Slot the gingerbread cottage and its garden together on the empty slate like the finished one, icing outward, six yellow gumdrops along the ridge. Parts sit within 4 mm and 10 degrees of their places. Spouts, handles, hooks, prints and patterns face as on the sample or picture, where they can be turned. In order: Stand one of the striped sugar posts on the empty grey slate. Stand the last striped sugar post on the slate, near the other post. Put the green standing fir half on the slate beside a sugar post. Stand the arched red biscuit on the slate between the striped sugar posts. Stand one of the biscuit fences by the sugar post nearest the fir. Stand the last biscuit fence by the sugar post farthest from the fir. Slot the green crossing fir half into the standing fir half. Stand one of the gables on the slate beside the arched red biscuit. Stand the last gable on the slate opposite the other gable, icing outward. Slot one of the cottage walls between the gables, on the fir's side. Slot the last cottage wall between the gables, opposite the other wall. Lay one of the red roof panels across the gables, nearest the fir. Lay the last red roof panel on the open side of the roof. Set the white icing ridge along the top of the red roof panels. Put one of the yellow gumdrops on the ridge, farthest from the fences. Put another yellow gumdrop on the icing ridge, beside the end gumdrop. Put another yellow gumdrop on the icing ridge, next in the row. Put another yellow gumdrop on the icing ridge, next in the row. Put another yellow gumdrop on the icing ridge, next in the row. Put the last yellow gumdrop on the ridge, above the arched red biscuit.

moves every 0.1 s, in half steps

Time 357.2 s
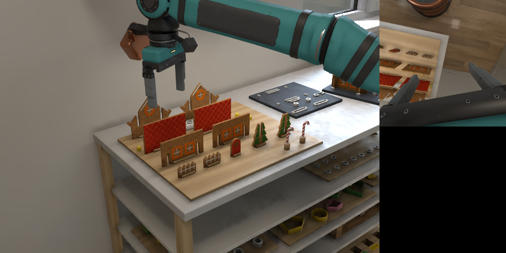C526 R484596488500600500450500414110

R502498499
B499496500
B498486500
B496472500
B494458500
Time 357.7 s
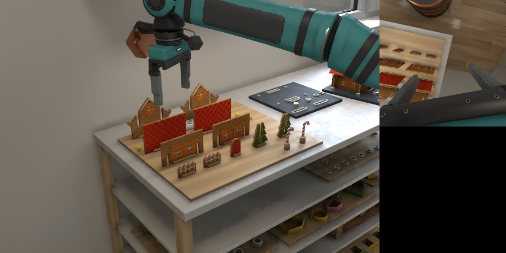C526 R488596494500600500450500414110

B493448500
B492441500
B492439500
B492440500
B492445500
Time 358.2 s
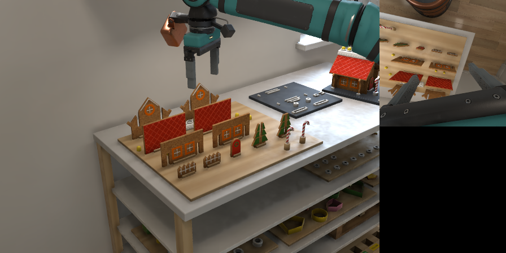C526 R508596519500600500450500414110

B493453500
B495465500
B497479499
hold
hold
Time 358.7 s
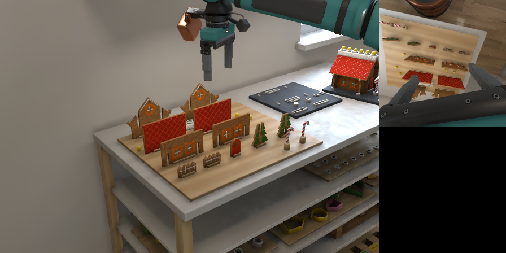C526 R516596529500600500449500414110

hold
hold
hold
hold
hold
R513496502500502500500
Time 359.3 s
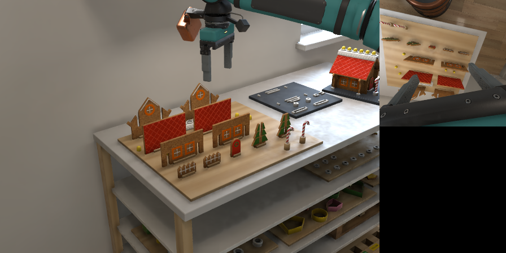C526 R516596529500600500449500414110

R525496506500506500460
R542504512500518500460
R552516517500528500460
R558526520500538500460
R556530519500544500460
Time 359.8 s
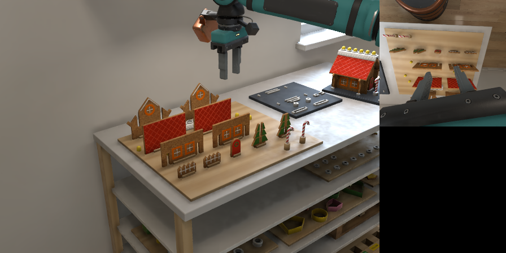C526 R525599532500600500437500422049

R552530517500546500467
R550530516501546501500
R550530516500546500500
R552530515500546500500
R551530518500546500500
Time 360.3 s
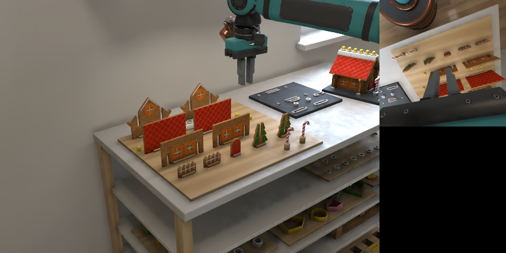C526 R537607537499600499411499453016

R551530516500544500500
R552528516500544500500
R552530516500546500500
R551530517501546498500
R550530516500546498500
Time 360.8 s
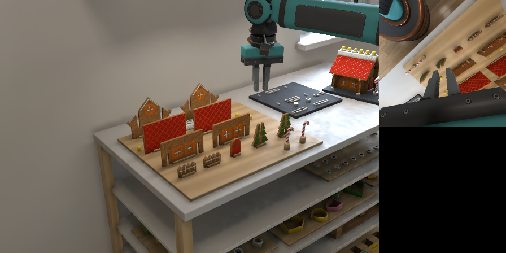C526 R548614540499600499401499488016

R550530516500544500500
R551528517500544500500
R552528515500546500500
R551530516500546500500
R550532516500546500500
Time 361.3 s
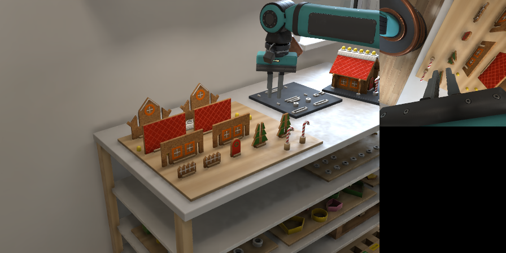C526 R559622545498600499403499524016

R550530515500544500500
R550528516499544498500
R550530517499546498500
R551530518499546498500
R551530517500546500500
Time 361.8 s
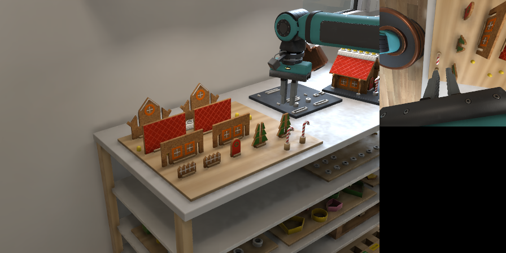C526 R570629549498600498417500556016

R552528515500544500500
R552530515500544500500
R552536517500542500500
R555542517500538497500
R546542515500526497500
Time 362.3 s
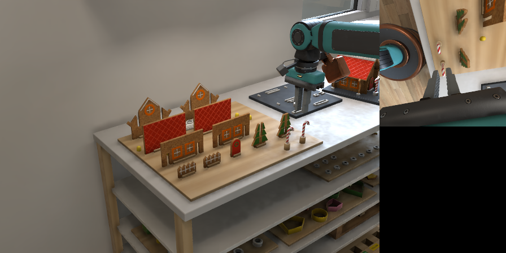C526 R582638553498600499440500580016

R531536510
R515520504
R507508500
hold
hold
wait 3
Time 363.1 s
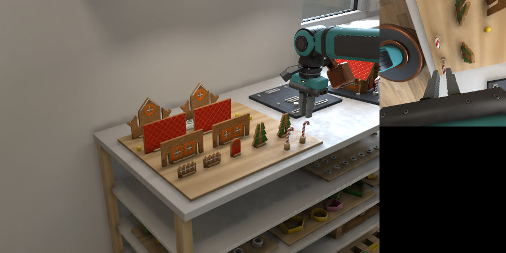C526 R585641554499600499442500582016

R502496497
hold
R502496497
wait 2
R503508500
R505520504
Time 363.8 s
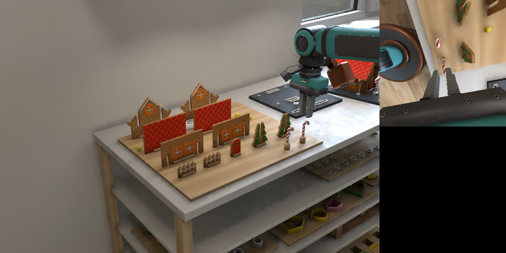C526 R585642554499600499442500582016

R505542506
R505554506502502501500
R503554502
R503538500
R501520498
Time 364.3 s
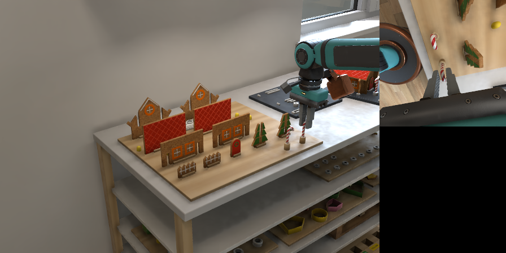C526 R586651555498600499443500582016

hold
hold
R501498498500500500496
hold
R501498498500500500497
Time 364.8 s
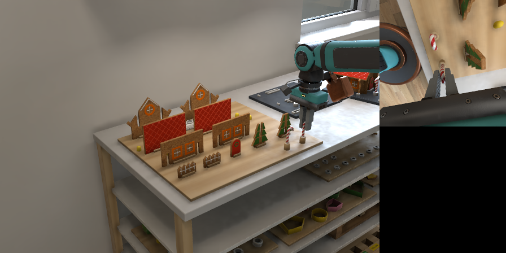C526 R586653555498600499443500582012

hold
R501498498500500500497
hold
hold
hold
R501486498
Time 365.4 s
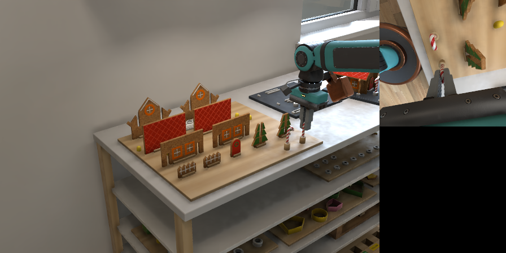C526 R586653555498600499443500582008

R501472498
R502456501
R506452512
R514460542
R522472575
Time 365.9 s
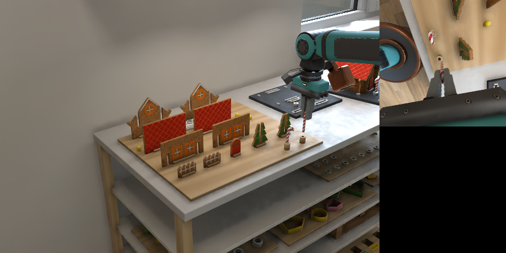C526 R587645559498600499443500582008

R530484605
R535490619
R539496627
R539498627
R539498627501500498500
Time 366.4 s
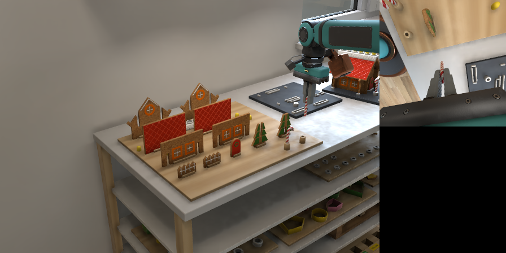C526 R595643587498600499443500582008

R539496627
R539496627
R539496627504500498500
R539496627
R538496626
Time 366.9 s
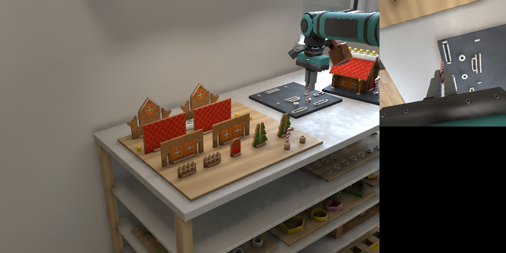C526 R603643613499600499443500582008

R537500620
R533504609
R526510580
R516514550
R508510520
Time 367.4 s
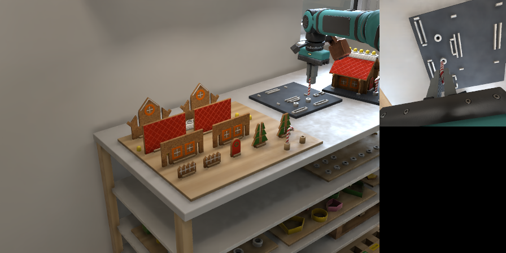C526 R609645636499600500443500582008

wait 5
R500496497
hold
hold
R500504497502500497500
R498510496505500493500
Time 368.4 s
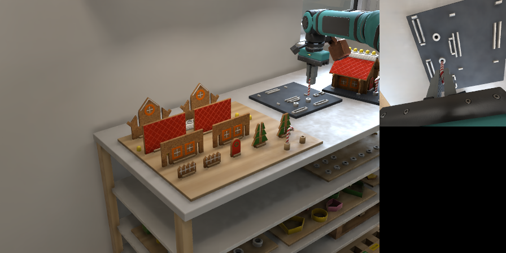C526 R609646636500600500443500582008

R498516496
R501518496504500498500
R503520499
R503518499
R503516499
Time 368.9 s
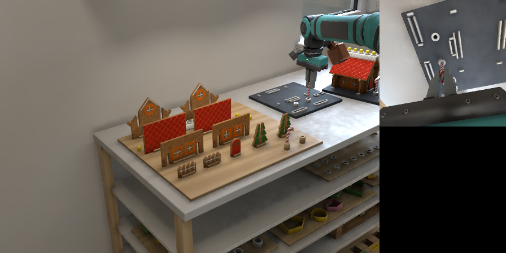C526 R609650636502600503443499582008

R501512498
R502506497
hold
hold
hold
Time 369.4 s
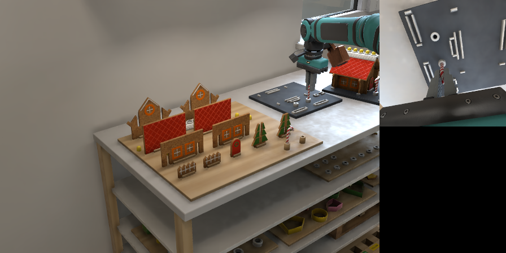C526 R609652636502600503443499582008

R501498498501500498508
hold
hold
hold
hold
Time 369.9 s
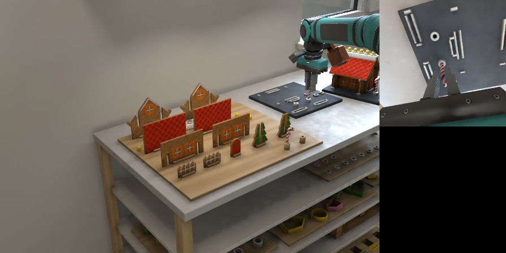C526 R609653636503600503443499582016

hold
R501498498498500503500
R501498498493500507500
R504498501488500514500
R504498501485500519500
R506496499487500518500
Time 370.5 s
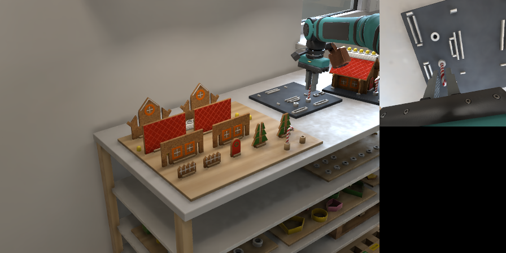C526 R610653637497600498443500582016

R503496500490500513500
hold
R501498498497500503500
hold
R503496497500500500496
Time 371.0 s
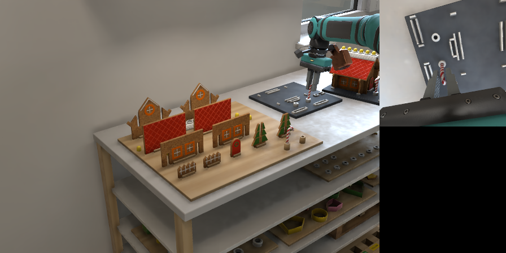C526 R610653637490599493443500582016

R500496497
R500496497500500500497
hold
R500498497502500501497
hold
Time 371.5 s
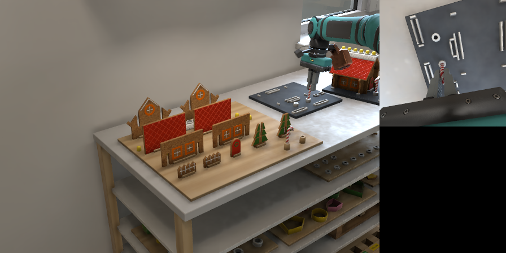C526 R610653637490599492443500582008

hold
R500498497500500500500
hold
hold
R500496497503500497500
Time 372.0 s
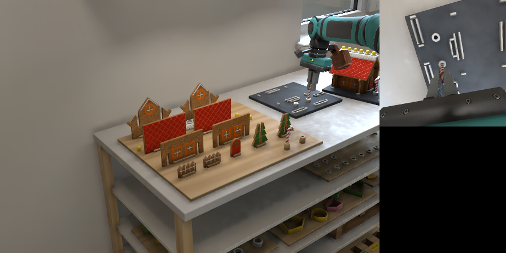C526 R610653637490599493443500582007

R498494496506500492500
R497490495509500486500
R495488493510500485500
R497492495510500487500
R500498497507500490500
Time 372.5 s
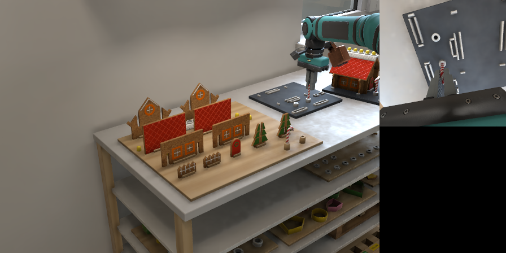C526 R609652636499600499443500582007

R501502498
R501506498502500497500
hold
R502502497
hold
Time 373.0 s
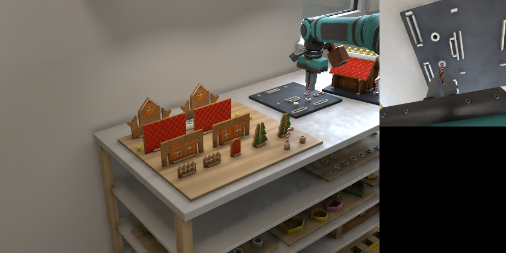C526 R609652636501600501443500582007

hold
R501496498
hold
hold
hold
R499498497500500500508
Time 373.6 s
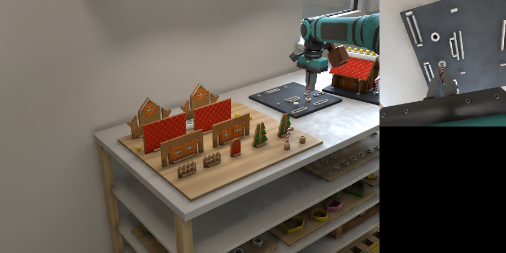C526 R609652636501600500443500582007

hold
hold
R501496498
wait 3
R501484496
R501470496
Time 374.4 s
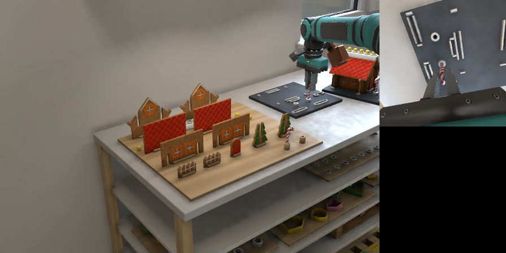C526 R609651636501600500443501582015

R498454489
R493448478502500501504
R482454449
R469468418
R455480392
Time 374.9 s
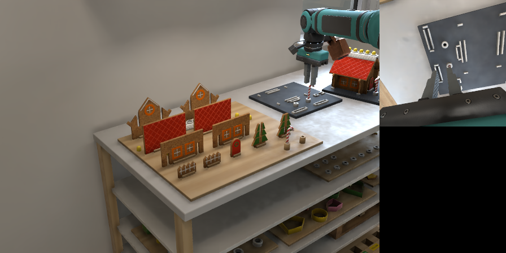C526 R605643626501600501443500582019

R450486378
R451490374499500502500
R449492373
R449492373
R449492373
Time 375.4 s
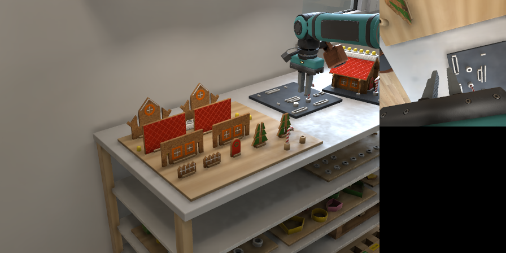C526 R594641598500600501443500582019

R449490373496500502500
R449490373
R449492373
R450492372499498502500
R449492374
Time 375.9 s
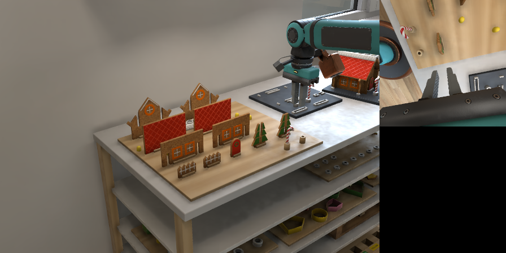C526 R583640573500600500443500582019

R448492376
R451494379498500503500
R454498389
R466506417
R477514446
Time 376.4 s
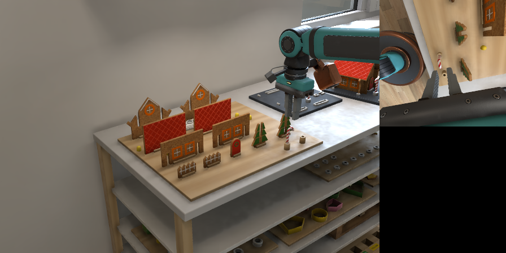C526 R572640547499600499442500582019

R489512475
hold
hold
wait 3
R503498500
hold
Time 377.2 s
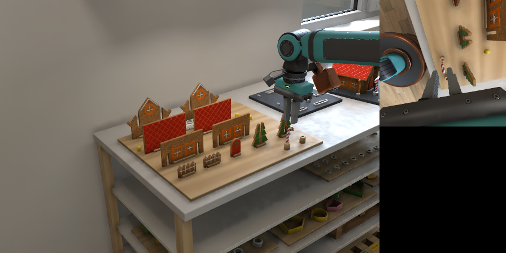C526 R571642545498600499442500582019

hold
hold
R501508498
R501520498500502500500
R501540498500504500500
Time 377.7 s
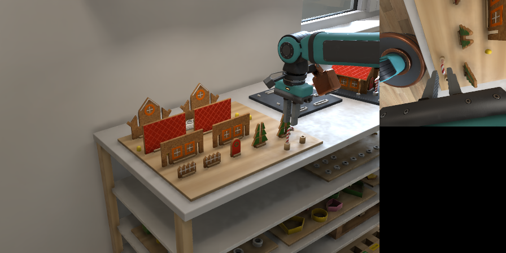C526 R572643545498600499443500582019

R501554498
R501552498
R500538497
R501518498
R501506498
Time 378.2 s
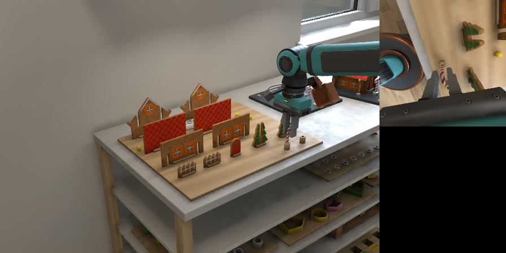C526 R571653545498600499444500583019

hold
R501498498500500500496
hold
R501498498500500500496
hold
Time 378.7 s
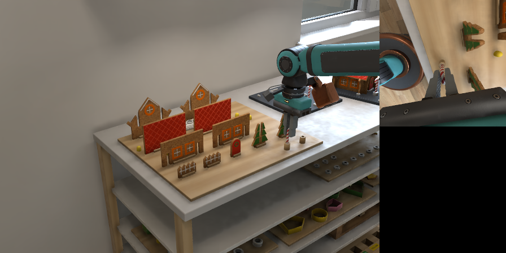C526 R571653545498600499444500583011

R501498498502500501497
hold
R501498498500500500497
hold
hold
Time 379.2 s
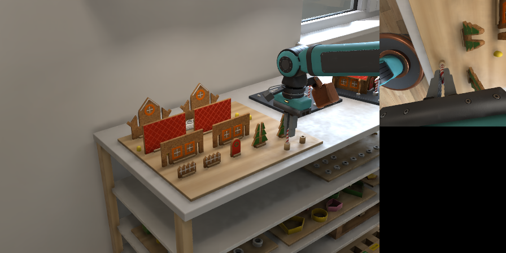C526 R571653545498600499444500583008

hold
R501484498
R501470498
R503454502
R507446507500494500500
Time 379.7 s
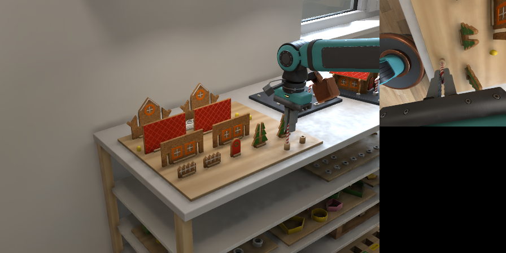C526 R571649545498600499444500583008

R516452519502482501500
R522462531502470501500
R526478535502462501500
R524486536501458498500
R523492534501456499500
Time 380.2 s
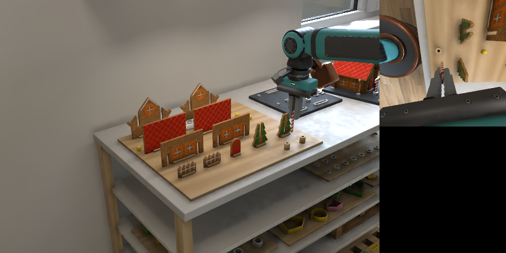C526 R576642552498600499425499566008

R521494532501454499500
R520494532501454502500
R521496531503454501500
R521496532503454501500
R520498533502454499500
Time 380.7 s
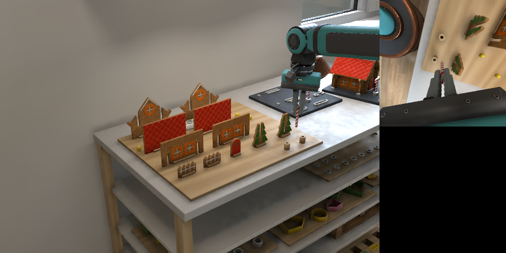C526 R580641560498600499406499534008

R518498534500456500500
R519500534500456500500
R518498533502456500500
R518498534502454500500
R515498535502454500500
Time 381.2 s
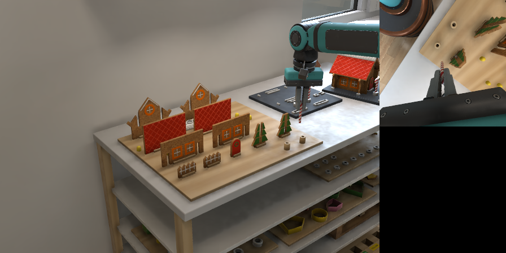C526 R584641568499600499400499499008

R515500536502454500500
R514498535502456500500
R516498534502456500500
R514498533502456500500
R514500535502454501500
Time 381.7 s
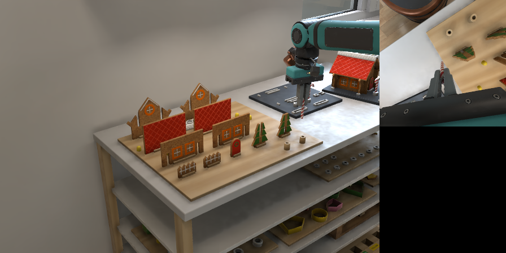C526 R587641576499600500407499464008

R514498534500454500500
R513498536500454500500
R511498535500454500500
R511498535502456501500
R510498534503456500500
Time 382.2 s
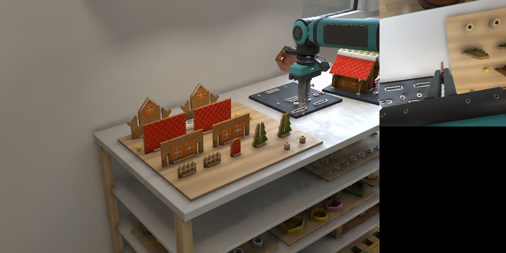C526 R590642585499600499425499434008

R510498535501454498500
R510498537501454499500
R508498536500454500500
R507498535500456500500
R507498536500454500500
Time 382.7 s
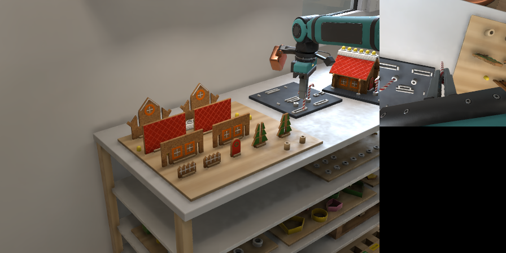C526 R592642592500600500450499413008

R506498535500454500500
R508498536501454502500
R506498536502456499500
R507498536502456499500
R504498536502454500500
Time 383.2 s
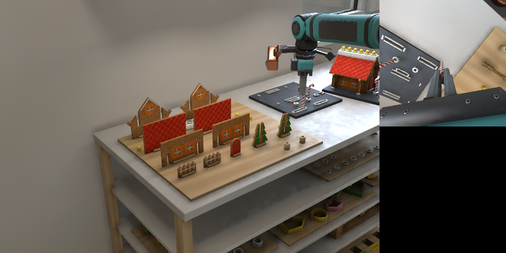C526 R593642601500600500484500401008

R504498536500454500500
R503498536500454500500
R502498536500456500500
R502498536500456500500
R501500536500454500500
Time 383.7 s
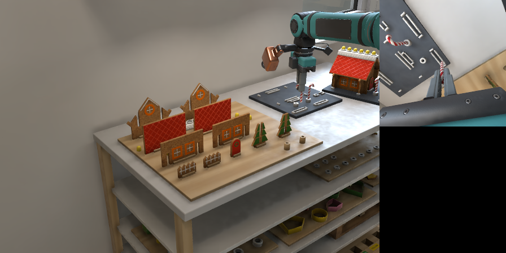C526 R593642611500600500524500403008

R501498537500454500500
R501500540500456500500
R501502545501458498500
R498506549503464499500
R497512544502474501500
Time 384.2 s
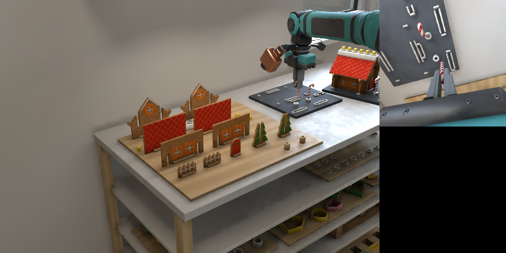C526 R593643621500600500554500416007

R498514534
R499512519500496500500
hold
hold
hold
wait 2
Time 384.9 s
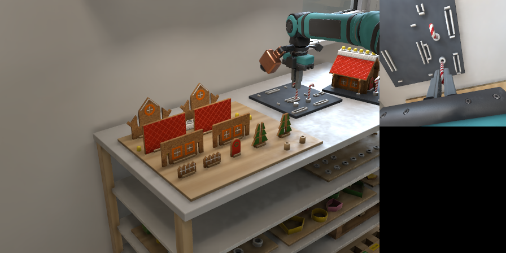C526 R593646625500600500557500418007

R502504497498500503500
R504512498495500507500
R504520498
R503522499498500503500
R498520496
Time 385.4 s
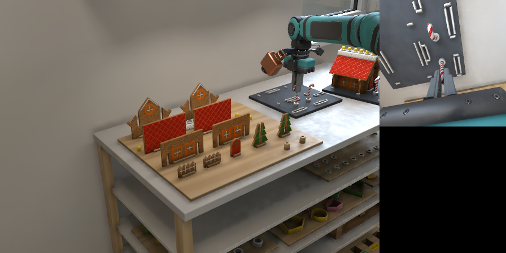C526 R593649625497600498557500418007

R498518496
R498516496
R499512497
hold
hold
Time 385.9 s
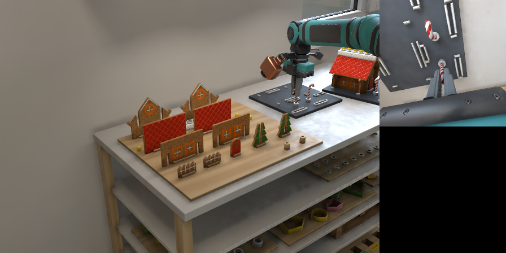C526 R593653625497600498557500418008

hold
R502498497499500502508
hold
hold
R499498497
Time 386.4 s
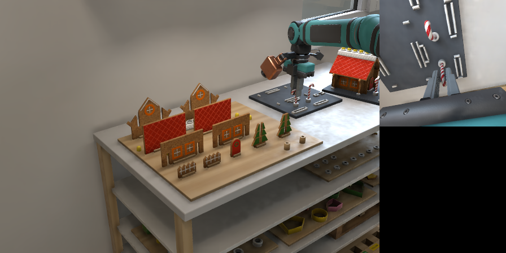C526 R593653625496600497557500418016

hold
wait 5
R500496496
hold
hold
hold
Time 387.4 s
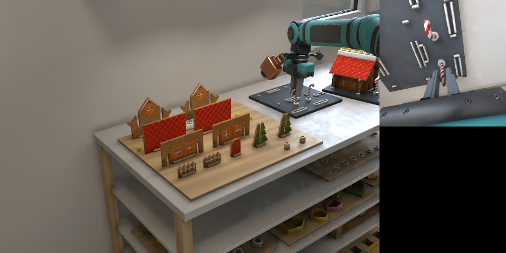C526 R593653624496600497557500418016

R499496497503500495500
R499496497505500492500
R496496495511500486500
R496496495514498483500
R496496495513498482500
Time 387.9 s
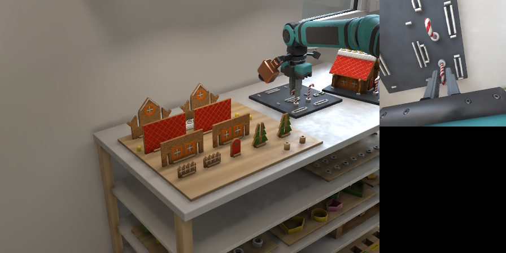C526 R592653624505600504557500418016

R498496496511500486500
hold
R500496497
hold
R500496497500500500496
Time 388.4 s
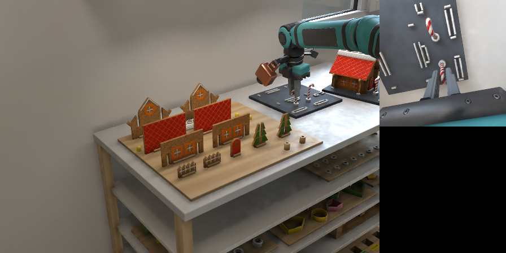C526 R592653624510599507557500418016

hold
R500496497500500500497
hold
R500498497500500500497
hold
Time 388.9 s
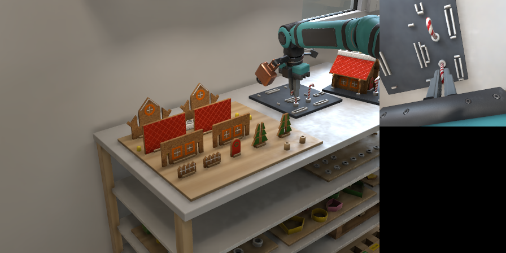C526 R592653624511599507557500418008

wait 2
R501496498497500503500
R503492500495500509500
R506490499491500514500
R507488501490500515500
R506492499490500513500
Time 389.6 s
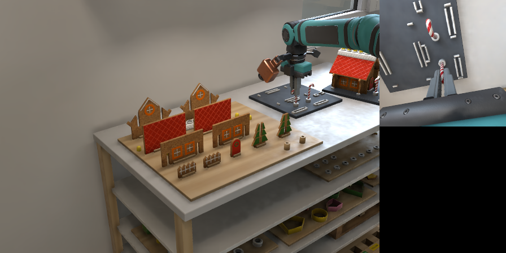C526 R592651624504600503557500418007

R503498500493500510500
R500504497495500507500
R499508497
hold
hold
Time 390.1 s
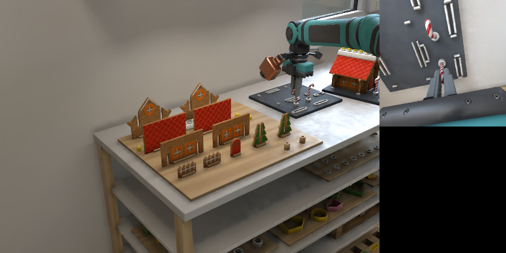C526 R593652625499600499557500418008

hold
R501500498500500500508
hold
hold
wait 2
R501496496
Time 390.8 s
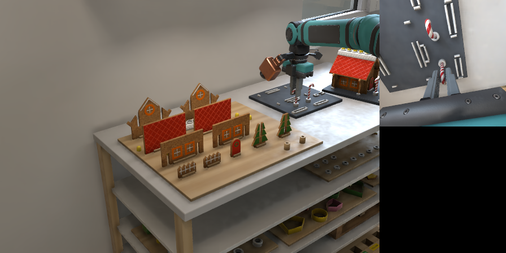C526 R593653625499600499557500418015

hold
hold
hold
R501484498
R501468498
R498452492
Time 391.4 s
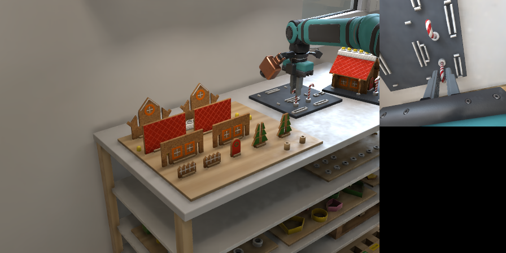C526 R593652624499600499557500418015

R492444480
R475452454
R457464425
R443476399
R436484387
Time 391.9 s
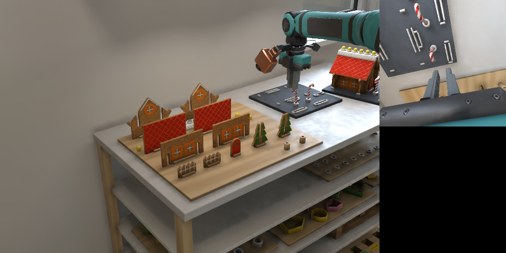C526 R587642616499600499557500418015

R434488383500498500500
R434488383
R434488384
R433488383
R431488382500500500500
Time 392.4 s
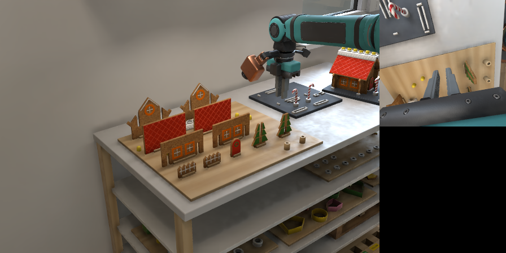C526 R571640587500600500557500418015

R431488382
R433488383
R435488383
R438492387
R441496397
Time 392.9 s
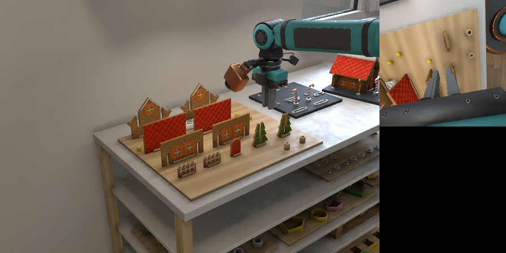C526 R556638562500600500557500418015

R455506422
R471510450
R487510476
hold
hold
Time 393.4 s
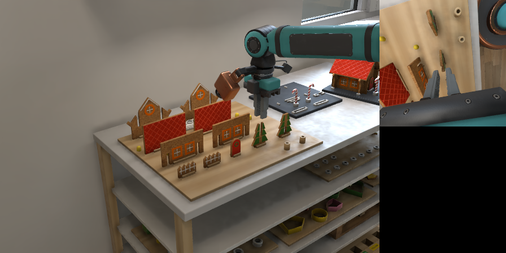C526 R550640551500600500557500418015

R501498498
hold
R501500498
R501508498
R503520500
R503540500
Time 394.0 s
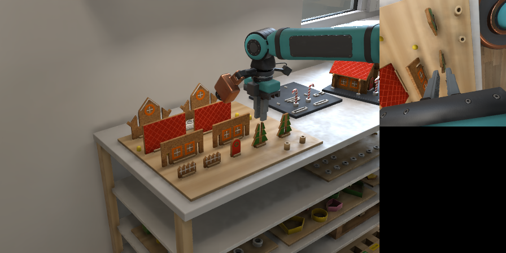C526 R550642551500600500557500418015

R503552500
R500552500
R501538498
R501520498
hold
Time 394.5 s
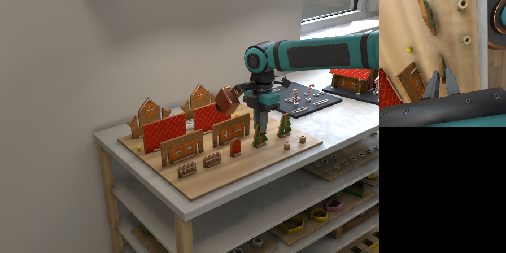C526 R550651551500600499557500418015

hold
R501498498502500501497
hold
R501496498500500500497
hold
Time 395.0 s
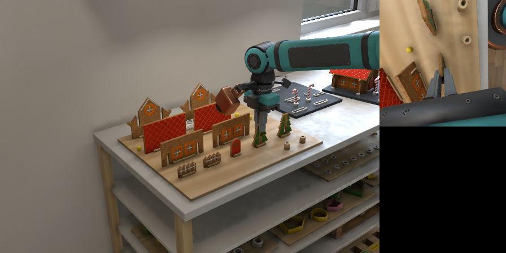C526 R550651551500600500557500418008

R501498498500500500497
R501498498
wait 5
R502500501
hold
hold
hold
R501488498
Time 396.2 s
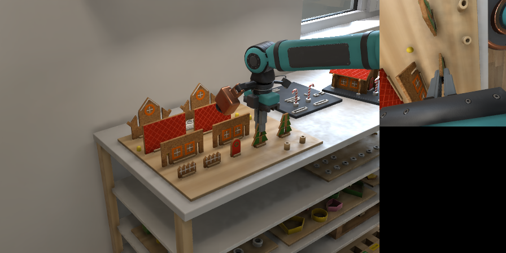C526 R550651551500600500557500418007

R502472501
R506444509
R512424521
R524418546
R532422569
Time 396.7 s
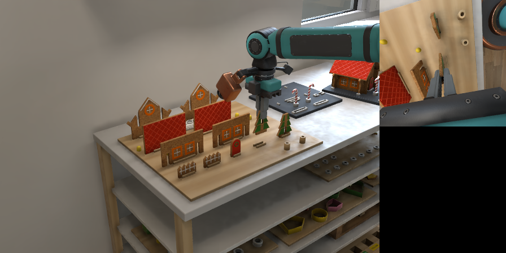C526 R551641554500600500557500418007

R544434591
R550446600
R555458606
R560468607
R564474608
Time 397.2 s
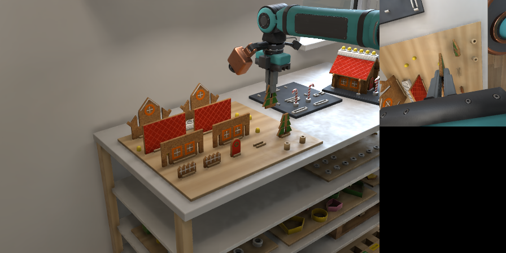C526 R562628577499600500557500418007

R565478606
R568480605
R568482605
R572484603
R574484600
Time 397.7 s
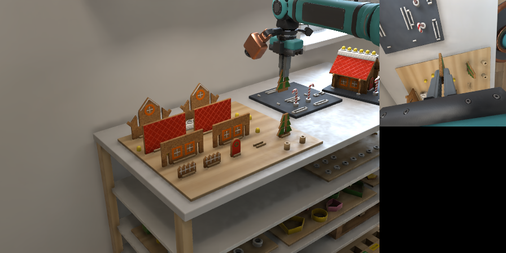C526 R577624602499600499557500418007

R577486599
R578488598
R581492595
R583496594
R586500591
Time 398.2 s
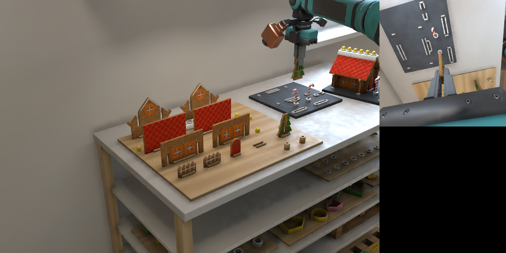C526 R593622622499600500557500418007

R588508590
R588518587
R587530582
R581546573
R572560564501502498500
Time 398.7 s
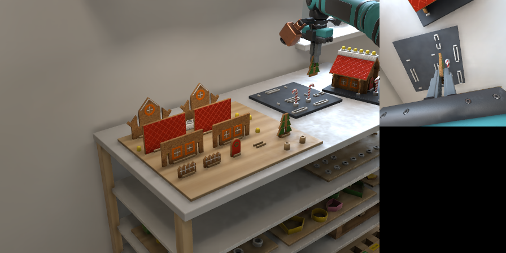C526 R613626642499600499557500418007

R556574549
R541582533
R523570516
R511550505
R503522499
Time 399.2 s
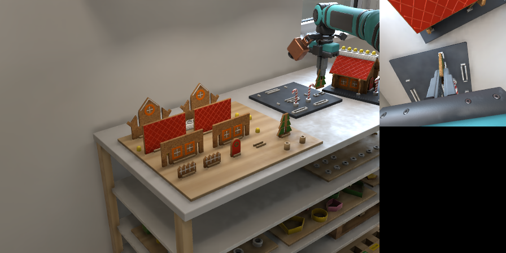C526 R623643652500600500557500418007

hold
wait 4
R501496496
hold
hold
hold
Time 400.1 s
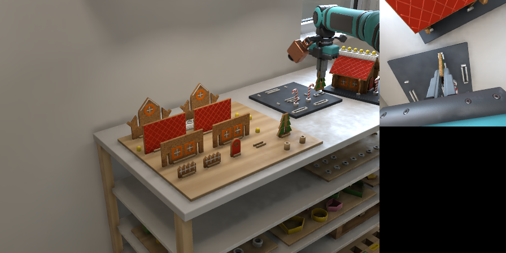C526 R623645652500600500557500418007

R501506498
R499516497499500502500
R499522497
R499520497
R501514498
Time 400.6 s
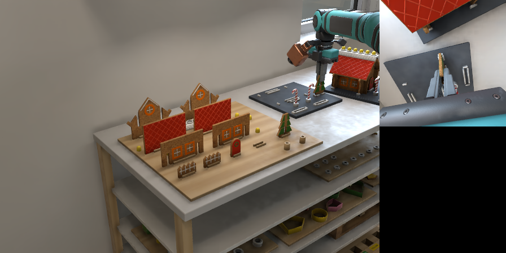C526 R623649652499600499557500418007

R501512498
hold
hold
hold
R499496497500500500509
hold
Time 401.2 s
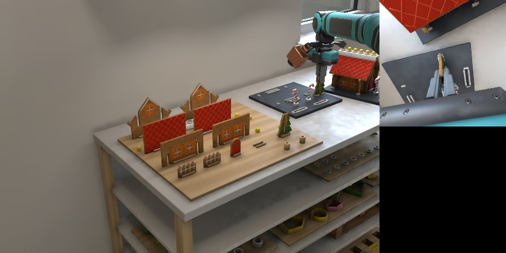C526 R623651652499600499557500418012

hold
hold
R502498497
hold
hold
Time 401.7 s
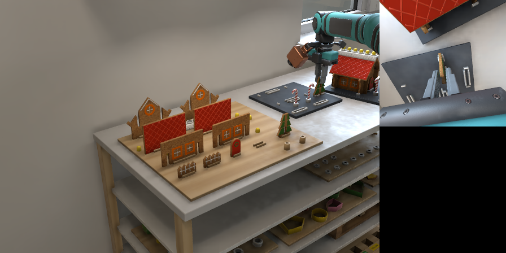C526 R623651652499600499557500418016

hold
hold
R501482498
R499468497
R499452494
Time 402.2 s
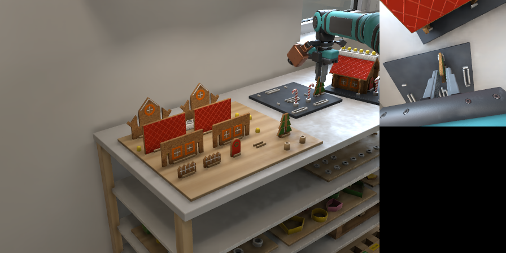C526 R623649652499600499557500418016

R492448487
R476454467
R456468444
R438484420
R426492406
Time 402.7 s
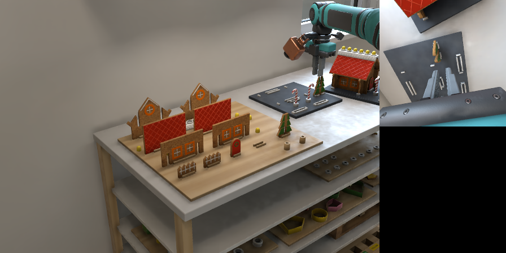C526 R616641643500600499557500418016

R423498399
R420498397
R419498399
R419498399
R421498400500498500500
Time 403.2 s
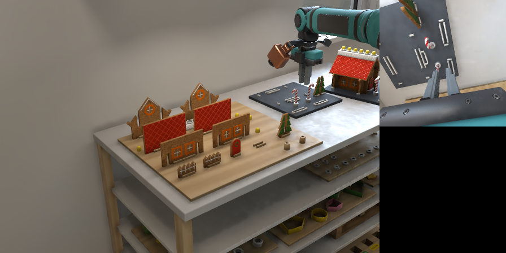C526 R600641624500600500557500418016

R422498398
R421498400
R420498398
R420498398
R420498398
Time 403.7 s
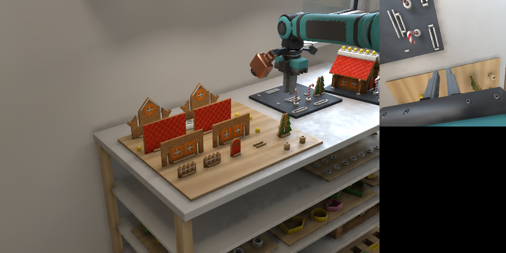C526 R582641601500600500557500418016

R419498399
R419498399
R419498399
R420498398
R420498398
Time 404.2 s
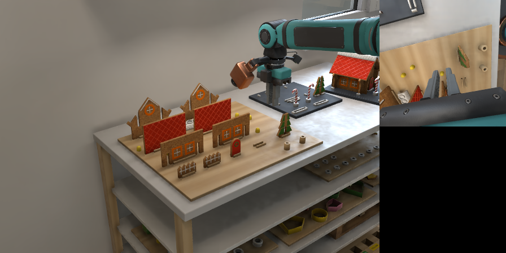C526 R563641579500600500557500418016

R420500398
R421500400
R419500399
R419498399
R421498400
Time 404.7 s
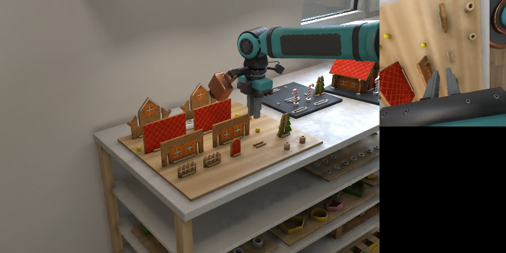C526 R545642556500600500557500418016

R425502405
R432506413
R450512435
R469514461
R485512482
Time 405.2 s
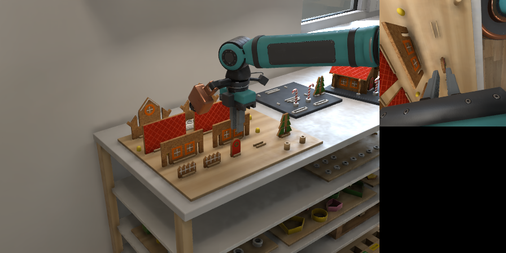C526 R530644538501600500557500418016

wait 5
R503498500
hold
hold
hold
R503508500
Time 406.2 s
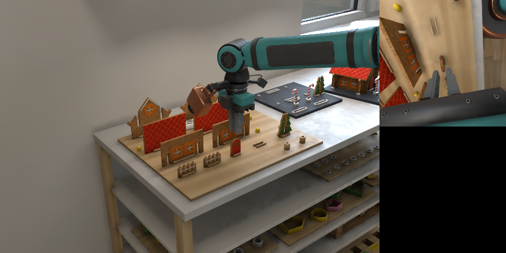C526 R529645536500600499557500418016

R503520500
R503540500
R501550498
R500548500
R501536498
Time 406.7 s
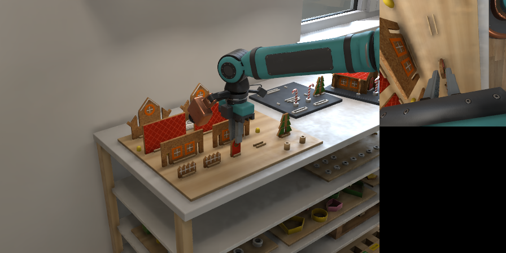C526 R529652536500600499557499418016

R501518498502500501500
hold
hold
R500498500500500500497
hold
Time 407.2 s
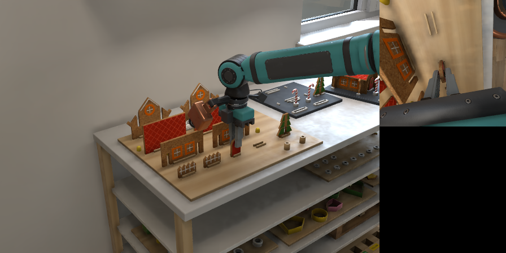C526 R529656536500600500557500418013

R503498500500500500497
R503498500
R503498500500500500497
hold
R501498498
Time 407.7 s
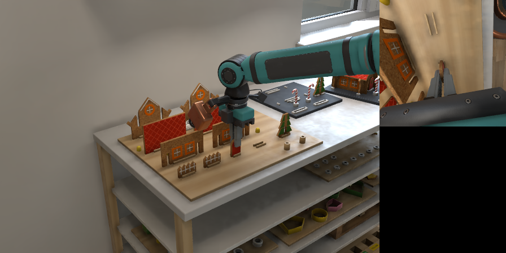C526 R529656537500600500557500418007

hold
hold
R501484498
R502466501
R507438507
R515420520
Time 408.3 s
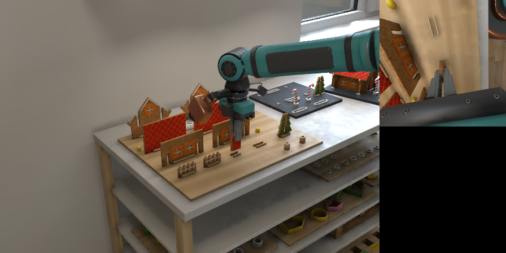C526 R530651537500600500557500418007

R529410539
R542416561
R556428581
R565442596
R571456605
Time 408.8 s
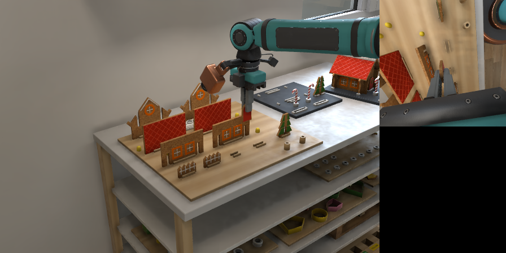C526 R540633554499600499557500418007

R573468609
R575478610
R576484611
R575488613
R575492613
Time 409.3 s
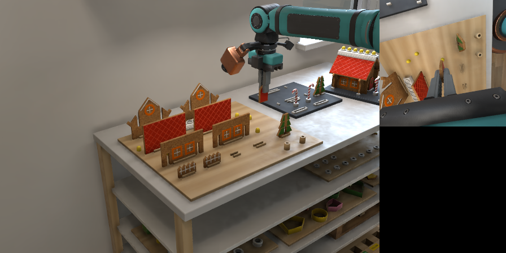C526 R557629579499600499557500418007

R575496613
R577498611
R576498611
R575500613
R575504613
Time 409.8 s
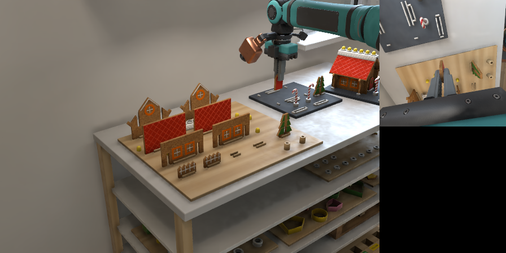C526 R574628604499600499557500418007

R574508612
R573516609
R572526608
R569540601
R563554592
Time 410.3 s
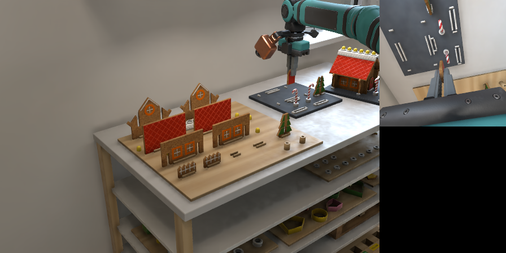C526 R590635629499600499557500418007

R549570573
R536576554
R521568529
R511550512
R504526501
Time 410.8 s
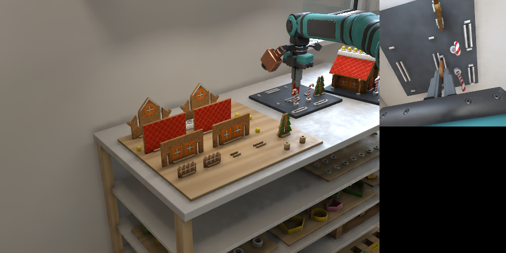C526 R596649638500600499557500418007

hold
hold
hold
R500498497500502500500
hold
R499502497
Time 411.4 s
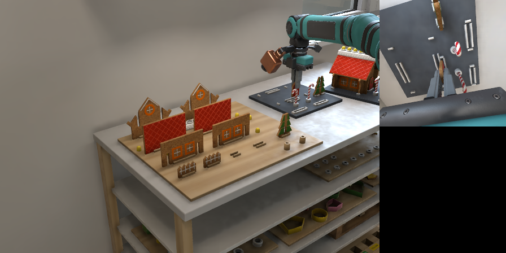C526 R596650639500600500557500418007

R501510496
R501518496
R501520496
R501518498
R501514498
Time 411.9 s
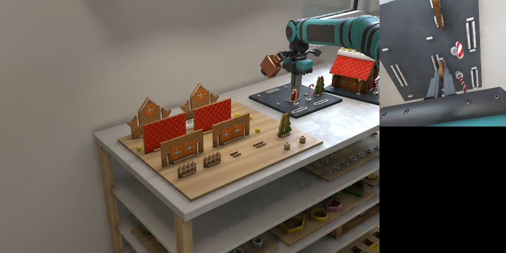C526 R596655638500600500557500418007

R501510498
hold
hold
hold
hold
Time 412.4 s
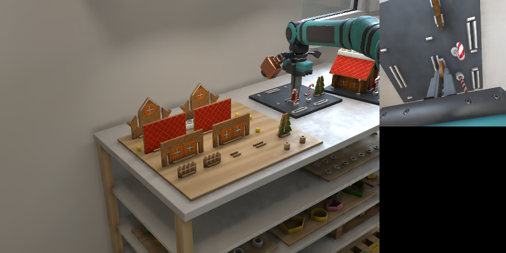C526 R596656638500600500557500418007

R499498497500500500509
hold
hold
hold
hold
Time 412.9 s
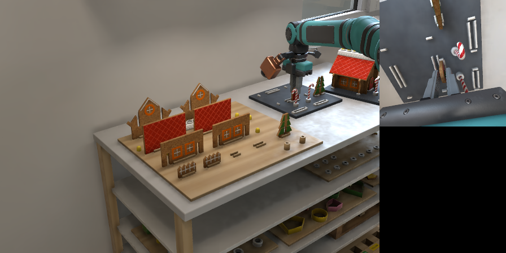C526 R596656638500600499557500418016

hold
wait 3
R501496496
hold
hold
hold
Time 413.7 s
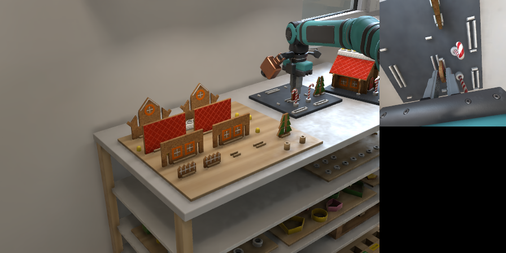C526 R596656638500600500557500418016

R501482498
R499466497
R495442489
R486428478
R466428450
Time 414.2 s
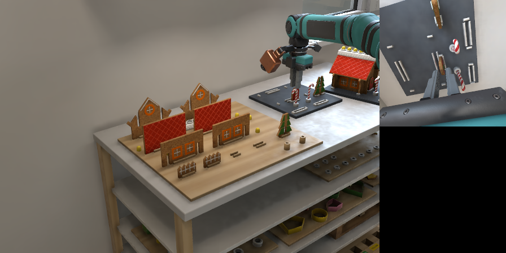C526 R595650638500600500557500418016

R445442424
R430462401
R424476395
R422488391
R421492389
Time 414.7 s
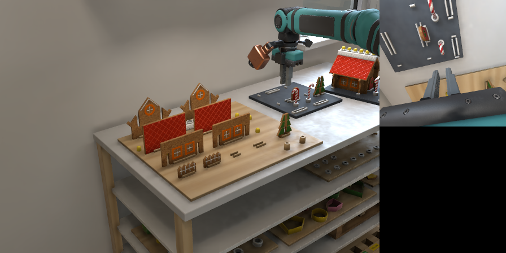C526 R582640619500600500557500418016

R421494389
R421496389
R421496389
R421496389
R421494389
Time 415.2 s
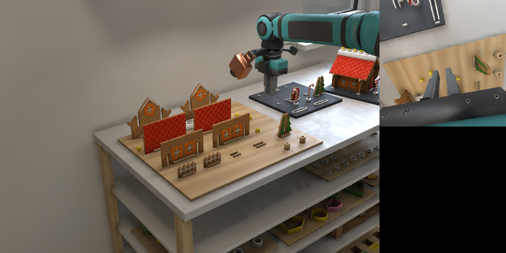C526 R562639593500600500557500418016

R421494389
R421494389500498500500
R421496389
R420496391
R421496390
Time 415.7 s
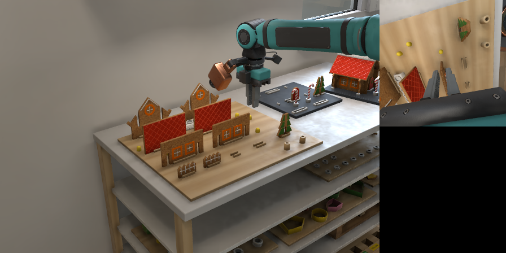C526 R544639568501600500557500418016

R421494390
R421494390
R419498390
R420502391
R420510392
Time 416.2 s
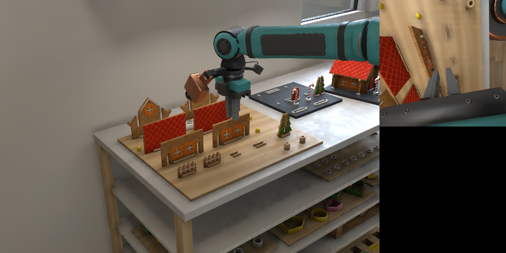C526 R526638544501600501557500418016

R423520394
R431538407
R444552423
R463554452
R481544474
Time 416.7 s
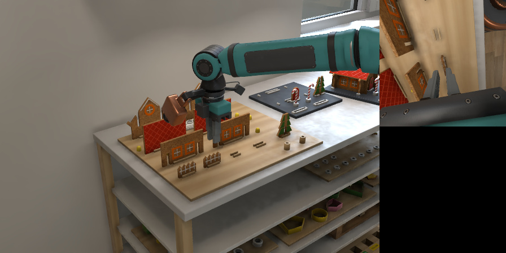C526 R512647524501600500557500418016

R494526491
hold
hold
R503498500
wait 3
R502498501
R503498502
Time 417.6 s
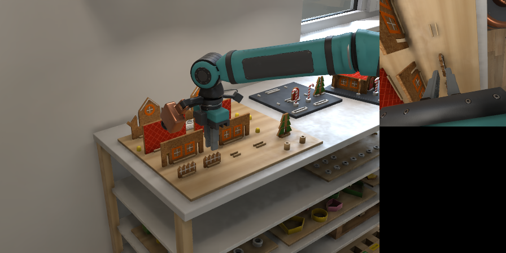C526 R511651523501600500557500418016

hold
hold
hold
R501508498
R501518498
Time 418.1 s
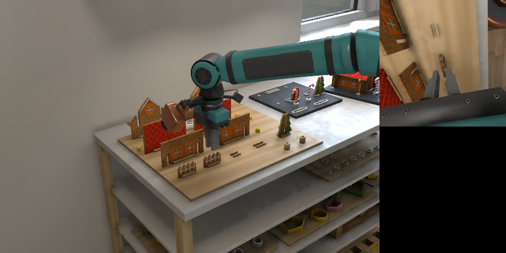C526 R511652524501600500557500418016

R501536498
R503546500
R503542500
R503532500
hold
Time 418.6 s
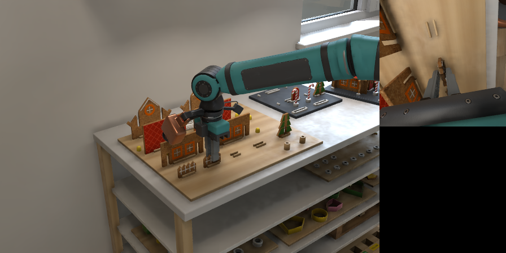C526 R511660524501600500557500418016

hold
hold
R501498498500500503497
hold
hold
R502498501500500500497
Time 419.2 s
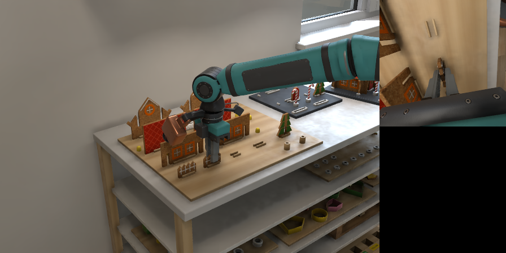C526 R511661523499600500557500418013

hold
R501498498500500500497
R501498498
hold
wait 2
R503484500
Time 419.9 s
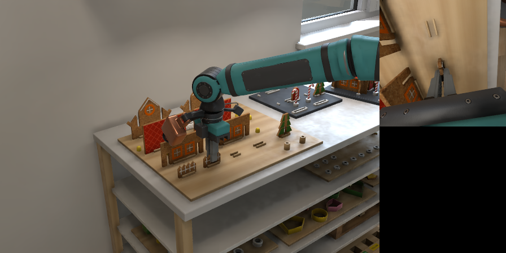C526 R511661524500600500557500418007

R505468503
R519448515
R538440534
R564448559
R583464577
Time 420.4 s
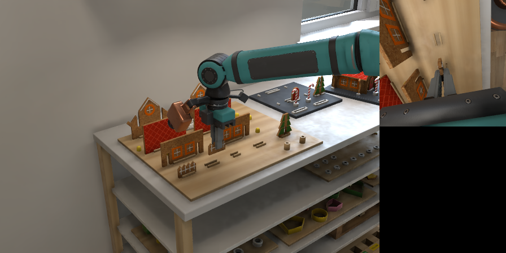C526 R515652527499600500557500418007

R594480590
R596492593
R598498594
R598502594
R598502594
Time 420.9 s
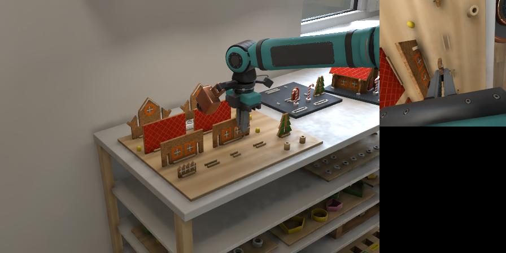C526 R535649547499600500557500418007

R596502593
R596500593
R596500593
R598502594
R598502594
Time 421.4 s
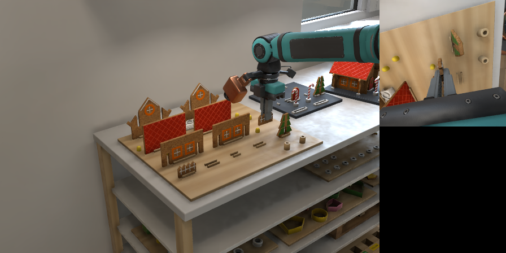C526 R557650569499600500557500418007

R598502594
R598502594
R599502592
R596502593
R596500593
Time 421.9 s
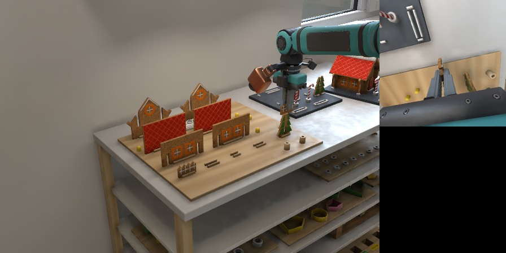C526 R580650592499600500557500418007

R596502593
R598502594501502498500
R596502593
R597500593
R595502591
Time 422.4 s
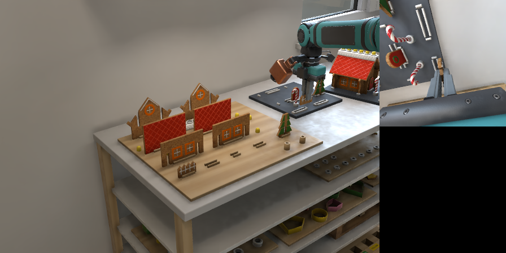C526 R602651613499600499557500418007

R592504589
R585508581
R563514560
R540516537
R519512515
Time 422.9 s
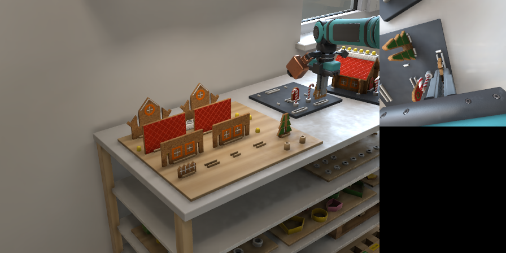C526 R618654629499600500557500418007

hold
hold
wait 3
R499496497
R498496496
hold
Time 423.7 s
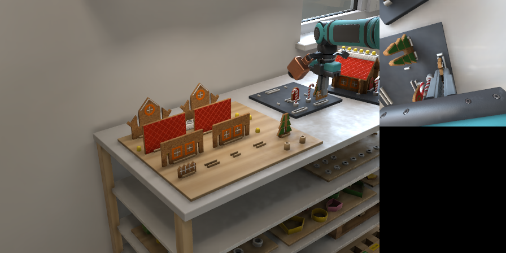C526 R619655630500600500557500418007

hold
hold
R501506498
R501516498
R501522498
R501522498
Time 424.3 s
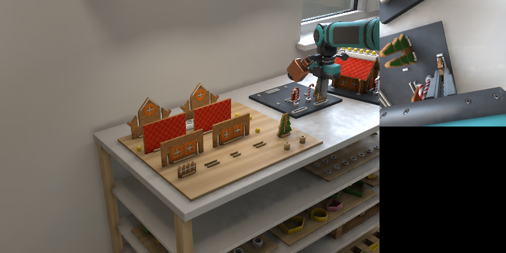C526 R619657630500600500557500418007

R502516497
R501512496
R499506497
hold
hold
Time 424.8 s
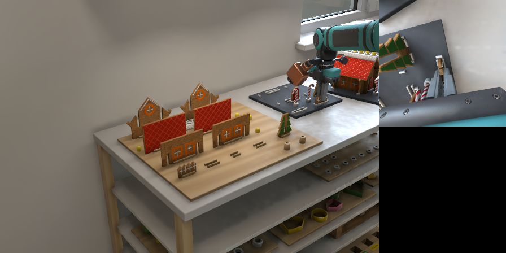C526 R619660630500600500557500418007

R501498498500500500509
hold
hold
hold
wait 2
R501484498
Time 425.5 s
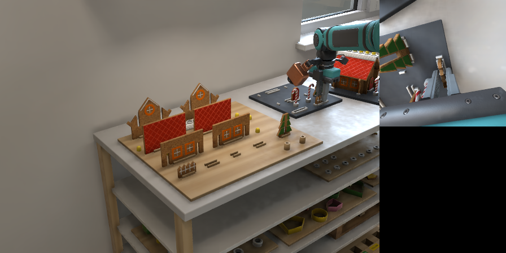C526 R619660630500600500557500418016

R498468496
R491448489500504500500
R480440476500510500500
R464446461500522500500
R450460448500532500500
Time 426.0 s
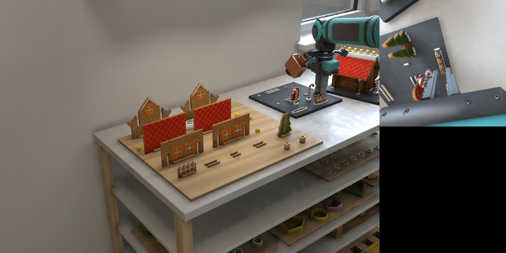C526 R616651627500600500552500414016

R440474441500540500500
R439484441500544500500
R437490439500546500500
R437492439500546500500
R438492439499546502500
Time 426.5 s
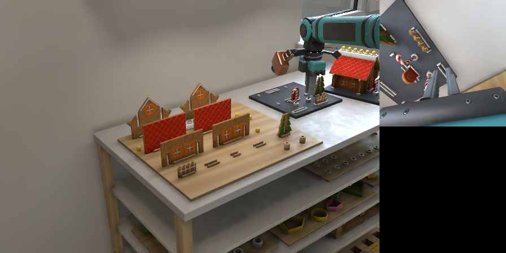C526 R602648614500600500520500402016

R439490438500546502500
R440490437500546502500
R437492438500546500500
R437492437500546500500
R436492439500546500500
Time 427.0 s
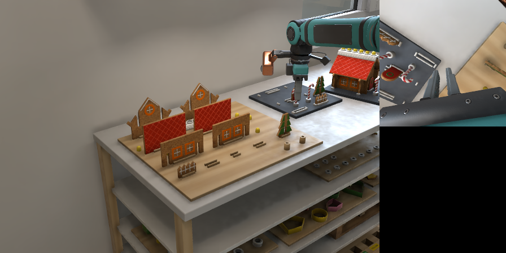C526 R588646601500600500484500401016

R439492439500546500500
R440492438500546502500
R438492438501544502500
R437490439501544502500
R437492439500546500500
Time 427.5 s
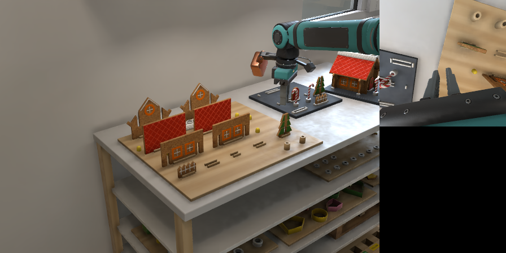C526 R574645587500600500450500413016

R437492439500546500500
R439492438500546500500
R439490439500546500500
R439492439499546501500
R438492438499546501500
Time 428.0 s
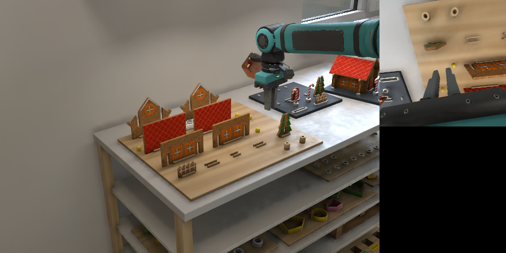C526 R560644574500600500423500437016

R437492438499546502500
R438492439500546500500
R438492439500546500500
R439492440500546500500
R439492440500546500500
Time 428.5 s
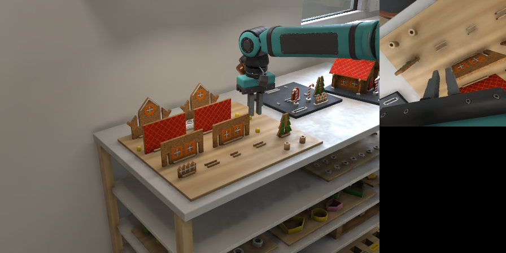C526 R545642561500600500405500468016

R438492439499546502500
R439492439500544502500
R438492438500544502500
R438492439500546500500
R438492440500546500500
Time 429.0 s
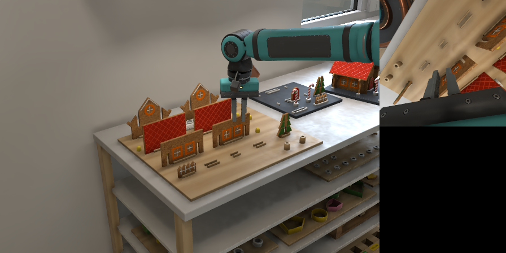C526 R533641549500600500400500500016

R440492440500546500500
R441492438500546500500
R440492440498546500500
R438494440498546501500
R437494441498546501500
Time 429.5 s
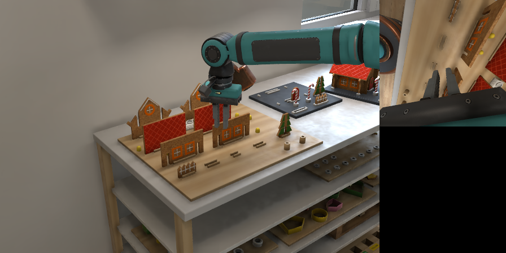C526 R518640535500600500407500536016

R437496440501546502500
R439496439501544502500
R439502439500544500500
R440508440498546501500
R440516443498544501500
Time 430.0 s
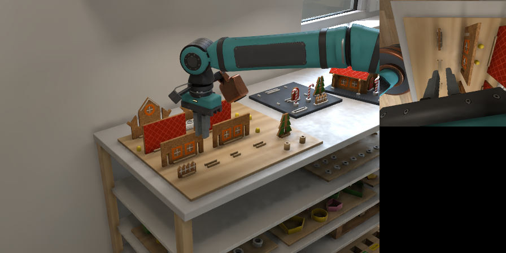C526 R503640520501600501428500569016

R444530445499536501500
R449544449499528501500
R463548463
R481540479
R496524492
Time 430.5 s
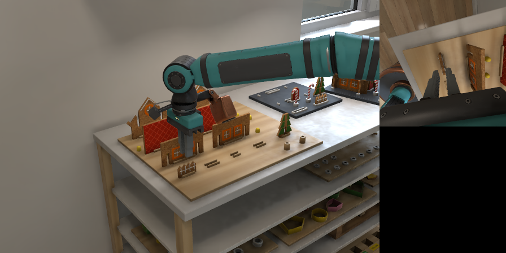C526 R492649511500600500443500582016

R501510498500500500500
hold
hold
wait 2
R503498502
hold
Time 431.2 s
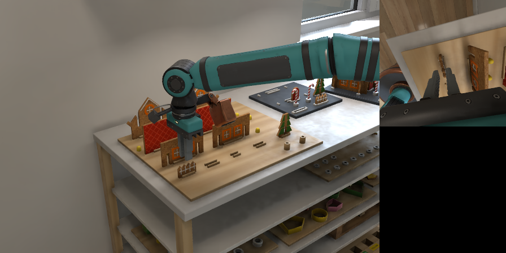C526 R492651510500600500443500582016

R503498502
hold
hold
R503506500
R503516500
R503534500
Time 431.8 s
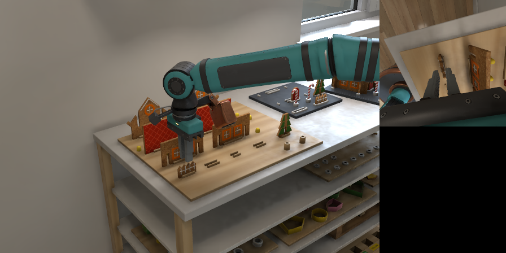C526 R493653511500600500443500582016

R503544500
R503542500
R503532500
hold
R503506500
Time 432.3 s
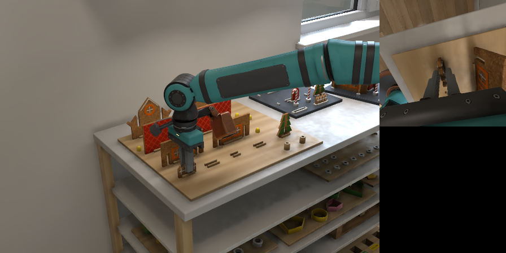C526 R493661511500600500443500582016

hold
R503498500500500500497
hold
R500496500500500500497
hold
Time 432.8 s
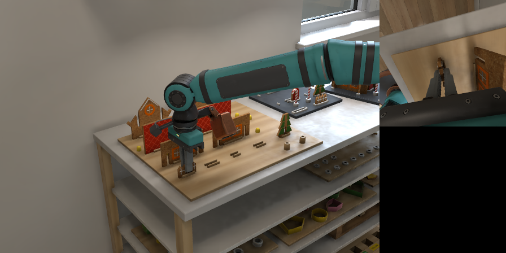C526 R493661511500600500443500582009

R503498500500500500497
R503498500
hold
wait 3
R503484500
R508472503
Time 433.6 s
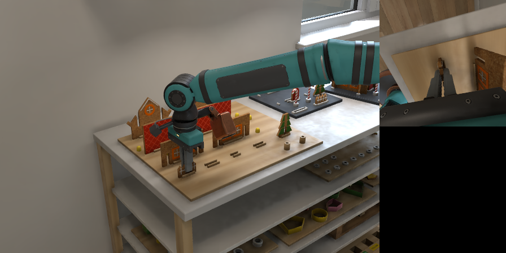C526 R493660511500600500443500582007

R526462516
R549462532
R575466553
R595474566
R607478577
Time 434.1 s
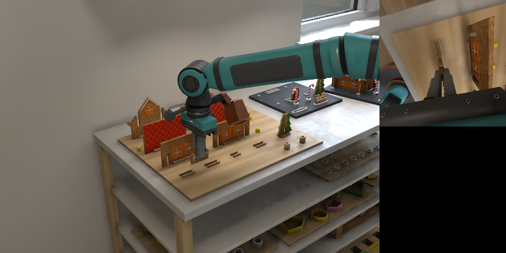C526 R504653519500600500442500582007

R610482580
R609482582
R608482583
R604482586
R604482588
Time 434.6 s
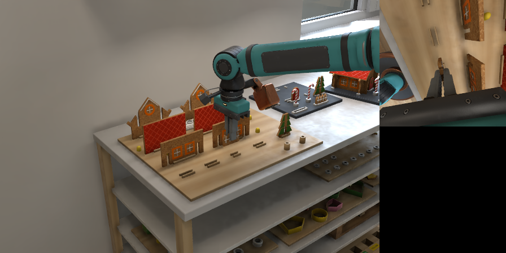C526 R526650535500600500442500582007

R601482589
R600482591
R599482592
R598482594
R595482597
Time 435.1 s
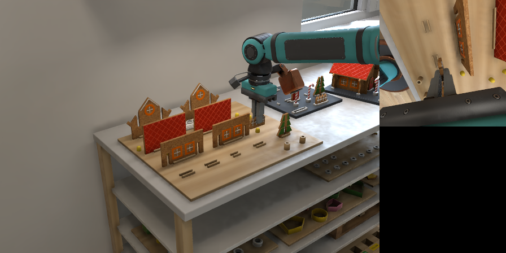C526 R548646556500600500442500582007

R594482599501502498500
R591482599
R590482601
R589482604
R588486605
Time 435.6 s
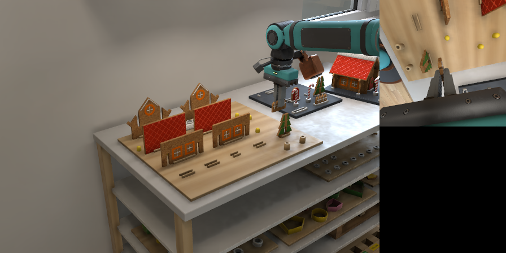C526 R571642580500600500443500582007

R585492606
R583498604
R579510607
R576524604
R563544588
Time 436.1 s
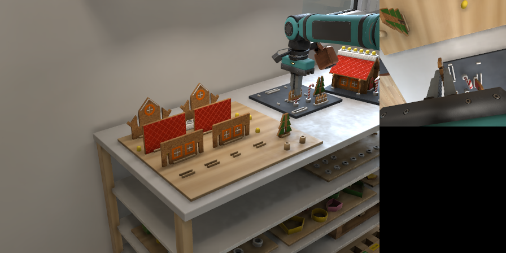C526 R589643604500600500443500582007

R548558568
R527556541
R515546520
R505526506
hold
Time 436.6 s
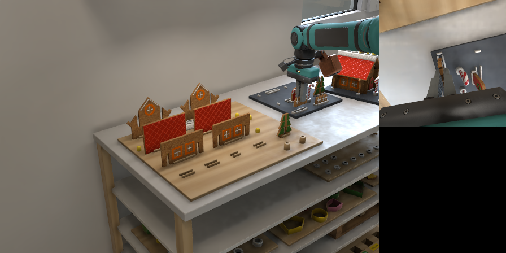C526 R596654614500600500443500582007

hold
hold
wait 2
R498496496
hold
hold
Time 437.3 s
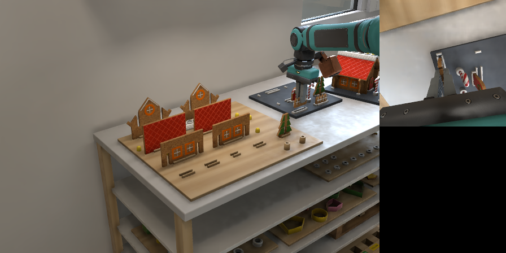C526 R595655614500600500443500582007

R501498496
hold
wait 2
R499506497
R501514496
R501520496
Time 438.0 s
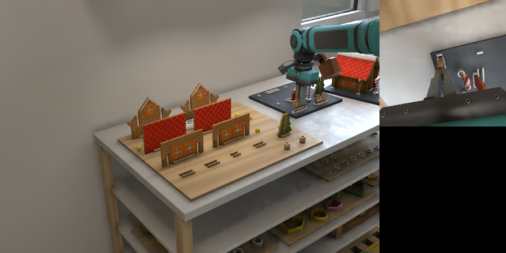C526 R595656614500600500443500582007

R501520496
R499516497
R499514497
hold
hold
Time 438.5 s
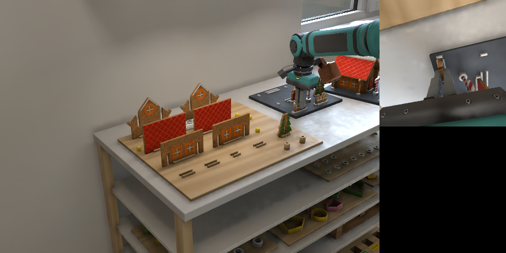C526 R595660613500600500443500582007

hold
R501498498501500498509
hold
hold
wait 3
R499484497
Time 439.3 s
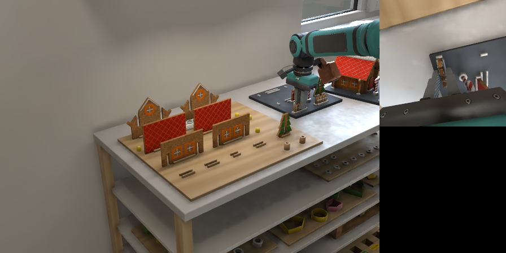C526 R595660613501600500443500582016

R499468494
R495452487
R490446472
R478446444
R465448416
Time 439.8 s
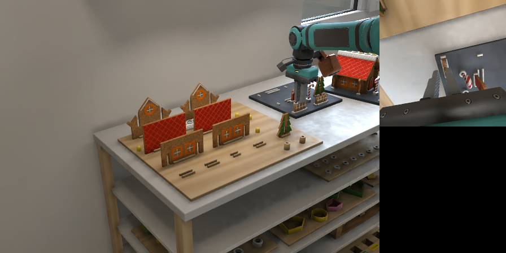C526 R593652609501600501443500582016

R455454395499500502500
R452456385
R450458384
R452460382499498502500
R453464388
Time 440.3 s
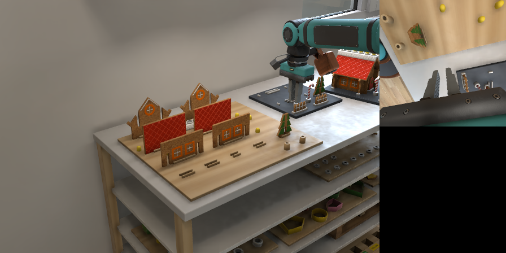C526 R582642585501600501443500582016

R456472397
R467486421
R479500449
R491506474
hold
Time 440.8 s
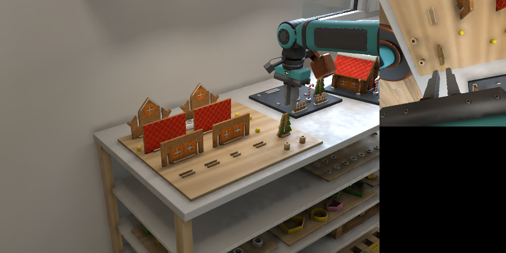C526 R576639569500600500443500582016

hold
hold
R500508497
R498522499
R498546499
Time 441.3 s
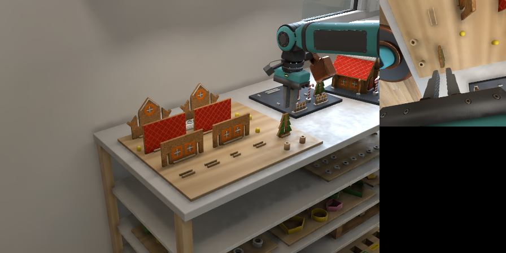C526 R575642569500600500442500582016

R500560500
R501558498
R501542498
R501522498
hold
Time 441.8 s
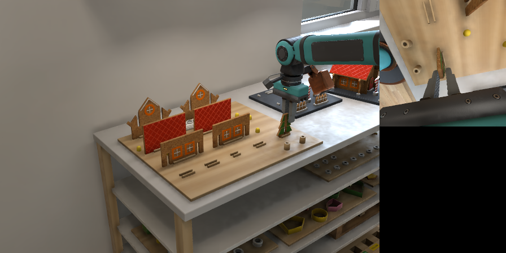C526 R575653569500600500442500582016

hold
R500496497500500500497
hold
R501498498500500500497
hold
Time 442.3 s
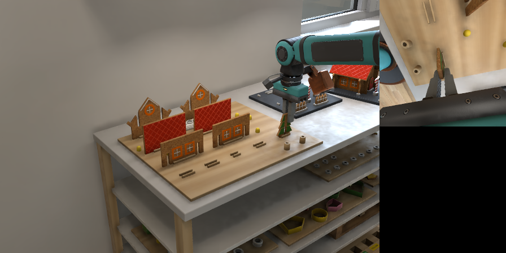C526 R575653569500600500442500582009

R502498497500500500497
hold
hold
hold
R500484500
R502470501502498501500
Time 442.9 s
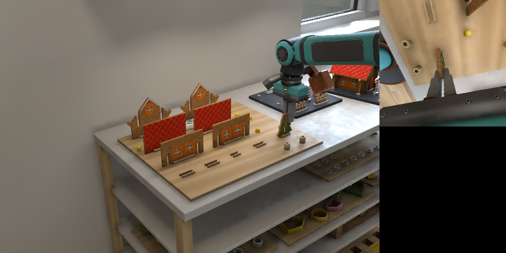C526 R575652569500600500442500582007

R510448514502492501500
R520436531500482500500
R531436552500472500500
R537450567500462500500
R540464574500458500500
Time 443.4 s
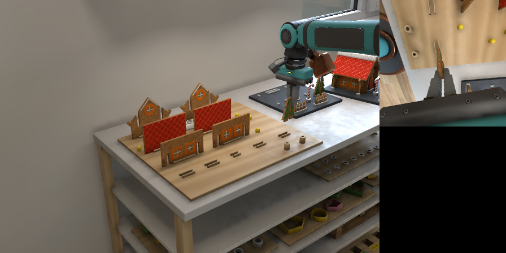C526 R579641576500600500433500574007

R542472574500456500500
R542476578501456499500
R544478577502456499500
R545482578502456499500
R545484578500456500500
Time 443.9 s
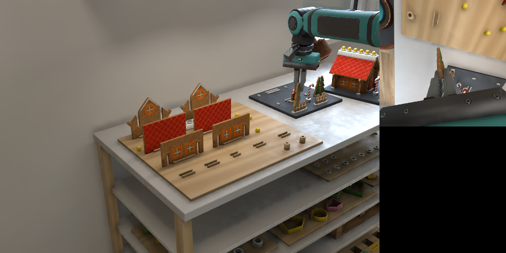C526 R589635595500600500410500543007

R544482579500456500500
R542482578502456499500
R543482577502456499500
R543482578502456500500
R544482578500456500500
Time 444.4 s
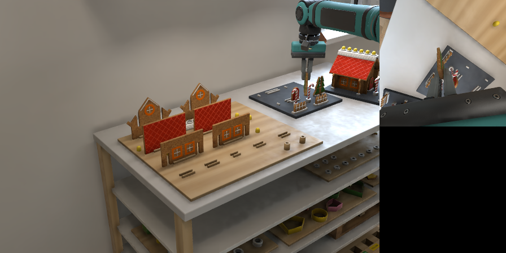C526 R599632613500600500400500510007

R544482578500456500500
R544482577500456500500
R542482578502456500500
R543482578502456500500
R543482577500456500500
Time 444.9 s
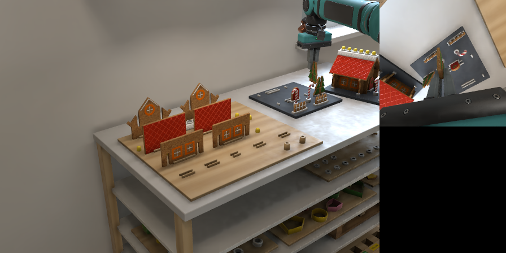C526 R608628632500600500403500475007

R544484577500456500500
R543486578500456500500
R543494579500462500500
R543502575502470501500
R531516558500482500500
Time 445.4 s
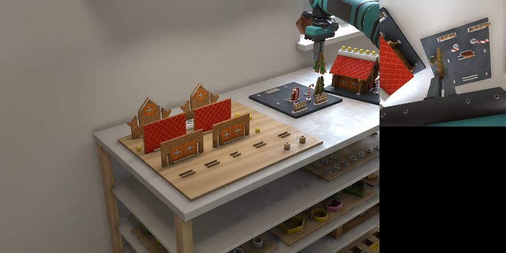C526 R618627650500600499416499446007

R522520533
R509514511501498498500
hold
R501498498
hold
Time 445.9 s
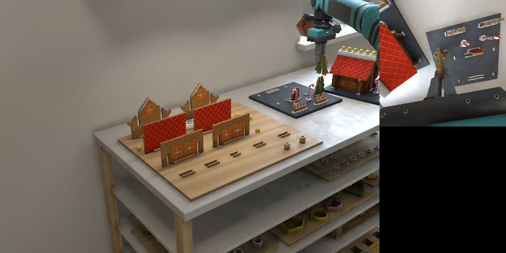C526 R621630655500600500418500443007

hold
R500510497
R500522497502500501500
R499540497
R501548498
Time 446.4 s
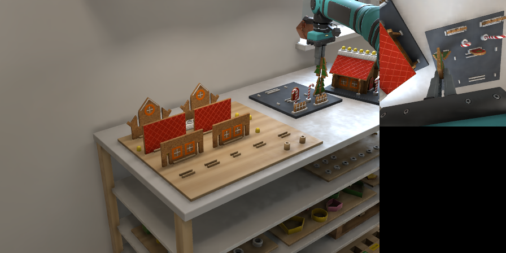C526 R621634655500600500418500443007

R501544498
R501532498
R499522497
R499518497
R499518497
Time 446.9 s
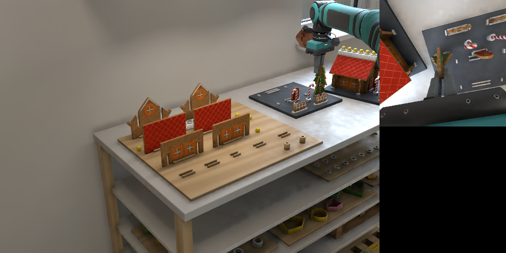C526 R620642655500600500418500443007

R501516498
R502518497
R502520497
R499528497
R499532497
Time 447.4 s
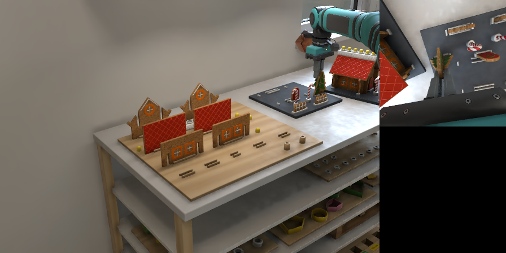C526 R621647655500600500418500443007

R499530497
R502520497
R501508498
hold
hold
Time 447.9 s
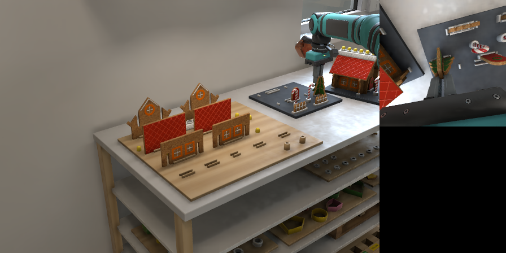C526 R621652655500600500418500443007

R499498497500500500509
hold
hold
hold
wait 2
R501482498
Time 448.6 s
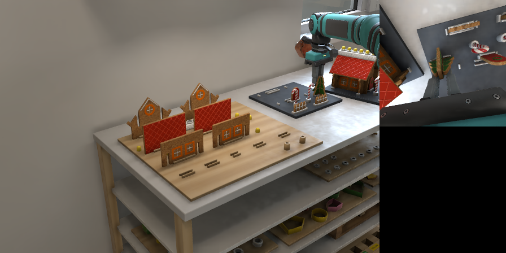C526 R620652655500600500418500443016

R501468498
R499448497
R493440493
R468444483500508500500
R440454474500516500500
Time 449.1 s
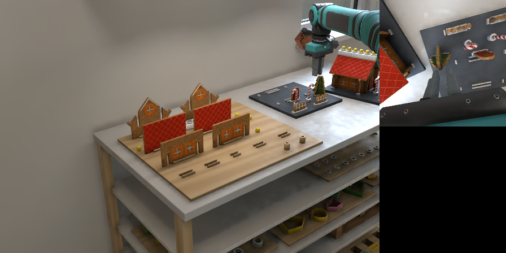C526 R619643654500600500417500444016

R414468464500528500500
R401476459500538500500
R395480454500542500500
R394480453499544502500
R394480453499544502500
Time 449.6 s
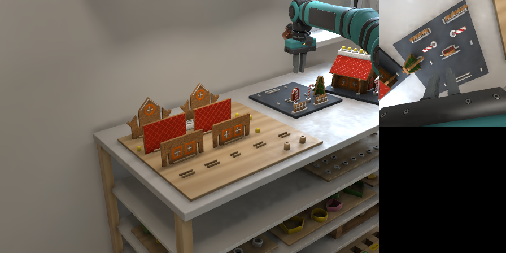C526 R597637646500600500405500469016

R393482454499544502500
R392484454500544500500
R390482454500544500500
R392482454500544500500
R392482454500544500500
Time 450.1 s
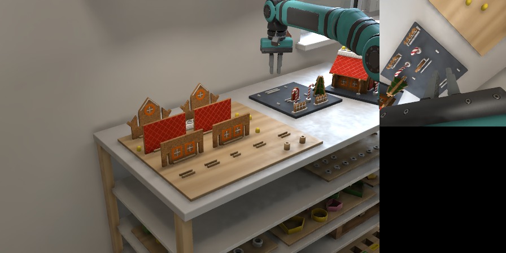C526 R572634636500600500400500504016

R392482454500544502500
R393482455500544502500
R392480454500546502500
R392482455500546500500
R392482454500544500500
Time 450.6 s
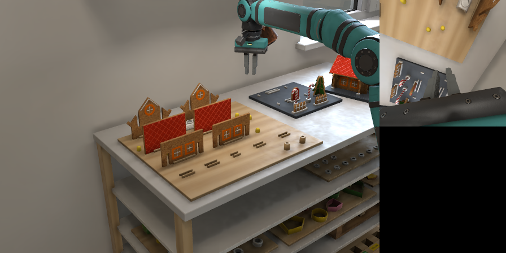C526 R548631626500600500408500538016

R392482454500544500500
R394482453500544500500
R392482455498544501500
R393484455498544501500
R393484455498544501500
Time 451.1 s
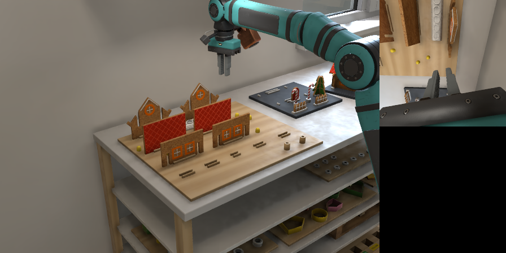C526 R523627617501600500426501567016

R397484456501538501500
R403490457501530501500
R426500467500518500500
R453508477499510502500
R480510490
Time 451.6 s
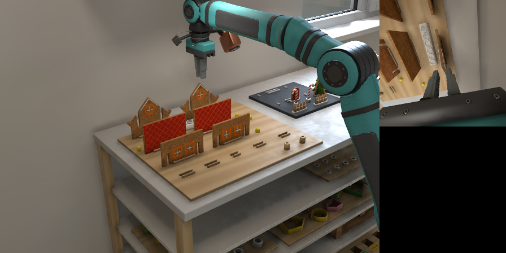C526 R505626609501600500442500581016

hold
hold
hold
R501508496
R499520494
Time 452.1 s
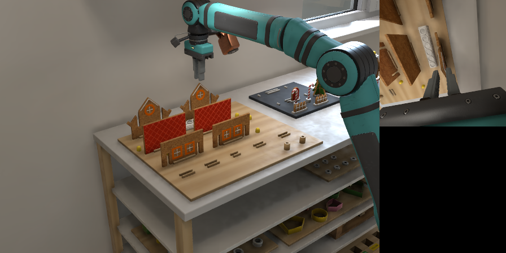C526 R503628608500600500443500582016

R499540494
R500554497
R500552497
R501538498
R501520496
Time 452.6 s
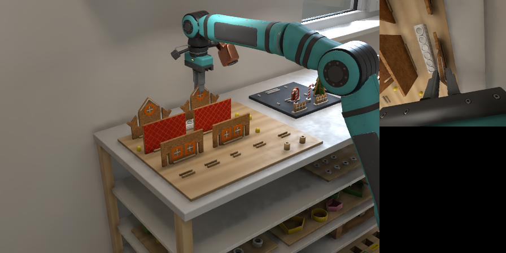C526 R503638608500600500443500582016

hold
hold
R501496498500500500497
hold
R501496498500500500497
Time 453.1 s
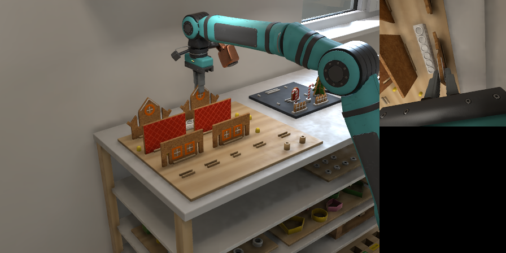C526 R503639608500600500443500582009

hold
R501498496500500500497
hold
hold
hold
R501486498
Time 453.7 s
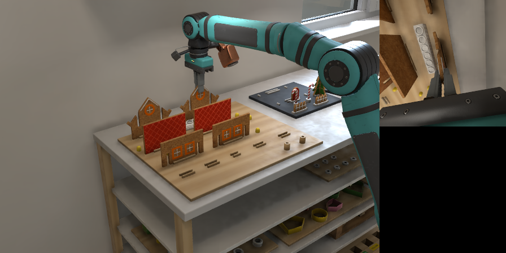C526 R503639608500600500443500582007

R503472500
R521454505
R545446512
R576448524
R599460533
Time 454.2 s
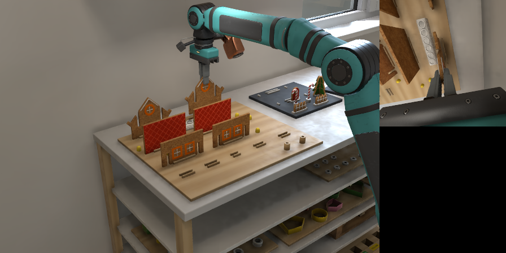C526 R510631610500600500443500582007

R614472539
R619478540
R619480540
R617482539
R618482537
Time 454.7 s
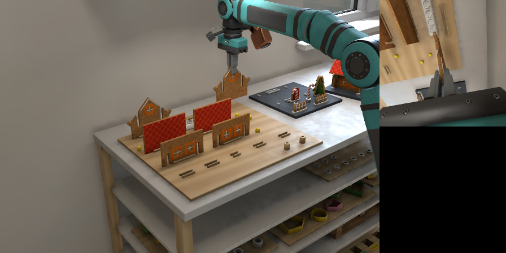C526 R533627619499600499443500582007

R619482540
R620480539
R619482540
R617484539
R619482540
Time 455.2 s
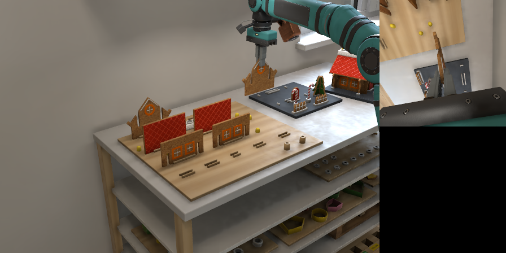C526 R560624629499600499443500582007

R620482539
R617482539
R611486537
R602492533
R575502522
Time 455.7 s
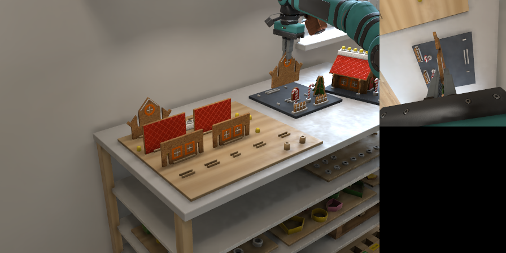C526 R588621639499600499443500582007

R548508512
R521508505
hold
hold
hold
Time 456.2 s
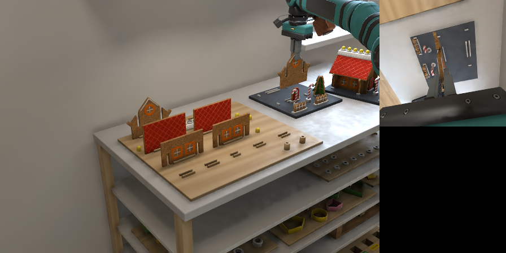C526 R594622641500600499443500582007

R501506496
R501520496
R500540497
R500556497
R500558497
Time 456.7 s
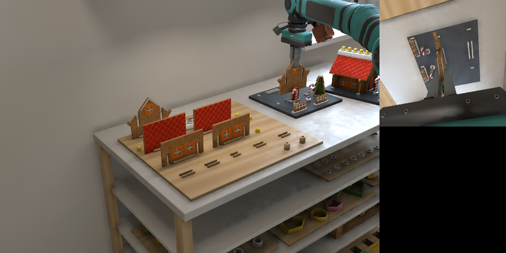C526 R594629641500600500443500582007

R501550496
R500534497
R500524497
R501516498
R502512497
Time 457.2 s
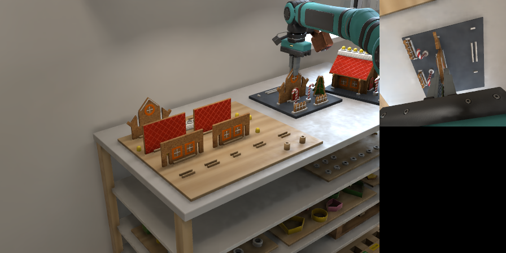C526 R593638641500600500443500582007

hold
hold
hold
R500498497500502500509
hold
hold
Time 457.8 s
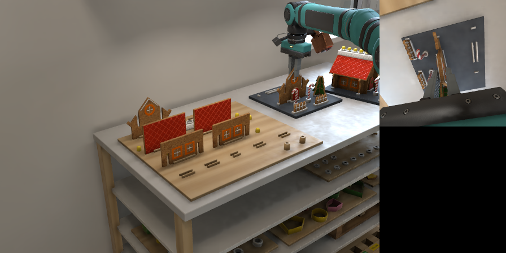C526 R594639641500600500443500582016

R501496498
hold
hold
hold
R499494497
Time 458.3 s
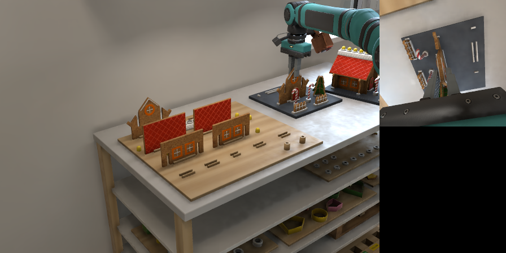C526 R594639641500600499443500582016

R499484497
R501470496
R501450496
R496438495
R473444486
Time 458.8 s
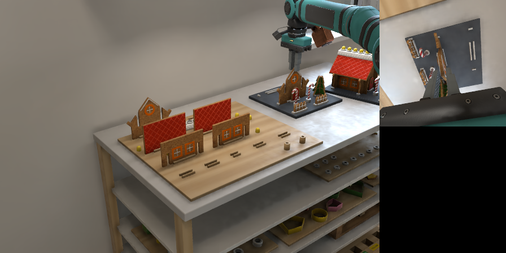C526 R593632641500600500443500582016

R446460472
R416478456
R397488448
R388494444
R386494443
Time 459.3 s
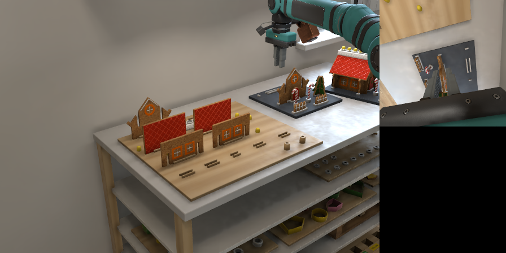C526 R578627633500600500443500582016

R386494443
R384494442
R384494442
R384496443500498500500
R384496443
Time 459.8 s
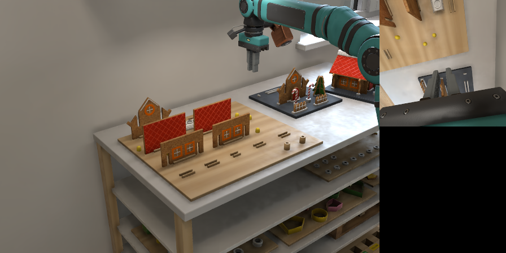C526 R549626620500600500443500582016

R384496442
R384494442
R386494443
R386494443
R384496442
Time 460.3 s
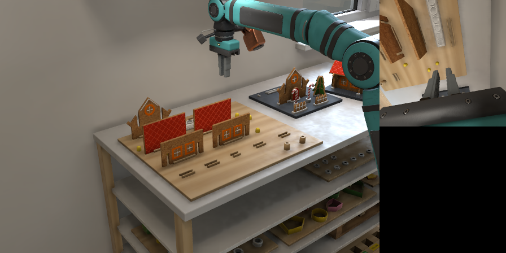C526 R523626608501600500443500582016

R384496442
R384494442
R386494443
R383496444
R384496442
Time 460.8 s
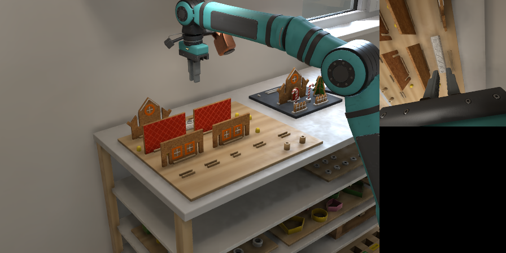C526 R499625596501600500443500582016

R384496442
R386494443
R386496443
R391500447
R400504451
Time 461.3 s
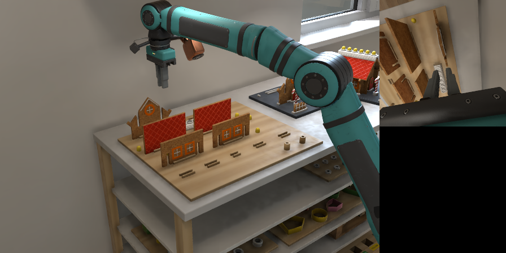C526 R473625584501600500443500582016

R429510463
R455514477
R484510489
R495504497
hold
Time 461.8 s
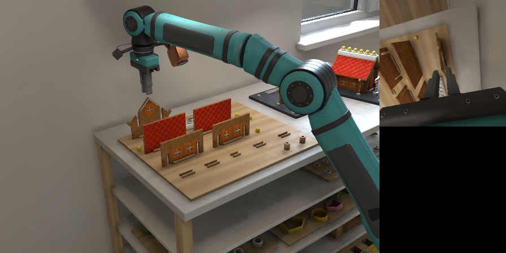C526 R460627578501600500443501582016

hold
hold
hold
R503496500
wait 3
R504508498
R504520498
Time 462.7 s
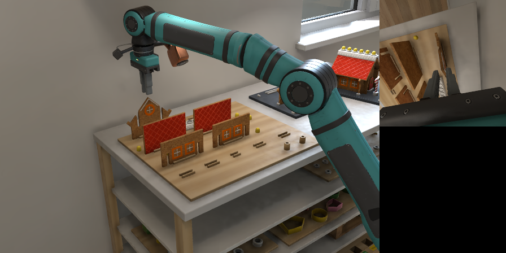C526 R460628578500600500443500582016

R504540498
R501554498
R501554498
R501540498
R504520498
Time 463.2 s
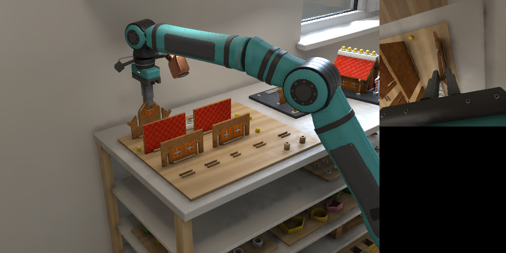C526 R460638578500600500443501582016

hold
hold
R501496498502500501497
hold
R501496498500500500497
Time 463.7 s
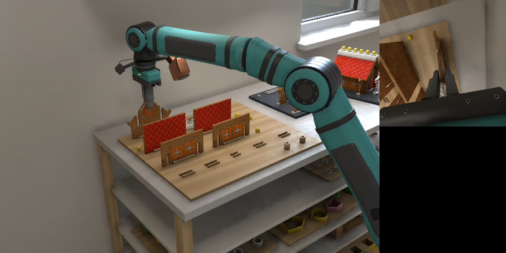C526 R460640578500600500443500582013

R501496498500500500497
hold
R501496498500500500497
hold
hold
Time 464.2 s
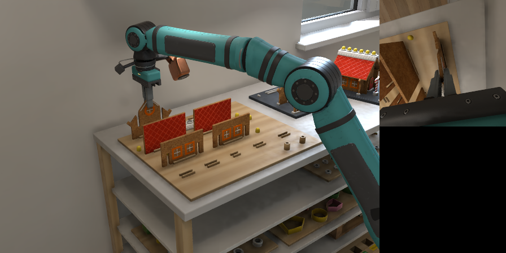C526 R460639578500600500443500582007

hold
hold
R503486500
R506474502
R521466512
R541466526
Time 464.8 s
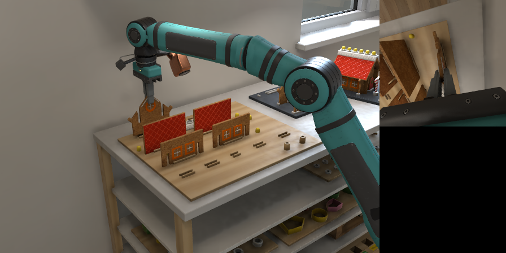C526 R462636579500600500443500582007

R567474547
R589482562
R602490571
R607494575
R606494575
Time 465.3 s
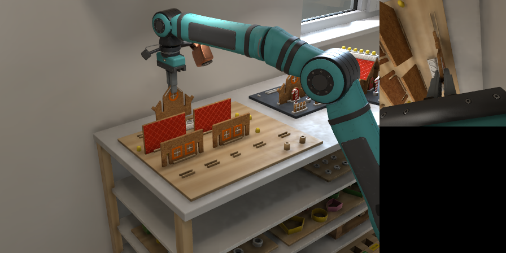C526 R482633594500600500443500582007

R605494574
R605494574
R605494574
R605494574
R604494571
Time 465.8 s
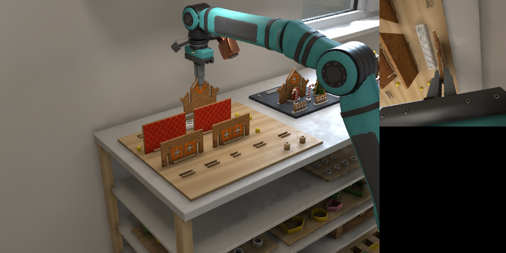C526 R506632611500600499443500582007

R604492571
R604494571
R605494574
R606494572
R606494572
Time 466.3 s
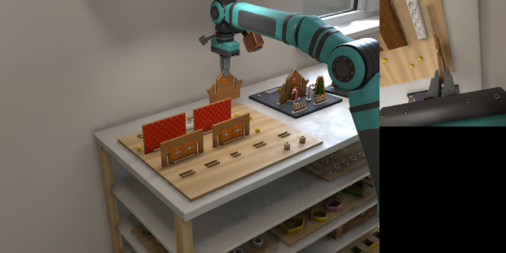C526 R529632628500600499443500582007

R606494572
R603494573
R603494573
R603494573
R606492572
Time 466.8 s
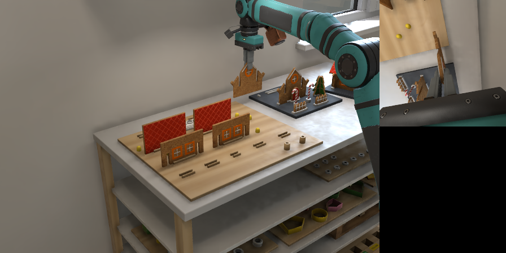C526 R553631645500600500443500582007

R606494572
R604494571
R598498569
R589502561
R567510544
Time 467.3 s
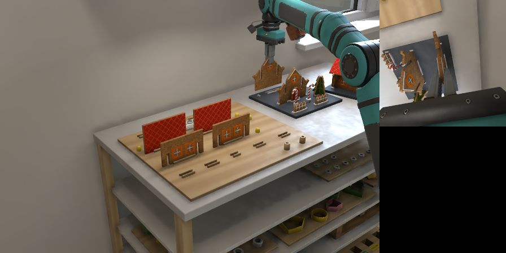C526 R575632661500600499443500582007

R542512527
R519508511
hold
hold
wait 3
R499496494
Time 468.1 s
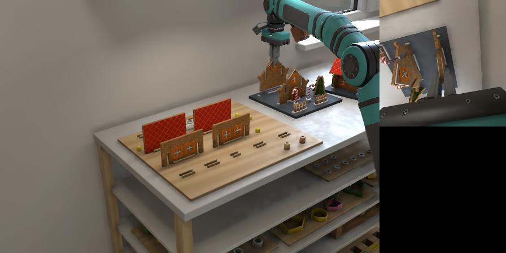C526 R578633664500600500443500582007

hold
hold
hold
R500504497
R500514497
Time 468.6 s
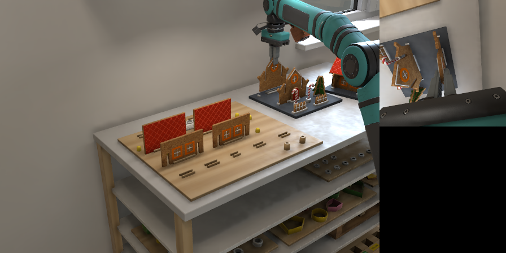C526 R578634663500600500443500582007

R500520497
R501520496
R501516496
R501510496
R500506497
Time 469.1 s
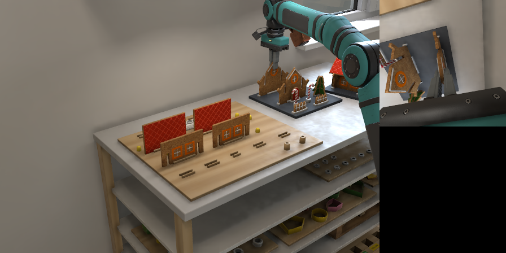C526 R578639663500600500443500582007

hold
hold
R501498498500502500509
hold
hold
R501496496
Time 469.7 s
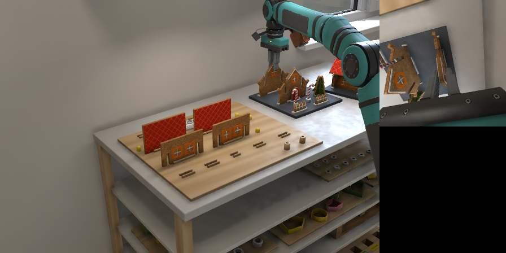C526 R578639663500600500443500582016

hold
hold
hold
R501482498
R501466498
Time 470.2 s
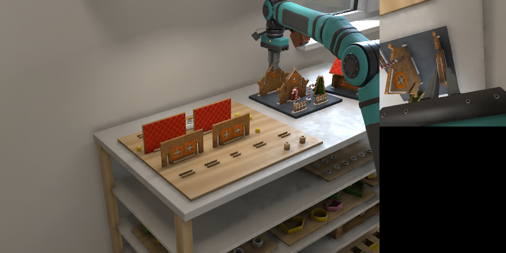C526 R578639663500600500443500582016

R501448496
R497440491
R485448468
R473466440
R460486410
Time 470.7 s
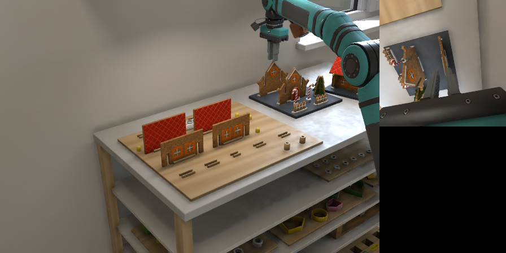C526 R576629661500600500443500582016

R451498391
R445504382502498501500
R443508381
R444506379
R444508381
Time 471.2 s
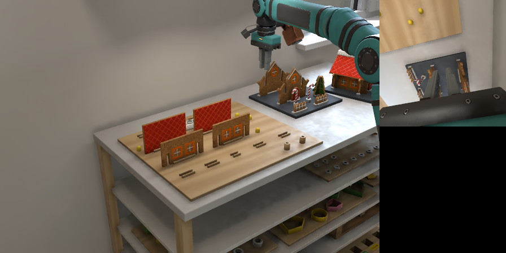C526 R563630634500600501443499582016

R445508379
R444508381
R444508381
R444506381
R445508379
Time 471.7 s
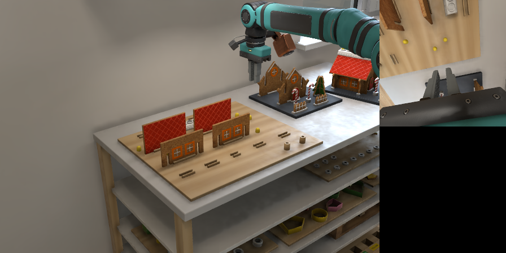C526 R551632607500600501443499582016

R445506379
R445508379
R444508381
R444508381
R445508382
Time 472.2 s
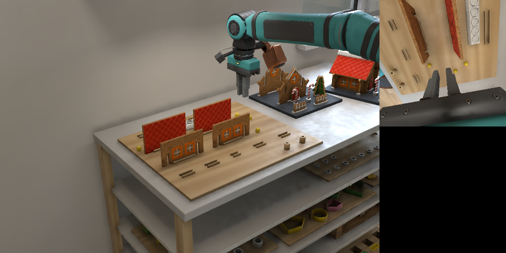C526 R539635583500600501443499582016

R447510386
R452514397
R464518425
R479520454
R490514479
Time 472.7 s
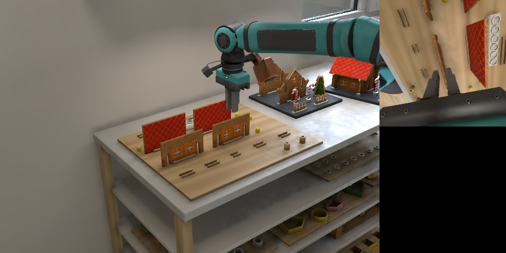C526 R528639561500600501443499582016

hold
hold
hold
hold
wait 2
R502498501
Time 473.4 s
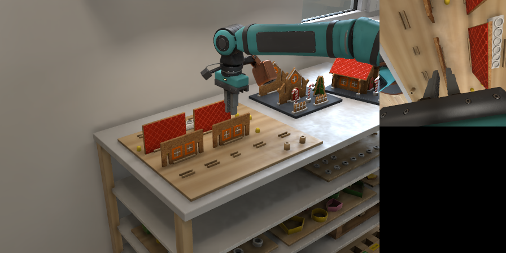C526 R528640560500600500443500582016

hold
hold
hold
R502506497
R502518497
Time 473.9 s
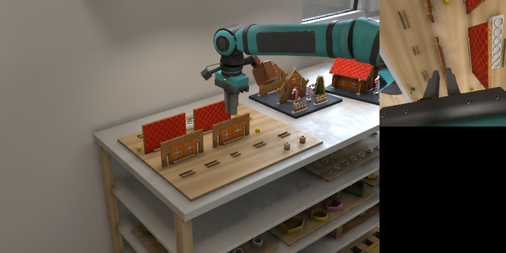C526 R528640560500600500443500582016

R502534497
R501546498
R501544498
R501532498
R503516500
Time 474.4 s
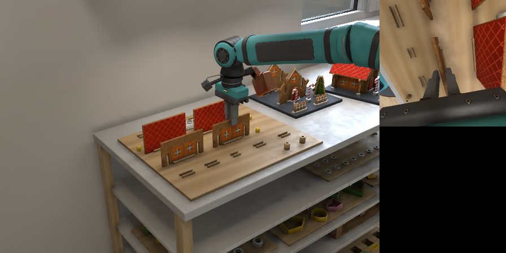C526 R528649560500600500443500582016

hold
hold
R501496498500500500497
hold
R500498497500500500497
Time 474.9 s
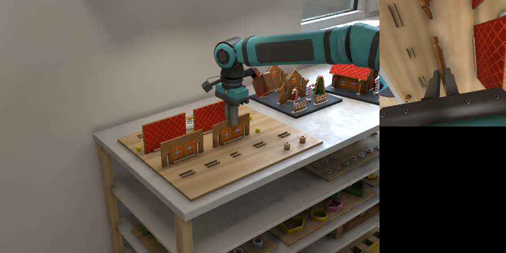C526 R528650560500600500443500582011

hold
R501498498500500500497
hold
R501496498500500500497
hold
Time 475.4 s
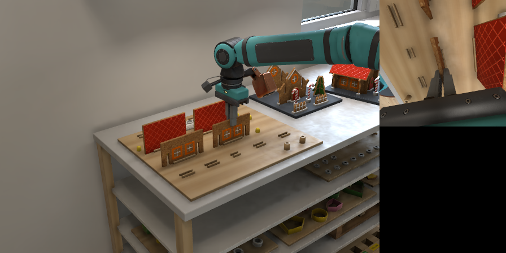C526 R528650560500600500443500582006

R501498498
hold
R501498498500500500507
hold
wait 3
R503484500
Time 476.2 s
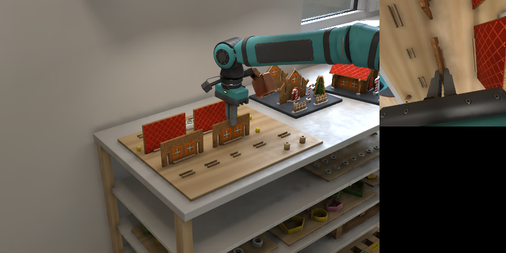C526 R528650560500600500443500582007

R504466501500498500500
R515442517500492500500
R526426536500482500500
R543426560500470500500
R556436578500460500500
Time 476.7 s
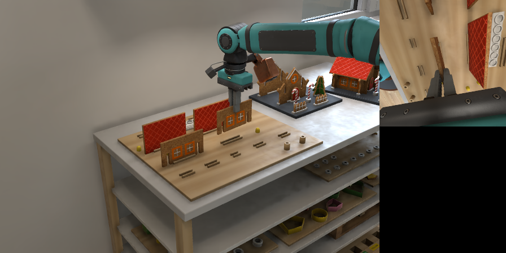C526 R532638566500600500435500576007

R565450590500456500500
R567458594501454501500
R567462595503454500500
R568464597503454500500
R569466596502454499500
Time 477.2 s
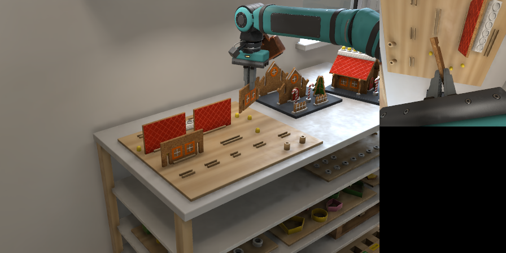C526 R545629585499600500414500551007

R569468597502454499500
R568466596502456499500
R570466596502456499500
R567466595500454500500
R568466596500454500500
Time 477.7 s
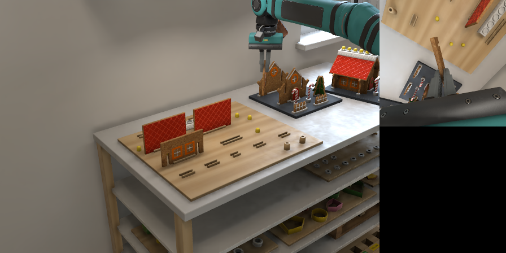C526 R560622607500600500402500518007

R568466595502454500500
R568466596502454500500
R567466594502454500500
R567470595500454498500
R568476597500454498500
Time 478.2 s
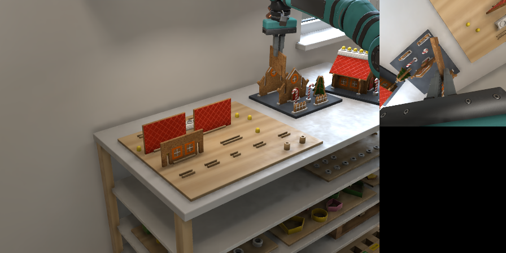C526 R577615632500600500402500478007

R568480597500454500500
R569492594502456501500
R566506590502458501500
R557528577503468499500
R546546562500478500500
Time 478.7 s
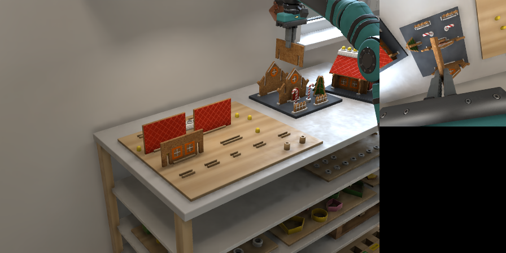C526 R590614651499600500414500449007

R529550537
R515540517500496500500
R503522502
hold
hold
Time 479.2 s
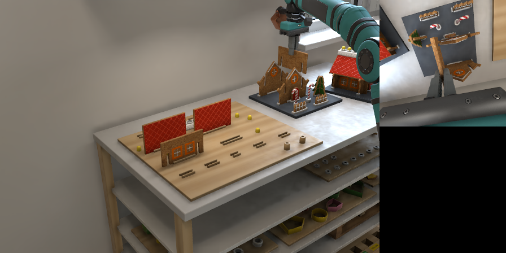C526 R595623658500600500418500443007

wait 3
R501496496
hold
hold
R501510496
R501526496500498500500
R503546495
R502554497
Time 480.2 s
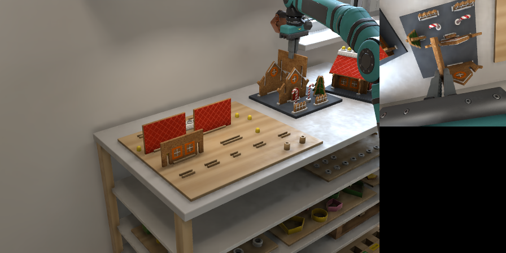C526 R595628658500600500418500443007

R502548497
R500534497
R500524497
R500520497
R501520498
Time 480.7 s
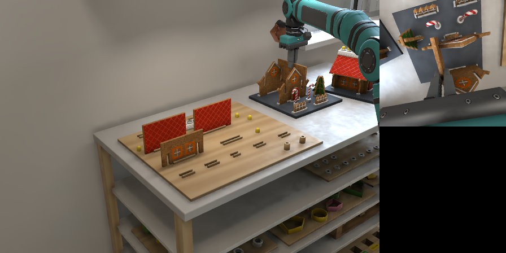C526 R595637658500600500418500443007

R501518498
R502520497
R501526496
R501536496
R500542497
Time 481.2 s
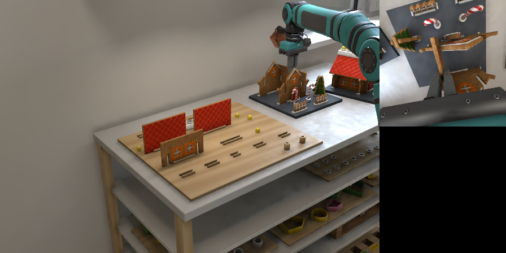C526 R595643658500600500418500443007

R501538498
R501526498
hold
hold
hold
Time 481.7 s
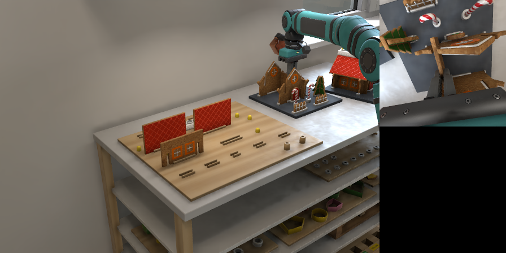C526 R595649658500600500418500443007

R500496497500500500510
R500496497500500500509
hold
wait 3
R501484498
R501470496
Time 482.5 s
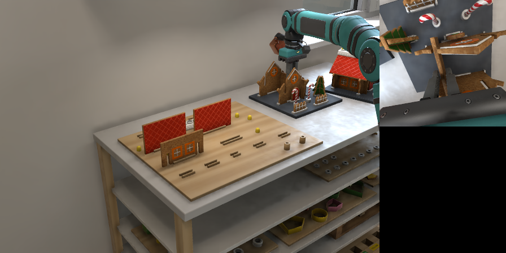C526 R595649658500600500418500443016

R495450489502498501500
R484442477502496501500
R461446451500486500500
R440458426501476498500
R424474408501468498500
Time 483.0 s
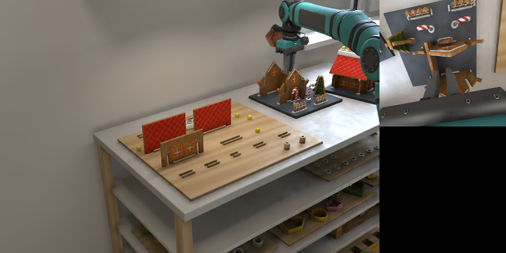C526 R589639651500600500423500437016

R420484401500466500500
R419492402499464501500
R419494400499464501500
R416494398500462500500
R417494397500462500500
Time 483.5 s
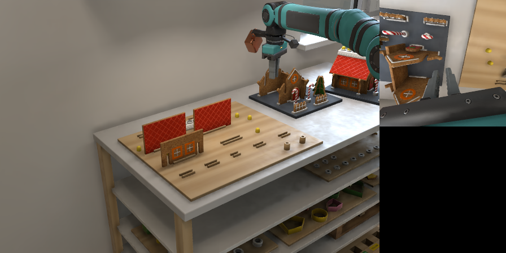C526 R571637629500600500443500418016

R418494399500464500500
R419494399498464501500
R418492399499464503500
R417494399499464503500
R416492399501464502500
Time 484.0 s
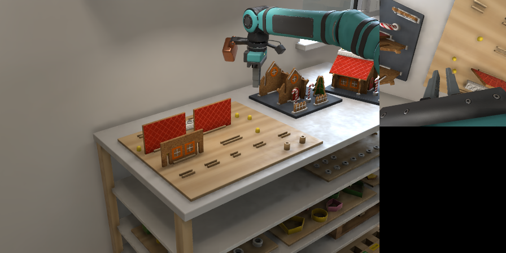C526 R554636609500600500467500406016

R417494399500464500500
R418494399500462500500
R419494400498462500500
R418494400498464500500
R417494400498464500500
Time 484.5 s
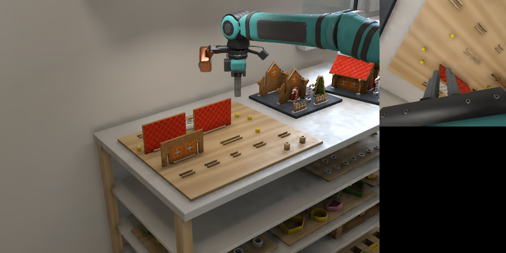C526 R535635587500600501496501400016

R417494399500464502500
R418494398500464502500
R418494399500464502500
R417494400498464500500
R417494400498462500500
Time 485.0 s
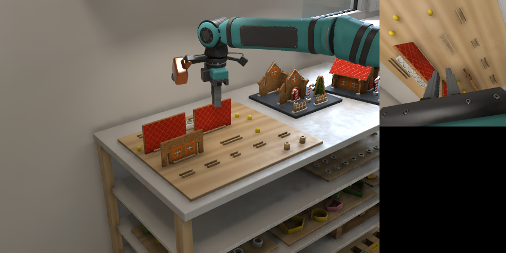C526 R516635564500600501524501403016

R418494400498462499500
R419496399499464502500
R418498400499466502500
R423506407499470502500
R431516418499476502500
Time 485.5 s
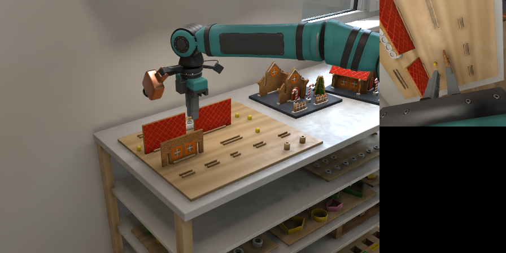C526 R497634542500600501550500414016

R452526442499486502500
R472528467
R489518488
R498506496
hold
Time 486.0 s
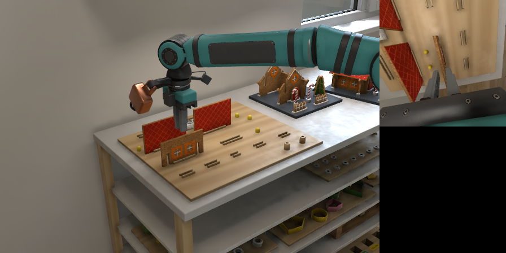C526 R489639532500600500558500418016

hold
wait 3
R503498502
R503500502
hold
hold
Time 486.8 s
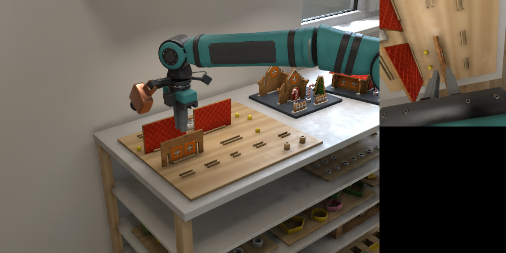C526 R489640532500600500558500418016

hold
R503506500
R504516501
R504534501
R502544501
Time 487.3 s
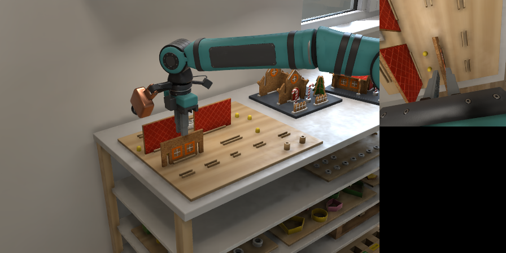C526 R489644533500600500558500418016

R502542501
R503532500
R503516500500500500500
hold
hold
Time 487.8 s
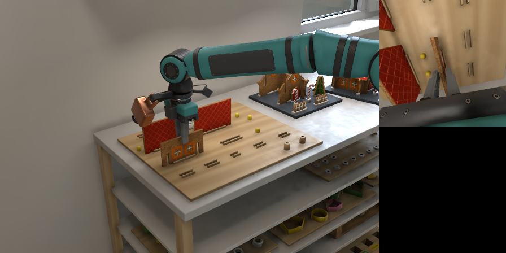C526 R489650533500600500557500418016

R501496498500500500497
hold
R503498500500500500497
R503498500
R502498501500500500497
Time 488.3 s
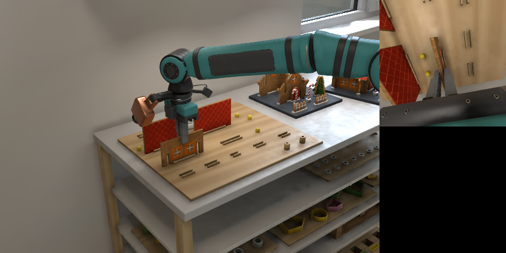C526 R489650533500600500557500418007

hold
hold
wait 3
R501482498
R503466500
R508434506500508500500
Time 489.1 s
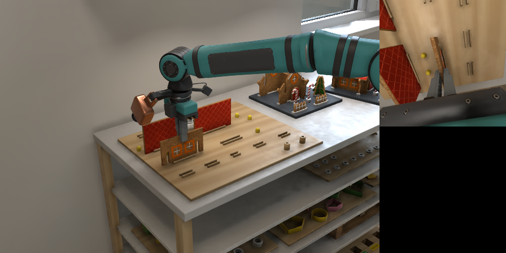C526 R489647533500600500558500418007

R516412516500516500500
R529402535500524500500
R543406551500530500500
R558420571500536500500
R569432584500540500500
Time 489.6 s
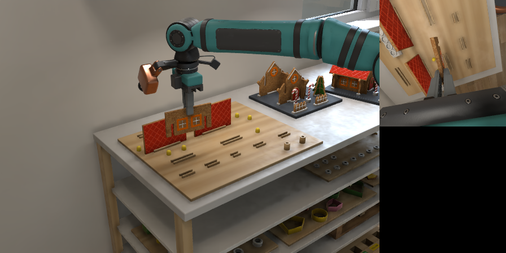C526 R496628541500600500541500409007

R575448596500542500500
R580460600500542500500
R582472602500542500500
R583478603502540500500
R585484604502540498500
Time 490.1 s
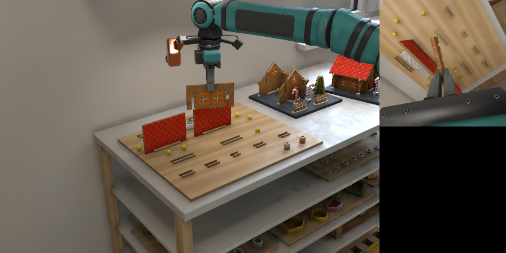C526 R513620564499600499509499400007

R585490606502540498500
R585494606502542498500
R584498605502542500500
R585500604502542500500
R583502606500540500500
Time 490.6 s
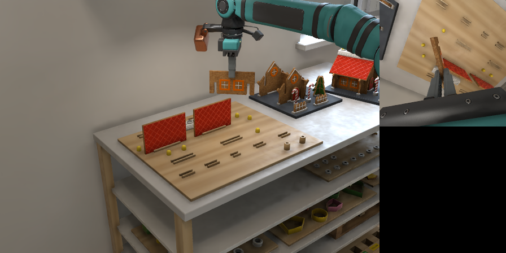C526 R530618585499600500480500402007

R583502605500540498500
R583500606501542497500
R585502605501542497500
R585500604502542499500
R583500603502540499500
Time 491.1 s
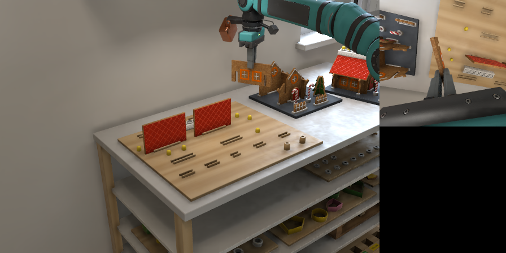C526 R551619612500600499447499415007

R582500605502540499500
R582502604502540499500
R582502603502540499500
R580504598501536499500
R573506588501530499500
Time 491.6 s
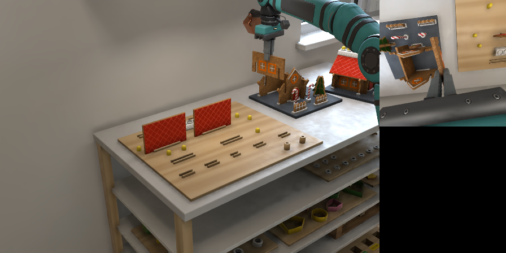C526 R569620636500600500423500436007

R554514566501518498500
R534516541
R517510517
R507502505
hold
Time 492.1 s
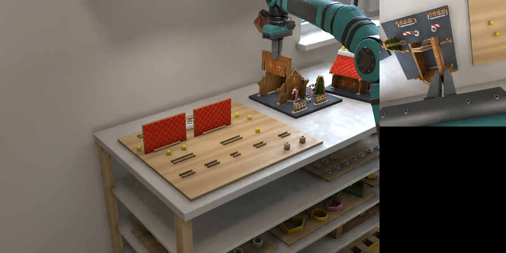C526 R577623646500600500418500442007

R500498497
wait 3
R501496496
R499496494500502500500
hold
hold
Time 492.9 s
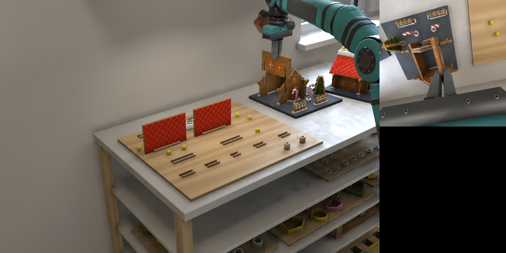C526 R577623645500600500418500443007

hold
R500510497
R500526497
R500546497
R502554497
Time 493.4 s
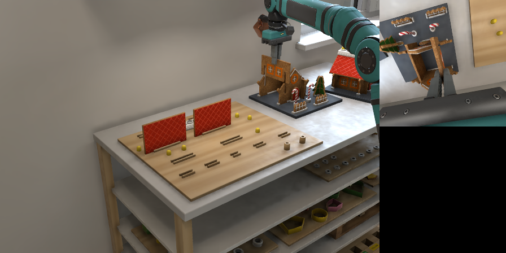C526 R577628645501600500418500443007

R502548497
R502536497
R500524497
R500520497
R500516497
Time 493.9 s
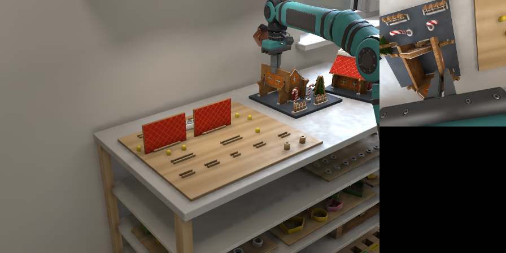C526 R577637645500600500418500443007

R502518497
R502522497
R501526498
R500536497
R500542497
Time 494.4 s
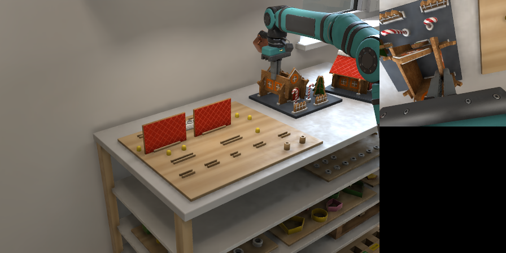C526 R577643645500600500418500443007

R500538497
R501524498
R502510497
hold
hold
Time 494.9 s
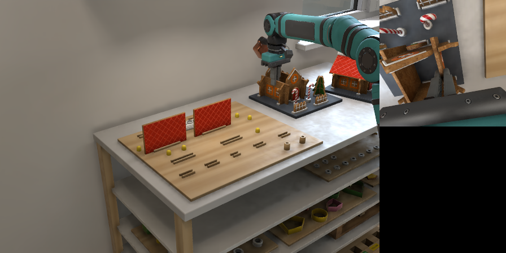C526 R577649645500600500418500443007

R500496497
hold
R500498497500500500509
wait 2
R501496498
hold
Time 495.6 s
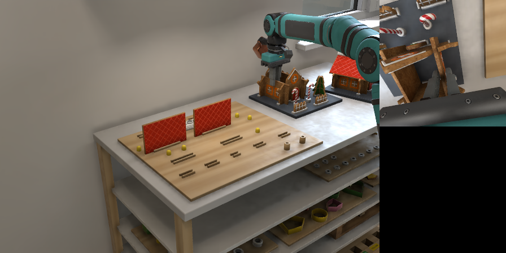C526 R577649645501600500418500443016

hold
hold
R500482497
R499468494
R492454487502502501500
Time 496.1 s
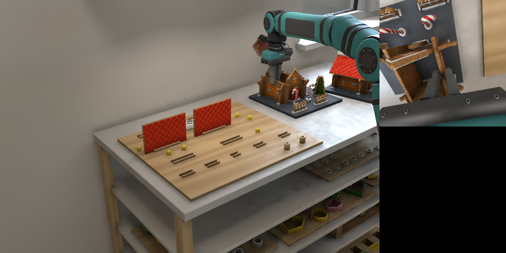C526 R577646645500600500418500443016

R482452477502506501500
R464460460500518500500
R449470446500532500500
R443480437500540500500
R442484435500544500500
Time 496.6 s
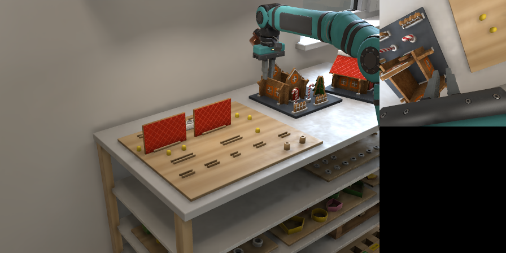C526 R568639637500600500410500457016

R443488438500546500500
R442490439499546502500
R442490436499546502500
R443488436500546500500
R441488436500546500500
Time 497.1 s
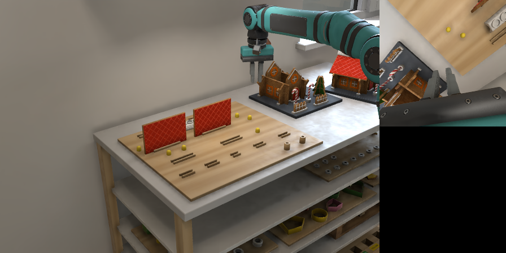C526 R554637622500600500400500496016

R443488439500546500500
R442488438500544500500
R444486438500544500500
R443488437500546500500
R442488439500546502500
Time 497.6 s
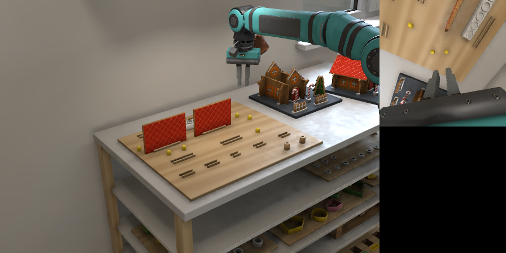C526 R541635608500600500405500531016

R442490438501546502500
R442488436498546501500
R442488436498546501500
R443488438500544500500
R444490439500544500500
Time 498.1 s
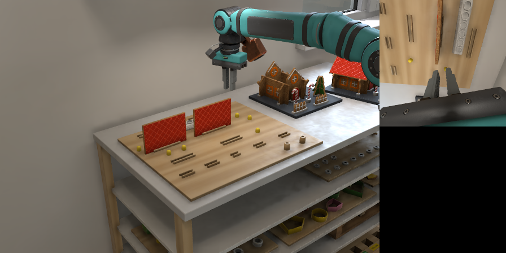C526 R528633595500600501422500563016

R442490436500544500500
R441492435498542501500
R440494435499536501500
R451502447500524500500
R465510463
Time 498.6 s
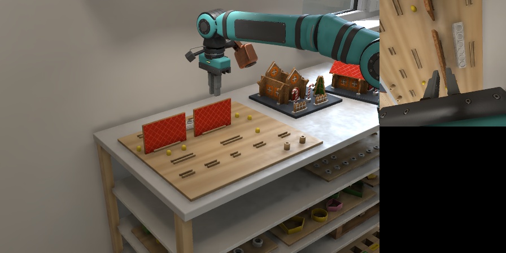C526 R515633582500600500442500582016

R484510481
hold
R501498496
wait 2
R501508498
R501522498
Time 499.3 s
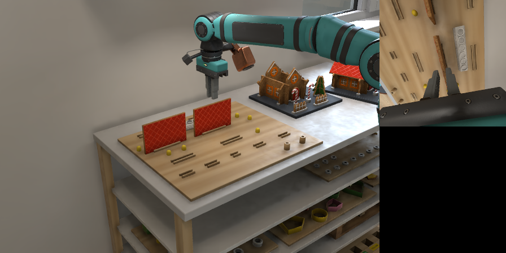C526 R514634580500600500442500582016

R501542498
R501556498
R501554498
R501540498
R501520498
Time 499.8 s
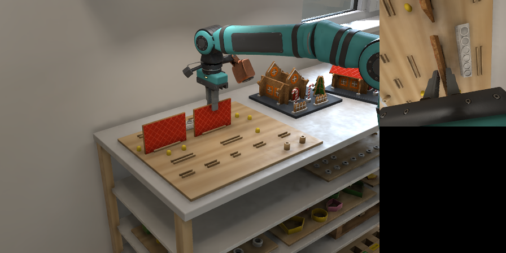C526 R514645580500600500442500582016

hold
hold
R501496498500500500496
hold
R501496498500500500497
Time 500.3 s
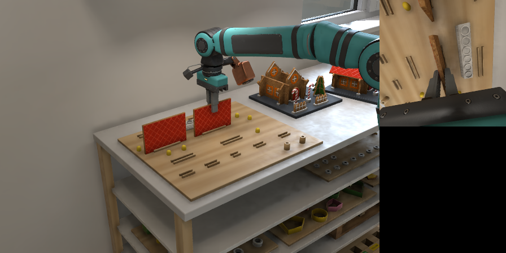C526 R514646580500600500442500582012

R500498497500500500497
hold
R500498497500500500497
hold
hold
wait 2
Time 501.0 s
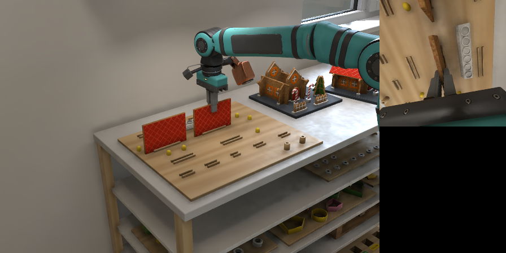C526 R513646580500600500442500582007

R501486498
R504472501
R520456514501494498500
R535448530503488495500
R552446547506478492500
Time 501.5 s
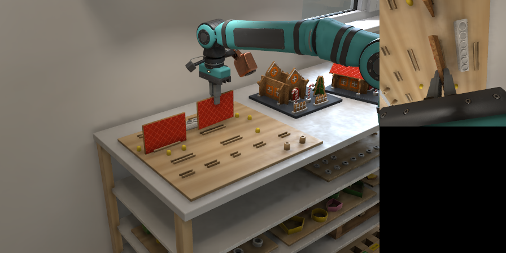C526 R517639584502600501439500579007

R563450559509468487500
R570454564509462485500
R571456564508462481500
R571458564507462480500
R569458564507462479500
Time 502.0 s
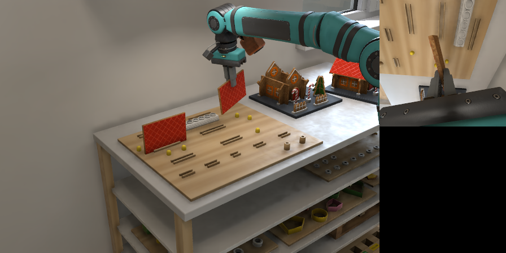C526 R532630598513599509419506558007

R569458564508462479500
R570456564506462479500
R572456562505462478500
R571456564503462478500
R571458563503462476500
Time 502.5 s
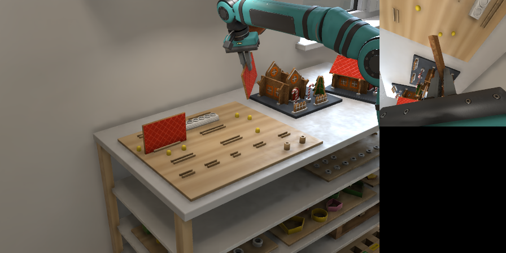C526 R548621613525595518407519532007

R570456564503462475500
R570458563501464474500
R569458565500464475500
R571462565498464474500
R572464566498466472500
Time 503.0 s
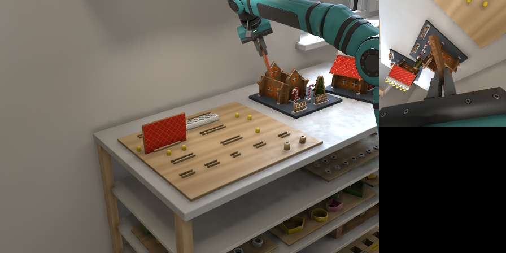C526 R564612629537589526407537505007

R572470566497466471500
R573474567496466472500
R574482567495466472500
R575488567495468472500
R573502565494470471500
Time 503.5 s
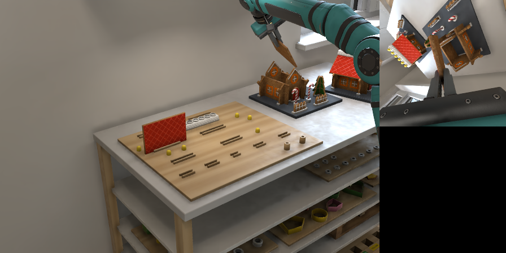C526 R580608644548581534419556480007

R570518562493470469500
R559538555493470468500
R550554546492472472500
R535572531494478477500
R524580520495486485500
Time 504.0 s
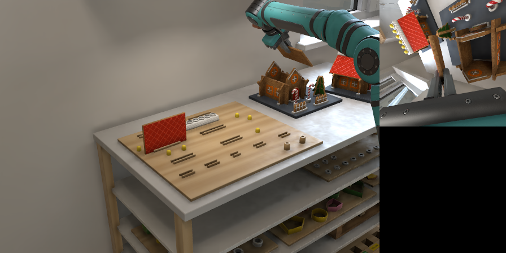C526 R592618655556573540438569462007

R514570508497492490500
R508550502
R504524498
hold
R500498497
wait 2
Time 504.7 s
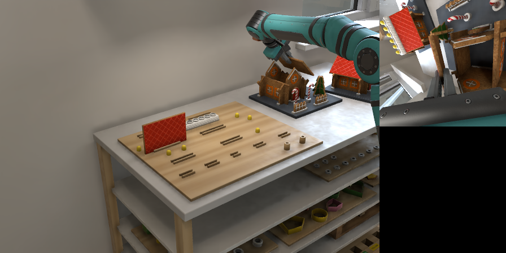C526 R593629657558571541442571459007

R496504495
R493510493
R491516491
R491514491
R491512491
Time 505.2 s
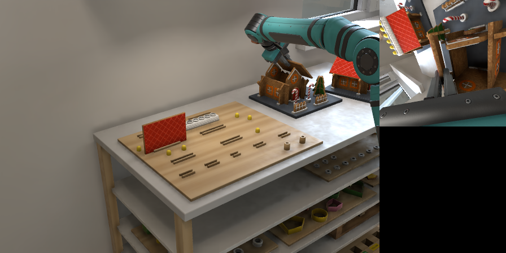C526 R592632656558571541442571459007

R490510490
R491510491
R495508494
hold
hold
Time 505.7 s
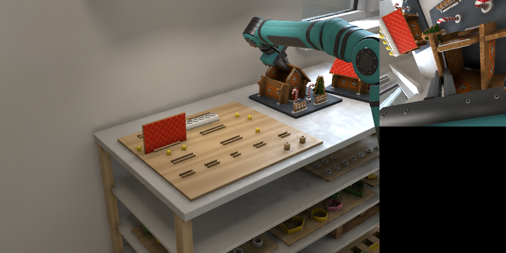C526 R590635655558571541442571459007

hold
R501498496500500500509
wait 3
R501496498
hold
hold
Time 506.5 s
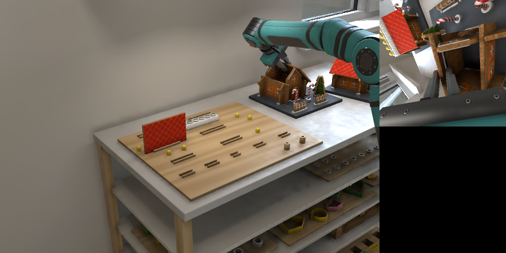C526 R590635655558571541442571459016

R491486491
R482476484502500501500
R468464472
R458460462501504506500
R446470451499510516500
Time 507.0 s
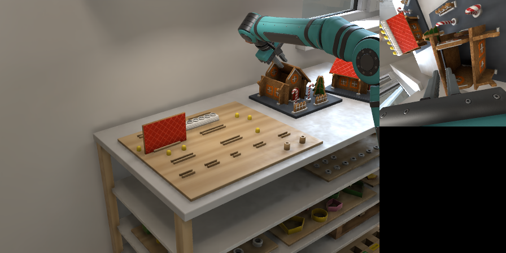C526 R585630651557571541441570460016

R438486444498516527500
R438502440497520534500
R440506441495524537500
R443508442495526536500
R442508444495526538500
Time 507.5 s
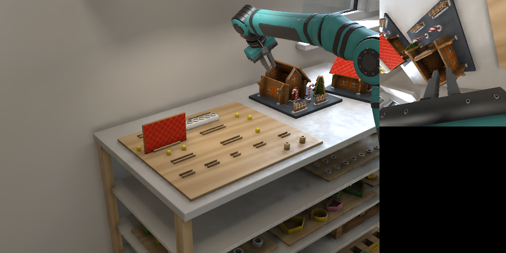C526 R572630639544584531421553470016

R444508443492528537500
R442508441492528535500
R442508443489530535500
R441508443488530533500
R443506443487530534500
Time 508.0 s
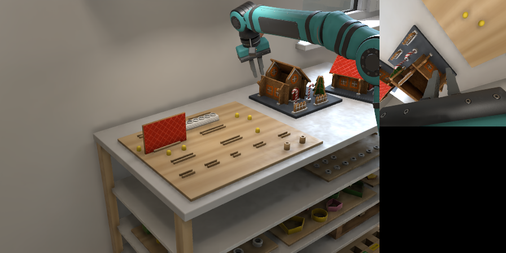C526 R557633625523596516404525489016

R442506442486530532500
R443506441485530530500
R441504443483532531500
R442504442482532529500
R443504443482532528500
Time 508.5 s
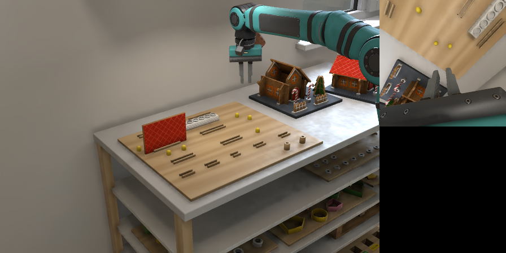C526 R545634614504600502401503510016

R443506442481530526500
R442504444480530527500
R442502443476530526500
R442502442474532525500
R441502443474530524500
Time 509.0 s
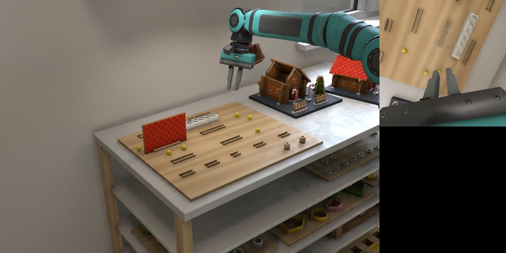C526 R530636600480597486408487537016

R441502442474530522500
R442500443472530522500
R443502443470530521500
R443500444468528520500
R443502443468526519500
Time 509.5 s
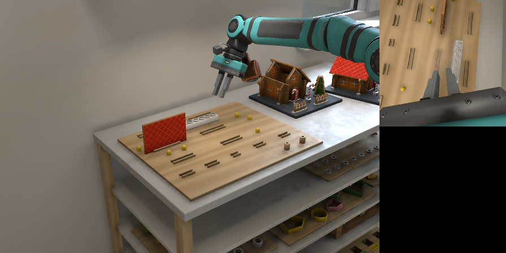C526 R517637588461587472422484560016

R444500443468526518500
R443500444466526519500
R444500445466526518500
R444500443464524517500
R442502440467520514500
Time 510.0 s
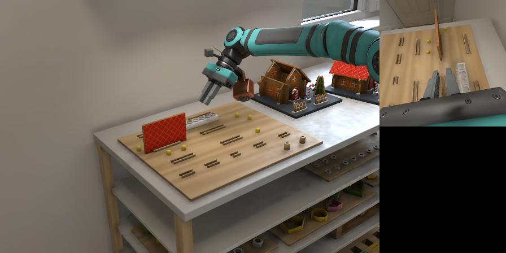C526 R504637576443572460437493578016

R441508441470516511500
R452514452479510507500
R469518466
R485512483
hold
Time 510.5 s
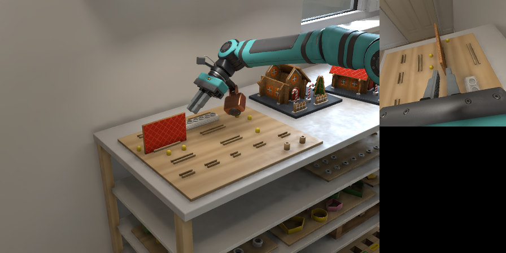C526 R496641568438564456442500582016

hold
R501498497
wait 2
R495502494
R488510488
R476522480
R469530477
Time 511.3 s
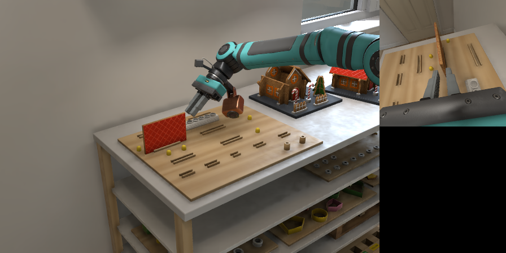C526 R494642566438564456442500581016

R472528478
R479520483
R491510489
hold
hold
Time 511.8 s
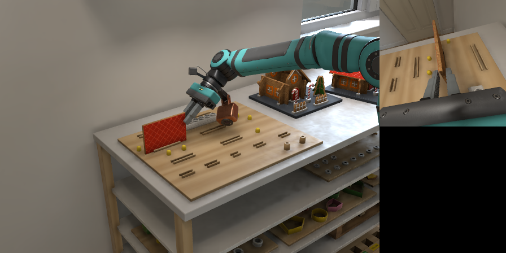C526 R489648563438564456442500582016

R501496497500500500496
hold
R499498498500500500497
hold
R501498497500500500497
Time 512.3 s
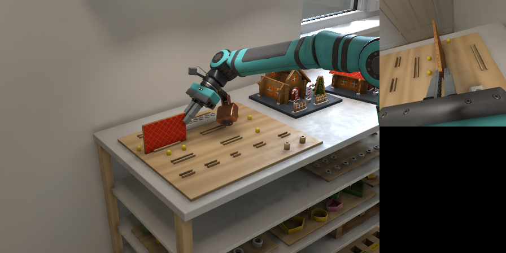C526 R489648563438564456442500582008

R501496497
hold
hold
R501484497
R504470500500502500500
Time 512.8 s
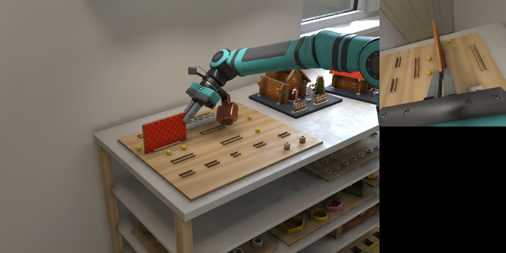C526 R489647563438565456442500582007

R517450508499508498500
R533440520498514496500
R551442533495524494500
R565456543491532491500
R574472550490540490500
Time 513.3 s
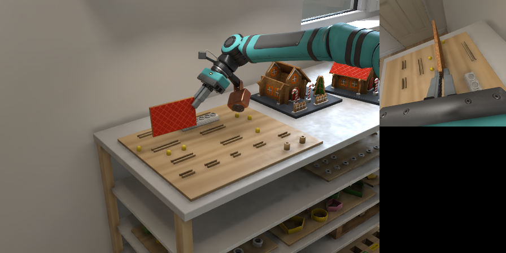C526 R499636570434566464456506590007

R576480553489542490500
R577484553490542493500
R579490551489540493500
R579492552487540495500
R581492554487542496500
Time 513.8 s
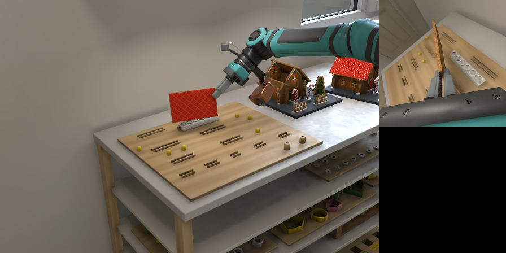C526 R516634582429567480488517598007

R580492554486542498500
R579490554487542500500
R578492553487540501500
R578490552486540504500
R579490553485540504500
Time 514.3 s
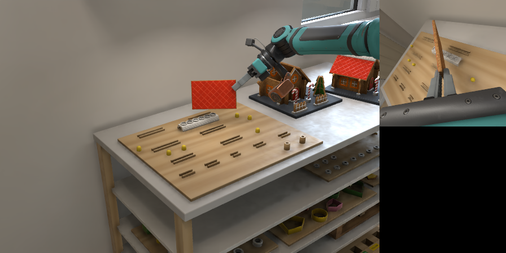C526 R534632595424565496519528594007

R580490553484540506500
R580490554485540507500
R579488553484540510500
R581490553484540512500
R580490553485538513500
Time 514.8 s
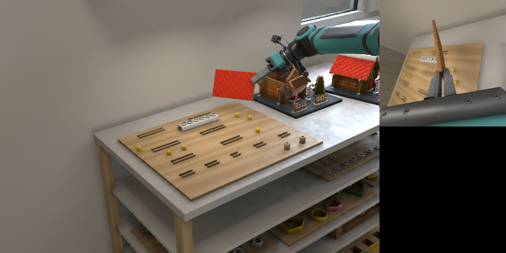C526 R550631606422561510542540581007

R580490551483538515500
R579488552483536516500
R579488551484536518500
R580488553484536519500
R581488552483534521500
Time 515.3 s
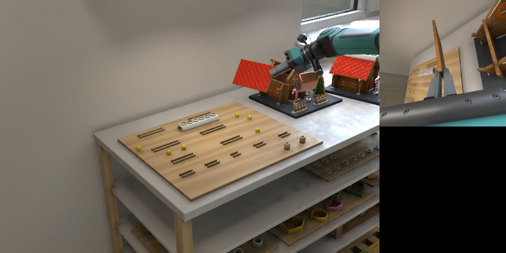C526 R568629619420554525557556560007

R580490552483532521500
R580494551485528520500
R576498549487524518500
R561504538
R539510523496508506500
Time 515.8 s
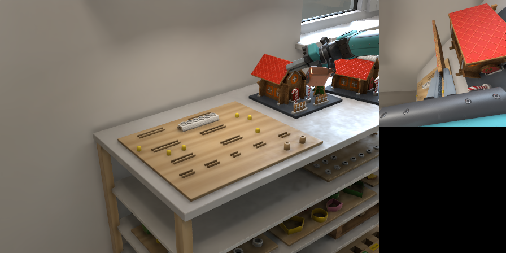C526 R586629631419546536558571541007

R520508509500502502500
hold
hold
hold
R502504500
R506512504
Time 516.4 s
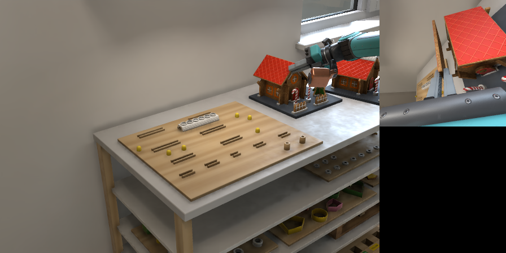C526 R588630632419546537558571540007

R510516506
R512514507
R512512505
R510512502
R508510502
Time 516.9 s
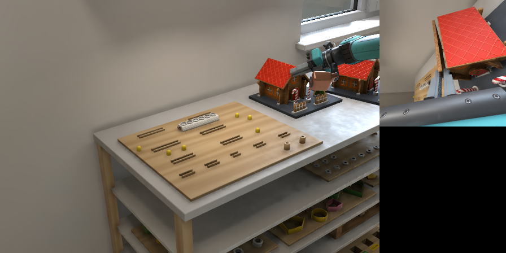C526 R590634634419546537558571540007

R506508500
hold
hold
hold
R500496498500500500509
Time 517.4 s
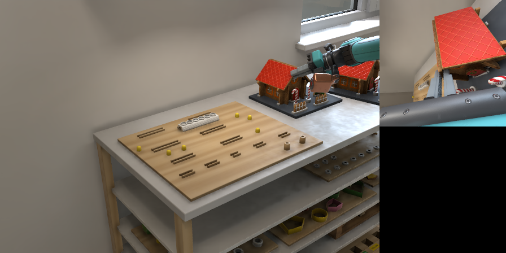C526 R590636634419545537558571540007

hold
hold
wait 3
R512492493
R525484487
R537476478
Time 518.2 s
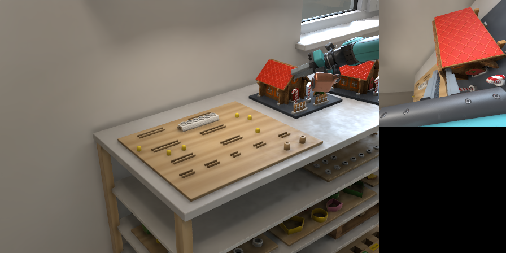C526 R591635634419545537558571540016

R541474472502498498500
R530478465502498496500
R510484462504496492500
R480490457511492484500
R459498455515486476500
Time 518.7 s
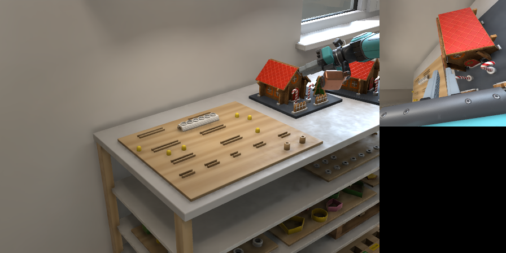C526 R596631626420548536560567544016

R446506456518482472500
R443510460519480469531
R442512464520478467500
R441512463519478466500
R442512464519476468500
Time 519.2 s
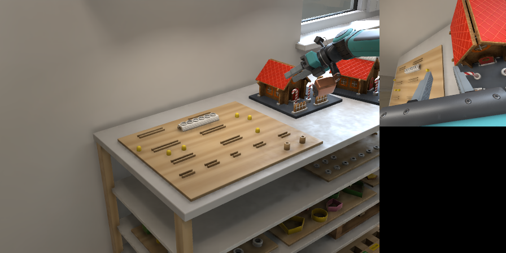C526 R584634618428561532565544562047

R441510463518474467500
R441512468518474469500
R439512468516474470500
R439512468516472470500
R440512470514470470500
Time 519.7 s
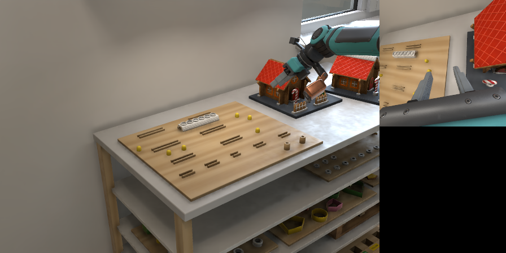C526 R570637611439574528558519579047

R438512471512470470500
R439510472511470471500
R437510471511468471500
R438510472512468471500
R437512475511468471500
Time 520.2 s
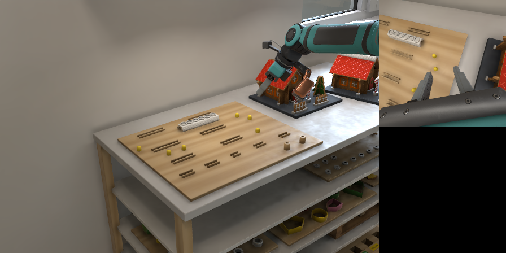C526 R557640606450584522541501591047

R437510477509466472500
R436510476506466474500
R437510478505466474500
R435512478506464474500
R436510480504464474500
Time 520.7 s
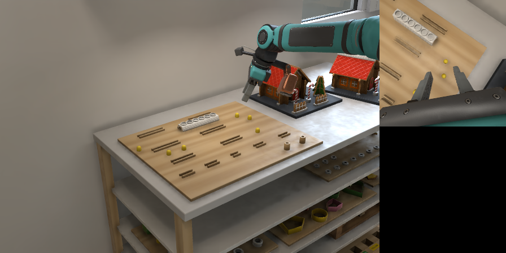C526 R543643601464592516515489598047

R436510482503464476500
R436510481502464476500
R436510483500464478500
R436508483499462477500
R435510486498462477500
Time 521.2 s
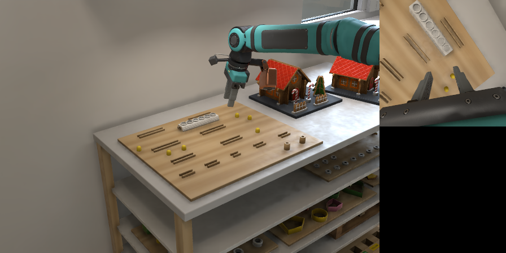C526 R526646597480598509481487597047

R435510487497462478500
R435510486495462479500
R436510488493462480500
R430512489495466482500
R430516492495472484500
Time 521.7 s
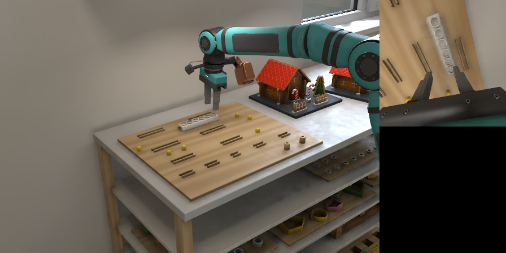C526 R513649595494600502454495589047

R441520494496482491500
R461520495498490496500
R482514495
hold
hold
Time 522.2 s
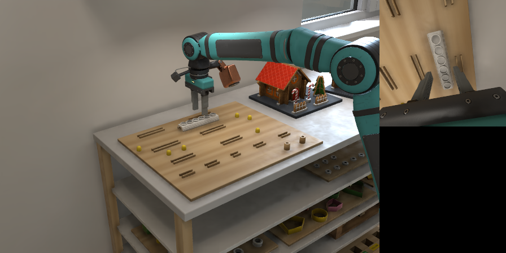C526 R503653594500600500444500583047

hold
R501508498
R501520498
R501538498
R501552498
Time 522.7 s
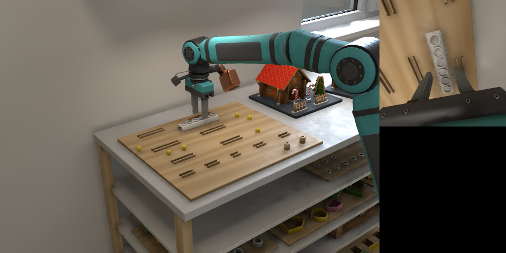C526 R503658594500600500444500583047

R501550498
R501536498
R501516498
R501504498
hold
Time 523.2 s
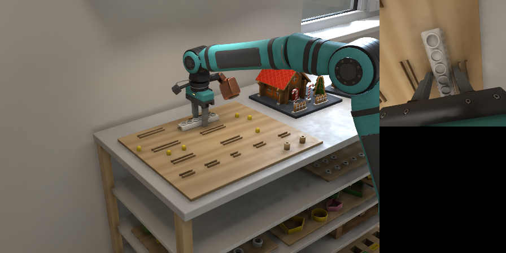C526 R503665594500600500444500583047

R501498498500500500487
hold
hold
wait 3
R501484498
R504470501500504500500
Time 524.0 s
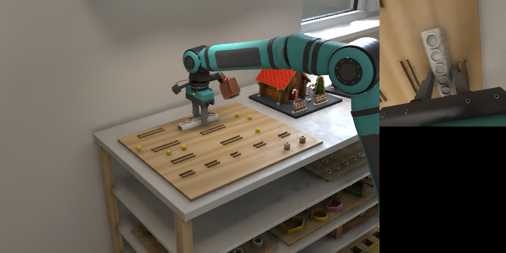C526 R503664594500600500444500583039

R516446508500512500500
R529430517500520500500
R548426528500530500500
R560432536500538500500
R570444544500542500500
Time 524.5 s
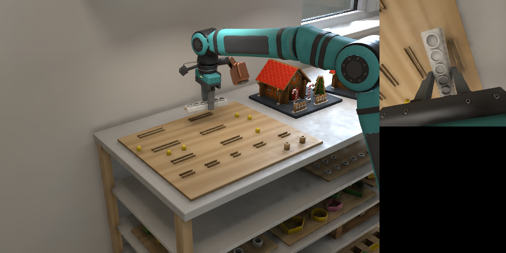C526 R512650600500600500463500593039

R575450547501544498500
R577458550501542498500
R579464550500544500500
R579468552502544500500
R579468550502544500500
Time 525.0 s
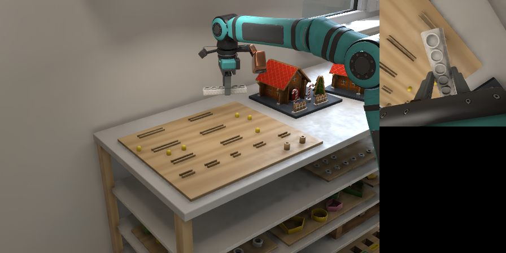C526 R527642611499600500493500600039

R580468550500542498500
R582470551500542500500
R581472551500544500500
R581472550500544500500
R581470551500544500500
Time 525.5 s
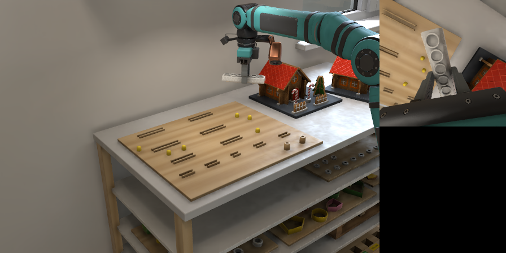C526 R547635624499600500530500595039

R580470551502542499500
R581470550502542499500
R580470551502544499500
R582472551500544500500
R580472552500544500500
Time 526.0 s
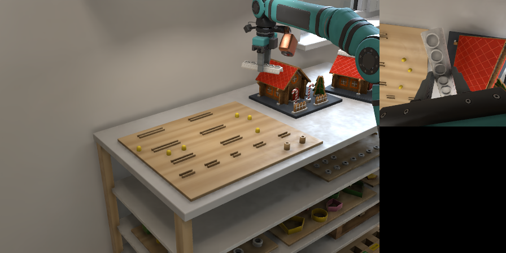C526 R565630636499600500560500580039

R581470551500542500500
R581468550500542500500
R581472550500538500500
R576480548501532499500
R560492537501520498500
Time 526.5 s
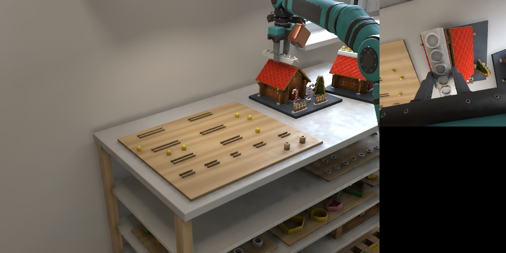C526 R583625648499600500581500559039

R540502523
R520504510
hold
hold
hold
R501504498
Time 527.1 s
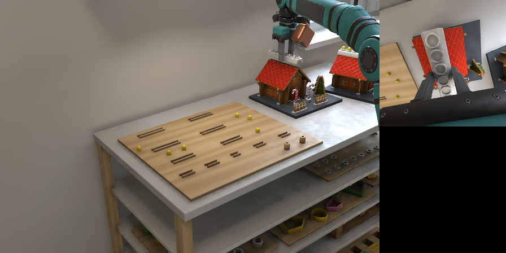C526 R587625650500600500582500557039

R501512498
R501518498
R500518497
R500518497
R500516497
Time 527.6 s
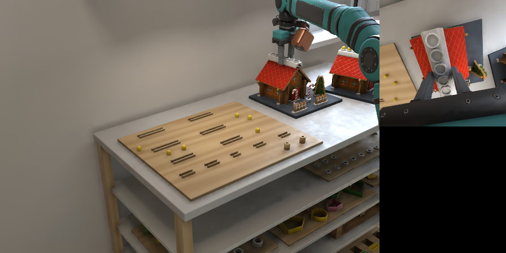C526 R587630651500600500582500557039

R501512498
R501510498
hold
hold
hold
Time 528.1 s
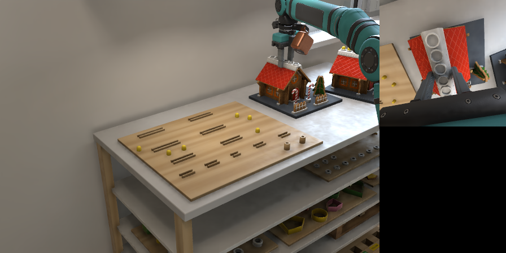C526 R587632651500600500582500557039

R501498496500500500511
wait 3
R501496498
hold
hold
R501482496
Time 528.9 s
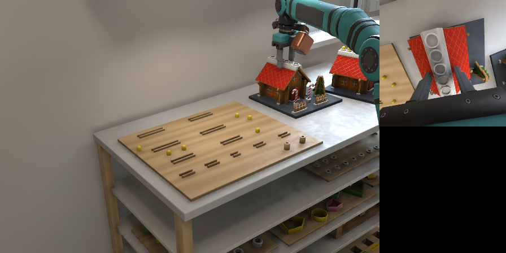C526 R587632651500600500582500557050

R501466496
R497450491
R488446482500498500478
R469462457500494500500
R448488432500488500500
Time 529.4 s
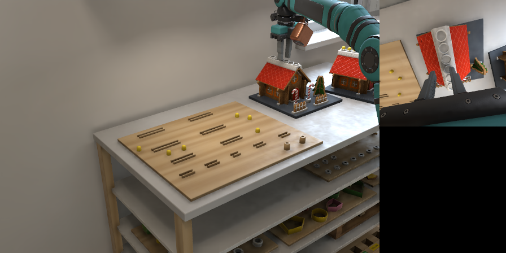C526 R585624648500600500581500558030

R432514409500484500500
R425530399500480500500
R423538398500478500500
R423542399500478500500
R424544399500478500500
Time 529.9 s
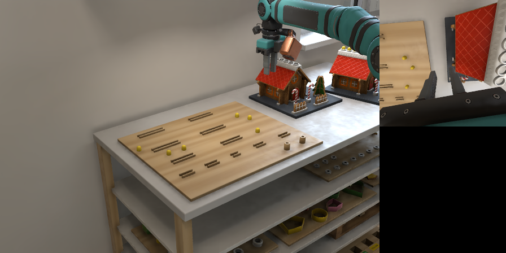C526 R568631627500600500572499569028

R425548399499478501500
R427556401499478501500
R430564407499480501500
R440574420500482500500
R451578434500488500500
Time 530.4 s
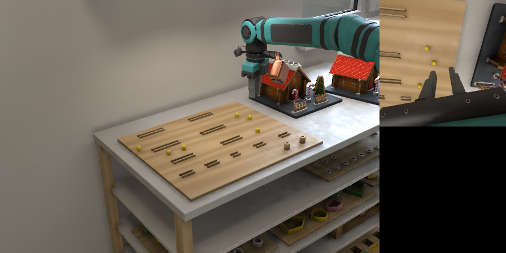C526 R551646605500600501559499581028

R469568458
R484550477
R496526491498498501500
hold
hold
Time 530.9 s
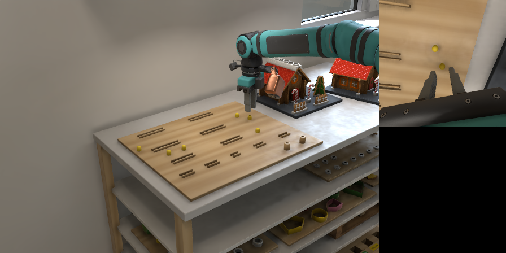C526 R548655601500600500557500582028

hold
R500504497
R500512497
R498526497
R498534497
R498534497
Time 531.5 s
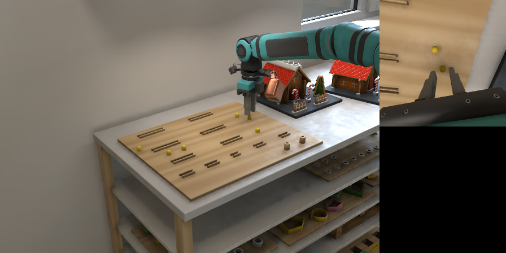C526 R547660601500600500557500582028

R500524497
R500512497
hold
hold
R500496497500500500483
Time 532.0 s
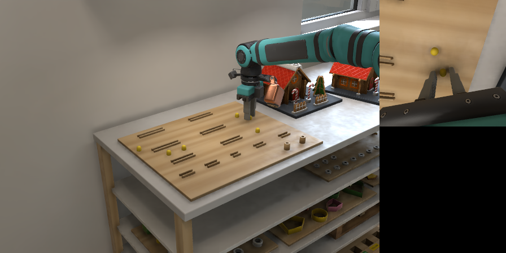C526 R547663601500600500557500582028

hold
hold
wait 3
R502486499
R502470499
R503442505503504500500
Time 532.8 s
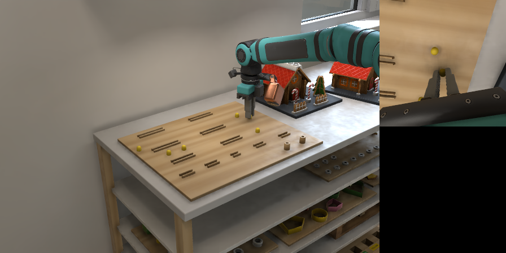C526 R547661601500600499557500582014

R508420514503508500500
R517404532500512500500
R526400550500514500500
R533408570500514500500
R539418581500516500500
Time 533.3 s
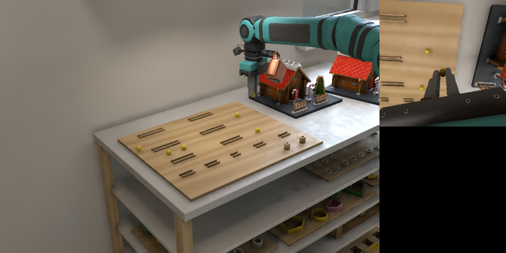C526 R551642609500600500564500577014

R543430589500516500500
R547440597500516500500
R549450601501516499500
R550458604501516499500
R550462606503516500500
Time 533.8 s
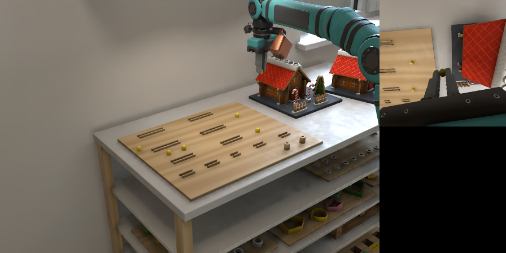C526 R560630629500600500572500569014

R552464606501516501500
R551464605500516500500
R551466604500516500500
R547470600501514498500
R543478588503510500500
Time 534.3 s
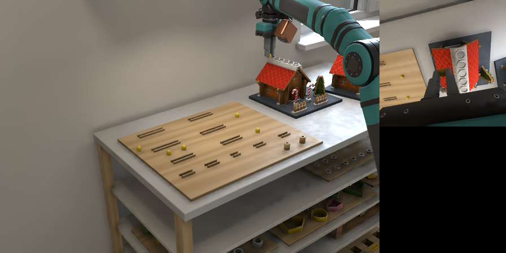C526 R571622653500600499580501560014

R532490565503506500500
R521502539
R509504519
hold
R501498498500500500500
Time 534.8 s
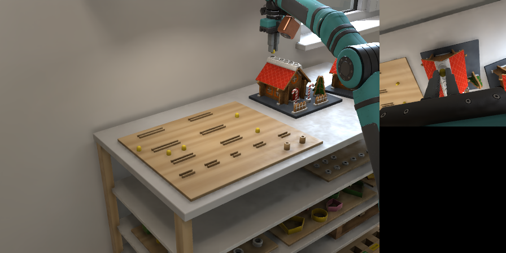C526 R577621665500600500582500557014

hold
hold
R500504497
R498512499
R498516499
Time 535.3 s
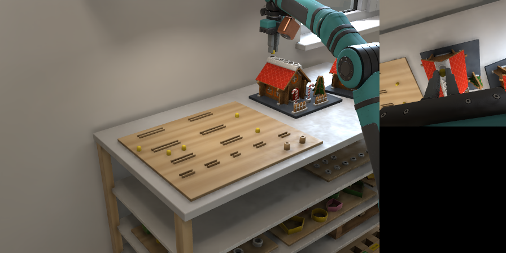C526 R577622665500600500582500557014

R501516498
R501512498
R502508497
R500504497
hold
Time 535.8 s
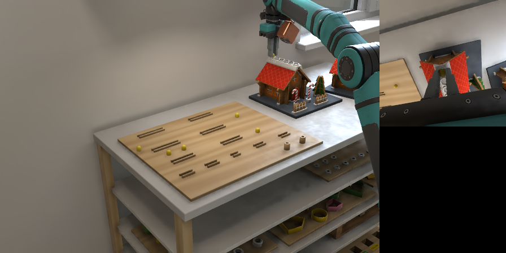C526 R577626665500600500582500557014

hold
hold
R502496497500500500506
hold
hold
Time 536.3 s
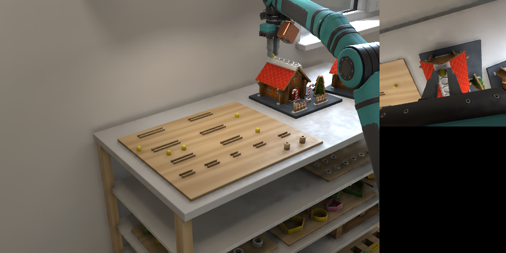C526 R577626665500600500582500557020

hold
R500498497
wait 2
R501484496
R499472494
R491462484
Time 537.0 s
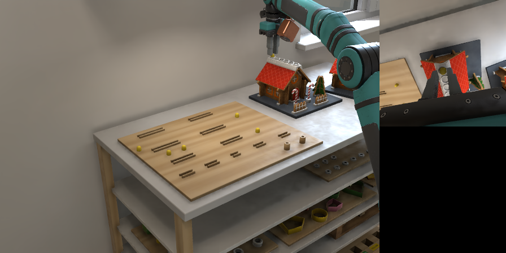C526 R577623665500600500582500557020

R481466467500498500508
R464482443500492500500
R450502421500488500500
R440520405500484500500
R436532402500484500500
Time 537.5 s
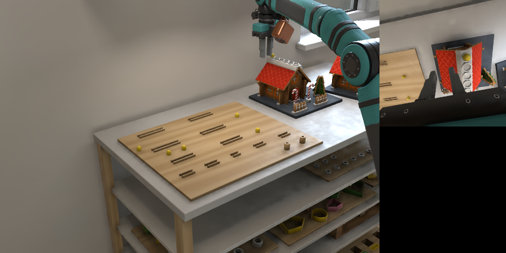C526 R568622653500600500578500562028

R436538401500482500500
R436540402500482500500
R436540401500482500500
R437538400500482500500
R437542401499482501500
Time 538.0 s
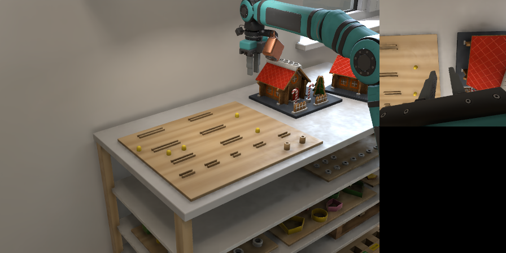C526 R552633629501600500568499573028

R439546404499482501500
R438556408499482501500
R442562413500484500500
R453570425500486500500
R465572441
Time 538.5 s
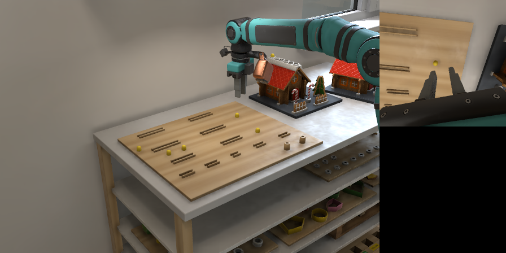C526 R540646611501600500559499581028

R478562464
R489546481498498501500
R497524492
hold
R500498497
hold
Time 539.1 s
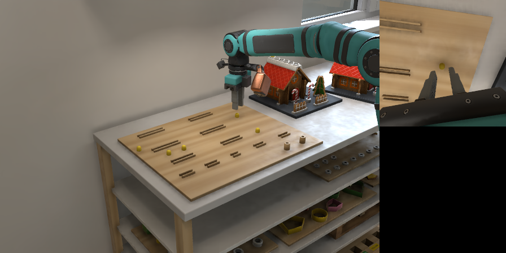C526 R537655607500600500557500582028

hold
R500504497
R499512496
R498526497
R498536497
R498534497
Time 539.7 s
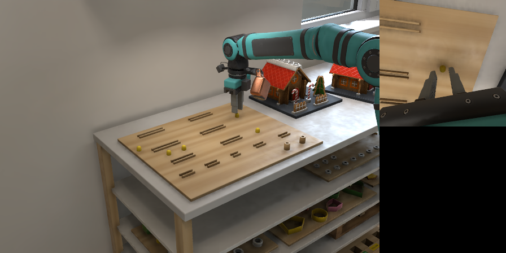C526 R537660606500600499557500582028

R499524498
R500510497
hold
hold
R500496497501500502484
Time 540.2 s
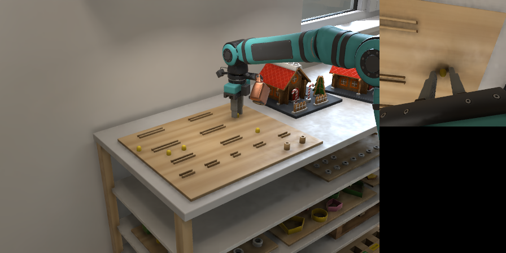C526 R537663606500600499557500582028

hold
hold
hold
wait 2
R502484499
R503466501
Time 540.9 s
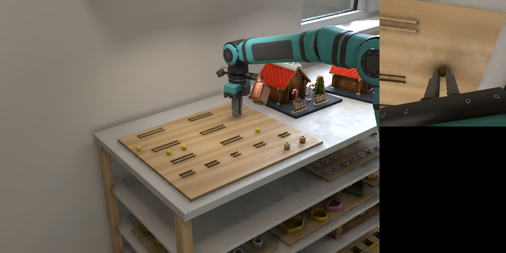C526 R536663606499600500557500582014

R511436509502504499500
R522414521502508499500
R538402544500514500500
R552406561500516500500
R562416576500518500500
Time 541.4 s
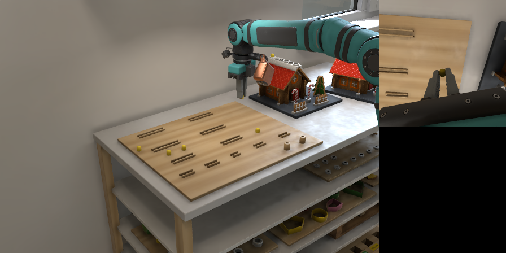C526 R541647612500600500562500579014

R569426583500518500500
R574434587500518500500
R579442591500518500500
R580448592501518499500
R580450593501518499500
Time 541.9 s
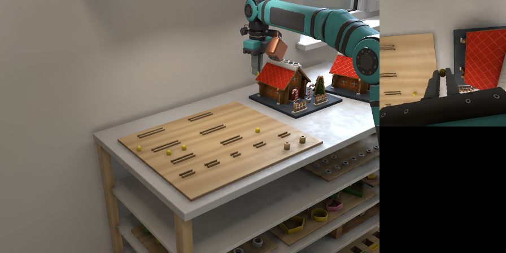C526 R557632631499600499572501569014

R578452592501518499500
R578452593500518500500
R576456590500516500500
R571464581501514498500
R555482561
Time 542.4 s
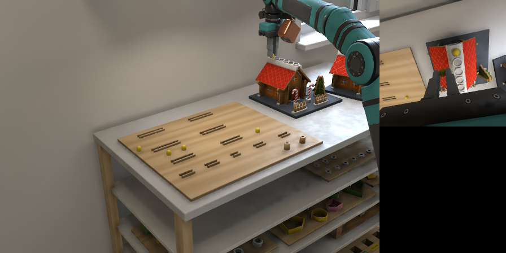C526 R576622655500600499581501558014

R535496537
R517502517
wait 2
R501496498
hold
R501498498
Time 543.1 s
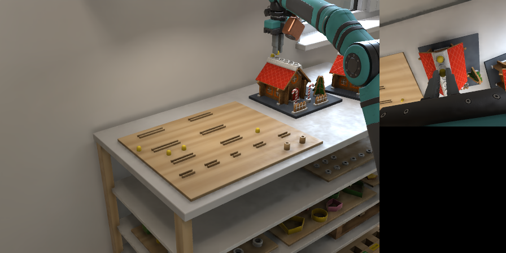C526 R580622660500600500582500557014

R499504497
R499512497
R499516497501500503500
R502516497
R502512497
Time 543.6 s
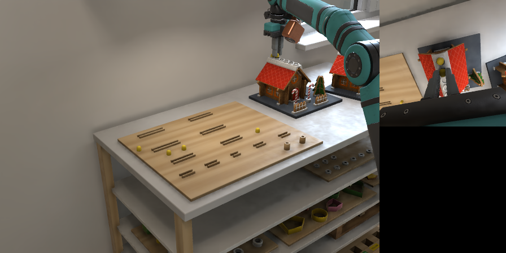C526 R580624660500600500582500557014

R502508497
R501506498
hold
hold
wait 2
R500498497500500500506
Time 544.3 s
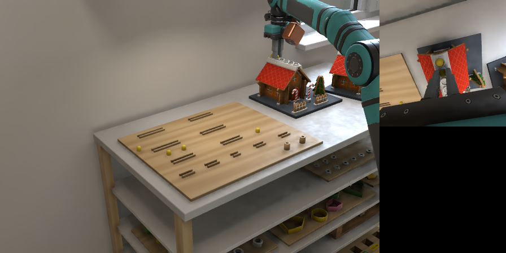C526 R580626660499600500582501557014

hold
hold
hold
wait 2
R502482497
R502470494
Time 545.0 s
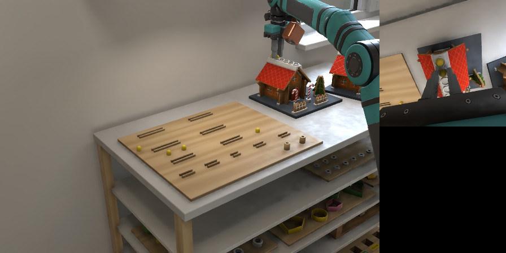C526 R580626660499600500582501557020

R495462479
R487466459500498500508
R477484428500494500500
R470504403501490498500
R466524387501486498500
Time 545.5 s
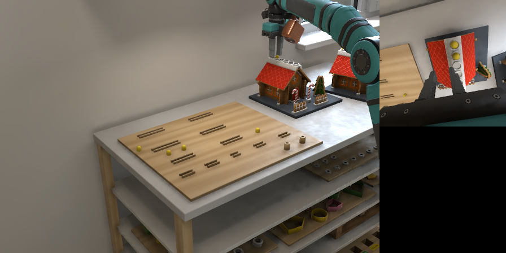C526 R577622650500600500580500560028

R463534383500486500500
R461540384499486502500
R461540383499486502500
R461540383500484500500
R461540382500484500500
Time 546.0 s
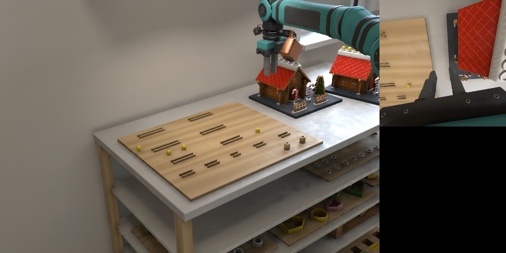C526 R568631624500600500573500568028

R463540382500484500500
R464540383500486500500
R463540383500486500500
R463540382499486501500
R461542383498484501500
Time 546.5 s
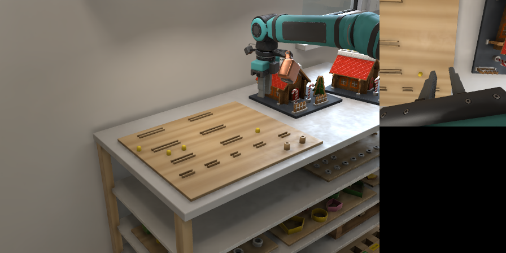C526 R558642595500600500564500577028

R463544385498486501500
R465550395500488500500
R471552409500490500500
R479548438
R489538464
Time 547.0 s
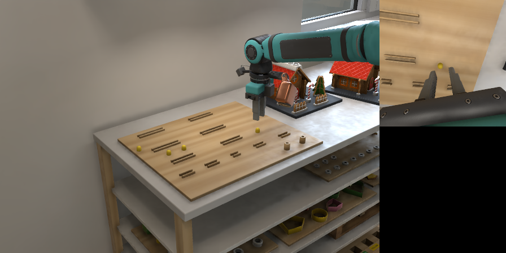C526 R552653575500600501557499582028

R497522485
R501508494
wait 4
R502498499
hold
hold
R500506500
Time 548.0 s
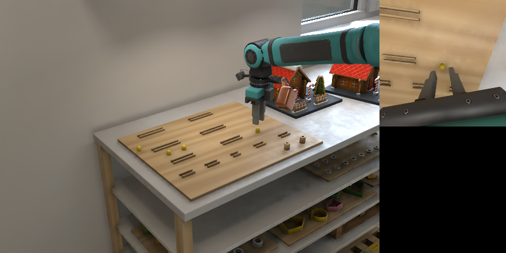C526 R552655575500600500557500582028

R499514498
R499528498
R499534498
R501532497
R500524497
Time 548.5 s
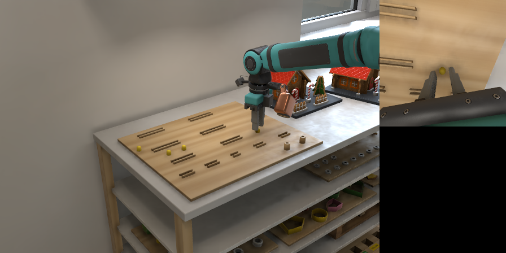C526 R551661575500600500557500582028

R500512497
R501504497
hold
R500498497500500500483
hold
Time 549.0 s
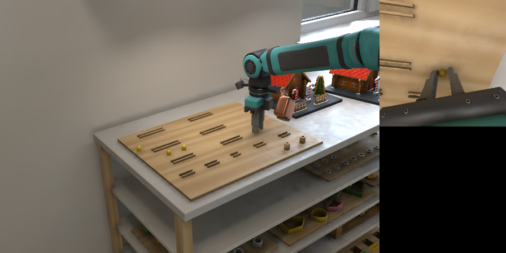C526 R551663575500600500557500582015

hold
R502496499
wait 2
R502486499
R503470500
R505444511500502500500
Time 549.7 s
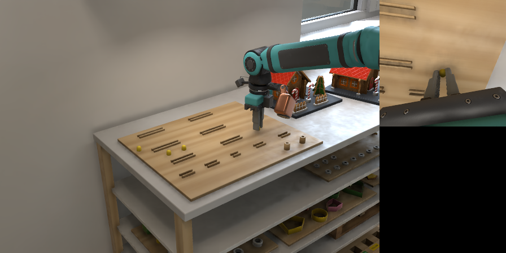C526 R551660575500600500557500582014

R512424524500506500500
R522414548500510500500
R529414568500512500500
R536424585500514500500
R539432596500514500500
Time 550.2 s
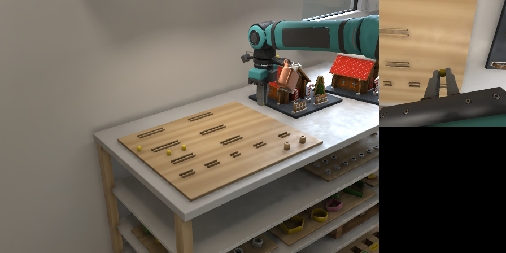C526 R557643589500600499564501577014

R543442601502514499500
R544450604502514499500
R545456605501514499500
R546458608501514501500
R547462608501514501500
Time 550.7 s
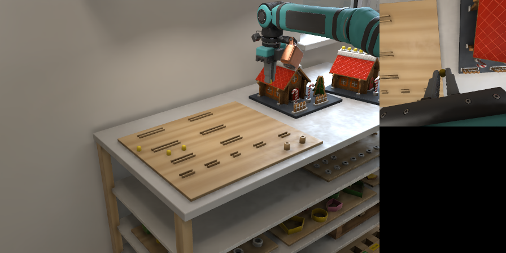C526 R566633610500600499571501570014

R546462607501514499500
R545462606501514499500
R545462608501514499500
R546462609502514501500
R546464608502514501500
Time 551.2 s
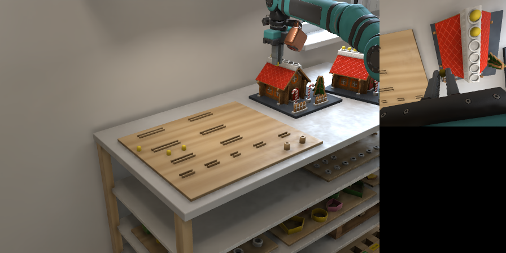C526 R577624638499600499579501561014

R543468600500512500500
R538476592501510498500
R529490568
R519502543
hold
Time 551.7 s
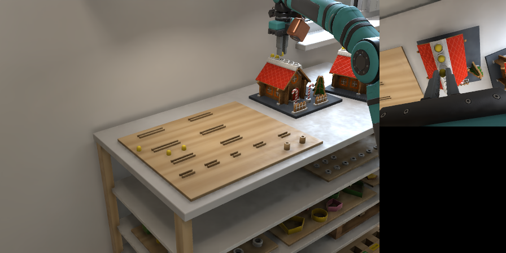C526 R584621654500600499582501557014

R505500503
hold
R501498498
hold
R499498497
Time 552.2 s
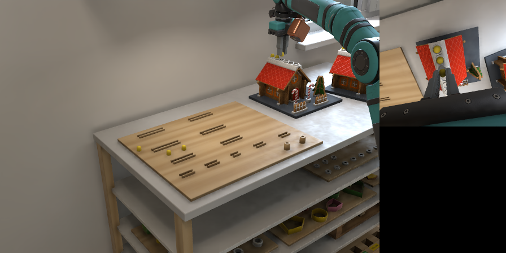C526 R584622655500600500582500557014

R501504496
R501510496
R499516497
R499514497
R499512497
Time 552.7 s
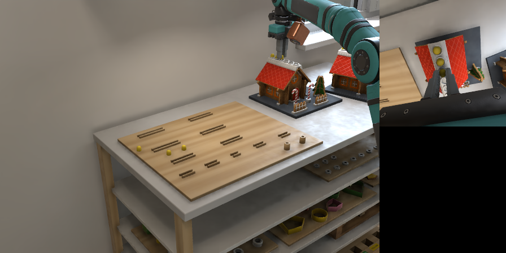C526 R584625655500600500582500557014

R501508496
R502504497
hold
R501498498
hold
hold
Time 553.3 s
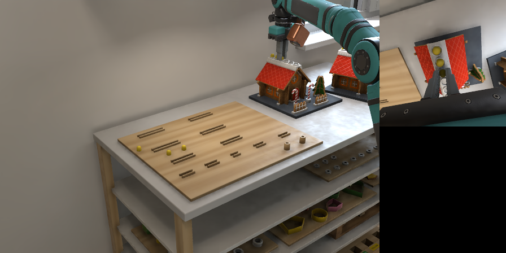C526 R584626655500600500582500557014

R499498497500500500510
R499498497500500500506
hold
R502496497
hold
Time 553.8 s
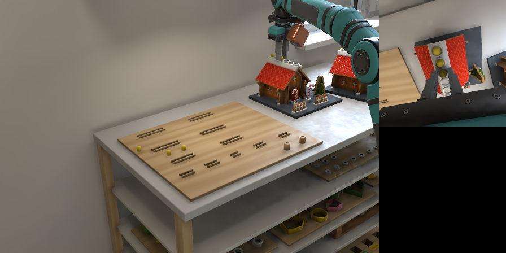C526 R584627655500600500582500557023

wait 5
R501496496
hold
hold
R501484496
R499472494
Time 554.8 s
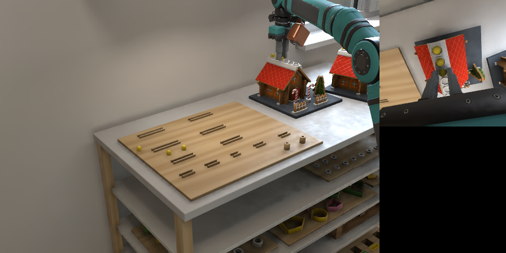C526 R584626655500600500582500557020

R488466482502498501500
R472472466500494500508
R451484441500484500500
R432496422500476500500
R421506408500468500500
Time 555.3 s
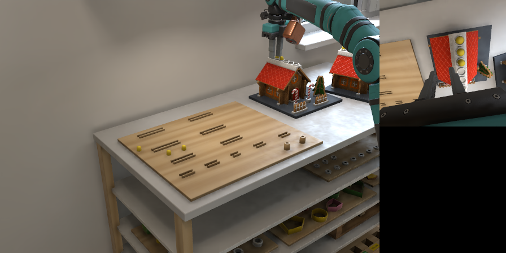C526 R576622647500600500577500563028

R419510403500466500500
R417514403500464500500
R417514405500464500500
R417512403500464503500
R416512403498464501500
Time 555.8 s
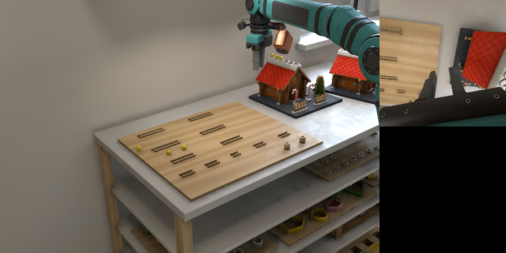C526 R557625625500600500557500582028

R417510402498464501500
R415512404500464500500
R416512402501464502500
R417512402500464500500
R418512402500464500500
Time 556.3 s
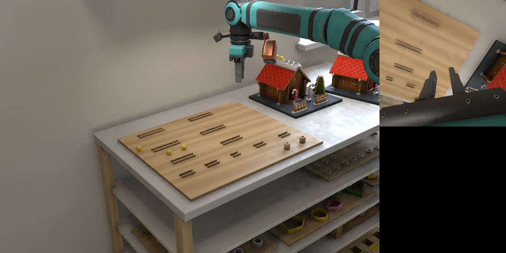C526 R538628604500600500532500595028

R417512403500464500500
R417514402499464502500
R416512404498464502500
R416512404500464500500
R416512404500464500500
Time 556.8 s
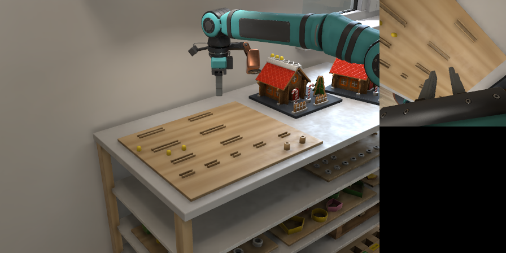C526 R519632583500600500504500600028

R418516403500464500500
R419520403500464502500
R419524404500464502500
R419530407500464502500
R421542412498464500500
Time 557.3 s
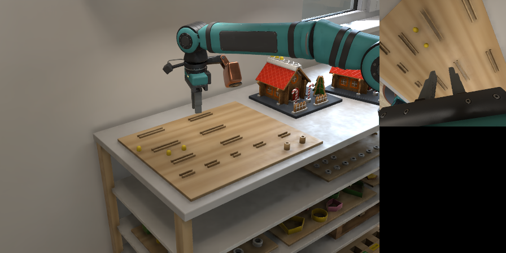C526 R500637561500600501476499597028

R428554416498466500500
R442568432500474500500
R457572448499482502500
R476564469
R488546484
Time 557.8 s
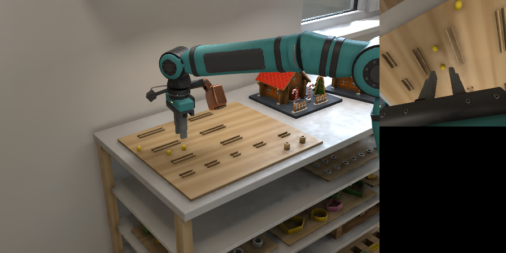C526 R488653547500600500458500591028

R498524495
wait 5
R502498501
hold
hold
R504504502
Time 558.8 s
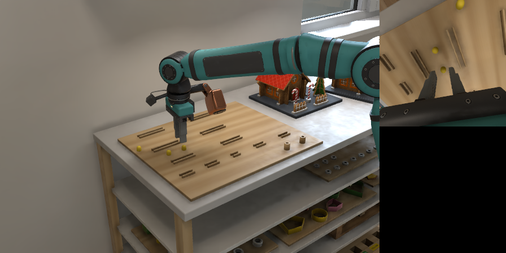C526 R487655547500600500458500591028

R508512502
R512526503
R514534504
R512532503
R506524501
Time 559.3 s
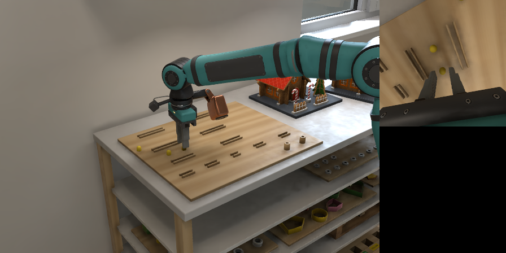C526 R489661548500600500458500591028

R503512499
R500504500
hold
R503498499500500500483
hold
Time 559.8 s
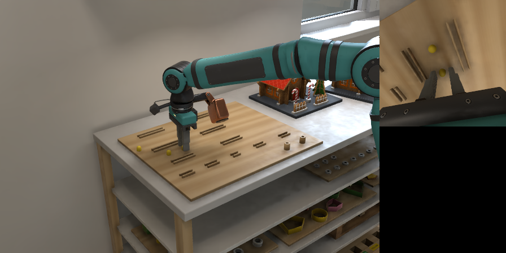C526 R489663548500600500458500591016

hold
hold
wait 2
R504486502
R507472508500498500500
R527460528500490500500
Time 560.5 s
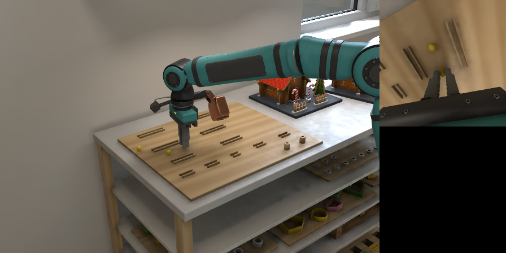C526 R490662548500600500458500591014

R550456550500480500500
R571458568500468500500
R580460579500462500500
R585464584500456500500
R584464586502456501500
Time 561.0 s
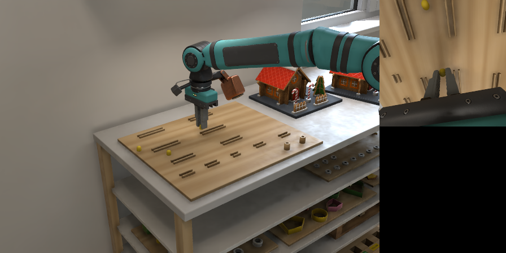C526 R504653563500600499437501578014

R584464587503454500500
R584464585503456500500
R584464586501456499500
R586464585500456500500
R585464585502454499500
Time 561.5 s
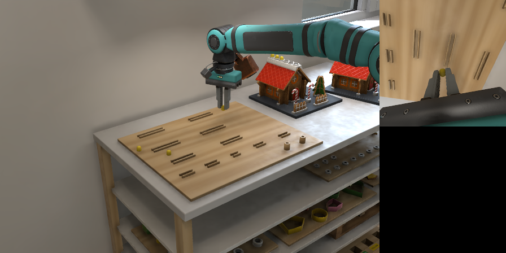C526 R525644585499600499412500548014

R585464585502454499500
R585464585502456499500
R584464584502456499500
R584464584502456499500
R583462584502454500500
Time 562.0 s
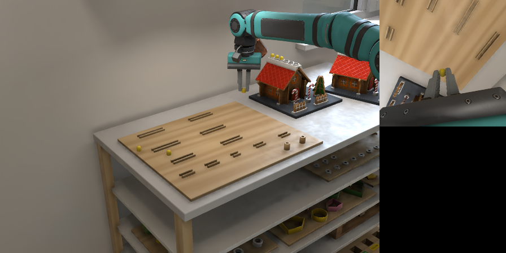C526 R542638602500600500402500518014

R584462584500456500500
R584462585500456500500
R583464583500456500500
R583464583502454500500
R584464583502454500500
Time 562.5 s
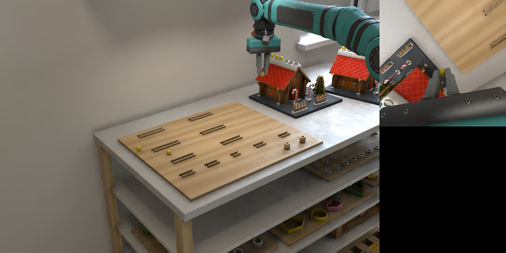C526 R561630622499600499401499483014

R584464584502454500500
R584464585502456500500
R584464583503456499500
R581468581501462498500
R575474574501468498500
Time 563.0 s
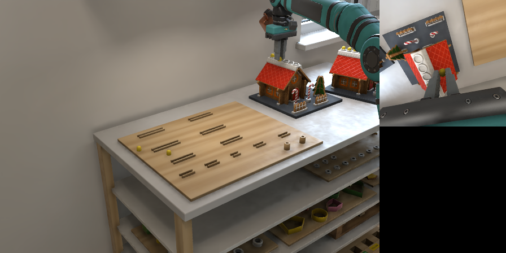C526 R581622643499600500414499448014

R558488556500480500500
R539500536
R519504515
hold
hold
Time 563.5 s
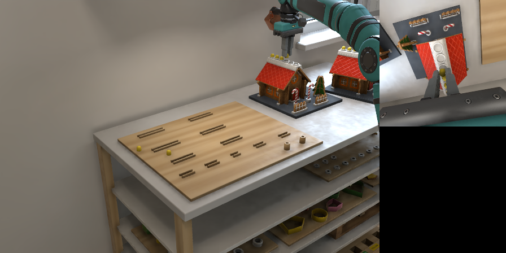C526 R588622650499600500418499443014

hold
hold
hold
R501496496
R499496494
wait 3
R502504497
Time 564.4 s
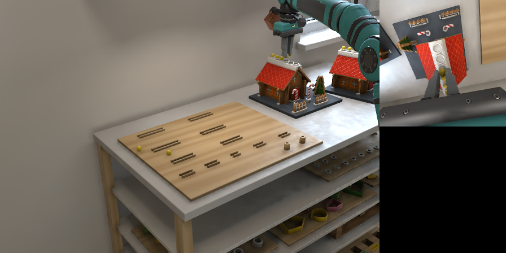C526 R587622650499600500418499443014

R502512497
R501516496
R501516496
R501512496
R502508497
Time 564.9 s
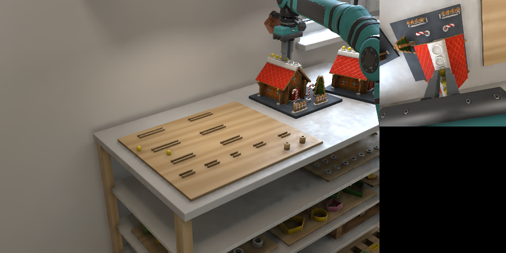C526 R587626650499600500418499443014

hold
hold
R499498497
hold
hold
R499498497500500500506
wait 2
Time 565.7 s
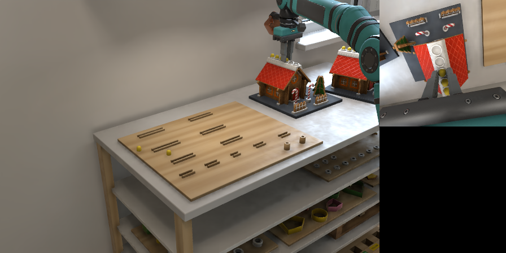C526 R587626650500600500418499443020

hold
R502496497
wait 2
R501484498
R499472494
R485466480
R466472462500500500508
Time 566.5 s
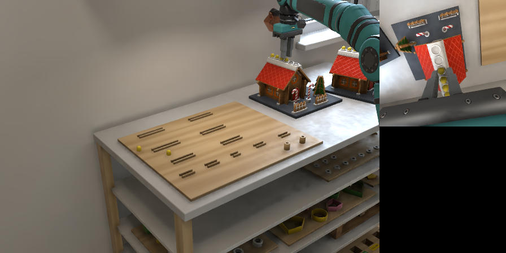C526 R586622648499600500418499443020

R441484437
R424498420
R410506408
R407510403
R407512403
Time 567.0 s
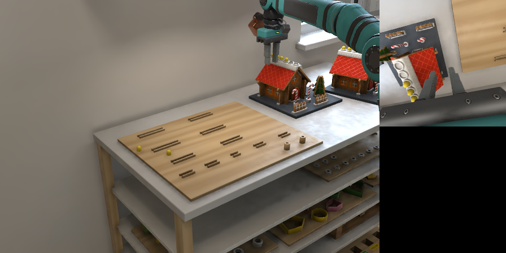C526 R568623630500600500418500443028

R407512403
R406512403
R408512402
R407512403
R406512403
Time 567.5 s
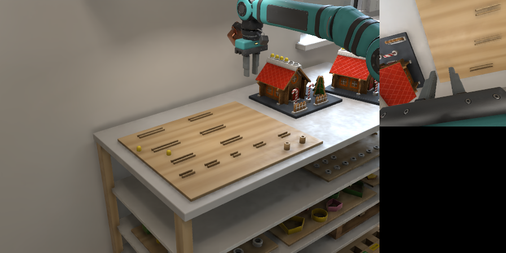C526 R549626611500600500418500443028

R406512403
R406512403
R407512403
R406512403
R408512402500498500500
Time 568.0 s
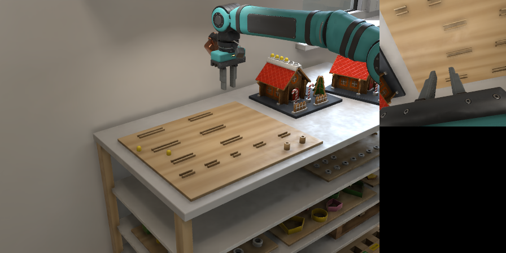C526 R525630587500600500418500443028

R406512403
R407512403
R406514404
R406516404
R406518404
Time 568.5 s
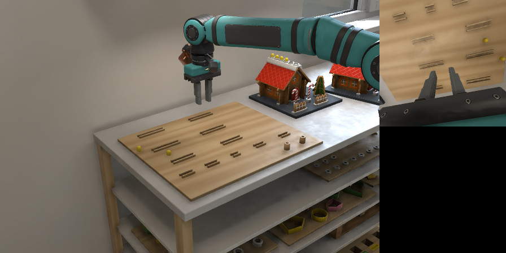C526 R504634566500600500418500442028

R408522405
R409528406
R414540410
R418554415
R432568427
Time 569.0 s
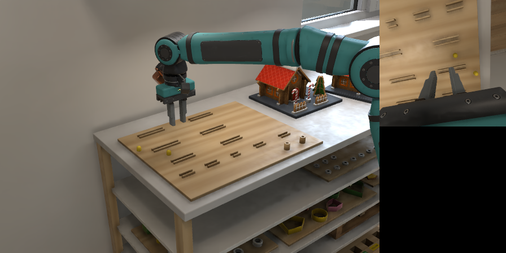C526 R486641548501600500418501442028

R446574445
R470566466
R486550482
R496526495
hold
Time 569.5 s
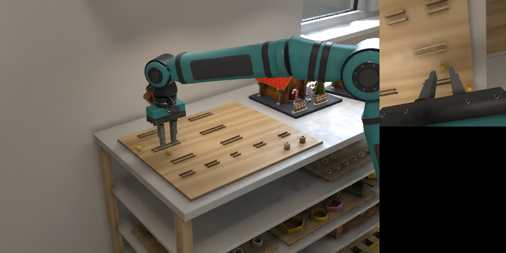C526 R478655540500600500418500442028

hold
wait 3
R504498501
hold
R503498502
R502496501
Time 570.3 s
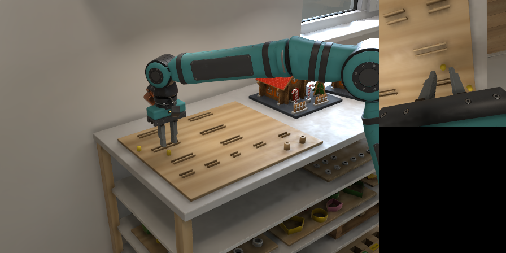C526 R478656540500600500418500442028

hold
hold
hold
R503504500
R501514498
R500526500
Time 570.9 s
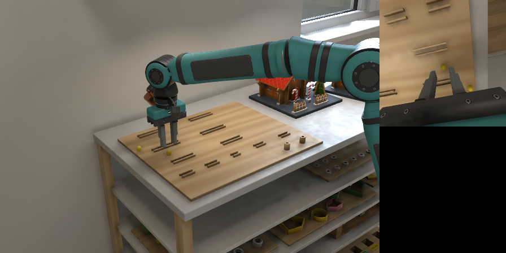C526 R478656540500600500418500442028

R498536499
R500534500
R501526498
R503512500
hold
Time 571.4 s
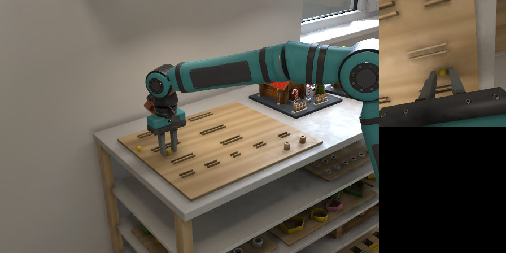C526 R478663540500600500418500442028

hold
R501498498500500500483
hold
hold
R502496501
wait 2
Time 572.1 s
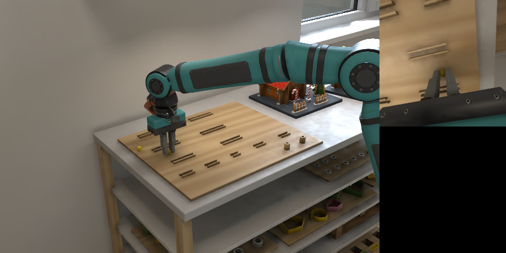C526 R478663540500600500418500442014

hold
R504486501
R511472508
R534460529
R557456551
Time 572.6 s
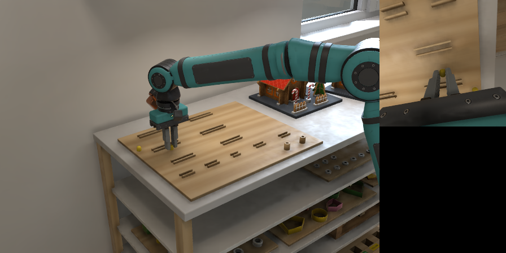C526 R480660542500600500418500442014

R579458571
R593460580
R598462587
R600462588
R598464589
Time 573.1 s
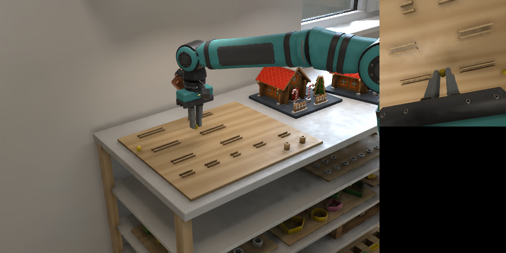C526 R501650562500600499418499442014

R597464588
R598464587
R598462587
R598464587
R597464588
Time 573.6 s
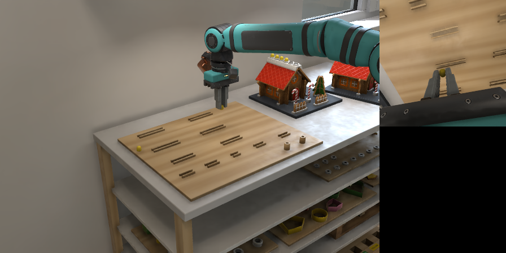C526 R521643580500600499418499442014

R598464587
R598464587
R598462587
R598462587
R598464587501502498500
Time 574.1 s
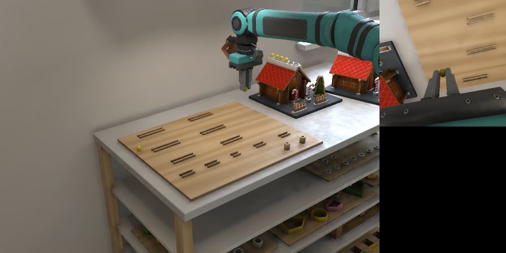C526 R545635602500600499418499442014

R596464585
R597464585
R597464585
R596462586
R596464586
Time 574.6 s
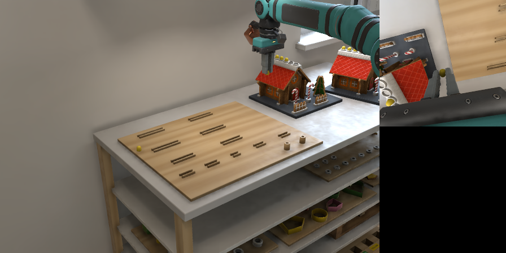C526 R565628620500600499418500443014

R596464586
R597464585
R594468582
R587472575
R566488556
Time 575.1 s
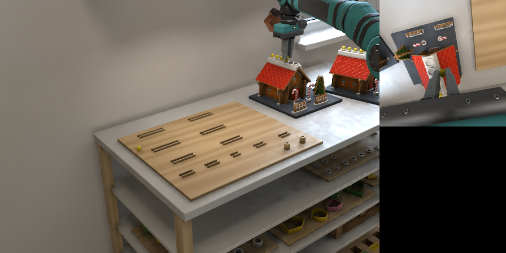C526 R588621641500600499418500443014

R544500535
R520506516
hold
hold
R501496496
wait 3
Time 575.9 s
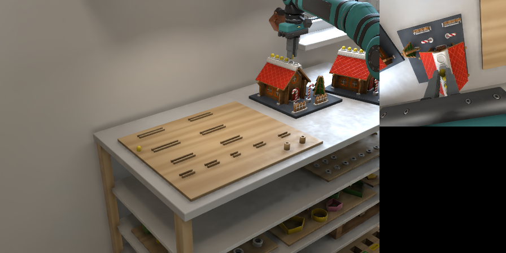C526 R591622645500600500418500443014

hold
R499496494
hold
hold
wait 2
R502504497
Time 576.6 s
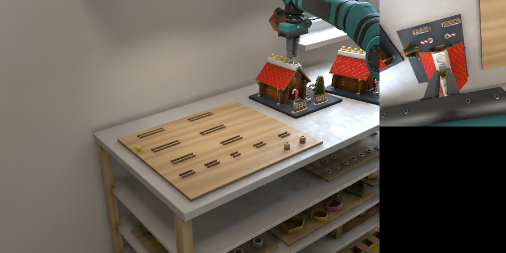C526 R591622645500600500418500443014

R502512497
R502516497
R501516496
R500512497
R500508497
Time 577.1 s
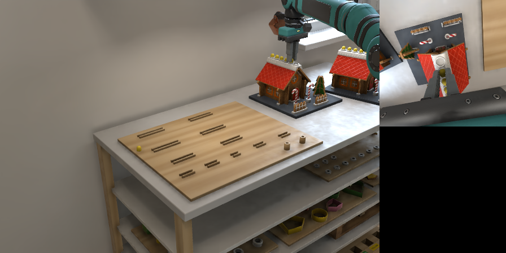C526 R591625644500600500418500443014

R501504498
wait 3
R501496496500500500510
R500496497500500500506
hold
hold
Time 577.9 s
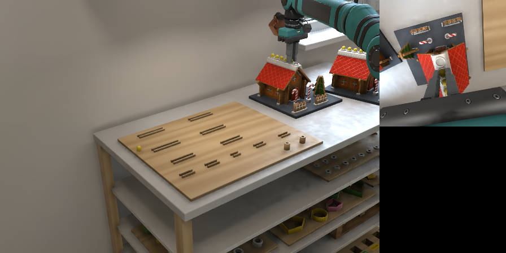C526 R591626645500600500418500443014

hold
hold
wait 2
R501484496
R497472493
R483466483
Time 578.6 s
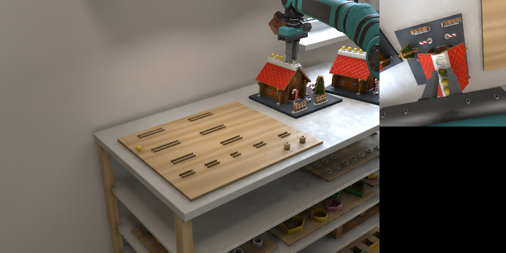C526 R591624644500600500418500443020

R460472470502500501508
R431486449
R410498433
R397506424
R394510422
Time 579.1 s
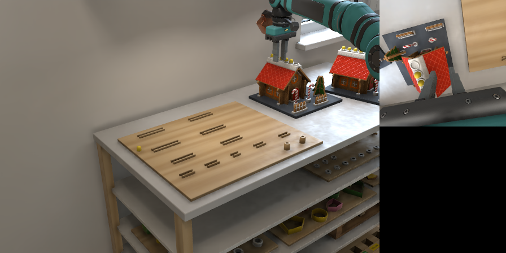C526 R576622633500600500418500443028

R392510420
R392512421
R390510419
R392512420
R391512422
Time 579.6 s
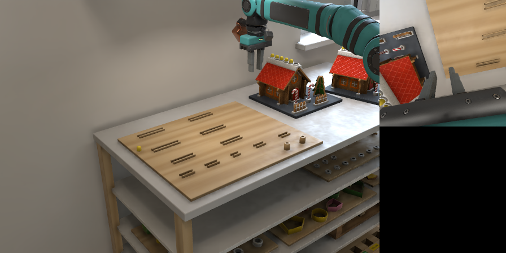C526 R551625616500600500418501443028

R391512422
R390512419
R390512419
R392512420
R392512421
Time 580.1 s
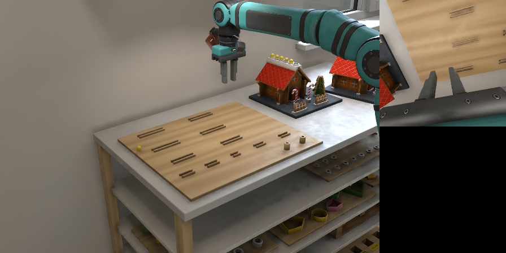C526 R526628599500600500418501443028

R392512421
R390512419
R392510421
R392510421
R392510421
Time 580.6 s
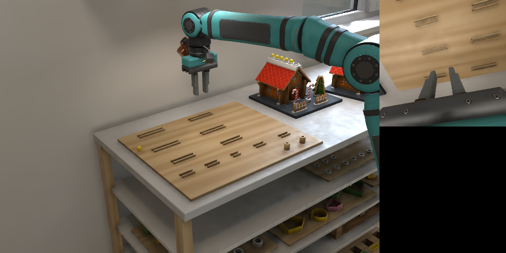C526 R502632581500600501418501443028

R392514421
R391514422
R392516421
R394522422
R395528423499498502500
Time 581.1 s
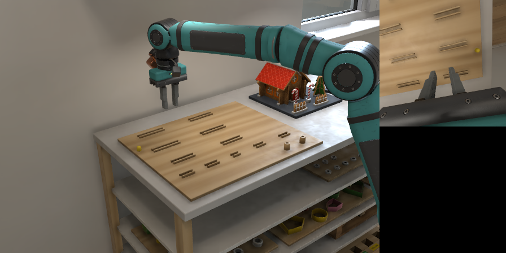C526 R477636564500600501418501443028

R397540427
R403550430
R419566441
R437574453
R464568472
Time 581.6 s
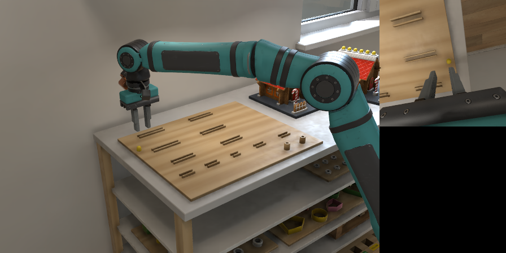C526 R457647550500600500418500442028

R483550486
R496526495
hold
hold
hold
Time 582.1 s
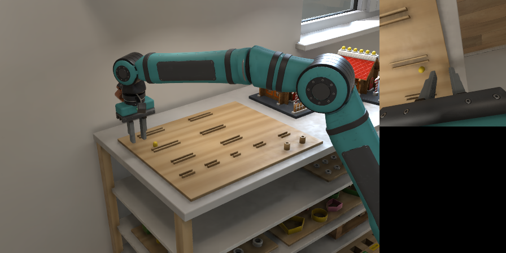C526 R454655548500600500418500442028

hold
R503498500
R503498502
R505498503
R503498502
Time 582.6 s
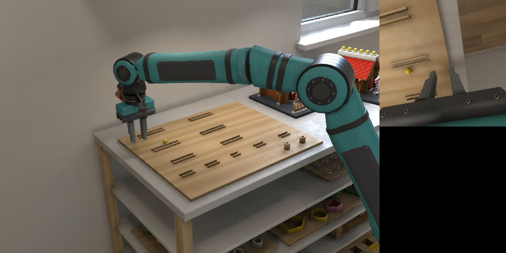C526 R454656548500600500418500442028

hold
hold
R509490504
R520482509
R547480523
R570484537
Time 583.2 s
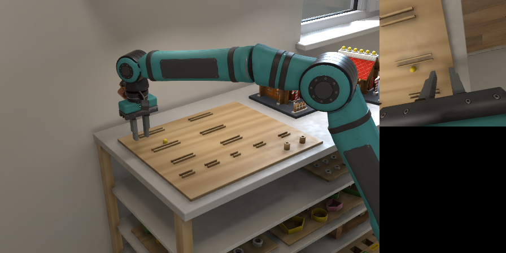C526 R456654549500600500418500442028

R587492547
R588500545
R568510536
R543514523
R520512509
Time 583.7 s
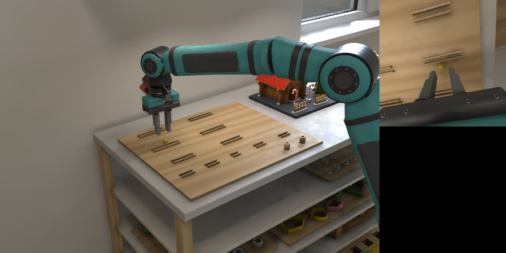C526 R473655559499600500418499442028

hold
hold
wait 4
R500496500
hold
hold
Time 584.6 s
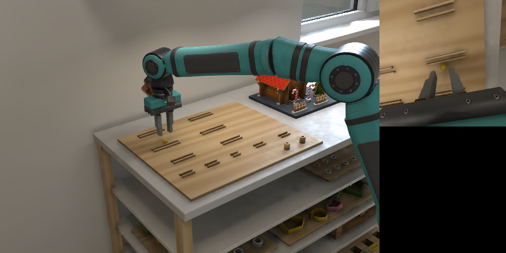C526 R474656559500600500418500442028

hold
R501504498
R501512498
R500526497
R501536498
R501534498
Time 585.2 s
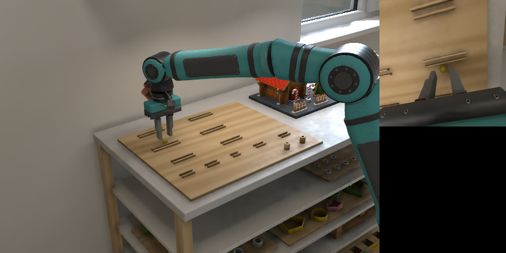C526 R474659559500600500418500442028

R501526498
hold
hold
R503498500
R503498500500500500483
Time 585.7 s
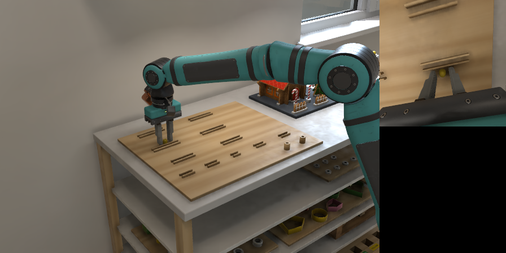C526 R474663559500600500418500442028

hold
hold
hold
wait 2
R504486501
R511474505
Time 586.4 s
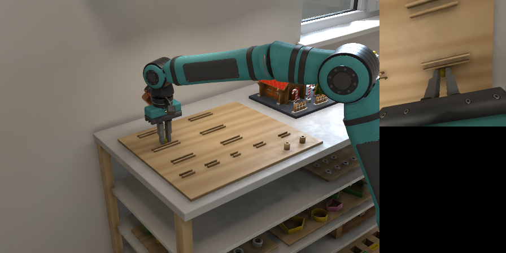C526 R474663559500600500418500442014

R532460520
R558456536
R582456553
R597460564
R604462568
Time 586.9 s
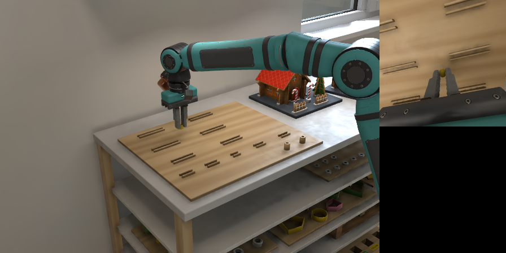C526 R487655568499600500418499442014

R607464568
R605462567
R605462567
R605464567
R606464568501502498500
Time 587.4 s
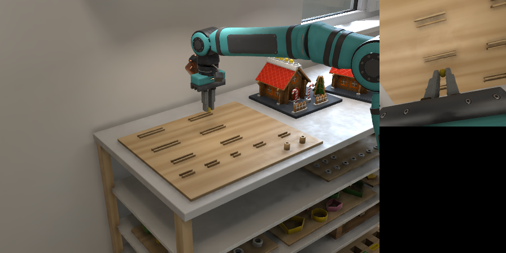C526 R513646585499600500418499442014

R605464567
R604462568
R605462566
R605462566
R605464566
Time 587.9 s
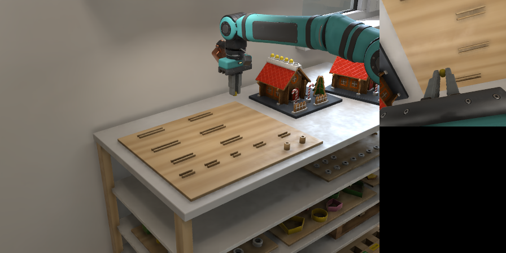C526 R536638600500600500418499443014

R604464567
R604462567
R604462567
R605462566
R604464565
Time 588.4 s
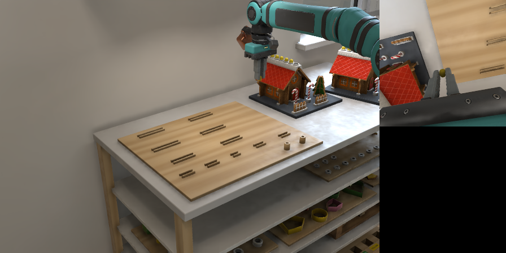C526 R560630616499600500418499443014

R604464565
R604464565
R605462566
R605462566
R600466562
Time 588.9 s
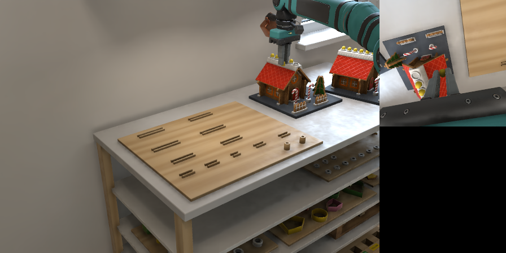C526 R581623630500600500418499443014

R591476558
R568490542
R545500526
R520504509
hold
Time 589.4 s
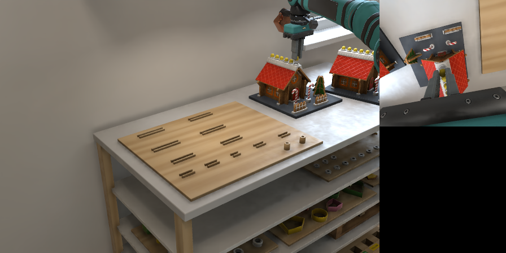C526 R595622639500600500418500443014

hold
R501498498
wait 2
R499504497
R499510497
R499516497
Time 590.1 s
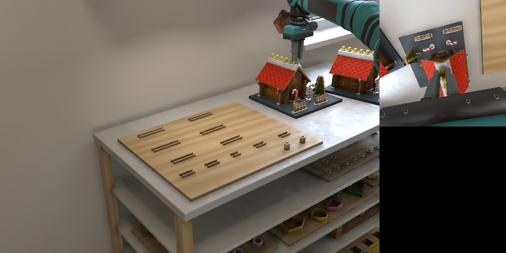C526 R595623639500600500418500443014

R502516497
R502512497
R502508497
R499504497
hold
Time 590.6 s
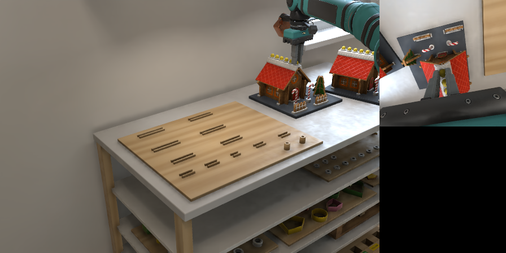C526 R595626639500600500418500443014

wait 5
R501496496
hold
hold
R502498497500500500506
hold
hold
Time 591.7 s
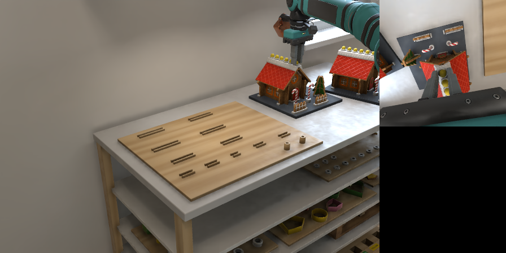C526 R595626639500600500418500443020

hold
R500496497
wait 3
R502484497
R502472494
R503458475
R501452452500496500540
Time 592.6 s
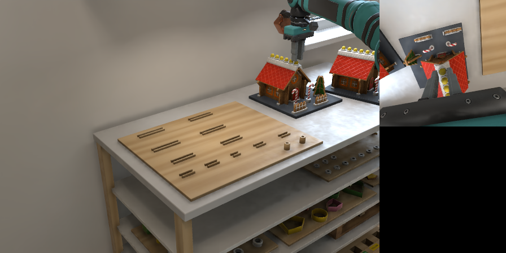C526 R595623638500600500418500443020

R497450417500492500540
R491452395500486500540
R477456382500484500533
R463456384500482500500
R447458390500482500500
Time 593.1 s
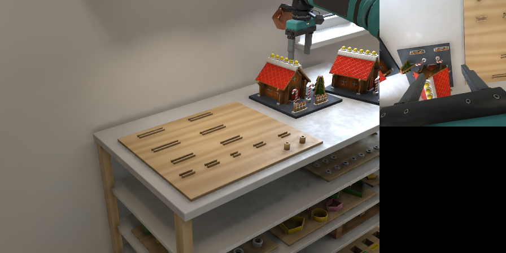C526 R590612614500600500425500434080

R435460397500484500500
R426464409499486501500
R425472423499488501500
R439486445
R458500465
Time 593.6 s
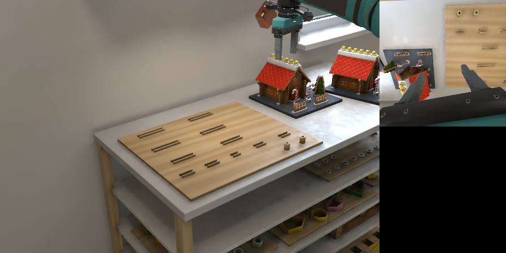C526 R575606597500600500431500427080

R479504484
hold
hold
hold
hold
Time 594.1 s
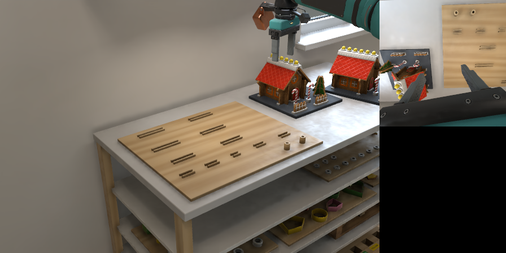C526 R573607596500600500431500427080

hold
hold
hold
hold
hold
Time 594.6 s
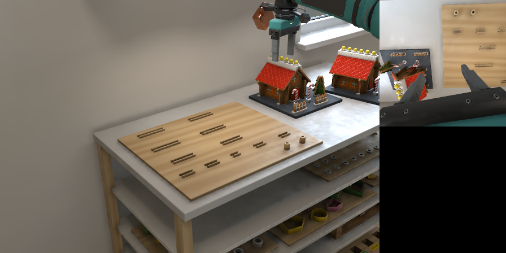C526 R573607596500600500431500427080

done
